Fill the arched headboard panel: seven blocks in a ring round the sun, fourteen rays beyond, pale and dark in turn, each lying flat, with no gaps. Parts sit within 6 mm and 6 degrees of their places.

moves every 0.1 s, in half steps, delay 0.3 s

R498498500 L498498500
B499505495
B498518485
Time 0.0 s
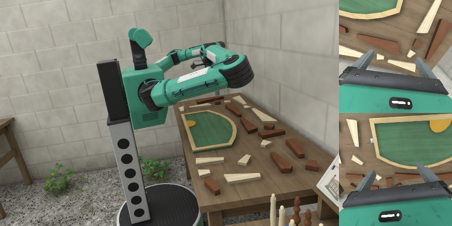C520 R546587548499600500480500598110e554544456 L582595663501600500481501598110e502553712

B497533473
B496540467
R496498508 B496535471
B497521483
hold
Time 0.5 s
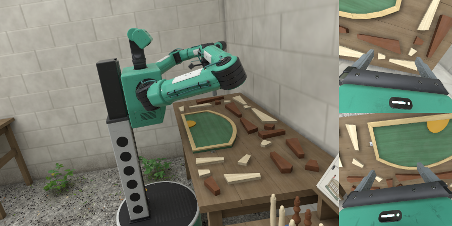C520 R543587550499600500486500599110e547544458 L584595663501600500486500599110e506553716

hold
hold
L496498502
hold
hold
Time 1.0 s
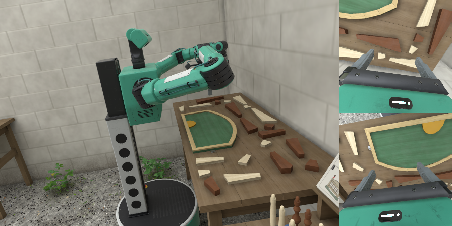C520 R540587553499600500490500599110e538545461 L586595664501600500491500600110e512553721

hold
hold
hold
hold
R511512489500506500460 L510514495500500500460
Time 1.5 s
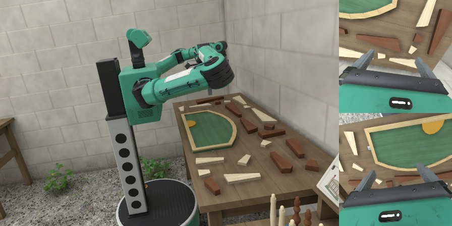C520 R539587554499600500490500599110e538544462 L586595665501600499491501600110e511553722

R531526476500514500460 L523532489500498500460
R554546461500524500465 L543554479500496500460
R569560452500530500500 L557570475500496500478
R577568445500534498500 L562578472500496500500
R577568443500536498500e478538467 L563578474500494498500e551530451
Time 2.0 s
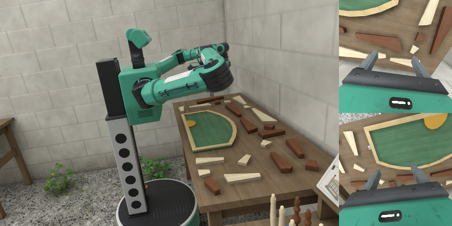C520 R544591551499600500496500600071e537547460 L590600664501600499490501599078e514555720

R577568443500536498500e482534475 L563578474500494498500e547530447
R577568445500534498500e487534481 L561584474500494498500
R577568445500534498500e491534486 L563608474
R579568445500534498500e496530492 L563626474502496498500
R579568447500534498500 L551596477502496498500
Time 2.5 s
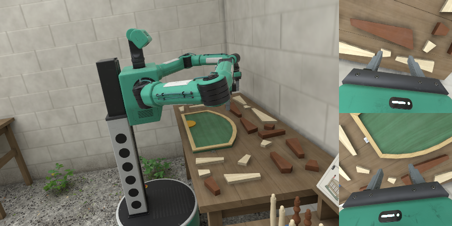C520 R565609537499600500528500596068e532557451 L607621657500600499485501599067e526562709

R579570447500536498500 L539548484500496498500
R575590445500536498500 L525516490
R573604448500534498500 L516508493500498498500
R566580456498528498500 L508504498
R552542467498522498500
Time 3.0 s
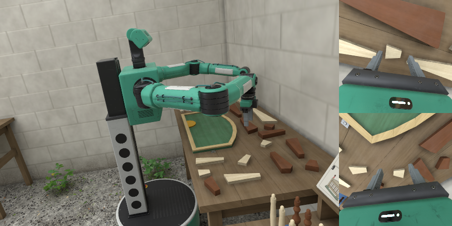C520 R586629523499600500557500582068e530566448 L621643651500600500481500598067e536574694

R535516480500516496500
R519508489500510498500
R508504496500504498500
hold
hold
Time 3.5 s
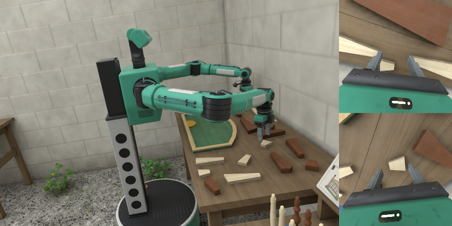C520 R600644514499600500573500568068e533573451 L622644651501600500481500598067e538576691

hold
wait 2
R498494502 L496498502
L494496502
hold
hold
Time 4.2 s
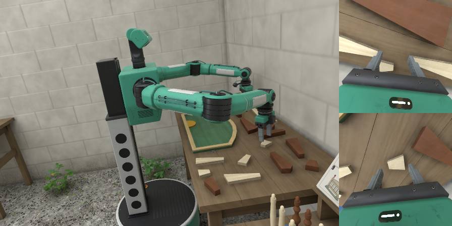C520 R601645513500600500573500568068e533573451 L622644651501600500481500598067e538576691

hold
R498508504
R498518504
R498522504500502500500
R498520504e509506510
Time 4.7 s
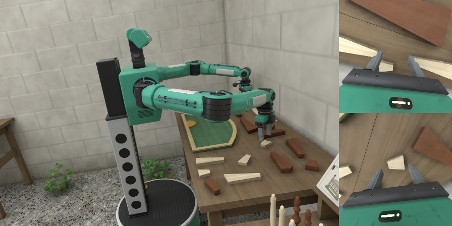C520 R601644513500600500573500568068e533573451 L622644651501600500481500598067e538575692

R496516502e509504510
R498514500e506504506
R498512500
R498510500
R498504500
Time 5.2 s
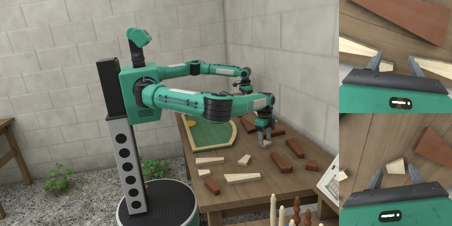C520 R601650514500600500574500567068e534575452 L622644651501600500481500598067e538575692

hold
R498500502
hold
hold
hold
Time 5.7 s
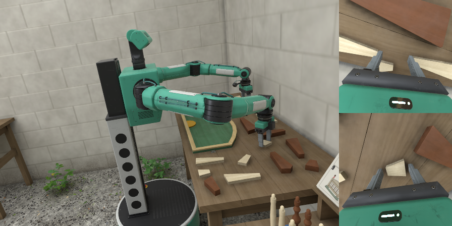C520 R601652514500600500574500567068e534576452 L622644651501600500481500598067e537576692

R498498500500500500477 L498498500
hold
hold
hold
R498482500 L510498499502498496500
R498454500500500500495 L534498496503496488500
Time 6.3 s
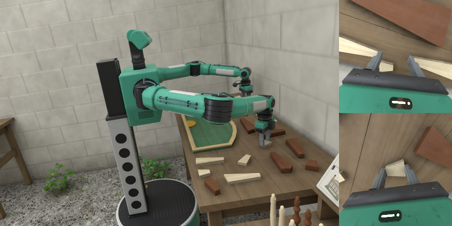C520 R601653514500600500574500567049e534576452 L622644651501600500481500598067e538576692

R491436511500504500500 L548498493505492480500
R476438529500510500500 L548498491504490474500
R455452553500518500500 L548498493505492476500
R433470578500528500500 L552498497503494484500
R421484593500534500500e519490521 L542500500501496490500
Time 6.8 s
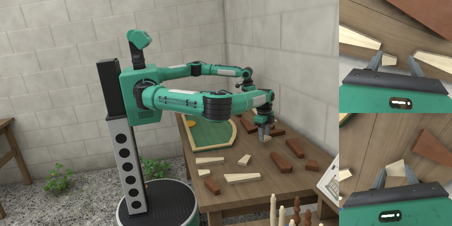C520 R600644515500600500575500566049e533573451 L630644650511599503477500597067e539576689

R418494597500536502500 L520500499
R416498597502538502500
R416498599502538500500
R416498597500536500500
R416498597500536502500e546502561
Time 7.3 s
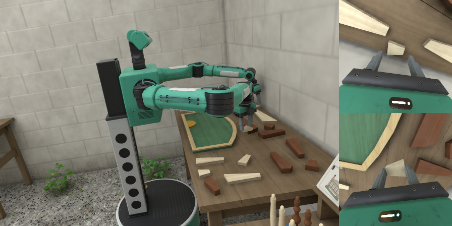C520 R581638537500600500591500542049e536570455 L639644649521598505473501596067e542578682

R418498597500538502500e546498571
R418498597502538500500
R416500597502536500500
R416498597500536500500
R415500595500538500500e542508604
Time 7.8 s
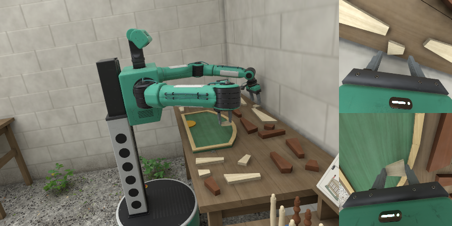C520 R559638562499600499600501509049e547570469 L639644649521598505473501596067e542577682

R417504595500538500500e538506608
R425508587500534500500 Le504502492
R436514572502528500500 L498496500
R453516553502520502500
R468514532502512502500
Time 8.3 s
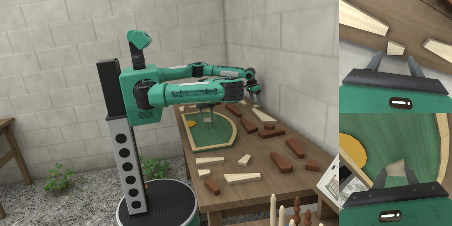C520 R537639587500600499597500476049e558572494 L639644649521598505473501596067e542578683

R483508517500506500500
hold
hold
hold
hold
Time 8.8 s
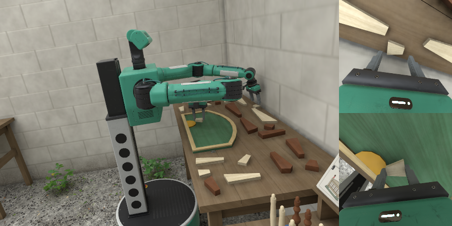C520 R528642597499600499593501463049e561575511 L639644649521598505473501596067e542577682

hold
R498500496 L498498498
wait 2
L498496498
hold
R500500500 L498498498
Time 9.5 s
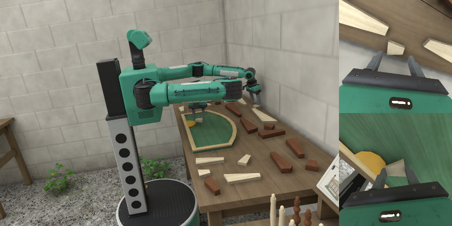C520 R528643597499600499593501463049e561576511 L639644649521598505473501596067e542577682

R500508500502502500500 L498508498
R500518500 L498516498
R500524498 L498520498502498500500
R500524498 L498518498
R494520500 L498514498500500500500
R490512503 L498512498
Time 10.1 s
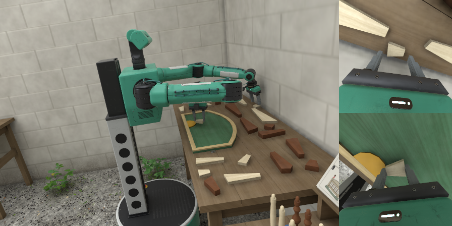C520 R529645597499600500593501462049e561577510 L639647649521598505473501596067e542578682

R490506503 L498510498
R494504500 L496510500
R496502500 L496506500
L498502498
L498500498
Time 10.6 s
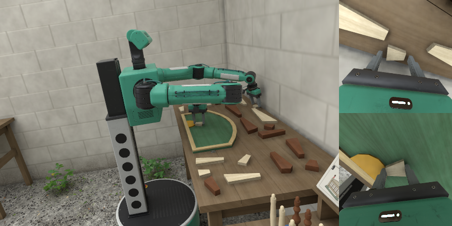C520 R527649597499600500593501462049e561580511 L640651648521598505473501596067e542581681

hold
hold
hold
R498500498500502500519 L498496498500500500477
hold
hold
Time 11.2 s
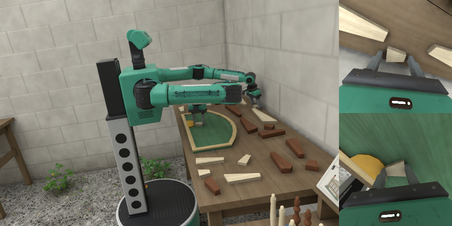C520 R527650597499600500593501462049e561580512 L639652648521598505473501596067e542582680

L498498500
R498484500 L498482500
R498456500 L498454500500500500494
R497446488502498500500 L486436493e497464512
R496460466500496500500 L465438482
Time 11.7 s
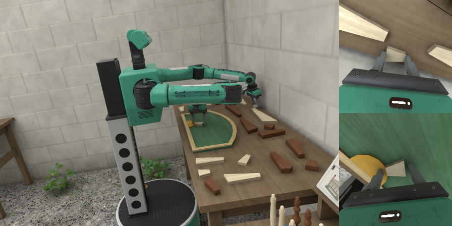C520 R527650597499600500592501462068e561580512 L640652648521598505473501596049e542582680

R492480434500494500500 L438450468
R490490404500492500500 L409470451
R489496384500490500500 L390484442e477482549
R487498379500488500500 L384492439e478482539
R487500379500488500500 L384496439e484490529
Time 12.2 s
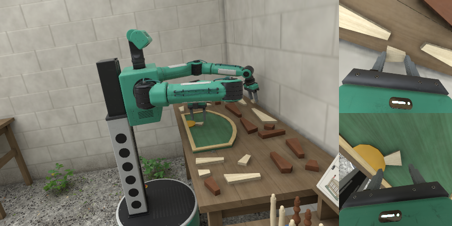C520 R527641591499600500593501464068e560575504 L633639645521598505473501596049e540573687

R489500380498488500500 L384500439500500502500e487496521
R501498384498488500500 L384500439e491494515
R521500389498490500500 L384500439e498496502
R533500388498490500500 L384500439e500498500
R531500382498488500500 L384500439e506500492
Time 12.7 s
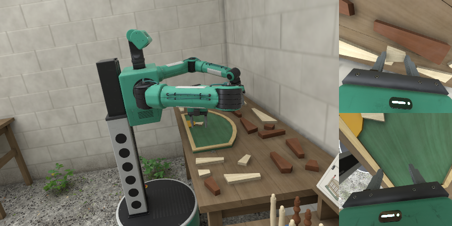C520 R525640559499600501597501474068e547573470 L604637629521598505473501596049e534569699

R523498372500488500500 L384498439e511500483
R510498365500490500500 L384498439e516500473
R494500360498490498500 L384500439e520502467
R480500361498488498500 L384502441
R468498368498488500500 L384500441
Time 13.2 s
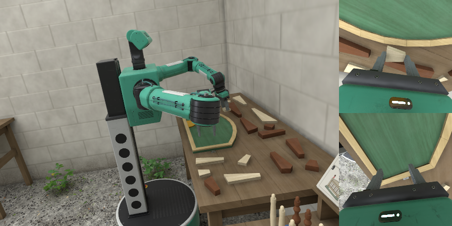C520 R532640528499600501599501484068e517571437 L573637613521598505473500596049e534568698

R457498376498488500500 L384500441
R449498387498488500500e333516492 L386500443e534508424
R446500397498488500500 L386504443e533510414
R455506411498490500500 L395510446e531514408
R473514421498492500500 L413516455
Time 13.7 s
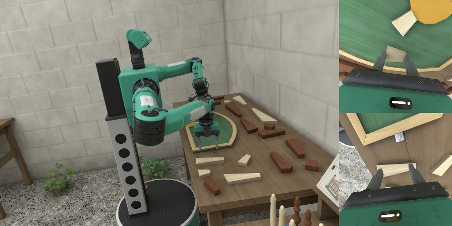C520 R526641493499600501600501495068e468573421 L543638597520598505473500596049e540570686

R488516439498494500500 L436518470
R496514460498496500500 L459514482498498500500
R497508480 L477508491
R498502492
L496500500
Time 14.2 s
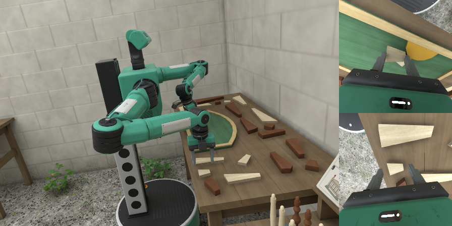C520 R518643470499600501600501503068e438575423 L518641584520598506472500596049e547574664

hold
hold
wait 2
R498496506 L498500504
hold
hold
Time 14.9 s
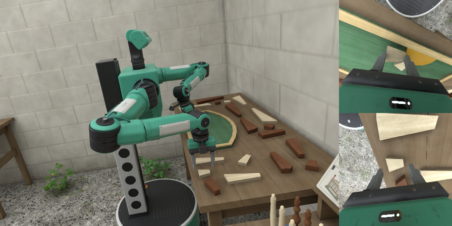C520 R518645467499600500600501504068e436574424 L516642583520598505472501596049e548575661

hold
R498508502 L498508502500502500500
R498518502 L498520502
R498522502 L498526504
R498520502 L498524504
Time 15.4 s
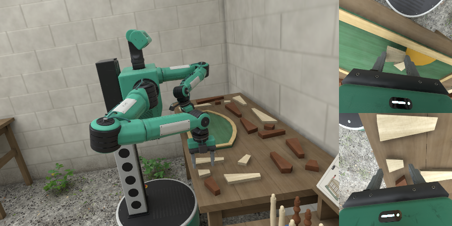C520 R518644467499600500600501504068e437574424 L516642583520598505472501596049e548575662

R498516502 L496518506
R498514500 L494512506
R498512500 L494508508
R498510502 L496504506
R498506502
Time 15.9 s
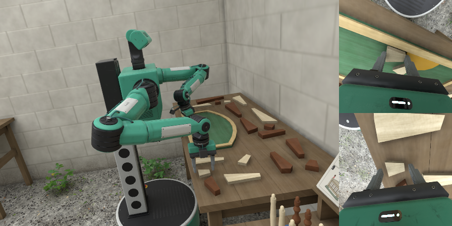C520 R518650467499600501600501504068e439573423 L515648584520598505472501596049e547579662

R498504500 L498500502
hold
hold
hold
R498498502500498500476 L498500502500500500519
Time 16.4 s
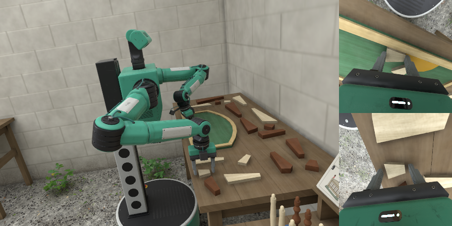C520 R517653467499600501600501504068e440573423 L515649585520598505473501596049e547580663

hold
hold
hold
R498482502e496510502 L498484500
R500454502500500498494 L498456500
R499436514500504498500 L505446512502506500500
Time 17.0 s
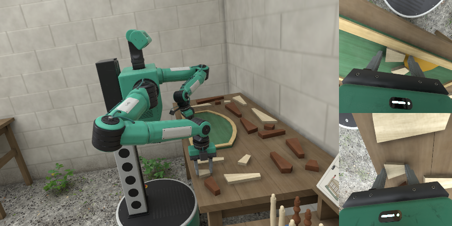C520 R517653467499600501600501505049e440573423 L515649585520598505473500596068e547580663

R498438536500512500500 L518460531502516502500
R508454562500522502500 L539482558504528504500e481466585
R527470581500530500500 L561494585506540506500e463464622
R544484596500536500500 L574498600508550508500e448462633
R550492605500538500500e658494493 L574500604509554510500e436470634
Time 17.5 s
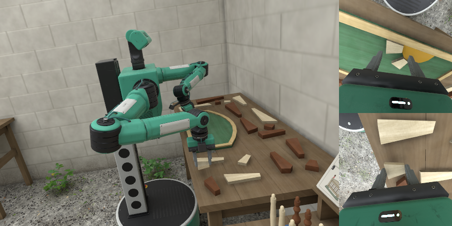C520 R517642470500600501600500501049e438574423 L517641587520598505478499597068e547574668

R549498617500540500500e677492508 L574500604508554508500e429476620
R542500630500540500500e690490527 L572500604506554508500e424482611
R530496642502540498500e697482550 L574496604506554508500
R517496653502540498500e699486574 L574498604506554508500
R499498656502538500500e694488601 L574498604506554506500
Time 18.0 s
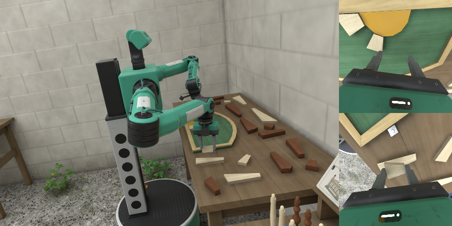C520 R528638496499600500595501469049e474573421 L535641612515599504521493597068e532566701

R483498655502538500500 L572500604504554506500
R467498648502540500500 L572498604504554506500
R452500637502540500500e637508644 L574498602504554506500
R443500622502540500500 L574498602504554506500
R438498606502540500500 L574498602502554504500
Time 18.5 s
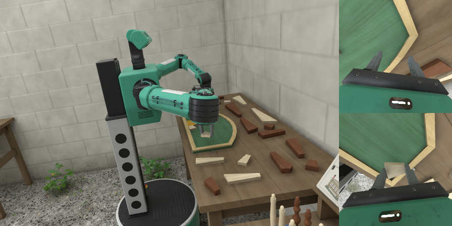C520 R531638535500600500578500438049e525569443 L556640639510599502565492575068e514563721

R444498600502540500500 L574498602502556504500
R460500601502540500500e556516637 L574496600502556504500
R480500607500540500500e544512638 L574498600502554506500
R491498615500540502500e532512632 L574502600502554506500e515506489
R495498620502538500500e522512629 L567506590500550504500e523508485
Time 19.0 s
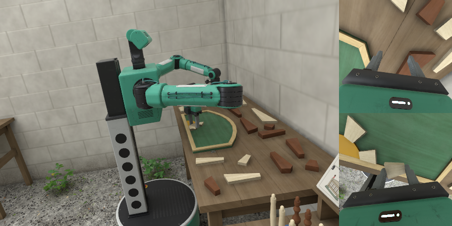C520 R517638566500600500551500414049e553573482 L576640667506600500594494535068e505564728

R495498620502538500500e511512624 L556512573500542502500e525512482
R497502618502540500500e503514618 L539514552502530500500e525514484
R497504618502540500500 L524514533502520500500
R498508608502536498500 L513508515502512500500
R497514590502530498500
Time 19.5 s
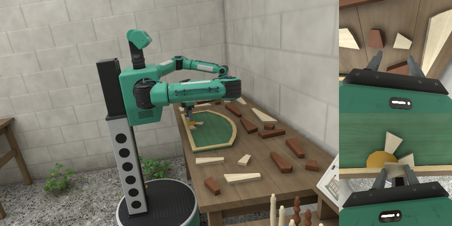C520 R513638597499600499517499402049e561576518 L595642692501600499599499490068e508566726

R498518564502522500500
R500516538502514500500 L498496496
R501510518
R500502506
hold
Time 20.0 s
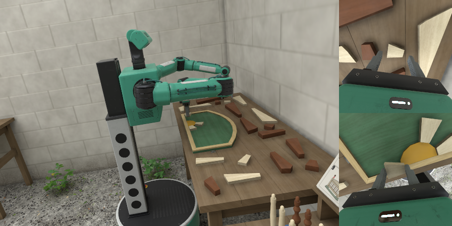C520 R512641624499600499488499401049e558580543 L598644697501600499598499480068e510568724

hold
hold
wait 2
R498500494 L498496496
hold
L500496496
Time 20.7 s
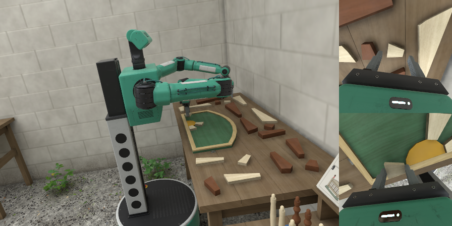C520 R512642626499600500485500401049e558581545 L598644697501600500598499480068e510568724

hold
hold
R500508498500502500500 L498508498
R500518496 L498518498
R500524496500502500500 L500522498
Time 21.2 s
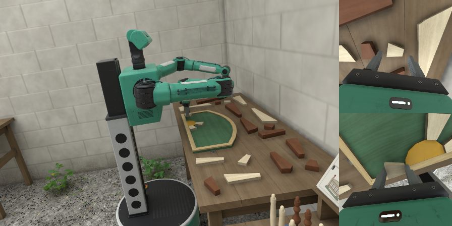C520 R512643626499600500485500401049e558581545 L599644697501600500598499480068e511568724

R498524498 L500518498
R498518494 L498514498
R496512492 L498512498
R495506490 L498512498
R498504492 L498510496
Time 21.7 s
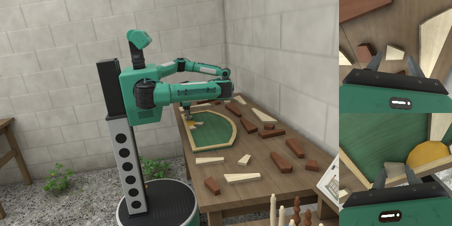C520 R513648626499600500484499401049e558584545 L599649697501600500598499480068e511570724

L498506498
L500502498
R498500498 L500500498
hold
hold
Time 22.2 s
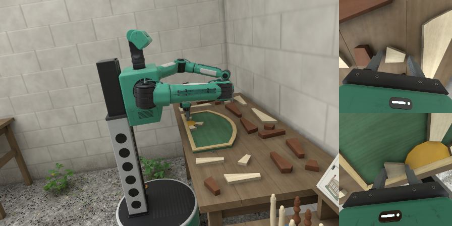C520 R512650624499600500484500401049e558585544 L599652697501600500598499480068e512571723

R498500498500500500519 L498496498500500500475
hold
hold
hold
hold
L498498498500500500493
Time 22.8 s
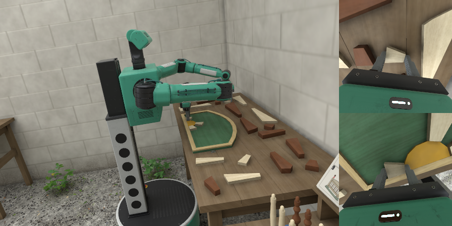C520 R512650624499600500484499401049e558585544 L599652697501600499598499480050e512572723

L498498498500500500504
hold
R498494496 L498492498
R498470496 L498468498
R502446496 L496442496500502500500e496476502
R517450487502496500500 L485434485500512500500e494470504
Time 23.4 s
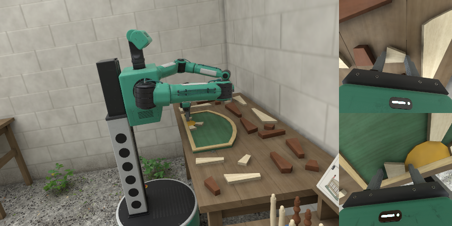C520 R512650624499600500484499401068e558585544 L599652697501600499598499480049e512572723

R539470474502488500500 L472444468500524500500e486476509
R566488456500480500500 L455462449500542500500e485484511
R589494445500476500500 L444476431500556500500
R600498436500474500500 L435488424500564500500
R600498434500472500500 L433496422500564502500
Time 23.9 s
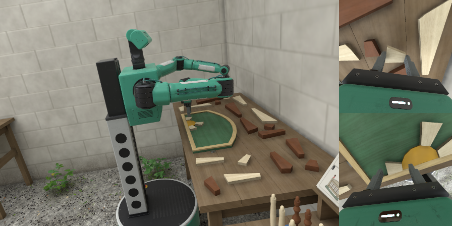C520 R516641622499600500488500401068e559580539 L596641694501600499596499471049e509566725

R598500436500472498500 L433498424500564502500
R600500436500472498500 L433498424500564500500e500498500
R600498436500472500500 L433498424498564500500e502492498
R600498436500472500500 L433498422498564502500
R600500436500472498500 L433498424500564502500
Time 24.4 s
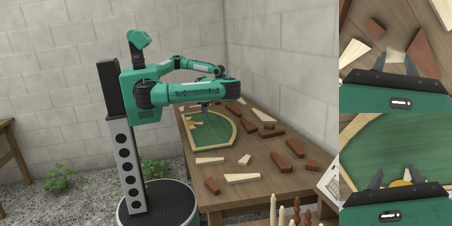C520 R542640606499600501512501401068e561577515 L580638675501600500566499425049e505565728

R600498436500472498500 L433498424500564500500
R598498434500472498500 L433500424500564500500
R598498434500472500500 L433498422500564500500e529494478
R600498436500472500500 L435498424500564500500e533492474
R600500436500472498500 L435498424500564502500e536496472
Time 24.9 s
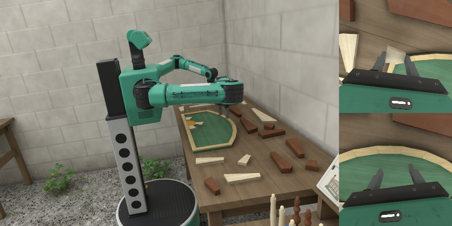C520 R569641590499600501537501407068e559575498 L563638655501600500513499401049e506563727

R598500436500472498500 L433498424498564502500e540500466
R598498436500472498500 L433498424498564500500e544498459
R598500436500474498500 L435502424500564500500
R597504438500474498500 L435506426500562500500
R583510447500476498500 L444512435500552502500
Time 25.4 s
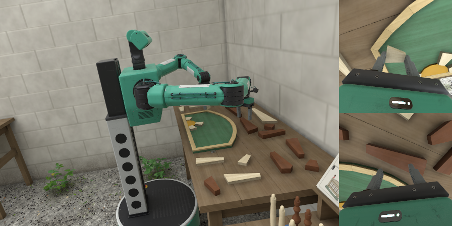C520 R596641574499600501559501420068e556575490 L545638634500600500455500411049e514562720

R564514460500480498500 L457516450498542500500
R541514474500488498500 L470516468498528500500
R523510485500492498500 L481510481500516500500
R510504493 L489506491500508500500
hold
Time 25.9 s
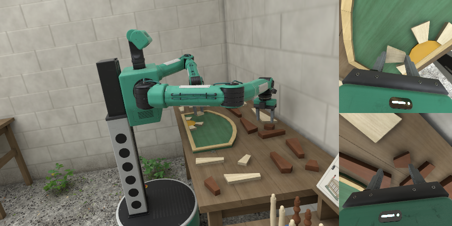C520 R620643559499600501576502435068e557577491 L531641617500600500416500445049e527563707

hold
hold
L498498500
R498498500
R498498504
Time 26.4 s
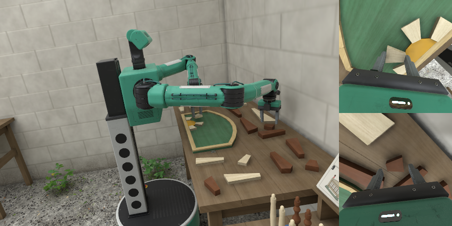C520 R623645557499600501578501437068e557578492 L528642614500600499412500452049e529565705

L498500502
hold
hold
L498498498
L498500498
R496508498 L498508500
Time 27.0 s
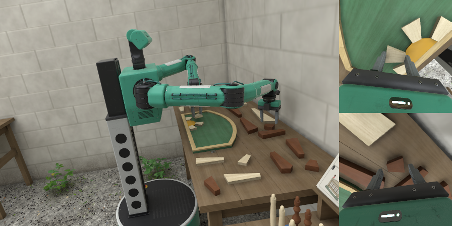C520 R623645558499600501578501437068e557578492 L528643614500600499412500452049e529565705

R496516498498502502500 L496518500
R496520500 L498524500
R498518502500500500500 L498524498
R498516498 L494520496e506508492
R498512498 L492512496
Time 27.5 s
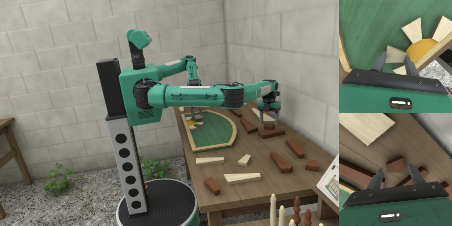C520 R623647558499600501577501437068e557579493 L528645614500600499412500452049e529566705

R498510498 L492506496
R498510500
R498508500 L496502498
hold
R498500500
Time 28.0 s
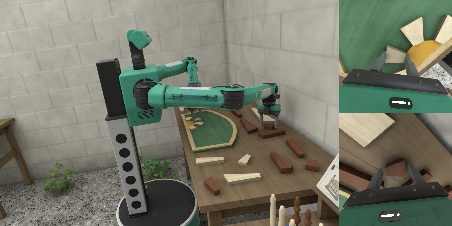C520 R623651558499600501577501437068e557581493 L527649614500600499412500452049e530568703

hold
hold
hold
R498496500500500500475 L498500500500500500519
hold
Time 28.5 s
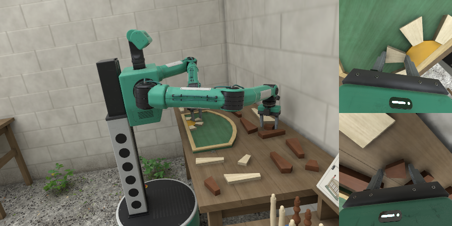C520 R623653558499600501577501437068e557582494 L527650614500600499412500452049e531569703

hold
hold
R498482500 L498484498
R498454500500500500492 L498456498
R486436505500498498500 L505444510500496500500
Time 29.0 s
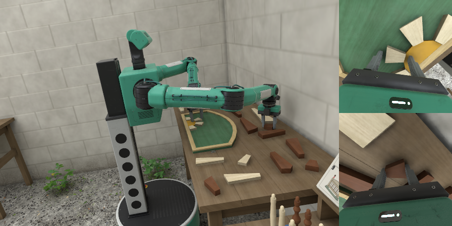C520 R623653558499600501577501437049e557581494 L527650614500600499412500452068e531569703

R467438514500494500500 L516460531500488500500
R442452529500488500500 L534480560500478500500
R417470547500480500500 L551492589500468500500
R399486556500476500500e497488490 L562498605500462500500
R393494558500476502500 L565500610500460500500
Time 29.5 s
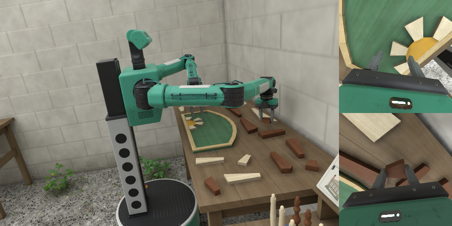C520 R619641560499600501579501439049e557576491 L529641618500600499415500447068e527563707

R393498558500476502500 L565498610502460500500e429500556
R393500556500474502500 L565498608502460500500e438498544
R393500556500474502500 L566498606502458500500e446502537
R393498556500476502500 L565498608500458500500e454504529
R393498556500476502500 L565498608500460500500
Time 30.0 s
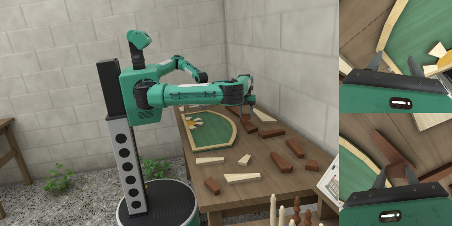C520 R593638574500600500591500458049e556573488 L546640646500600499439499421068e507564726

R393500556500474502500 L565500608502460498500
R393500556500474500500 L567500608502460498500
R393498556500476500500 L566500606502460500500
R393500556500476502500 L560504597502464500500e504500498
R393504554500476502500 L549512579502470498500
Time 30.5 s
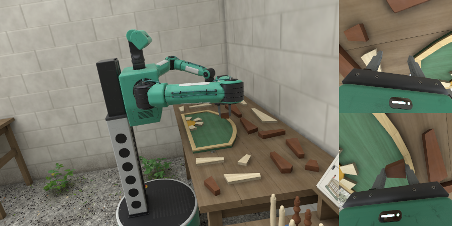C520 R565638589499600500598501480049e558573495 L564641675500600499473499404068e494565734

R403508548502478500500e508504568 L537514556502478498500
R420514541502482500500 L522512535502486498500
R442516530500486502500 L511506517502492498500
R461516518500490502500
R478508507
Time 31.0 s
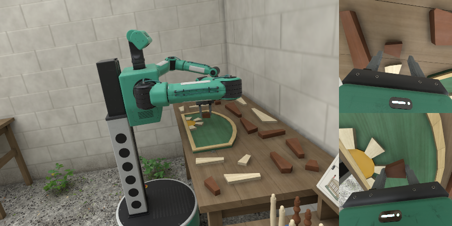C520 R538639603500600500600500501049e561574511 L578643697500600499500499400068e494566735

R490502501 L500498496
hold
hold
hold
hold
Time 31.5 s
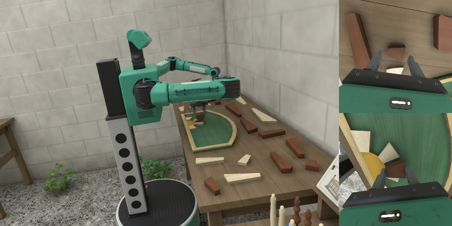C520 R531642606499600499600501507049e561576519 L579644698501600500502500400068e494566734

hold
R500498496 L498496496
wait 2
R498500498
hold
R498500498
R498508498 L498506498
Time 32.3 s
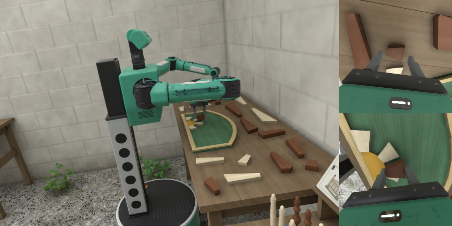C520 R531642606499600499600501507049e561576519 L579644698501600500502500400068e494566734

R496518498502500498500 L498516498
R496524498 L498520498
R496524498 L498518498
R494518498 L498516498
R490512499 L498514498
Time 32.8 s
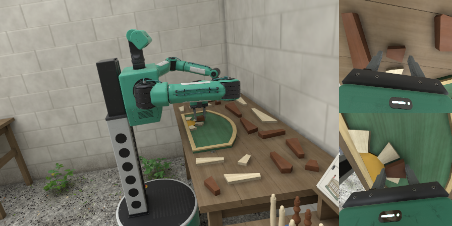C520 R531645606499600500600501507049e561578519 L579647698501600500502500400068e495567734

R488506497 L500510498
R490504497 L500508498
L498504498
L498502498
R498500498 L498500498
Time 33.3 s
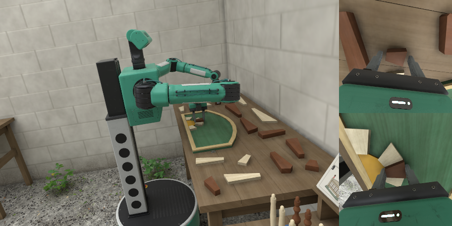C520 R529649606500600500600500506049e561581519 L579651698501600500503500400068e495569734

hold
hold
R498500498500500500519 L498498498500500500475
hold
hold
hold
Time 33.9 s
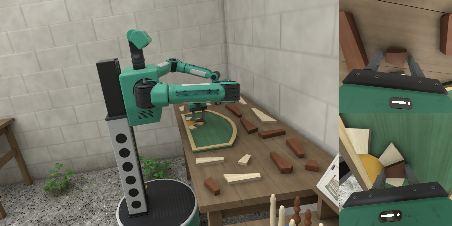C520 R529649606499600500600501506049e561581519 L579652698501600500502500400068e496569734

R498482500 L498480498
R498456500 L498452498500500500492
R505446488500504500500 L493436490500494500500
R516462467500512500500 L485438479500482500500
R534480440500524500500 L472452460500466502500e492478502
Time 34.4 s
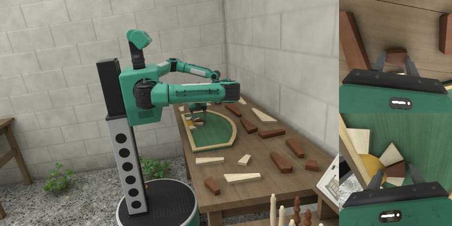C520 R529647606499600500600501507068e561580519 L579650698501600499502499400049e495569734

R555492413500536500500 L459468442500448502500
R566498396500544500500 L450482431500438500500
R568500390500546500500 L446492429500434500500
R566500392500546500500e463490382 L446498429500434500500
R566500392500544500500 L448500429500434502500e510494495
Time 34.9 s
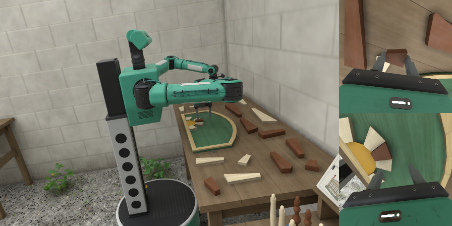C520 R538640592499600500599501486068e560575505 L572638689501600499532499405048e492564735

R568498392500544500500 L448498429500434502500e512490495
R570498390498546500500 L448496429500434500500e517494491
R568500390498546500500 L446500429500434500500e519500491
R568498392500544498500 L448498429498434500500e523494487
R568500392500544498500 L448498429498434500500
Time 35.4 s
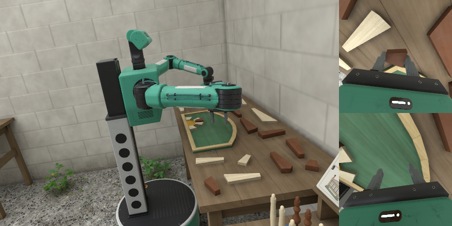C520 R557641564499600501585501447068e550573474 L558637670501600500580499440048e492563735

R568500392500546500500 L448498429500432502500
R568498394498546500500 L448498429500432502500
R566498394498544500500 L448500429498434500500
R566498394498544498500 L448498431498434500500
R568498392500546498500 L446498431500434500500e552496463
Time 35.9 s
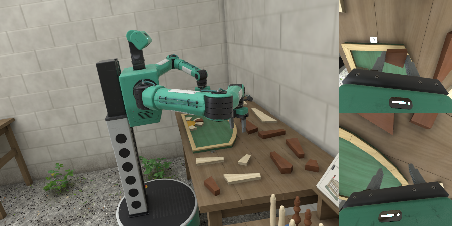C520 R575641535499600501555502417068e535573453 L544637651501600500600499497048e498562732

R568498392500546498500 L446500429500434500500e558496457
R568500392500546500500 L448504429500434500500e561502450
R566500394498544500500 L452510437498438500500e555510451
R566498394498544500500 L461516450498448500500
R566496394498546498500 L470516464498462500500
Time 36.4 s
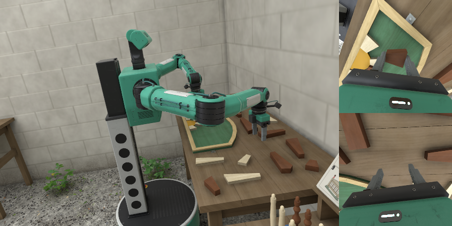C520 R594641507499600501516501401068e526573444 L531638633501600500584499555048e511562723

R566498396498546498500 L479514477498476500500
R566500396498544498500e521500519 L487508489500488500500
R568500396498544498500e532500528 L494504496
R563504406498542498500
R550512423498534500500
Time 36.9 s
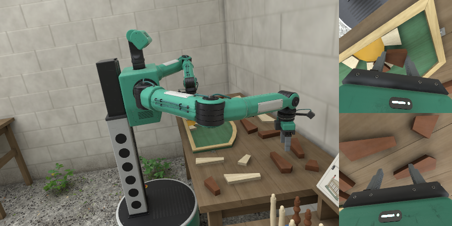C520 R613641479499600501475501403068e526574444 L523642622501600499559500581048e522565713

R535514446498524500500
R522512467498516498500
R511506483498508498500
hold
R500498502
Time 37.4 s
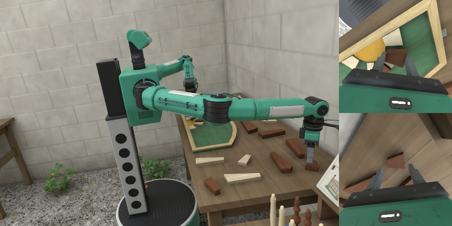C520 R627644458499600501446500416068e534576452 L522642621500600499558500581048e523566712

hold
hold
hold
hold
R498496506 L498500504
R498494506
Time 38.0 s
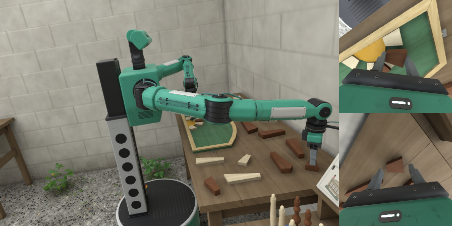C520 R628645456499600501445500417068e535577453 L522642621500600499558500581048e523566712

L498500504
hold
hold
R496508502 L496508502
R496516502502502500500 L496518502498498500500
R496520502 L498526500
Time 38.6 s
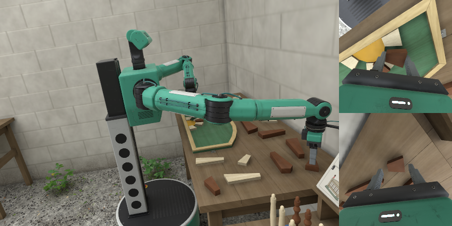C520 R628645457499600501445500417068e535577453 L522642622500600499558500581048e522566713

R498516502 L498526500
R498514502 L494520496
R496512502 L492512492
R496510502 L494506492
R498508500 L494504496
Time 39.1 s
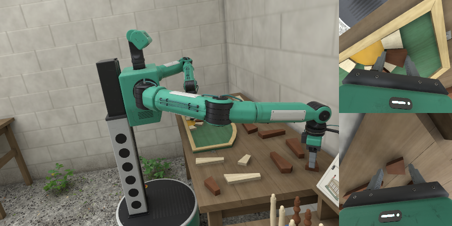C520 R628649457499600502444501417068e535578454 L522646622500600499558501582048e523569713

R498504502
R498502502
L498500500
hold
hold
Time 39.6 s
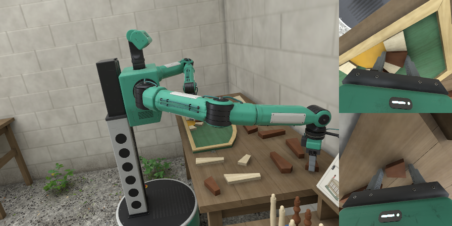C520 R628652457499600502444501417068e536580454 L521649620500600499558501582048e524571711

hold
hold
hold
R496496500
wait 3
R498498502500500498475 L498500502500500500529
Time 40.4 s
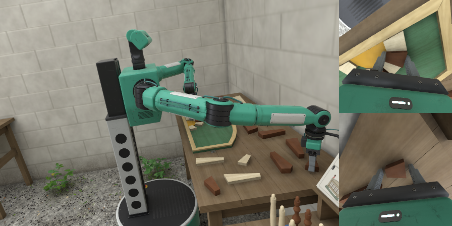C520 R627653457499600502444501417068e536580454 L521649620500600499558501582048e525571711

hold
hold
hold
R498480502 L498482500
R498452502500500500493 L498456500
R489436513500496500500 L512448499500502500500e496464504
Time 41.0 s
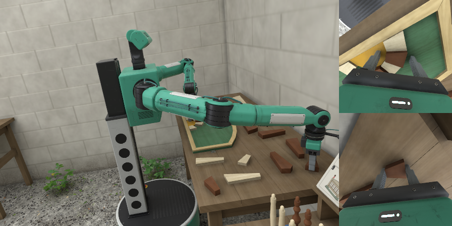C520 R627653457500600502444501417049e535580454 L521650620500600499558501582077e525571711

R474436530500492500504 L532462496500508500500e500470500
R457452555500484500500 L564482490500516500500e509482487
R439470582500476502500 L597494484500524500500e517492481
R426484599500472502500 L619498481500528500500e524496471
R420496605500472502500 L625500481500530500500e528500464
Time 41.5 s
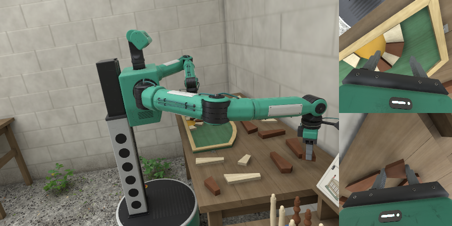C520 R624641461500600501447501415049e532575450 L526641619500600499561501579077e524565711

R420496605502470500500 L625498481500530498500e531500456
R418498605502470502500 L623500481500528498500e533506452
R418498605500470502500 L623498481500528498500e533506450
R420498607500470502500 L623500481500530498500e535512444
R420498607500470500500 L625500481500530498500e536514436
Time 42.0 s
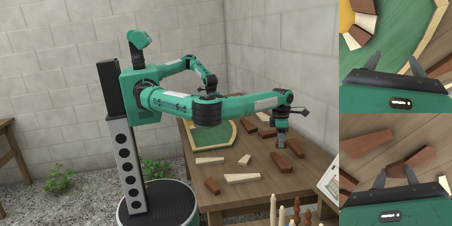C520 R605638486500600501471501404049e523573442 L558640614500600499579501561077e530564703

R420498605502470502500 L625500481500530498500e536514430
R418500605502470502500e523496517 L625498479500530498500
R420498607500470502500 L623498479500530498500
R420498607500470500500 L623500481500530496500
R420498607500470500500 L625504481500528496500
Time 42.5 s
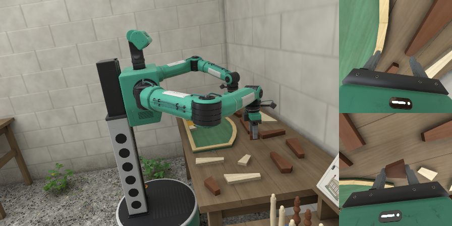C520 R583638513500600500498500400049e522573441 L591640609499600499593501538077e540566688

R418498605502470502500 L613508481500526498500
R418498605502470502500e556502559 L593514484500522498500
R420498605500472502500e562498570 L566518490500516496500
R420498607500472500500 L542514496500510496500
R418498605500470500500 L520510499502506498500
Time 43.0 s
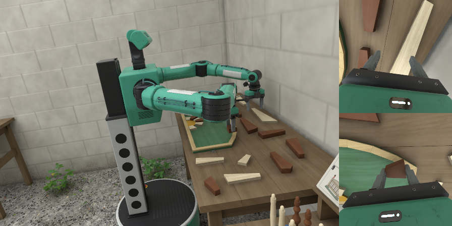C520 R562638539499600500525500403049e532573450 L623641603499600499599501513077e548573662

R420498605500470500500 L506504500
R420500603500470502500e560504607
R420502605502470502500
R427508594502474500500
R438514578500478500500
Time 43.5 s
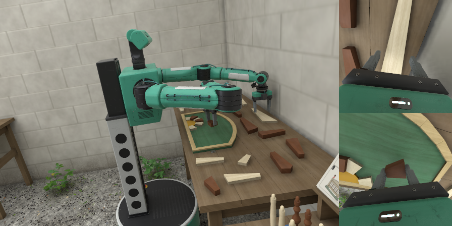C520 R541638567500600499550500413049e549573472 L632644602500600499600500506077e549577645

R455516557500484500500
R470514536500490500500
R483510519
R492504506502498502500
hold
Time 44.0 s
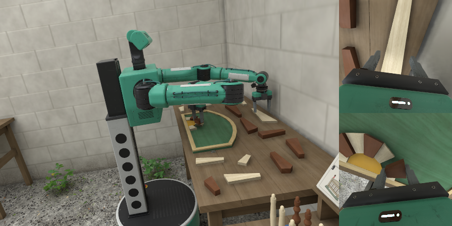C520 R525641587499600499566500425049e559576500 L632644602501600500600499506077e549578646

hold
R498498500
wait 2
L496496500
R500500500 L494496500
hold
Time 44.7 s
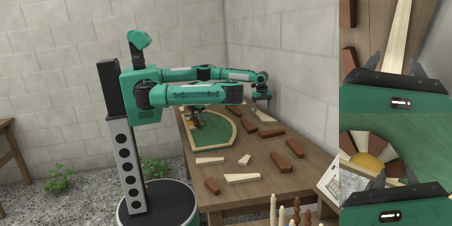C520 R524642588498600500567501426049e560578503 L632645602501600500600499506077e549578646

hold
hold
R498508500500500498500 L496508500
R496520500500500496500 L496520500e495510486
R496526500 L496526500
R496524500 L498522500498500498500
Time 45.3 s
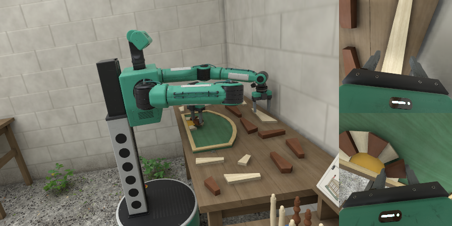C520 R524642588498600500567501426049e559578503 L632644602501600500600499506077e549578646

R494520504 L498520500
R491512511 L496516502500500500500
R489506511 L496514502
R492502508 L496510502
R496502504 L496506500
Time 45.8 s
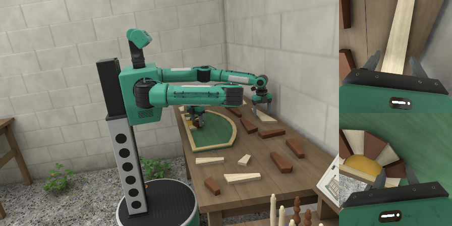C520 R524648588500600500567500426049e559581504 L632650602501600499600499506077e549580646

L496504500
R498500500
hold
hold
R498500500500500500517 L496498500500500500474
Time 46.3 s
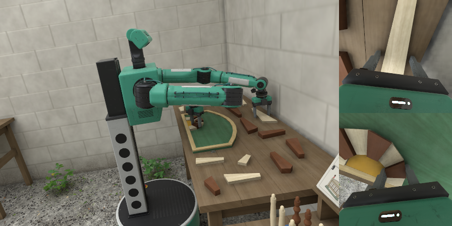C520 R522649590500600500567500426049e560582506 L632654602501600499600499506077e549582644

hold
hold
hold
hold
L496496502500500498492
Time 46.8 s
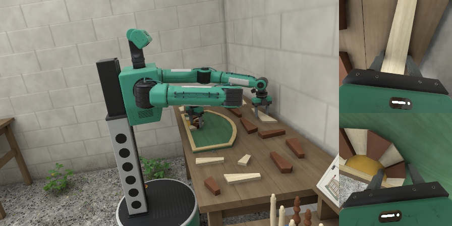C520 R522650590500600500567500426066e560582506 L632654602501600499600499506058e549582644

R498482500
R498454500 L498498502500500500500
R501446488498494500500 L498482500
R506462466498484500500 L496454498
R512482433500468500500 L486434495
R518492399500450500500e467480380 L465436484500498500500
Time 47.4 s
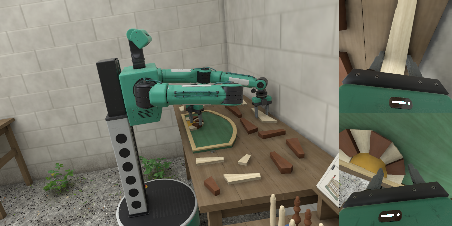C520 R522644590500600500568500426066e560580506 L632654602501600499600499506057e549582644

R525496378500440500500e449476353 L438450466500494500500
R526498372500438500500e431478350 L409468449500490500500e499468550
R524500372500438500500e417482351 L390484438498490502500e495478544
R526498372498436500500e401484358 L386494437498490502500e498486528
R527498374498436500500e390486368 L386496437500488502500e501492512
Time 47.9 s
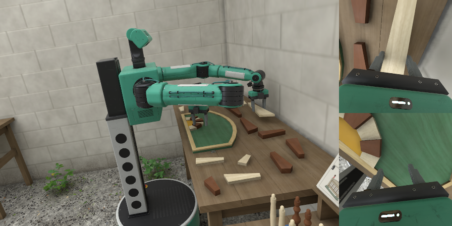C520 R528640566500600500591500458066e553573482 L623640597502600499600498509057e549574653

R526498372498438500500e379490381 L386498437500488502500e500496504
R526498372498438500500e372494395 L386498437498490502500e504496492
R527500374498436500500e371498411 L386498437498490502500e503496486
R527498374498436500500e371500427 L386498435500488502500e503494478
R525498374498436500500e376504441 L386500435500488500500e504500468
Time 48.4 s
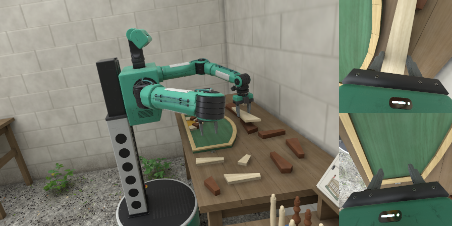C520 R535640532499600501599500514066e526569445 L593639580501600499598499519057e548569661

R527498374498436500500 L386500435500490500500
R527498374498436500500 L386498437498490502500e503496456
R527498374498438500500 L386500437498490502500
R527498374500438498500 L388506436500488500500
R527500372500436498500 L396512442500490500500
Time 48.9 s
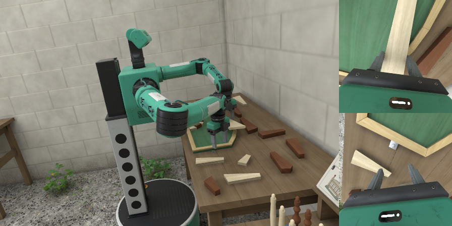C520 R543640499499600501575500566066e492570425 L563639562501600499596499529057e549568655

R526502372498436500500 L413518453500492502500
R525506386498442500500 L438522468498494502500
R521512407498452500500 L461524480
R514514433498464498500 L477518491500498500500
R509512457498476498500 L490508497
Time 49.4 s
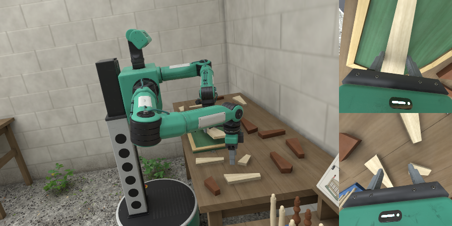C520 R551641465499600502527499596066e471572421 L537643547500600499593500537057e549569640

R505506478498488500500
R502502494498496500500
L498498502
R498498502
hold
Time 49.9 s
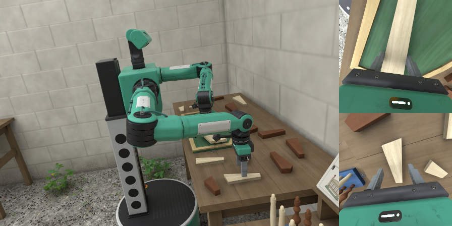C520 R554644451499600501503499600066e468572421 L534646545500600499592501538057e549572636

R498504502500500500494 L498502502
R496514504 L500508504e500498500
R496522504 L500512506
R498522502 L498508508
R498520502500500498500 L496508506
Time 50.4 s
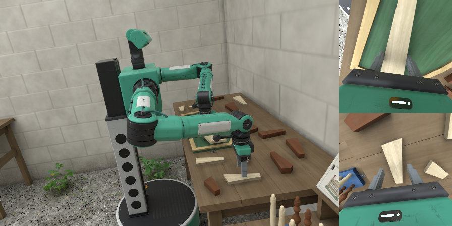C520 R554645452499600501503499600060e468572421 L533647545500600499592501538057e549572636

R498518502 L496508504
R498514502 L496510502
R498512502 L498508500
R498508502
R498506502
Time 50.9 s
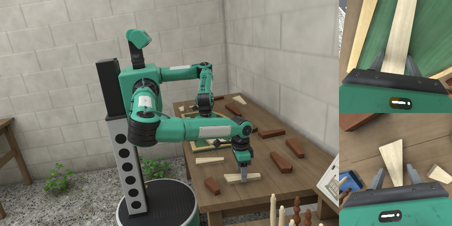C520 R554652452500600501503499600060e469572421 L533650546500600499592501538057e549573636

hold
hold
hold
hold
hold
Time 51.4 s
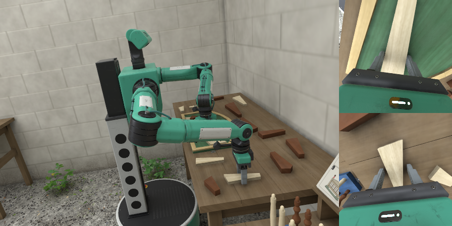C520 R554654452500600501503499600060e470572421 L534651546500600499592501538057e549574636

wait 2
R498496502498500500476 L498500502500500498517
hold
L498500502500500500500
hold
R498482500 L500482502
R498454500500500500493 L500454502
R499436514500506500500 L499442514500504500500
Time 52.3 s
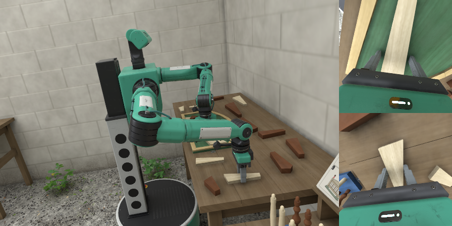C520 R554654452500600500503500600041e470572421 L533651546500600499592500538074e549574636

R500438538500518500500 L498452536500512500500
R500452570500534500500 L502470568500524500500
R502470600500550500500 L508488600500536500500e500484594
R501484620500562500500 L507498620500544500500e493482613
R499492626502564500500e575494512 L508500628500546500500
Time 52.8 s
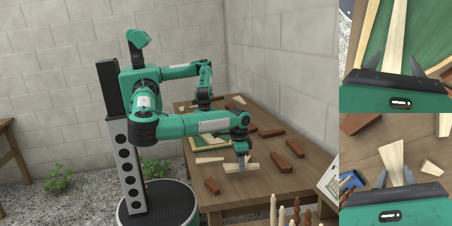C520 R554642457500600500512500599041e469572421 L534641551500600499594500533074e549569640

R499496624502564500500 L505498626500546500500
R499496624502566500500 L505498624502546500500
R499500626500566500500 L505500624502546500500
R499498626500566500500 L507498626500546500500
R499498626502566500500 L508498628500546500500
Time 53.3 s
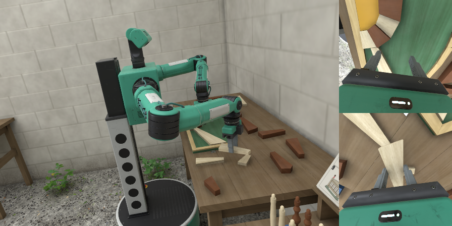C520 R554639485500600500558500581041e485570423 L536640579500600498600500497074e546564670

R499498624502566498500e614468561 L505498626502546500500e429486616
R499498624500564498500e616464571 L505498624502546500500
R501494624500564498500e613476583 L505498624502544500500
R497498626502566500500 L505500626502544500500
R499496624502566500500 L507498626500546500500
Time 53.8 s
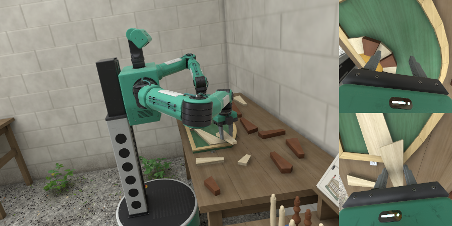C520 R554639521500600500596500529041e513570435 L538640615500600498588499452074e530562703

R499498624502566500500 L505500624500546500500e395500580
R499498624502566500500 L505498624502546500500
R499498622500566500500 L507498624502546500500
R501498622500564500500e565506618 L507498624500546500500
R501498624500564498500e557506621 L505500622500546500500
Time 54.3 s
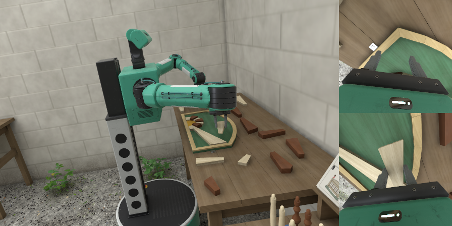C520 R554639554499600500595501470041e541567460 L540640648500600498561498421074e503562729

R499500622502566498500e547508619 L505502622502548500500
R499502620502566498500e537510620 L507506612502544498500
R501504620502564500500e527512623 L505514592502536498500
R501506610500558500500 L502514566502526500500
R499514590500550498500 L500512540502516500500
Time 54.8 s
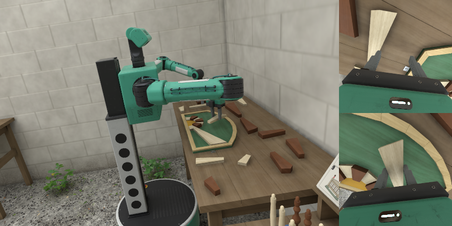C520 R554639587499600500561500421041e557569492 L543641682500600499523499403074e476564741

R500516564502536498500 L501506520500508500500
R500514538502524498500 L498502506
R499508518502512500500
R498504506502504500500
hold
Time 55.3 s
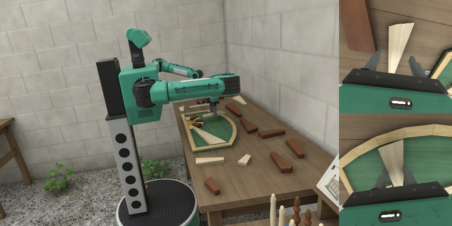C520 R554643612499600499522500402041e561572519 L544644695500600499506499400074e466567744

hold
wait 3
R498498494 L500496494
hold
R500498496
L500498498
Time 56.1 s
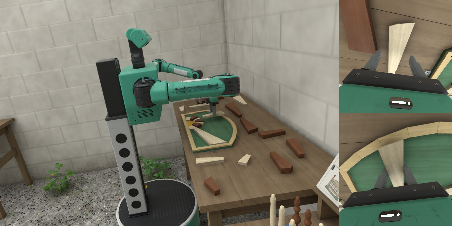C520 R554644613499600500518500402041e561574521 L543645695500600499506499400074e466567744

hold
R498500498 L498498498502500500490
R498508498 L498508498
R498518498 L500520498
R498520498 L500524500
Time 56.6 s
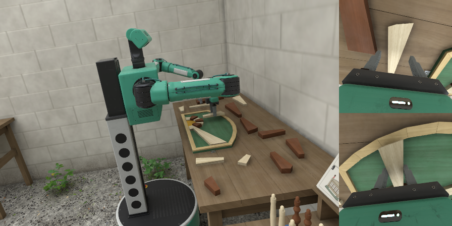C520 R554644613499600500518500402041e561574521 L544644695500600499506499400074e467567744

R496514498 L500522500
R494508498500502500500 L498518498
R492506496 L498516498
R494508496 L498514498500500498500
R498510498 L498512498
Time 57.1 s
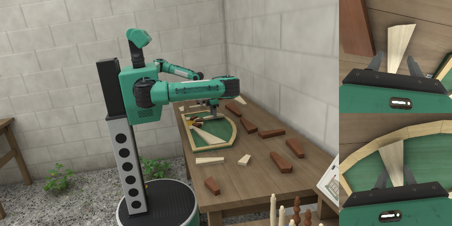C520 R554648613499600500518500402041e561576521 L544649695500600500506500400064e468568743

R500510500 L498508498
R498506500 L500504498
R498502498
hold
hold
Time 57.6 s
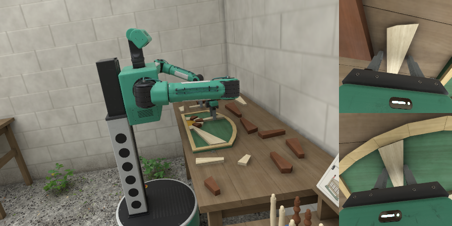C520 R553650613499600500517500402041e561577521 L544653695501600499506499400064e469569743

R498500498500498500517 L498498498500500500475
hold
hold
hold
R498484498 L498484498
R498458498 L500456498500500500492
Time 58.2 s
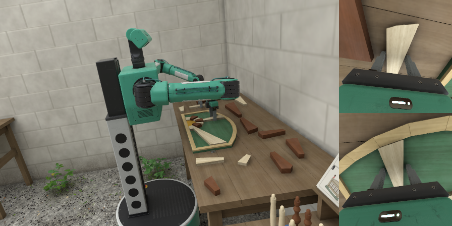C520 R553651613499600500518500402058e561578522 L544654695501600499506499400046e469569743

R499442488 L501438488500502500500
R502450468500496500500 L502438466e514480497
R504470438500490500500 L506450438502506500500e540478492
R508488405500486500500 L512466405502510500500e571478482
R511496385500484500500 L515482385500510500500e596480468
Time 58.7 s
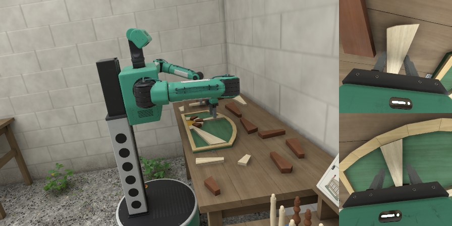C520 R553644612499600500518500402058e561574520 L544647694501600499505499400045e468568743

R511498379500482500500 L515492377500510500500e604482462
R509498379500482500500 L513496379500512500500e605486454
R509498379500482500500 L513498381498512500500e607488444
R509498379500480500500 L515496381498510500500
R511498381500480500500 L515498379498510500500
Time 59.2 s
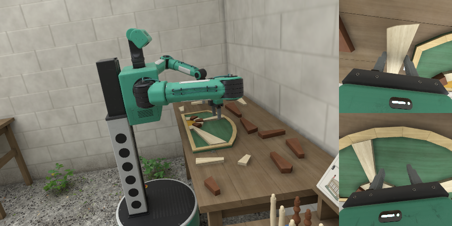C520 R556640588499600500531500405058e558570496 L548639670501600500498500400045e487562738

R511500381498482500500e440494397 L515498379500512500500
R511500379498482500500e432490402 L515498379500512500500e597492412
R509498379500482500500e426494406 L515498379498510500500e589496409
R509498381500482500500e423498412 L513498381498510498500e580498403
R509498381498482500500e419500421 L513502381500512498500
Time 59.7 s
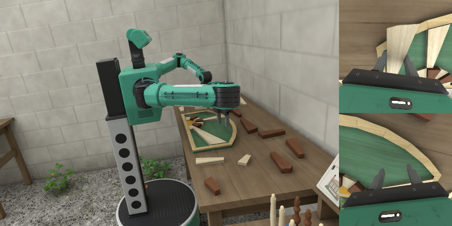C520 R559640560500600501545501411058e545569466 L551639641500600499489499401045e514560720

R511498381498482500500e418500429 L515506381500512500500
R511498381500482500500 L514512391498510500500
R509498383500482500500 L509516411498508498500
R509500383498482500500 L506520436498506498500
R509500383498482500500 L504524458498504500500
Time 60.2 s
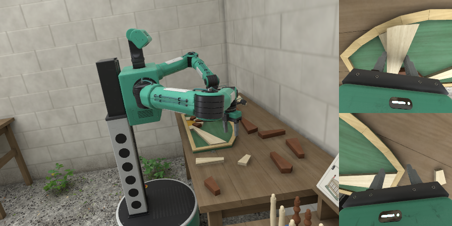C520 R563640525499600501561501421058e523568442 L556640606500600500477500403045e536559694

R510504391498482500500 L503522478
R507512411498486500500
R504516436500490500500
R502514458500494500500
R501508476498496498500
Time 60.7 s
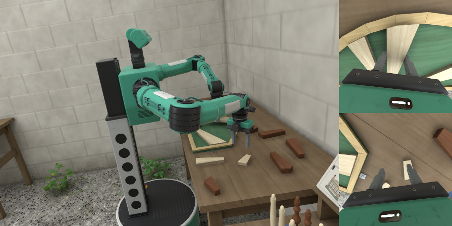C520 R566641494499600501573501432058e501570429 L558646589499600499473499404045e543565679

hold
hold
R498496502500500500500
hold
R498498502
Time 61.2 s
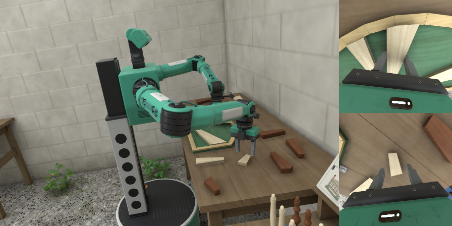C520 R567645483500600500577501436058e495571426 L558646589499600499473499404045e543565679

hold
hold
R498498504 L496498504
R498498506
hold
L498500502
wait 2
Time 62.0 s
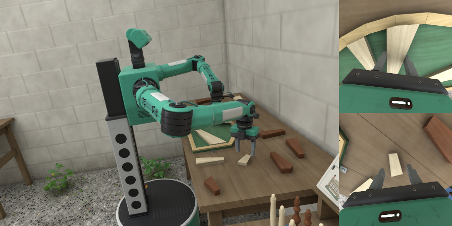C520 R567645484500600501577501436058e496571427 L558646590500600499473499404045e543565679

R496506502500500500493 L498504502500502498500
R496516502 L496512502
R496520502 L492512502
R498520502 L492508502
R498516502e512498503 L494508502
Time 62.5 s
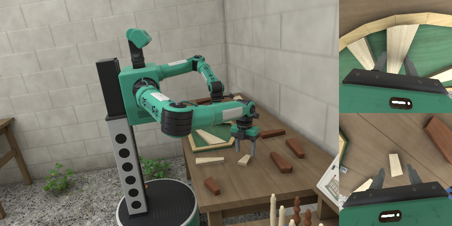C520 R567645484500600501577501436053e496571427 L558647590500600499472499404045e543565679

R498514502 L496510502
R500510502 L498510502
R498510500 L498506502
R498506500 L498502502
R498504502
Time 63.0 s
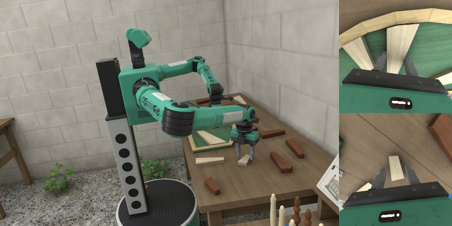C520 R567651484499600501577501436051e497571427 L557650590500600499472499404045e543567679

hold
hold
hold
hold
hold
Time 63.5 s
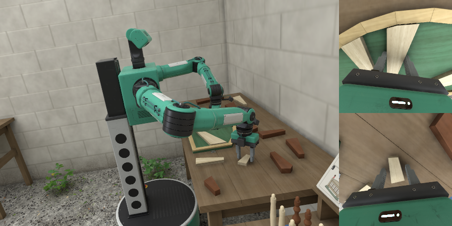C520 R567653484499600501577501436051e498572427 L557651590500600499472499404045e543568679

R498496500
hold
hold
hold
R498498500500500500476 L498500502500500500527
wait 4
R498498502500500500493 L498498500
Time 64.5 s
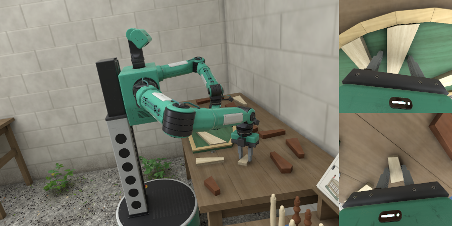C520 R567653484499600501577501436033e497572427 L557651590500600499472499404072e543568679

R498482502 L498482500
R498454502500500500504 L498454500e498472502
R495436512500494500500 L497440514500496500500e493460512
R488436529500482500500 L492448535500492500500
R479452553498464500500 L484464567500486500500
R473470580500446500500 L478476597500478500500
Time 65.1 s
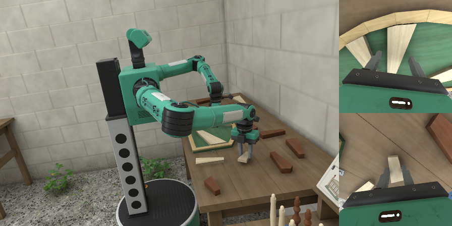C520 R567647484499600501577501436033e496571427 L557645590500600499472499404072e543565679

R468484596500436500500e547490521 L475482618500474500500
R464492600500434500500e558490525 L473484622500472500500e430484606
R464496600500434500500e562492528 L473484622502472500500
R464500598500432500500e568494536 L473484620502472500500
R466500598502432500500 L473486620500474500500
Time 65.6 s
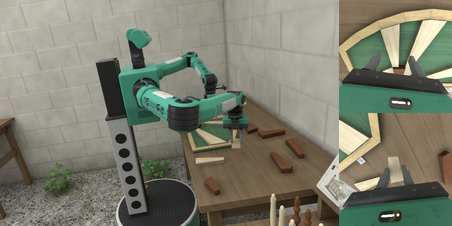C520 R561638502500600500597500475033e502569429 L552638613501600499489499401072e533559698

R466498598502434502500 L473486622500474502500
R464498600500434502500 L473484622500472502500
R464498598500434500500 L473484622502472500500
R464498598500434500500e580496571 L473486620502474500500
R466498596502434500500e579492579 L473484620502474500500e381512553
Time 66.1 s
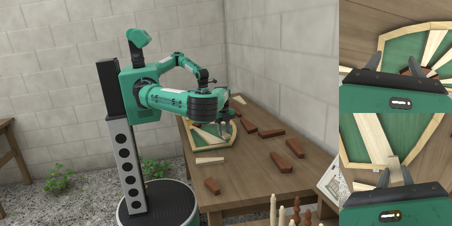C520 R551638527499600500593501535033e519567439 L546634644501600499515499401072e508557725

R466498598502432500500e577494588 L473484620500472500500e382512541
R466496598502432500500e572496592 L473484620500472502500
R464500596500434500500e568500600 L474488608500474502500
R466498596500434500500e562498602 L479486589502480500500
R466498596502434500500 L486490563502486500500
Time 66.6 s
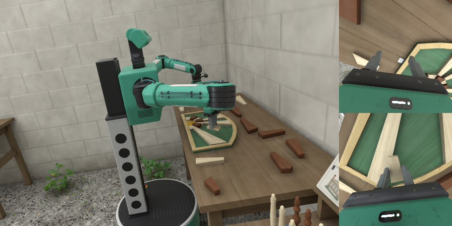C520 R542638553499600500555500584033e540566459 L539630677501600499539499408072e475561741

R464500594502434500500 L490494539502490500500
R464500594500434500500 L495496520
R466498596500434500500 L498496508502498500500
R466498596502432500500 L498496500
R466498594502432500500
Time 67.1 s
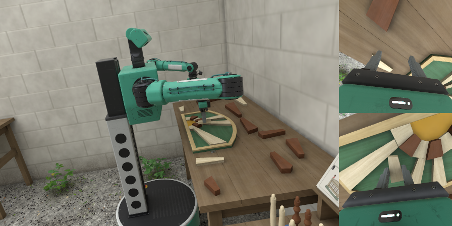C520 R533638579499600500497500600033e556566488 L535628695501600499552499415072e456566745

R464500594502434500500
R463500594502434500500
R466498594500434500500
R466498594500434500500
R466502596502432500500
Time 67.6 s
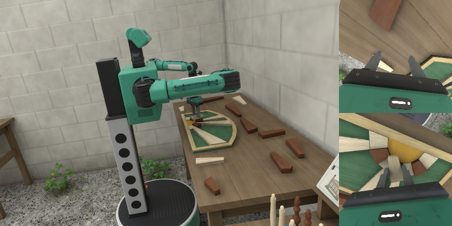C520 R523638605499600500439500579033e561567518 L535628696501600500553499415072e455566745

R466506596502432500500
R467512586502440500500
R472518570502450500500
R481522549502462498500
R488524531502476498500
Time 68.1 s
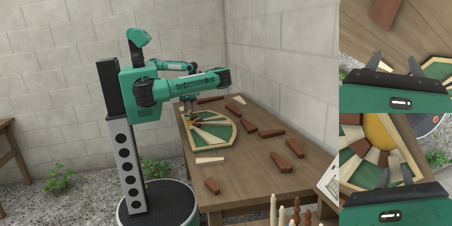C520 R515639628499600499406499535033e558569547 L535628696501600500553499415072e455566745

R493520516502488500500
hold
hold
hold
hold
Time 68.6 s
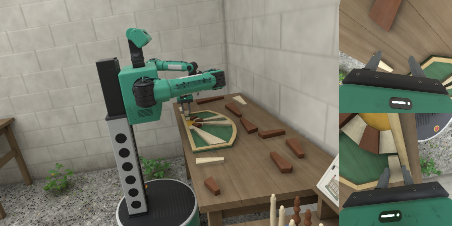C520 R511645641499600500400499504033e553573560 L535628696501600500553499415072e455566745

hold
R498500496 L500498496
R500500494
hold
R498498498
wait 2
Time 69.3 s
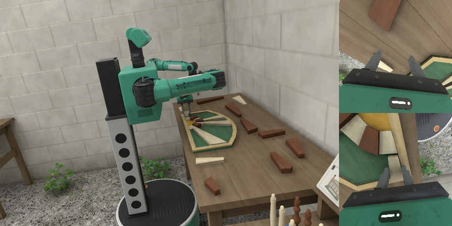C520 R511645641499600500400499505033e553573559 L535628696501600500553499415072e455566745

R500504498
R500510496
R500510494
R500508492
R498508494
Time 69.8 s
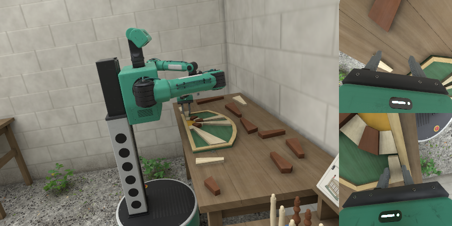C520 R511646641499600500400499504033e553573559 L535628696501600500553499415072e455566745

R498510498
R498510498
R498506498
R498502498
hold
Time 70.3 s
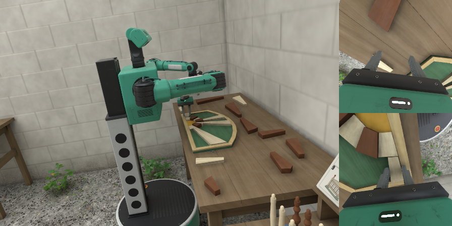C520 R511649640499600500400499505033e554575559 L535628696501600500553499415072e455566745

hold
R498500498500500500527
hold
hold
hold
R498482498 L510498497500496500500
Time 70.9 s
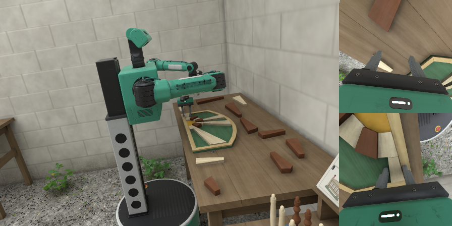C520 R511650640499600500400499505049e553575559 L535628696501600500553499415072e455566745

R498456498 L530502498500490500500
R499446486500504500500 L560506498500480500500
R502460464500512500500 L588510497500468500500
R506480432500520500500 L608514496500462500500
R510492399500530500500 L614514497500460500500
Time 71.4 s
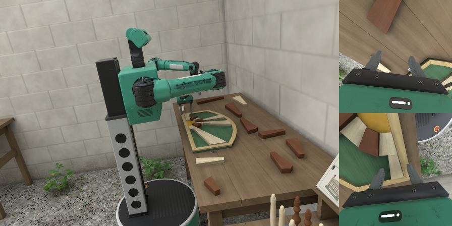C520 R510644640499600500400499505060e554573559 L539628696501600500557499418072e459565745

R509496379500536500500 L612514497500460498500e598486466
R508498371500538500500e521488387 L612512497502460498500e598490460
R508498371498538500500 L612512499502460498500e597492454
R511498373498538500500 L612514499500460498500
R508500371498538500500 L612514499500460498500
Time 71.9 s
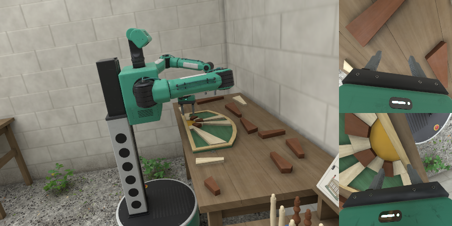C520 R513640617499600500404499529060e559569541 L568633696500600499582499442072e483561739

R508498371500538500500 L612514499502460498500
R510498371500538500500 L612518499502460498500e596518428
R510500371498538502500 L612524499502460498500e599520416
R515500375498538502500 L604526498500462498500
R525500380498540500500 L584524499500468498500
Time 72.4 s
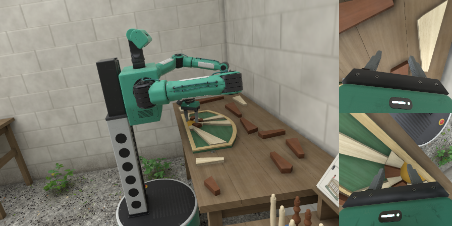C520 R516640584500600501420499560060e560567507 L599637696500600499597500476072e508562725

R537498384498540500500e417494353 L560518500502478498500
R545498383500538500500e399490354 L538512502502486498500
R543498375500536500500 L520506501
R534498368498538498500
R520502361498538498500
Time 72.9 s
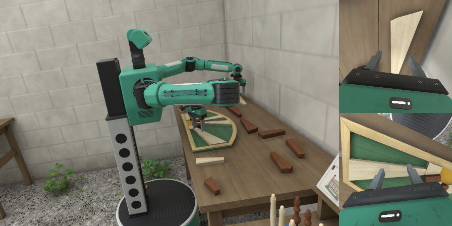C520 R524640552499600500446499584060e545566467 L622644695500600499600500503072e529569706

R508500359498538500500
R492500360498538500500 L498498500500498500500
R480502367498538500500
R473508385498534500500
R475514411498528500500
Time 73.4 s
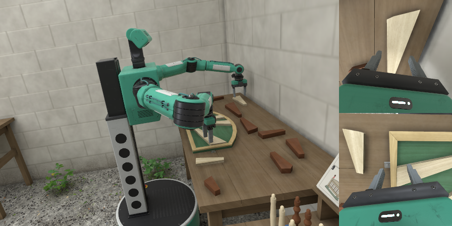C520 R531640516499600501478499598060e507568431 L623644695501600499600499505072e531570703

R482516437498520500500
R494514458498514500500 L498500502
R501508476498508500500e480506499
R500504492e496508500
hold
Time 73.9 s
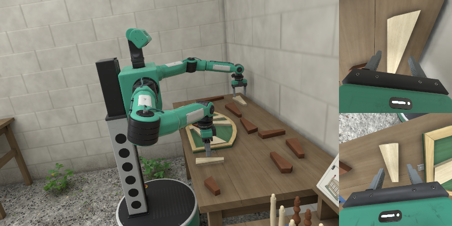C520 R526643492499600501504499600060e469572421 L623644695501600499600499506072e531570702

hold
R498498500
hold
hold
R500498504 L496498502
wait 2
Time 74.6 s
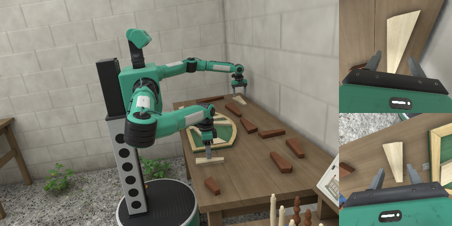C520 R526644490499600500506500600060e466573421 L623644695501600499600499506072e531570702

hold
L498510500
L498522500
L498526502
L498522502
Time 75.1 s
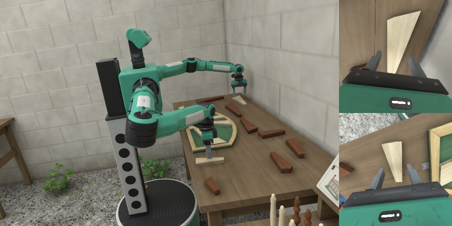C520 R526644490499600500506500600060e467573421 L623644696501600499600499506072e531570703

L498520502
L498518500
L496514500
L496512500
L498508500
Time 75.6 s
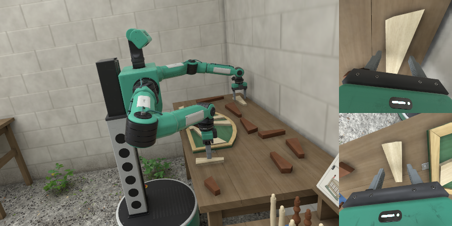C520 R526644490499600500506500600060e467573421 L623651696501600499600499506072e532574701

L498504500
L498500500
hold
hold
L498498500500502498474
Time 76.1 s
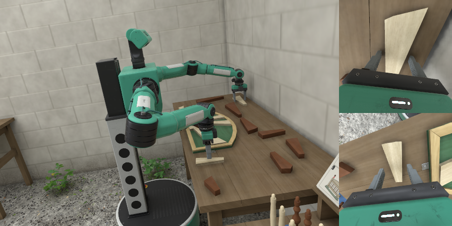C520 R526644490499600500506500600060e467573421 L623654696501600499600499506072e532576701

hold
L496498502500500500500
hold
L498482500
L498454500500500500492e502474500
L493436490500506500500e496460508
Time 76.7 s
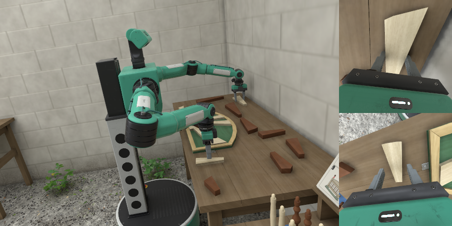C520 R526644490499600500506500600060e467573421 L623654696501600499600499505052e532576701

L480438471500516500500
L467452442500530500500
L451470415500544500500
L442484397500552500500e487476517
L439494391500556500500e494480506
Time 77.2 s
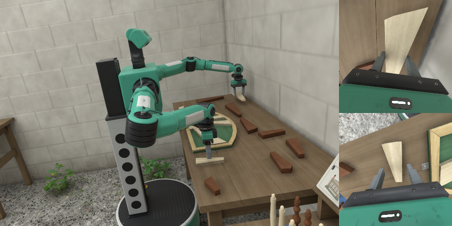C520 R526644490499600500506500600060e467573421 L621642691501600500600499497052e530568704

L439496389500558502500e500486498
L439498391500558502500e504494494
L439496391498556500500e507494490
L439500391498556500500e515496481
L439498389500556502500e520496473
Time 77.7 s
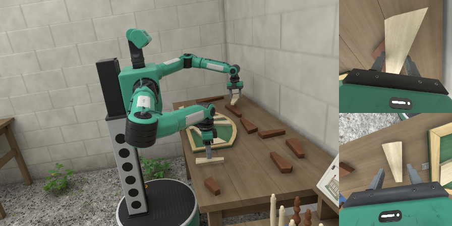C520 R526644490499600500506500600060e467573421 L606639664501600501587499450052e526562709

L439498389500556502500e524494467
L439500391500556500500e528498460
L440498393498556500500e528498458
L438498394498556502500e531498450
L440498393500556502500
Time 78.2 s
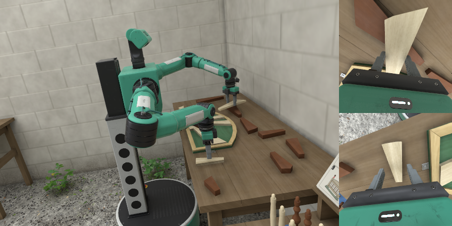C520 R526644490499600500506500600060e467573421 L590639635501600500550500414052e530560704

L439498391500556500500
L439498391498556500500
L440498393498556500500e532502428
L440498393498556500500e531496418
L440498393500556500500
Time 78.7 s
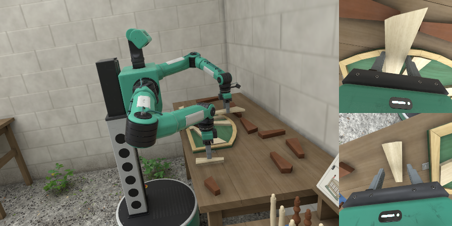C520 R526644490499600500506500600060e467573421 L575639606501600500500500400052e538559690

L440502393500556500500
L444510403500552500500
L453514421498542500500
L467516442498530500500e509512445
L478512463498520500500
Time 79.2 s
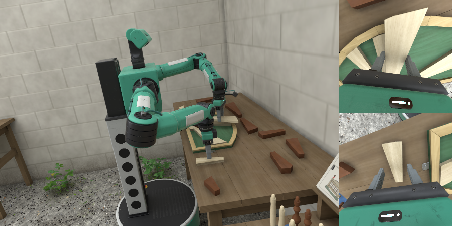C520 R526644490499600500506500600060e467573421 L559640577500600500451501413052e546560669

L487506481500510500500
L494502494500504500500
hold
hold
hold
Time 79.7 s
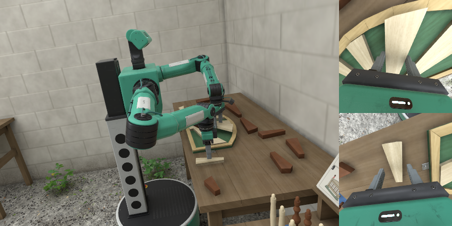C520 R526644490499600500506500600060e467574421 L552644565500600500433500425052e548563655

hold
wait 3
R496510502 L500508502498500500500
R496520502 L500518504
R496524502 L498520504498502500500
R498522502500500498500 L496514502
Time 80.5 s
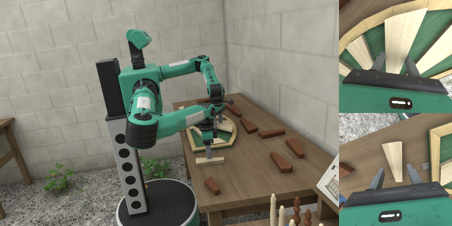C520 R526645490499600500506500600060e467574421 L553644565500600500433500426052e548563655

R498520502 L492508502
R498516502 L492506504
R498514502 L494508504
R498512502 L498510504
R498508502 L498508502
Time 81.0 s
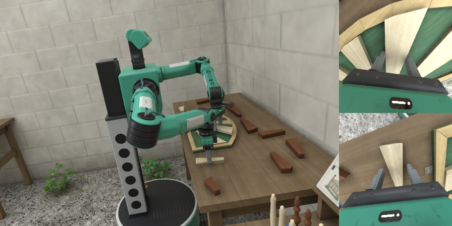C520 R526651490500600500506500600060e468574421 L552648566500600499433499426052e549566656

R498504500 L500506500
L498502500
hold
R498498502
hold
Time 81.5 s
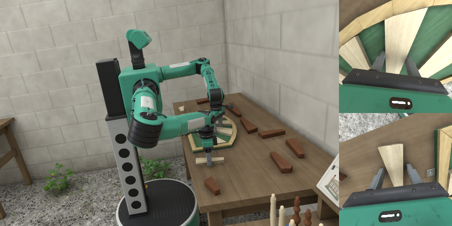C520 R526654490500600500506500600060e470573421 L552651566500600499433499426052e549568656

hold
hold
R498498502500500500475 L498500502500500500517
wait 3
R498482500 L498482502
R498454500500500500492 L498454502
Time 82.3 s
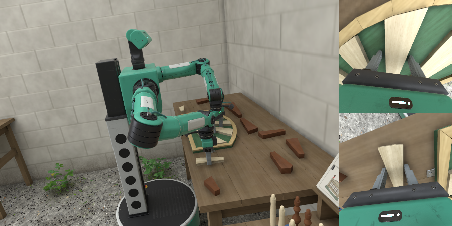C520 R526654490500600500506500600041e470574421 L552651566500600499433499426069e549568656

R501438514500508500500 L495442512500492500500e497462514
R508438538500518500500 L486452533500482500500
R518452571500534500500 L478472561500468500500
R528470603500550500500 L465490592500452500500
R527484625500560500500e677474546 L458496611500440500500e472484604
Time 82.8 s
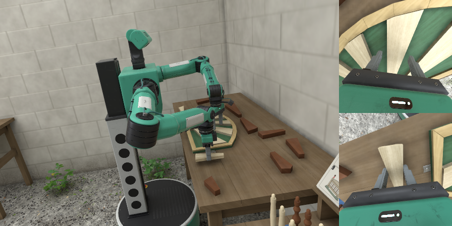C520 R526646491500600500508500600041e468573421 L552644567500600499434499425069e548563657

R516492635500564500500e682474567 L457498617500436500500e464482608
R508496634502566500500e667480582 L455498617500436500500
R504498632502566500500e656488597 L453498615502438500500
R506498630502566500500e643496612 L453498615502438502500
R512500632502564500500e630500625 L455500615500438502500
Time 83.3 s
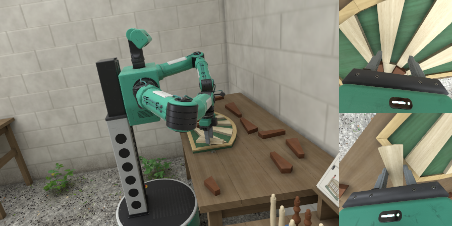C520 R532639517500600499551501586041e505567431 L543640590500600498473499404069e542558680

R516500631502564500500 L455500615500438500500
R518498631502566500500 L455498615502438500500
R518498629500566500500 L455498615502438500500
R518498629500566498500e568508634 L457500615502438500500
R518498629502566498500e554504629 L459500615500436502500
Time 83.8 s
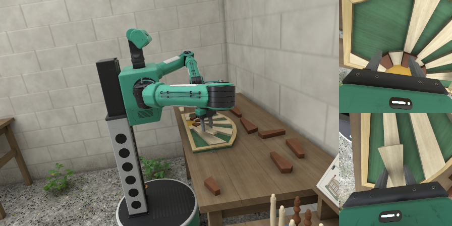C520 R534639552499600500590501543041e542566461 L532640620501600498530498404069e524557710

R520498629502564498500e540508628 L463498614500436502500
R520500627502564500500e531514624 L465498616502438500500e340528572
R519500625500566500500 L467500618502438500500e333530556
R519498625502566498500 L463498616502438500500e328530540
R519508625502564498500 L451502613502438502500
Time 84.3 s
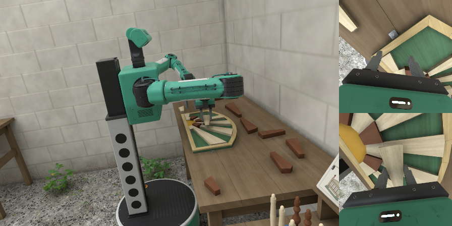C520 R539639587499600500599501484041e559568497 L521640651501600498577498437069e490561736

R519514615502558498500 L448506599502444502500
R516520593500550498500 L455514579502454500500
R512522567502538498500 L467516556502466500500
R510524541502524500500 L480512535502478500500
R507520520502512500500 L489508519502488500500
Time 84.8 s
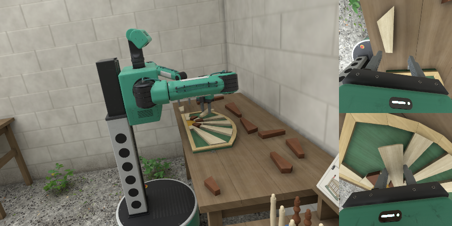C520 R543641620498600499574501433041e561572530 L510641681501600499599499488069e443572745

R504510504
hold
hold
hold
hold
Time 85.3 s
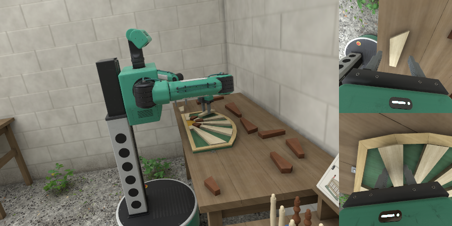C520 R545646631499600500559501419041e559576540 L505645690501600500600499507069e429576743

hold
R498498496 L500496496
hold
L500498496
R500498498
hold
R498500498 L498500498500500500487
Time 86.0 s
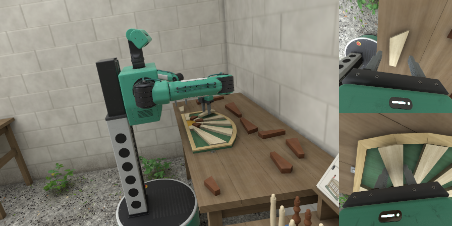C520 R545646631499600500559501419041e559576540 L505644690501600500600499507069e429575743

R498506498 L498510498
R496510496 L498520498
R496510496500502500500 L498524498
R494508496 L498522498500500500500
R494508496 L498518498
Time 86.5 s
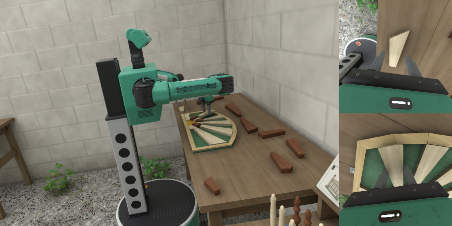C520 R545647631499600500559501419041e559576540 L505646690501600500600499506056e430575743

R496510496 L498516498
R498508498 L500514498
R498506498 L500512498
L498508498
R500500498 L498504498
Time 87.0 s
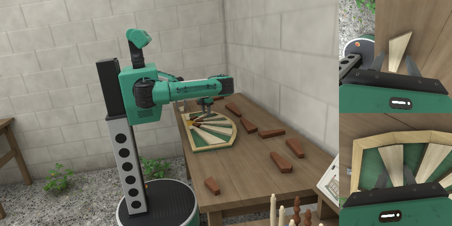C520 R544650630499600500559501419041e559578540 L505652690501600500600499507056e432575744

hold
hold
hold
R498500498500500498519 L498498498500500500475
hold
R498498498
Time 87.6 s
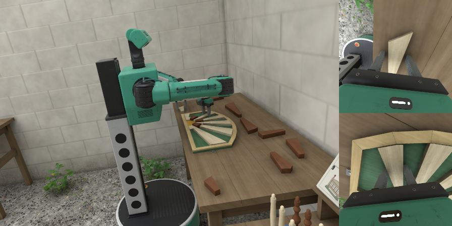C520 R544651631499600500559501419041e559579540 L505654690501600500600499506056e433574744

hold
R498482498 L498482498
R498454498 L498454498500500500493
R505442490500492500500 L505438488500504500504
R516452473500480500500 L516438469500510500500
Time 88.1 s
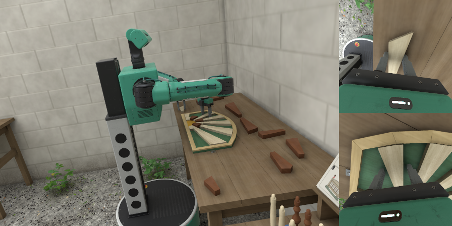C520 R544651631499600500559500419060e559578540 L505654690501600499600499506037e433574744

R535472452500464502500 L533454442500520500500
R554488429500448502500 L549470413500528500500
R563496414500436500500 L556484392500534500500
R565500410500432500500 L549492385500536500500e683460477
R565498412500432500500 L545498385500538500500
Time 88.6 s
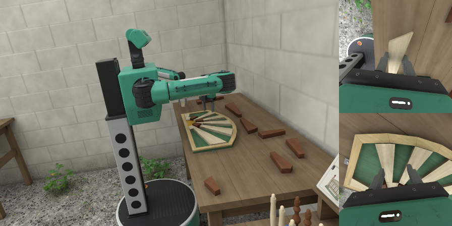C520 R550640624499600500573501432060e560572534 L510641681501600499600499496037e439573745

R563498412500432500500 L547502387500538500500
R563498412500432500500 L546510397498532500500
R565498412500432500500 L539516414498526498500
R565498412500432500500 L526516438498520498500
R565498412500430500500 L516512461498514498500
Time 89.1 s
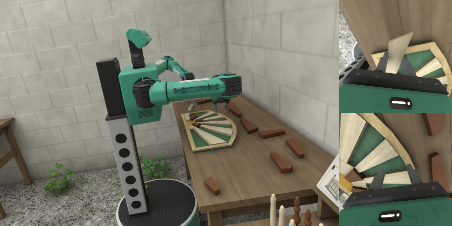C520 R568640601499600500599501487060e561571511 L524640652500600500593500464037e487564738

R565498412500430498500 L509508479
R565498412500432498500 L504504492500502500500e515496487
R563498412500432500500
R565498410500432500500
R565500412500432500500
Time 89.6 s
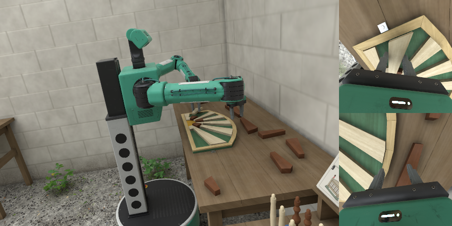C520 R584640580499600501590501543060e557571492 L529644640500600499588499452037e506564727

R565498412498432500500
R565500412498430498500
R565500414500430498500
R557506420500438500500
R548512433500448500500
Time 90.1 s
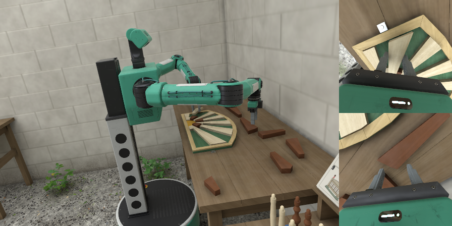C520 R604641555499600500543500590060e552571479 L530644640500600499587499451037e507563727

R535516452500462498500
R522514469500476498500
R509508483498486498500
R502502494
hold
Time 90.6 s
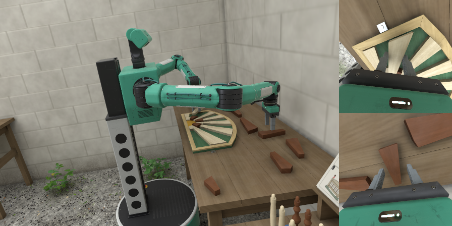C520 R617644538499600501497499600060e550573475 L530644640500600499587500451037e507563727

hold
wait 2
R498498502
hold
hold
R498498500
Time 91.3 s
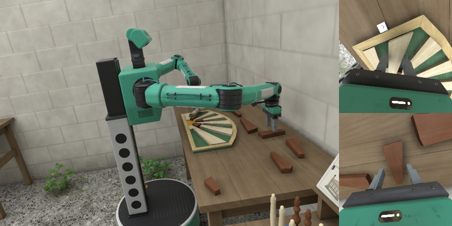C520 R618645537499600500493500600060e550574475 L530644640500600499587500451037e507563727

L496498500
L496500500
R496504500 L498510500
R496512500 L498520500
R498516500 L498520500
R500516500502500500500 L498514498
R498512500e507502510 L496510494
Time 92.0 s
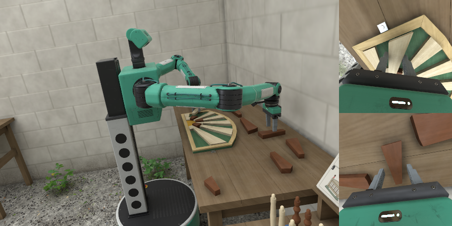C520 R618645537500600500493500600060e550574475 L529645640500600499587500451037e507564727

R498510498 L496506492500502498500
R498508500 L496508494
R498508498 L498510498500500500500
R498506500 L498510500
L498506500
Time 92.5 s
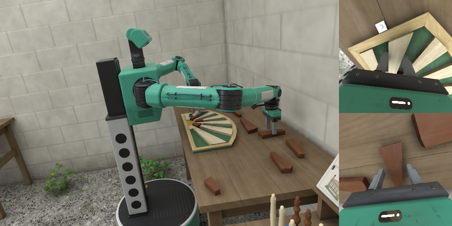C520 R618649537499600501493499600060e550575475 L529649639500600499587499451037e508566726

L498502500
hold
hold
R498498500500500500475 L498500500500498500531
hold
hold
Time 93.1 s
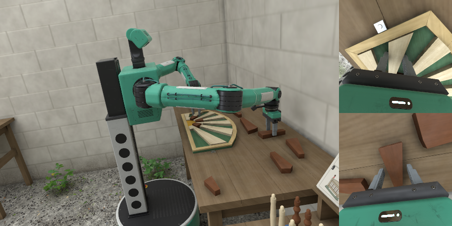C520 R618651537499600501493499600060e550576475 L529651639500600499587499451037e508568726

hold
hold
R498498498500500500492
R498484498 L498482500
R498456500 L498454500
R492436508500506500500 L499440512
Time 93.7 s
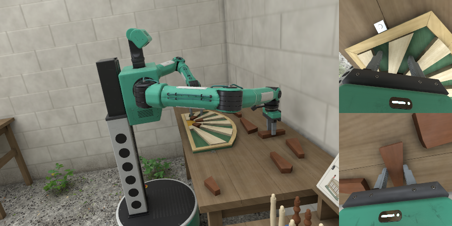C520 R618651537499600501493499600041e550576475 L529651639500600499588499452068e508568726

R483436519500518500500 L500446534
R468452540500536500500 L506458566
R456468561500554500500 L510466600e395490556
R448484573500564500500 L511470622500502500500e375498557
R446492573500566500500 L511472626e375508549
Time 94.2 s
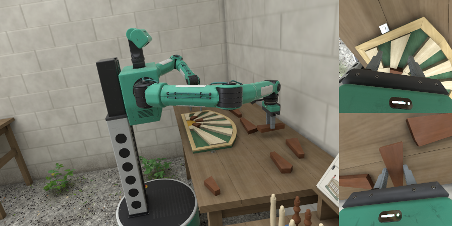C520 R617641539499600501499499600041e550571474 L529641642500600499588499452068e503563729

R444496571500568502500 L511472624e388514535
R444498571500568502500 L511470624e395516526
R446498571500568500500 L511474614e415516517
R446498573500568500500 L508478594
R444498571502568500500 L506484568
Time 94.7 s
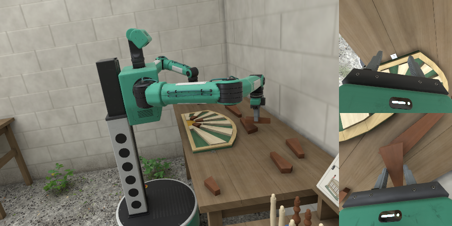C520 R604636557499600500552500585041e552569479 L533633672501600499587499451068e471563742

R444500569502568500500e514496541 L505488544
R446498569500568500500e517494551 L503492522
R446498571500568500500e515496555
R444498573500568500500 L498498500e504502500
R444498571500568500500
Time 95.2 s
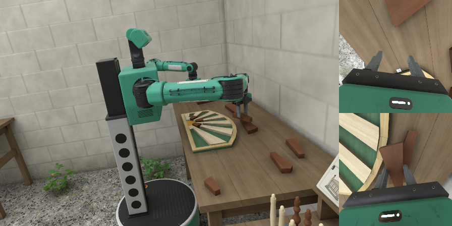C520 R589636576499600500592501538041e556568489 L535628695501600499587499451068e455567745

R446492571502568498500
R444500569502568500500
R446498571500568500500
R446498571500568500500
R444500571500568500500
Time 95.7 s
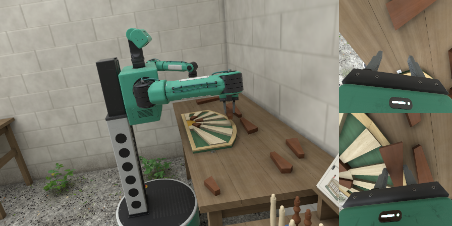C520 R575636595499600500597501477041e560566504 L535628696501600499587499451068e455567745

R444502571500568500500
R450508565500562500500
R457514553502550498500
R468516536502538498500
R479514521500524500500
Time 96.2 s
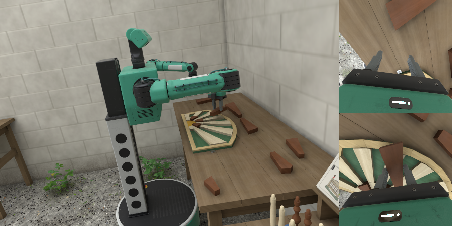C520 R560637614499600499566500424041e561567522 L535628696501600499587499451068e455567745

R489508511500512500500
R494502504500506500500
hold
hold
hold
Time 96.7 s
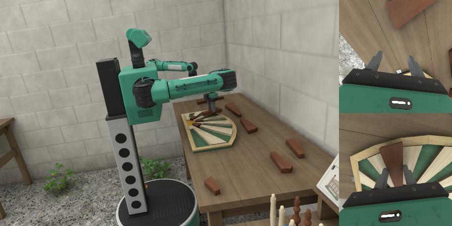C520 R553640624499600499540500408041e561569532 L535628696501600499587499451068e455567745

hold
hold
R500498496 L498496496
hold
hold
L500498498
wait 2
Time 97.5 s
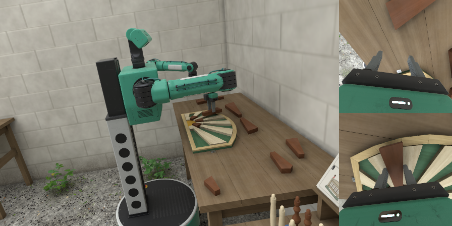C520 R553641624499600499539500408041e561569532 L535628696501600499587499451068e455567745

R498506496
R498516496502498500500
R498520498
R496516498
R484508493
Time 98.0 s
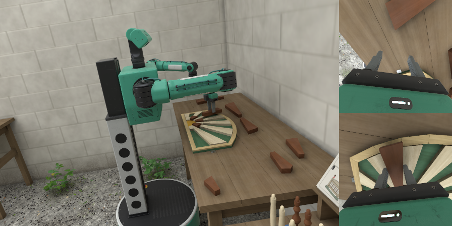C520 R553642624499600499539500408041e561570532 L535628696501600499587499451068e455567745

R473502488
R477500487
R488502493
R496508496 L498498498
R496512498
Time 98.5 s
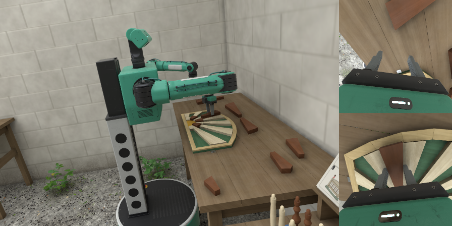C520 R549645622499600500540500408041e561572531 L535628696501600499587499451068e455567745

R498510498
R498506498
hold
hold
R498500498500500500523
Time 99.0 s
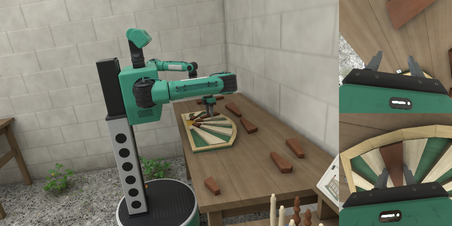C520 R549647622499600500539500408041e561573531 L535628696501600499587499451068e455567745

hold
hold
hold
R498492498 L500498494
R498468498 L509500477500498500500
R500446496 L521502453500494500500
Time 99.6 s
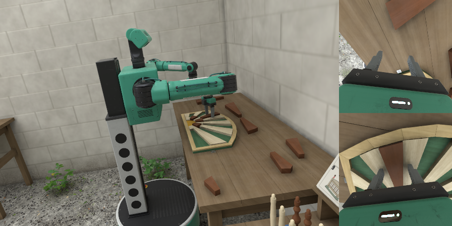C520 R549648622499600500539500408064e561573531 L535628696501600499587499451068e455567745

R511458477500496500500 L539504422500490500500
R525484454500490500500 L550508397500486500500e621466473
R546498425500484500500 L557510382500486500500
R558498402500480500500 L557508382502486498500
R564498392500478500500e494494398 L555508383500484498500
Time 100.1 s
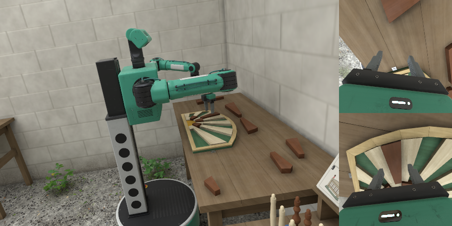C520 R549640620499600500540500409064e561569529 L540629687501600499589499454068e466564744

R564498392500476500500e488494403 L555508385500484500500
R564500392500476500500e482492401 L557510384498486500500
R564500392500476500500 L557510384498486498500e609500415
R564496392500476500500 L557506384500484498500
R564496390500476500500 L555508385500484498500
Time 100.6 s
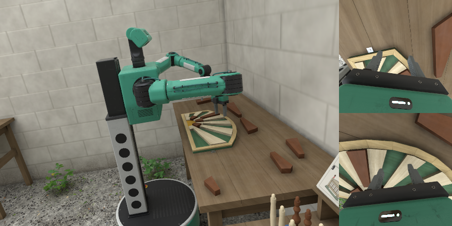C520 R565640597499600500556501417064e560568505 L555632656500600500595500467068e501557730

R564500390500476500500 L555512385500486498500
R564498392500476500500 L557510386500486498500e580512395
R564498392498476498500 L555510387498486500500e572508390
R564498392498476498500 L555510387498484500500
R564498394500478500500 L557510386500484498500
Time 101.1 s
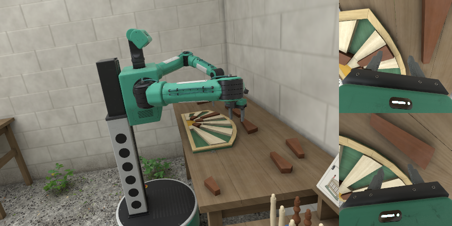C520 R583640568499600501573501432064e553567481 L571635625501600500598499481068e528558706

R564498394500478500500 L557510386500486498500e547520381
R564498392500476500500 L555516387500486498500e539524377
R564498394498476498500 L556520391498486498500e531528376
R564498394498476498500 L547522407498488498500e520536395
R564498396500476498500 L538518430500490498500e511528411
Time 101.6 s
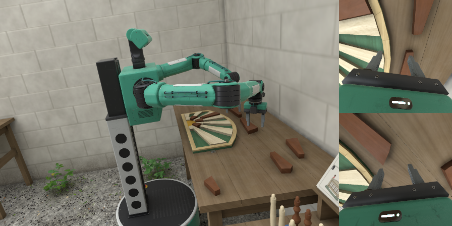C520 R601641540499600501586502449064e545568467 L586638595500600500600500494068e544561676

R564498396500476500500 L525516456500492498500
R560502398498476500500 L515510475
R551508415498480498500 L508504492
R540514434498484498500 L502500500
R527514454500488498500
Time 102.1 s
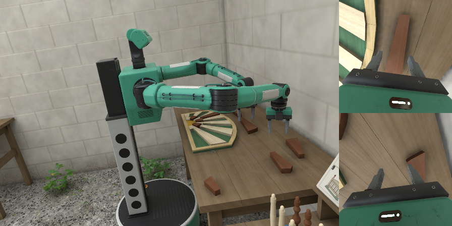C520 R619641512499600501595502469064e542569461 L597644572500600500600500505068e549567650

R516510473
R505504488498498498500
hold
hold
R498496502500500500500
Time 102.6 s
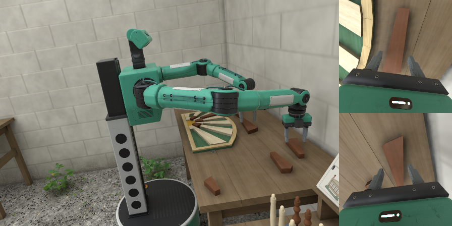C520 R629645495499600502598501482064e543573463 L599644570501600499600499505068e549568648

hold
hold
hold
hold
R498496504
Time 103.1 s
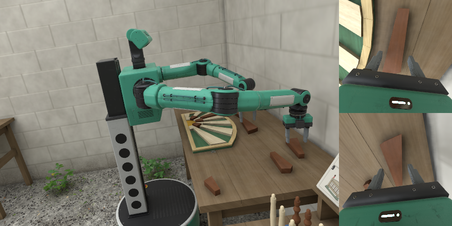C520 R630645495499600501598501483064e543573463 L599644570501600499600499505068e549568648

R496496506 L496498504
R496496506
L498498504
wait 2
L498506502
L498514502
L496516500
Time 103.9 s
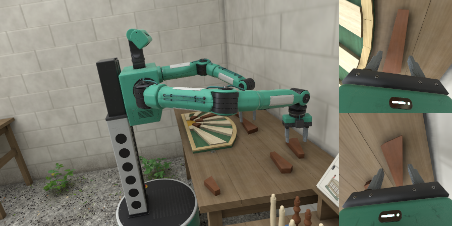C520 R630645495499600501598501483064e543573463 L599644571501600499600499505068e549568649

L498514500
L498512502
L498510502
L498508502
L498508502
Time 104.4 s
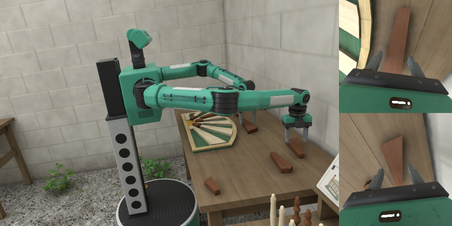C520 R630645495499600501598501483064e543573463 L598648571501600499600500505068e549570648

L498506502
hold
hold
hold
L496498500500500500475
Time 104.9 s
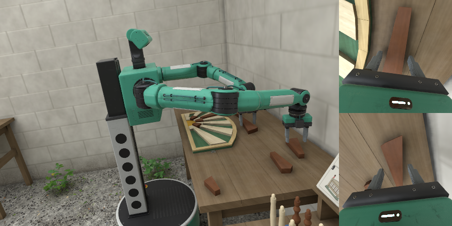C520 R630645495499600501598501483064e543573463 L599651571501600499600499505068e549572648

hold
L498498502
hold
L498498502
L498498502500500500492
L498482502
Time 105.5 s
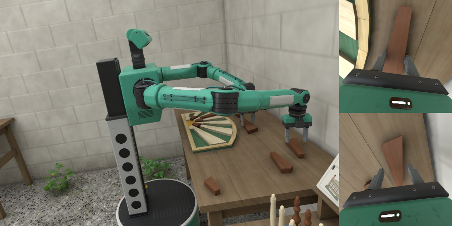C520 R630645495499600501598501483064e543573463 L598651571500600499600500505049e549572648

L498454502
L490436503498492500500e500462506
L472438504498482500500e499460516
L450450509500466500500e498464526
R498498502 L429468512500450500500e496470534
L417484515500440500500
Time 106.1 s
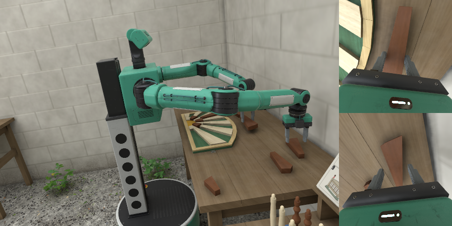C520 R630645495499600501598501483064e543572463 L598643571500600499600500507048e549568649

L411494515500436502500
L411498513500436502500
L413502513500436502500e494482526
L419508513500442502500e495486518
L433514512500452502500e497494514
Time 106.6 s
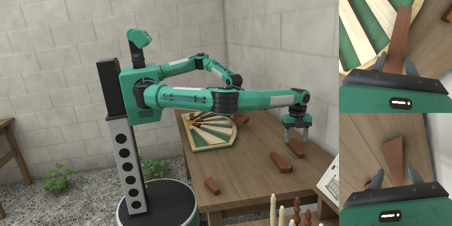C520 R630645495499600501598501483064e543573463 L580636573501600499586500550048e548559659

L448518509500464500500
L468514506500476500500
L482508503500488500500
L490502503
hold
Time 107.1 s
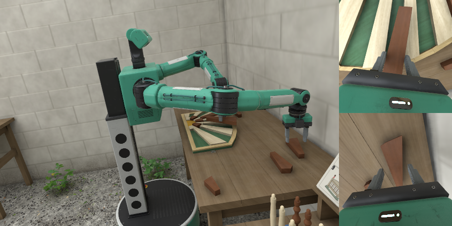C520 R630644495499600501598501483064e543573463 L561639576500600499554500584048e546555664

hold
hold
R498504502 L500508502
R498510502 L500518502
R496514502 L500520500
R496512502 L498514502
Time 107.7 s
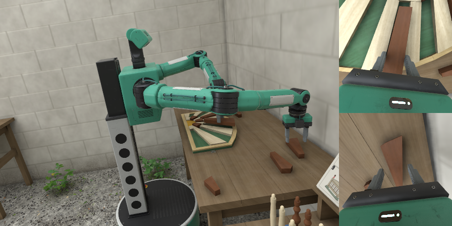C520 R630645495499600501598501483064e543573463 L559641576500600500549500587048e546556665

R496510500 L485508509
R498508502 L475502516
R498506502 L479500513
R498506502 L486502507
R498506500 L494508502
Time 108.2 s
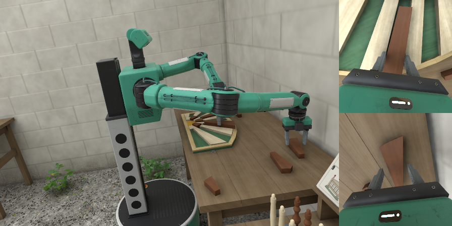C520 R630648495499600501598501483064e543574463 L558645577500600500549500587048e547559665

R498504500 L498510500
R498502502 L498508500
L498506502
hold
hold
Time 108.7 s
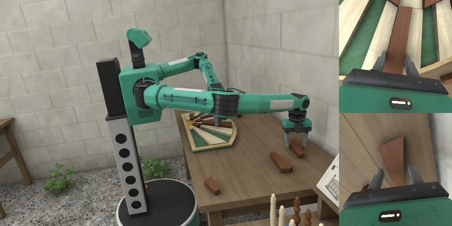C520 R630651495499600501598501482064e543575464 L556647578500600500549500587048e546559666

hold
R498498500500500500474 L498500502500500500529
hold
hold
hold
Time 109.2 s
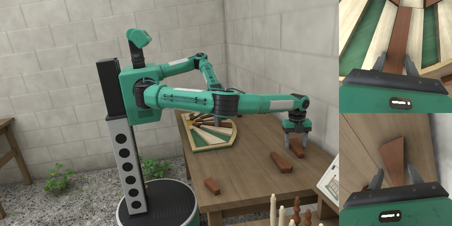C520 R630651495499600501598501482062e544575464 L556648578500600499549501587048e546560666

R496482502 L498482500e498484500
R496454502500500500493 L498454500
R491434513500504500504e500468498 L503448512500504500500
R478434533500512500500 L514470531500512500500
R462450562500522500500 L531492558500522500500
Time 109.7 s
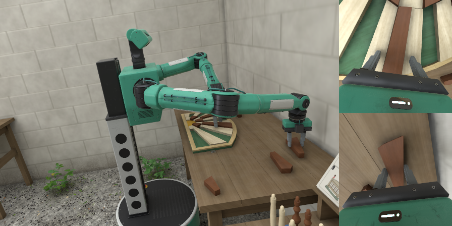C520 R630649495499600501598501483043e543575464 L556646579500600499549501587077e546559666

R445468589500534500500 L549498585500534500500
R434482606500540500500 L558498601500542500500e475506580
R429492612500542500500 L560500607500544500500e472506576
R427496613500542502500 L560500607500544500500e470508572
R429498612502542502500 L560500605500544500500e470512566
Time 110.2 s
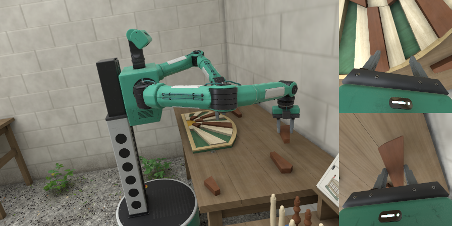C520 R620637510500600501593500464043e541568461 L564640592500600499565501576077e543556677

R429498612502542500500 L560498605500544498500e469512560
R429498612500542500500 L560498605500544498500e473512550
R429498612500542500500 L560500605500544500500e475514544
R429498612500542502500 L560502605500544500500e478512535
R429498612500542502500 L554506595502540498500e484516527
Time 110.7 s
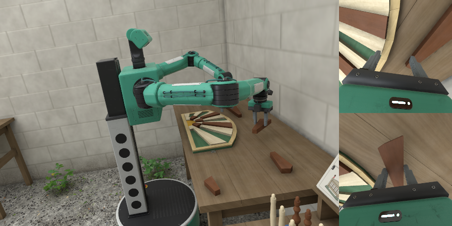C520 R601636539500600501573501431043e544565465 L581640620500600499590500544077e534558696

R430498610500542500500 L545512577502532498500e489522519
R430498610502542500500 L531516556500524498500e495520510
R428496610502542500500 L520514537500516498500
R428498608500542500500 L511506519502508498500
R428502608500542500500 L502500506502504500500
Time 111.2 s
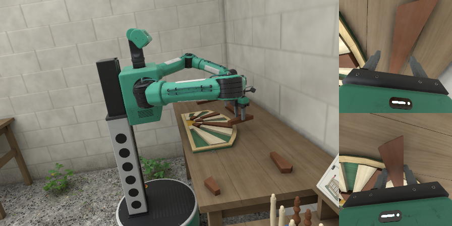C520 R583636568499600500541500409043e552564479 L595643644500600499599500511077e528561705

R434508600500540500500
R445514581502532500500e515506579 L498498498
R461516558502524500500 Le504504496
R474514536500516500500e506514536
R485506519500508500500e503510524
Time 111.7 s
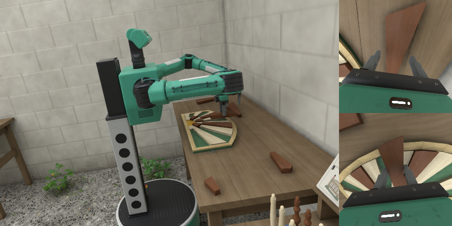C520 R565637596499600499505499400043e559565502 L597644648500600499600500504077e528563706

Re501508510
Le504504496
hold
hold
R498510498 L498508498
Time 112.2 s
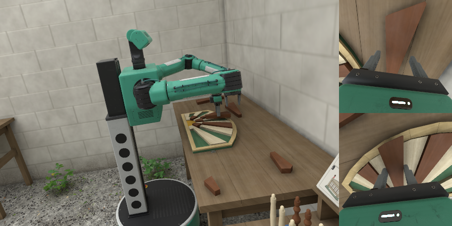C520 R560641603499600500496499400043e561566512 L597645648500600499600500504077e528564706

R500518498502502500500 L498510496
R500520496 L498512496
R498514496 L498512496
R482508499 L498510498
R468502502 L498508498
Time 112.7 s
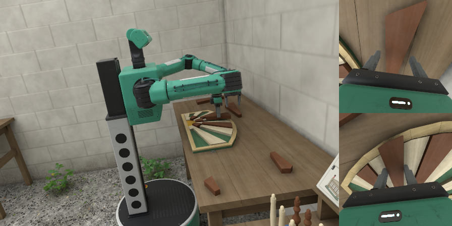C520 R560643603499600500495500400043e561566512 L597646648501600499600499504077e528564706

R472500502 L498508498
R484502499 L498508498
R494508498 L498506498
R498510498 L498504498
R498508498 L498502498
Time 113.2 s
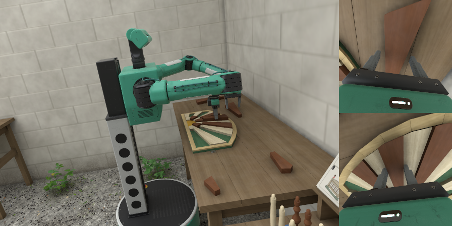C520 R555645603499600500495500400043e561568512 L597649648501600499600499505077e529566706

R498506498
hold
hold
hold
hold
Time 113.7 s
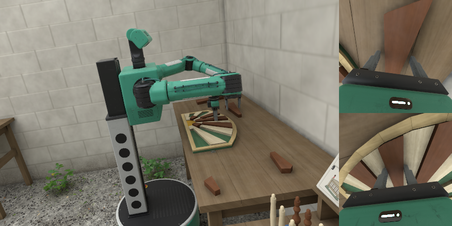C520 R555648603499600500495500400043e561569512 L597650648501600499600499504077e529566706

hold
R500498496 L498498496
R500498494
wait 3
R498498498500500500517 L500498498500500500474
hold
L498498498
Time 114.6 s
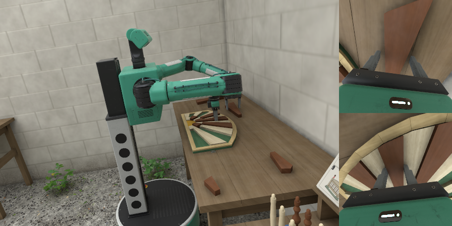C520 R555648602499600500495500400043e561569512 L597650647501600499600499504077e529566706

hold
R498486498
R498460500 L498498498500500498492
R501450490500496500500 L498484498e504492496
R508468467500488500500 L498458498e500476498
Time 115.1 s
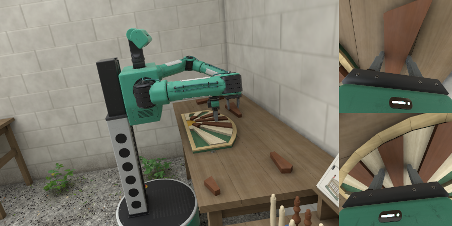C520 R555648602499600500495500400060e561569512 L597651647501600499600500504058e529566705

R518490435500478500500 L495436490500506500500
R528500402500466500500 L486434475500516500500
R535498382500458500500 L477446453500532500500
R537500374500456500500 L464468428500552500500
R539498373500456500500 L457482412502564500500e524494467
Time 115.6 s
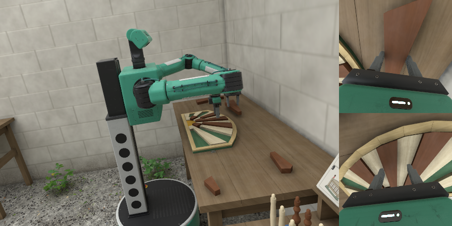C520 R557640596499600500503500400060e560565504 L597644647501600499600499503057e528562706

R539498375500456500500 L454492409500568500500e526494462
R539498375500454500500 L453496409500568500500e529496454
R537500376500454500500 L453498411500568500500e527500454
R539498375498456498500 L455496411500566500500e529504450
R539498377498456498500 L455498411500566500500e531506444
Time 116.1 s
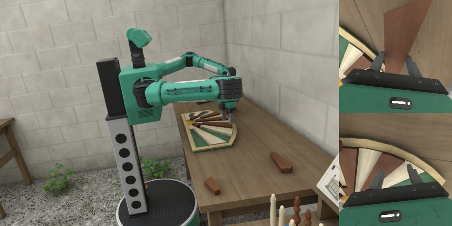C520 R568640564499600501542501409060e550565474 L588636628501600499590499457057e532558701

R537498378500456500500 L453498409500568500500e529504444
R537500378500456500500 L453498411498568500500e528504438
R537498378498454500500 L453498411498566500500
R537498378498454500500 L453498411500566500500
R539498377500456498500 L455496413500568500500
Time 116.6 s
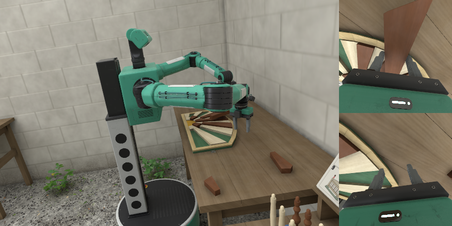C520 R579640531499600501575501433060e534565452 L576636604501600500548499412057e539558688

R537498378500456498500 L455496413500568500500e522504425
R537498380498456500500 L455498413500566500500e519506421
R537500380498454500500 L453498413498566500500e515506423
R535506388498458498500 L453500413498566500500
R529512406500466498500 L453500411500568500500
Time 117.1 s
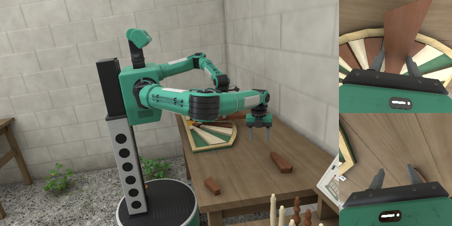C520 R590641498499600501595501469060e520567439 L564636580500600500487500401057e546559670

R520512433500474500500e502500502 L457506418500562500500
R511512457498482500500e506500504 L464514432498552500500
R507506480498490498500 L473516452498538500500
R502502494 L480512471498524500500
L489506485498514500500
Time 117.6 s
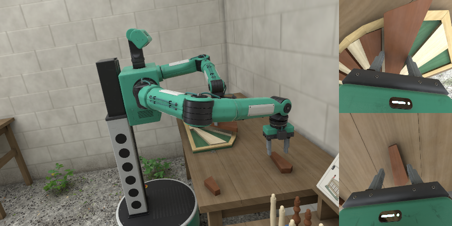C520 R599644471499600502600501502060e515568436 L553637556500600500432500426057e549562648

L496502494
hold
hold
hold
hold
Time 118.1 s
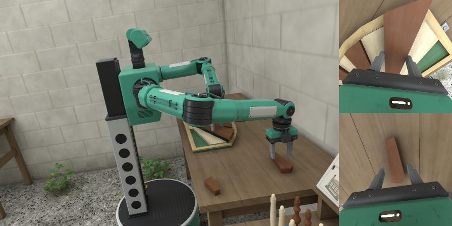C520 R600645468499600501600500506060e515568436 L549641548499600499418499443057e549565640

R498496502
R498496504 L496498504
hold
R498496504 L498498504
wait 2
R496504502 L498506502500500498500
R496510502 L498514502
R498512502 L496516502
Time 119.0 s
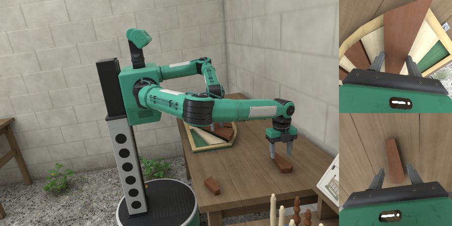C520 R600645469500600501600500506060e515568436 L549641549500600499418499442057e549565641

R498510502 L496514504
R498510502 L489508517
R498508502 L482502527e501494520
R498506502 L483500523500500500500
R498506502 L489502513
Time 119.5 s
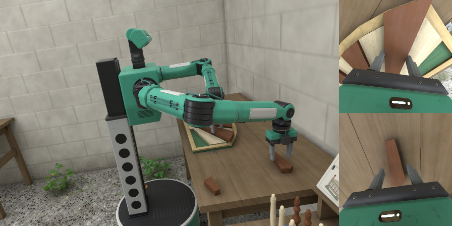C520 R600647469499600501600501506060e515569436 L548644549500600499418500442057e549567641

R498508502 L494508506
R498504502 L498508502
L498508502
R498498502 L498506500
R498498500
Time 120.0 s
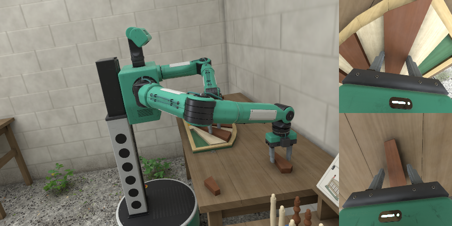C520 R600650469499600501600501506060e516569437 L546646553500600499418500442057e549567644

hold
hold
hold
R498496502500500500475 L498500502500500500517
hold
hold
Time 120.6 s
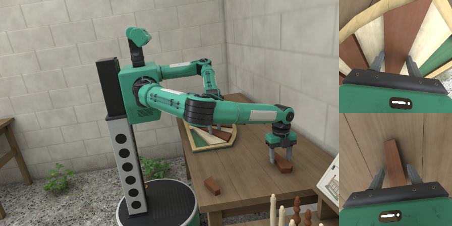C520 R600651469500600501600500506060e516569437 L546648553500600499418500442057e549568644

R498498502
R498482502 L498482502
R498454502500500500492 L498454502
R495436514500496500500 L499448514500498500500
R486436535500488500500 L500472538500494500500
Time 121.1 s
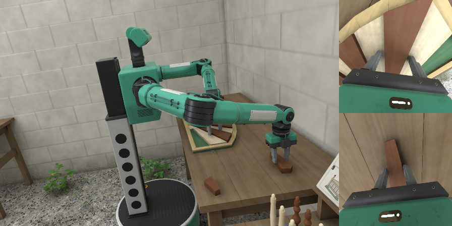C520 R600651469499600501600501506041e516569437 L546648553500600499418500442074e549568643

R476450568498474500500 L506492572500486500500
R468468600498462500500 L512500605500480500500e492488595
R461484623500454500500 L513498625500476500500
R457492627502452500500e531490522 L512498632500476500500
R455498625502452502500 L510498632500476500500
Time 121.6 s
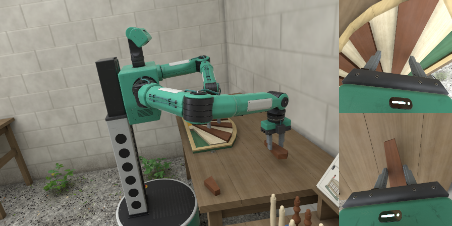C520 R597637479500600500598500520041e515566436 L547640563500600499423500437074e549563652

R457498623500452502500 L512498632500476500500e457492619
R457498625500452500500 L514498629502476500500e451488613
R457498625500452500500 L512500632502476500500e442494610
R457498623500452500500 L512500632500476500500e432500608
R459496625502454500500 L512498632500474500500e426498603
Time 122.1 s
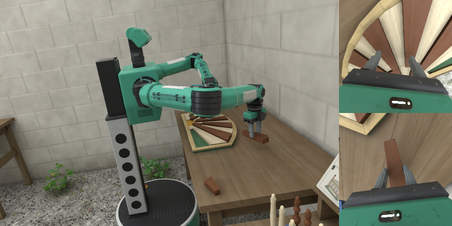C520 R586636511499600500580501560041e523563442 L551640598501600499438499421074e541561685

R457496625502454500500 L512498630500474500500e421500595
R457496625500452500500 L512498630502476500500e419502587
R457498625500452500500 L512500630502476502500e417504579
R459498625500452500500 L514498629500476500500e416506567
R459498623502452500500 L514498629500476500500e414506563
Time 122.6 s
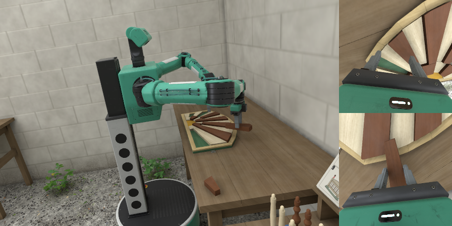C520 R574636544499600500547500588041e538562457 L554640632501600499458499409074e521559714

R457498621502452500500 L512498630502476500500e419508553
R457496621500452500500 L512498628502476500500e426506542
R457498621500452500500 L512498628502474500500e430508536
R459498623502452500500 L512498628500474500500e432508532
R459498621502452500500 L512498628500476500500e443510523
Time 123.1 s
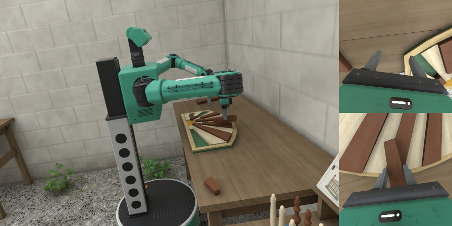C520 R563636577499600500504500600041e554562483 L558640667501600499479499402074e498561732

R459498621500454500500 L514498627502476500500e455508517
R457498621500454500500 L513500625502476500500e465508512
R457500621502452500500 L511504616502478500500e471508510
R457502619502452500500 L508512596502482500500e484506505
R462508608502456500500 L506514568502486500500
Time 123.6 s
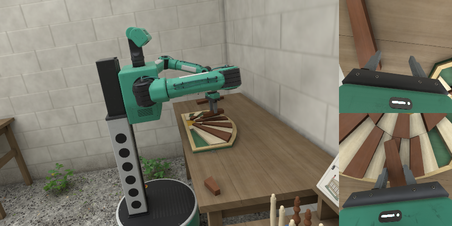C520 R552636609499600499461500592041e561563515 L562641702501600499502499400074e480563740

R469514590502464500500 L504512542500492498500
R478516563502474500500 L501506520500496498500
R484512539502484500500 L500500506502498500500
R491506521502492498500 L500498498
hold
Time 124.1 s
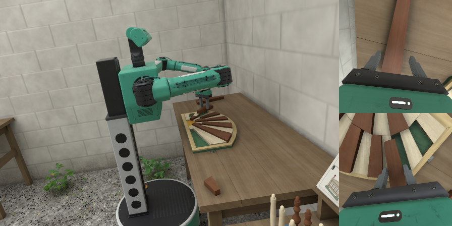C520 R542639638498600499429499571041e558566545 L564644722501600499515499401074e475565742

hold
R500498498500500500500
hold
hold
hold
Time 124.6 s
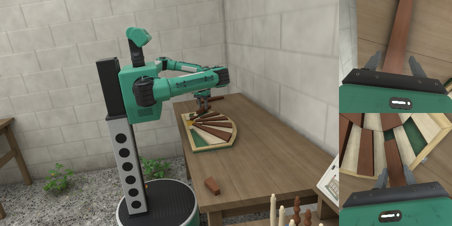C520 R541640642499600500425500567041e557568551 L564644723501600500516500401074e475565742

R498498496
R498498494 L498496494
R500498494
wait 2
R498498498
Le500514500
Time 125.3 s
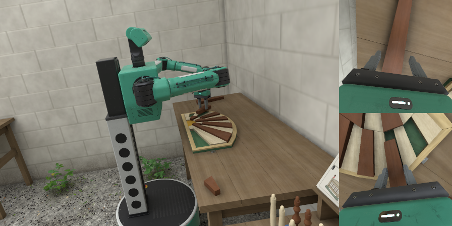C520 R541641642499600500425500567041e557568551 L564644722501600500516500401074e475565742

R498506498 L500502498
R498516498 L498510498
R498518498500498500500 L500510498
R496516496 L498512498
R489510489 L500510498
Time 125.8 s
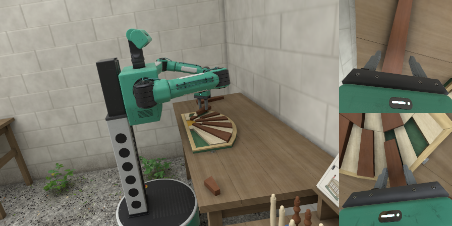C520 R541642641499600500425500567041e557570551 L564645722501600500516500401074e475567742

R481504477 L498510498
R481502477 L498508498
R487502487 L498506498
R496506494 L498506500
R498508498 L498504500
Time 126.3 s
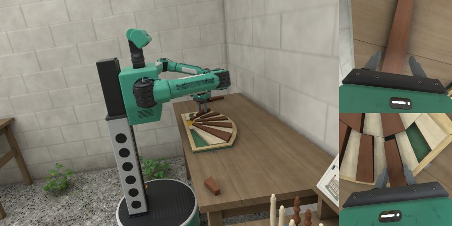C520 R539645639499600500425500566041e557571549 L564649722501600500515500401074e476567742

R498510498 L498502498
R498506498
R498502498
L498498498
hold
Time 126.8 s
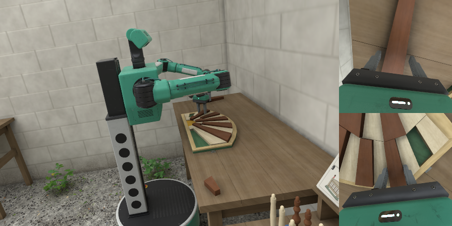C520 R538647638499600500425500566041e557572549 L564650722501600500516499401074e476568741

hold
R498500498500500500517 L500498498500498500475
hold
L498496498
hold
R500496498 L498494498
R500474498 L498472498500500498492
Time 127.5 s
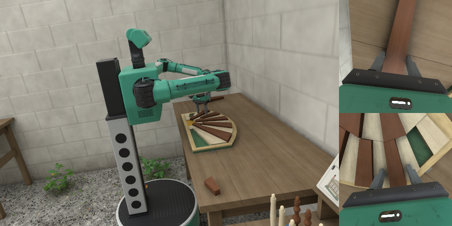C520 R538648638499600500425500566058e557573549 L564651722501600499516499401055e476568741

R498448496 L498446498
R495452478500506500500 L495432480500496500500e496482500
R493478452500514500500 L489438457500490502500e504480498
R493494418502524500500 L481456423500482500500
R489498388500534500500 L474474395500476500500
R486498371500540502500 L469486382500472500500
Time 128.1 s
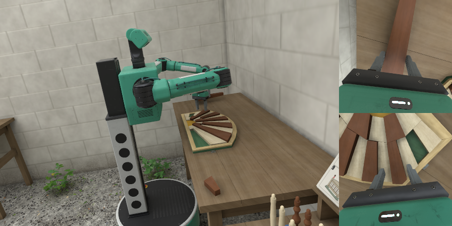C520 R537640635499600499427500568058e558568547 L564641720501600499519499402055e474566742

R486500367500540502500 L469492378500470500500e537490488
R486500369500540500500 L469498378500470502500e545488485
R486498369498540500500 L471498380500470502500e551488483
R486500369498540500500 L469500380498470500500e559492476
R486500369498540500500 L469496380498470500500
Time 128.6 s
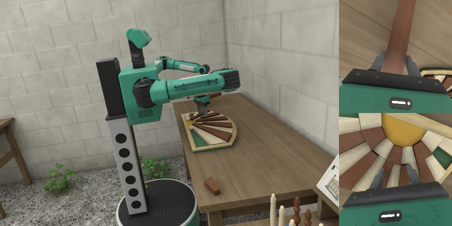C520 R535640605499600501452499588058e561566520 L557636692501600500542499409055e477564741

R486500369498540500500 L469496380500472500500
R486500367498540502500 L471498380500472500500
R486498367500540502500e430496360 L471498378498470500500e583488451
R486498369500540500500e414496361 L469498380498470500500e587486443
R488498368498540500500e398500364 L469496380500470500500e592490432
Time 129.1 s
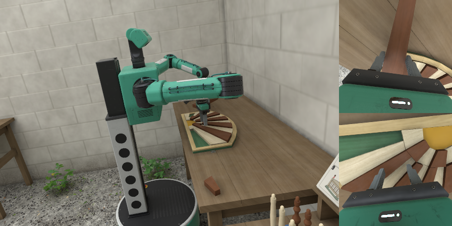C520 R533640571500600500487500599058e555565486 L549636660501600500564499423055e493561735

R490500368498540500500e382504371 L469498380500470500500e594496422
R498500368498540500500 L469498380500470500500e593494410
R506498369498540500500 L469496380498470500500
R502498368500540500500 L469498382498470500500
R490500366498540500500 L469498384498470500500
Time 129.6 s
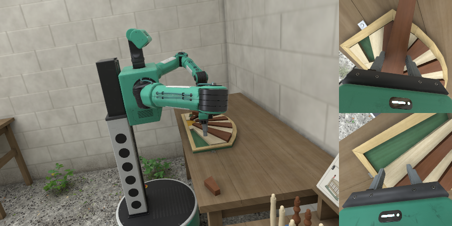C520 R530640536499600501524500597058e530565448 L541636628501600500583499444055e516559718

R476500367498540500500 L469498382500470500500e569502382
R466498374498540500500 L471498382500470500500e561500376
R468498374498540500500 L469498382498470500500e549504377
R478498373498540500500 L469498384498470500500
R486498373498540500500 L469498384498470500500
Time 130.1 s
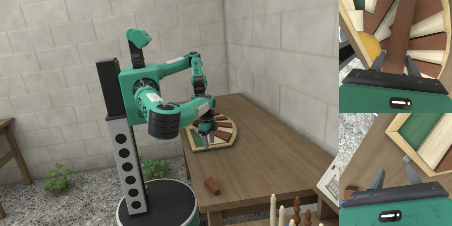C520 R529640501499600501558500582058e486570423 L534636596500600500595500469055e538559690

R488498372498540500500e389518513 L471498384498472500500
R488500370498540500500e409520517 L469500384498472500500
R486502373498540500500e427518518 L469504384498470500500
R487508389498534500500 L472510399498474500500
R491514410498528498500 L479514419498480498500
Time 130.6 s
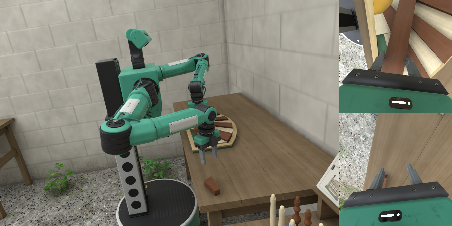C520 R524640467499600501583500555058e446576422 L526636564500600500600500496055e548561656

R494514440498520500500 L487514447498486498500
R496510464498512500500 L490512469498492500500
R497504482 L495508486498496500500
R498500494 L498502496500498500500
hold
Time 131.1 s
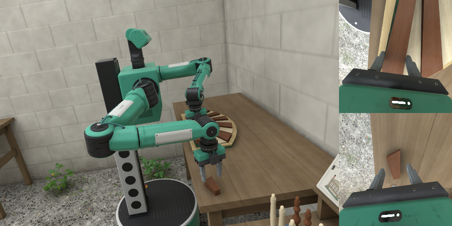C520 R522644443499600501595500532058e432579425 L520640542500600499599500515055e548564631

hold
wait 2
R498498504e502508500 L498498504
R498498506 L498498506
hold
hold
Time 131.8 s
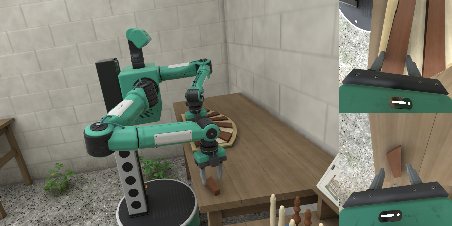C520 R522644441500600501595500531058e431578425 L520641541500600499599501516055e548566628

hold
R498504502500502500495 L498508502
R498510502 L498516504500498500500
R498512502 L498518504
R498512502 L498514504
R498510502 L497510514500500498500e500498502
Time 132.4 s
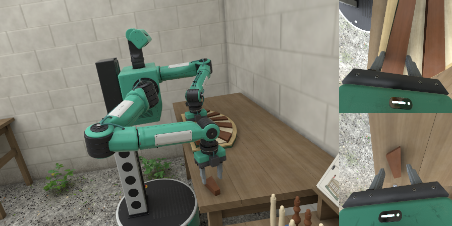C520 R522645442499600501595500531053e431579425 L520641541500600499599501516055e548566629

R498510502 L497504524
R498508502 L497500522
R498506502 L499502512
R498506500e502508500 L498506504
R498506500 L496510502
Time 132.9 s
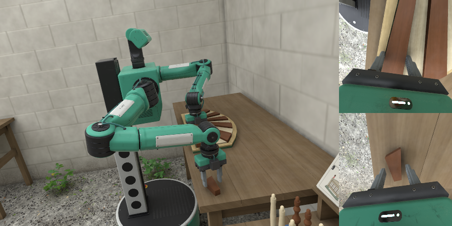C520 R522648442499600501595500530053e432578425 L520645544500600499599500517055e548567630

L496508500
R498498502 L496504500
R498498502 L496502502
hold
hold
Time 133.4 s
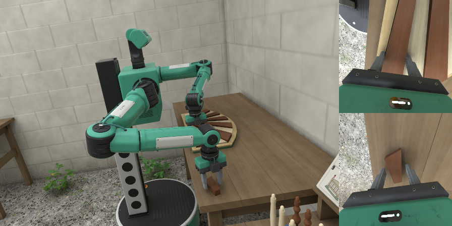C520 R522651442499600501595500530053e432579425 L520648545500600499598500517055e548568631

R498498502500500498476 L498500502500500500517
hold
hold
hold
R500492502 L498494500
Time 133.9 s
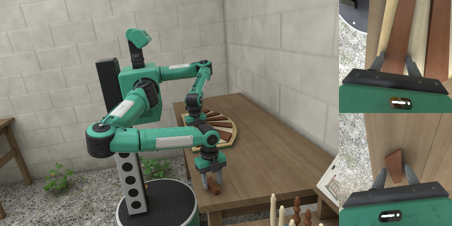C520 R522651442500600501595500530039e432579425 L519648545500600499598500517067e548569631

R498468502500500500493 L498468500
R498444504500500500504 L498446506
R497436524500502500500e500502500 L500456526
R499444552500504500500e512504497 L503480552
R501460586500508500500e528500492 L509490586
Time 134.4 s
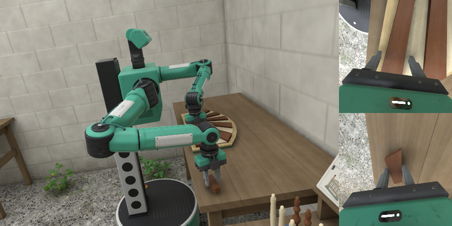C520 R523647442500600501595500530034e432579425 L520644545500600499598500517072e548568631

R501476614500510502500e545494487 L513490613e498480608
R498488628500510502500e561492484 L511488626e491478621
R500494628500510500500e577486481 L512488628e483480627
R507498622502510500500e599482482 L510488628e474484632
R519498617502510500500e623476487 L512488628e462484634
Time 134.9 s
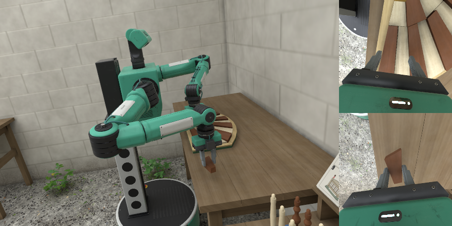C520 R523636462500600500597500524034e436579424 L522639565500600499598500517072e549562649

R531500616502510500500 L512488628
R541498620502510500500 L512490628
R540498628500510500500 L512488628
R530498636500510500500e693462551 L512488628e413490627
R515498643502510500500e691464573 L510488628e401492620
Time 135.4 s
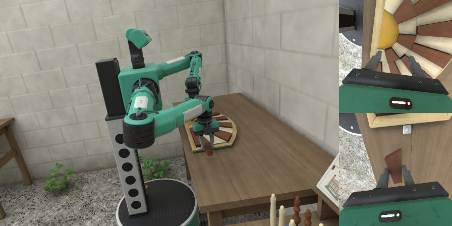C520 R527636493499600500599501515034e465573421 L525636598500600499598500517072e540558685

R501496646502510498500e682472593 L510488628e389498615
R485498645502510498500e671482612 L510490628e380504605
R472498640502510500500e652488625 L510488628
R460498631502510500500e632496630 L509488626
R453498621502510500500e612502640 L511488626
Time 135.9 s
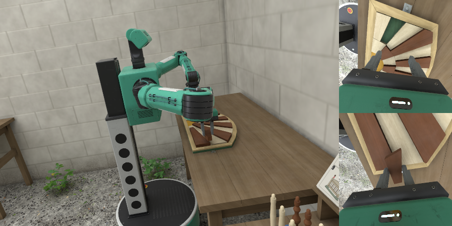C520 R531636530500600499600500506034e515564436 L528633632501600499598500517072e515556719

R463498616502510500500e595502643 L511488624
R477500616502510502500e577504644 L511488624
R491498621502510500500e563504643 L511488626
R497498622502510500500e548506637 L511488622
R499500624502510500500e534510638 L508490604
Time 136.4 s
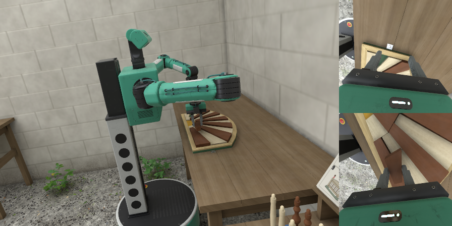C520 R522636563499600500600501497034e549563472 L532631666501600498599499517072e480560740

R499498624502510500500e524510631 L509490580
R499498622502510500500e514508627 L507492552
R501498622502510500500 L502496532
R501498624502510500500 L501496514
R499500624502510498500
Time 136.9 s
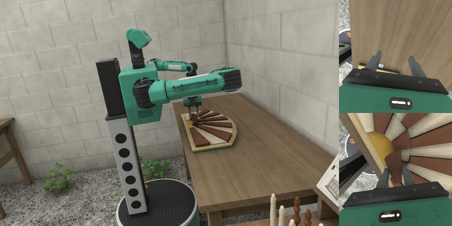C520 R520636596499600500599501487034e560564510 L534628693501600499598499517072e457566745

R501502622502510498500
R501504618502510500500
R502510602502508500500
R503516580502506498500
R503516554502504498500
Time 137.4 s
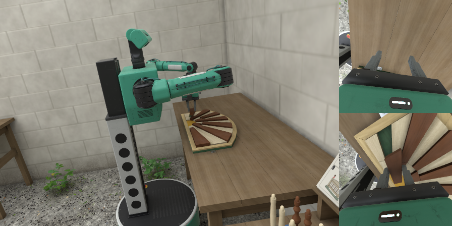C520 R520637629498600499598501478034e559567542 L535628696501600499598499517072e454567745

R502512530
R503506512502502500500
hold
R500498498
hold
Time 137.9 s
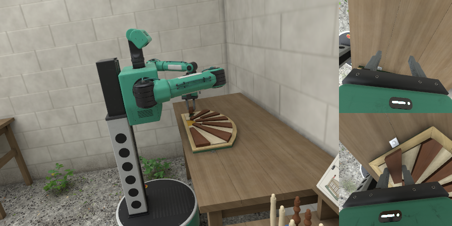C520 R520640646499600500597501474034e554570559 L535628696501600499598499517072e455567745

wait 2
R498498496 L498498496
R498498494 L498498494
hold
R500498496
hold
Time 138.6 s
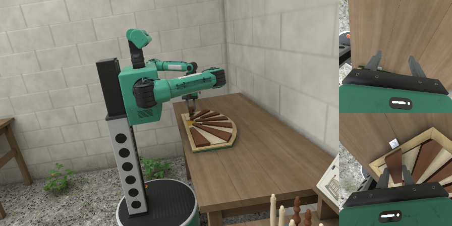C520 R520640646498600500596502473034e554571559 L535628696501600499598499517072e455567745

hold
R498508498498500498500
R498518496
R498520496
R498516494
R495508482
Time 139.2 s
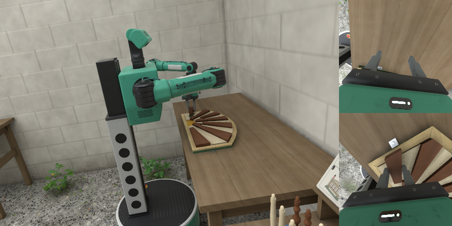C520 R520641645499600500596501473034e554571559 L535628696501600499598499517072e455567745

R490502469
R490500471
R495504482
R498508494
R498510496
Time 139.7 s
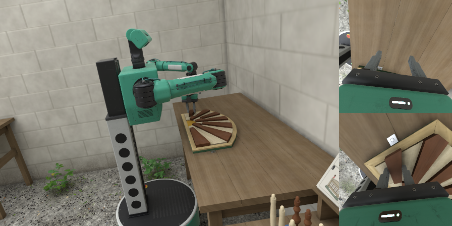C520 R519645642499600500596501473034e554572557 L535628696501600499598499517072e455567745

R498510498
R498506498
R498502498
hold
hold
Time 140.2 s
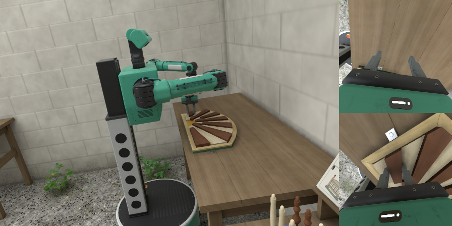C520 R519647640499600500596501473034e555573556 L535628696501600499598499517072e455567745

R498500498500500500533
hold
hold
hold
R500482498
R500454498
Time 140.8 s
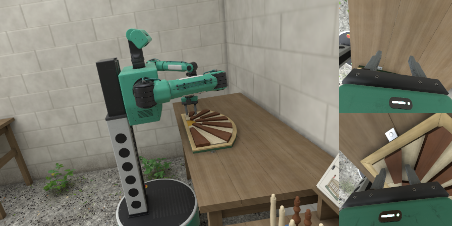C520 R519648640499600500596500473064e555574556 L535628696501600499598499517072e455567745

R501448486
R504468464
R510486431
R516490399 L500496496
R519490377
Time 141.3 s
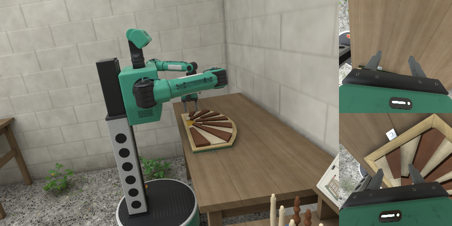C520 R519641639499600500596500473067e555570555 L535628696501600499598499517072e455567745

R518490371
R516490373
R517490375e500482370
R519488373
R521488373
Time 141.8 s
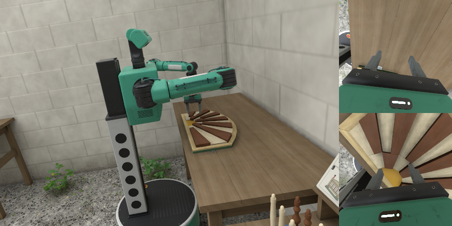C520 R524638613500600500596500473067e561567530 L535628695501600499598499517072e455567745

R521490373
R519490373
R518490371e442488359
R518490371e427488358
R519490373e414494359
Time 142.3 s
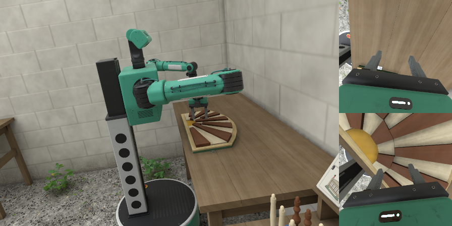C520 R529636581500600500596500473067e557563493 L535628695501600499598499517072e455567745

R519490373e402500370
R520490371e388504374
R520488371e377506383
R519490373e372514399
R519490373e369516414 L498498500
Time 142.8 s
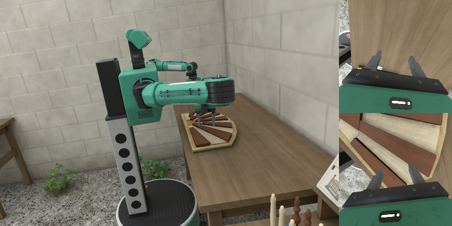C520 R535633547500600500596500473067e537561456 L535628695501600499598499517072e455567745

R520490373e374518433
R520490373
R521490373
R520490371
R519490383
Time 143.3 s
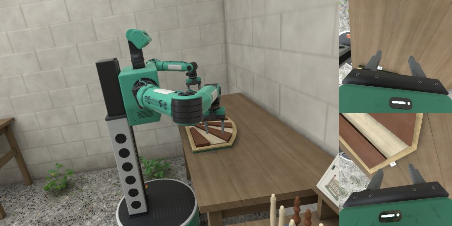C520 R541631514500600500596500473067e502565430 L535628695501600499598499517072e455567745

R514492403
R512494429
R507496453
R503496476
hold
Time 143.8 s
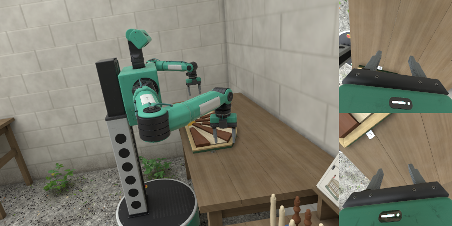C520 R546628484500600501596500473067e476571422 L535628695501600500598499517072e455567745

R500498498
hold
hold
hold
hold
R498498502
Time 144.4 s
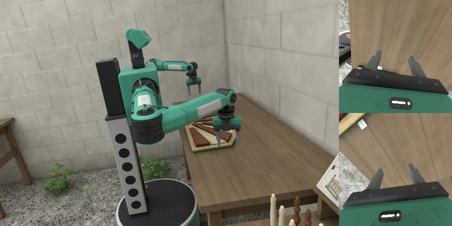C520 R547628477500600500596500473067e473571421 L535628695501600500598499517072e455567745

hold
R498498502
hold
hold
hold
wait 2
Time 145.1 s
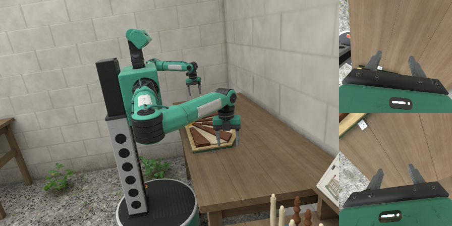C520 R547628477500600500596500473067e473571421 L535628695501600500598499517072e455567745

hold
hold
hold
hold
hold
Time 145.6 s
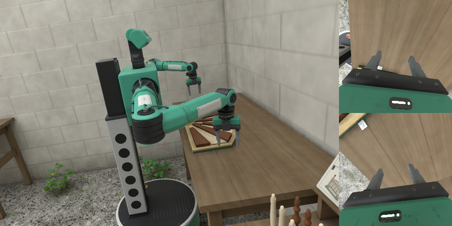C520 R547628477500600500596500473067e473571421 L535628695501600500598499517072e455567745

done
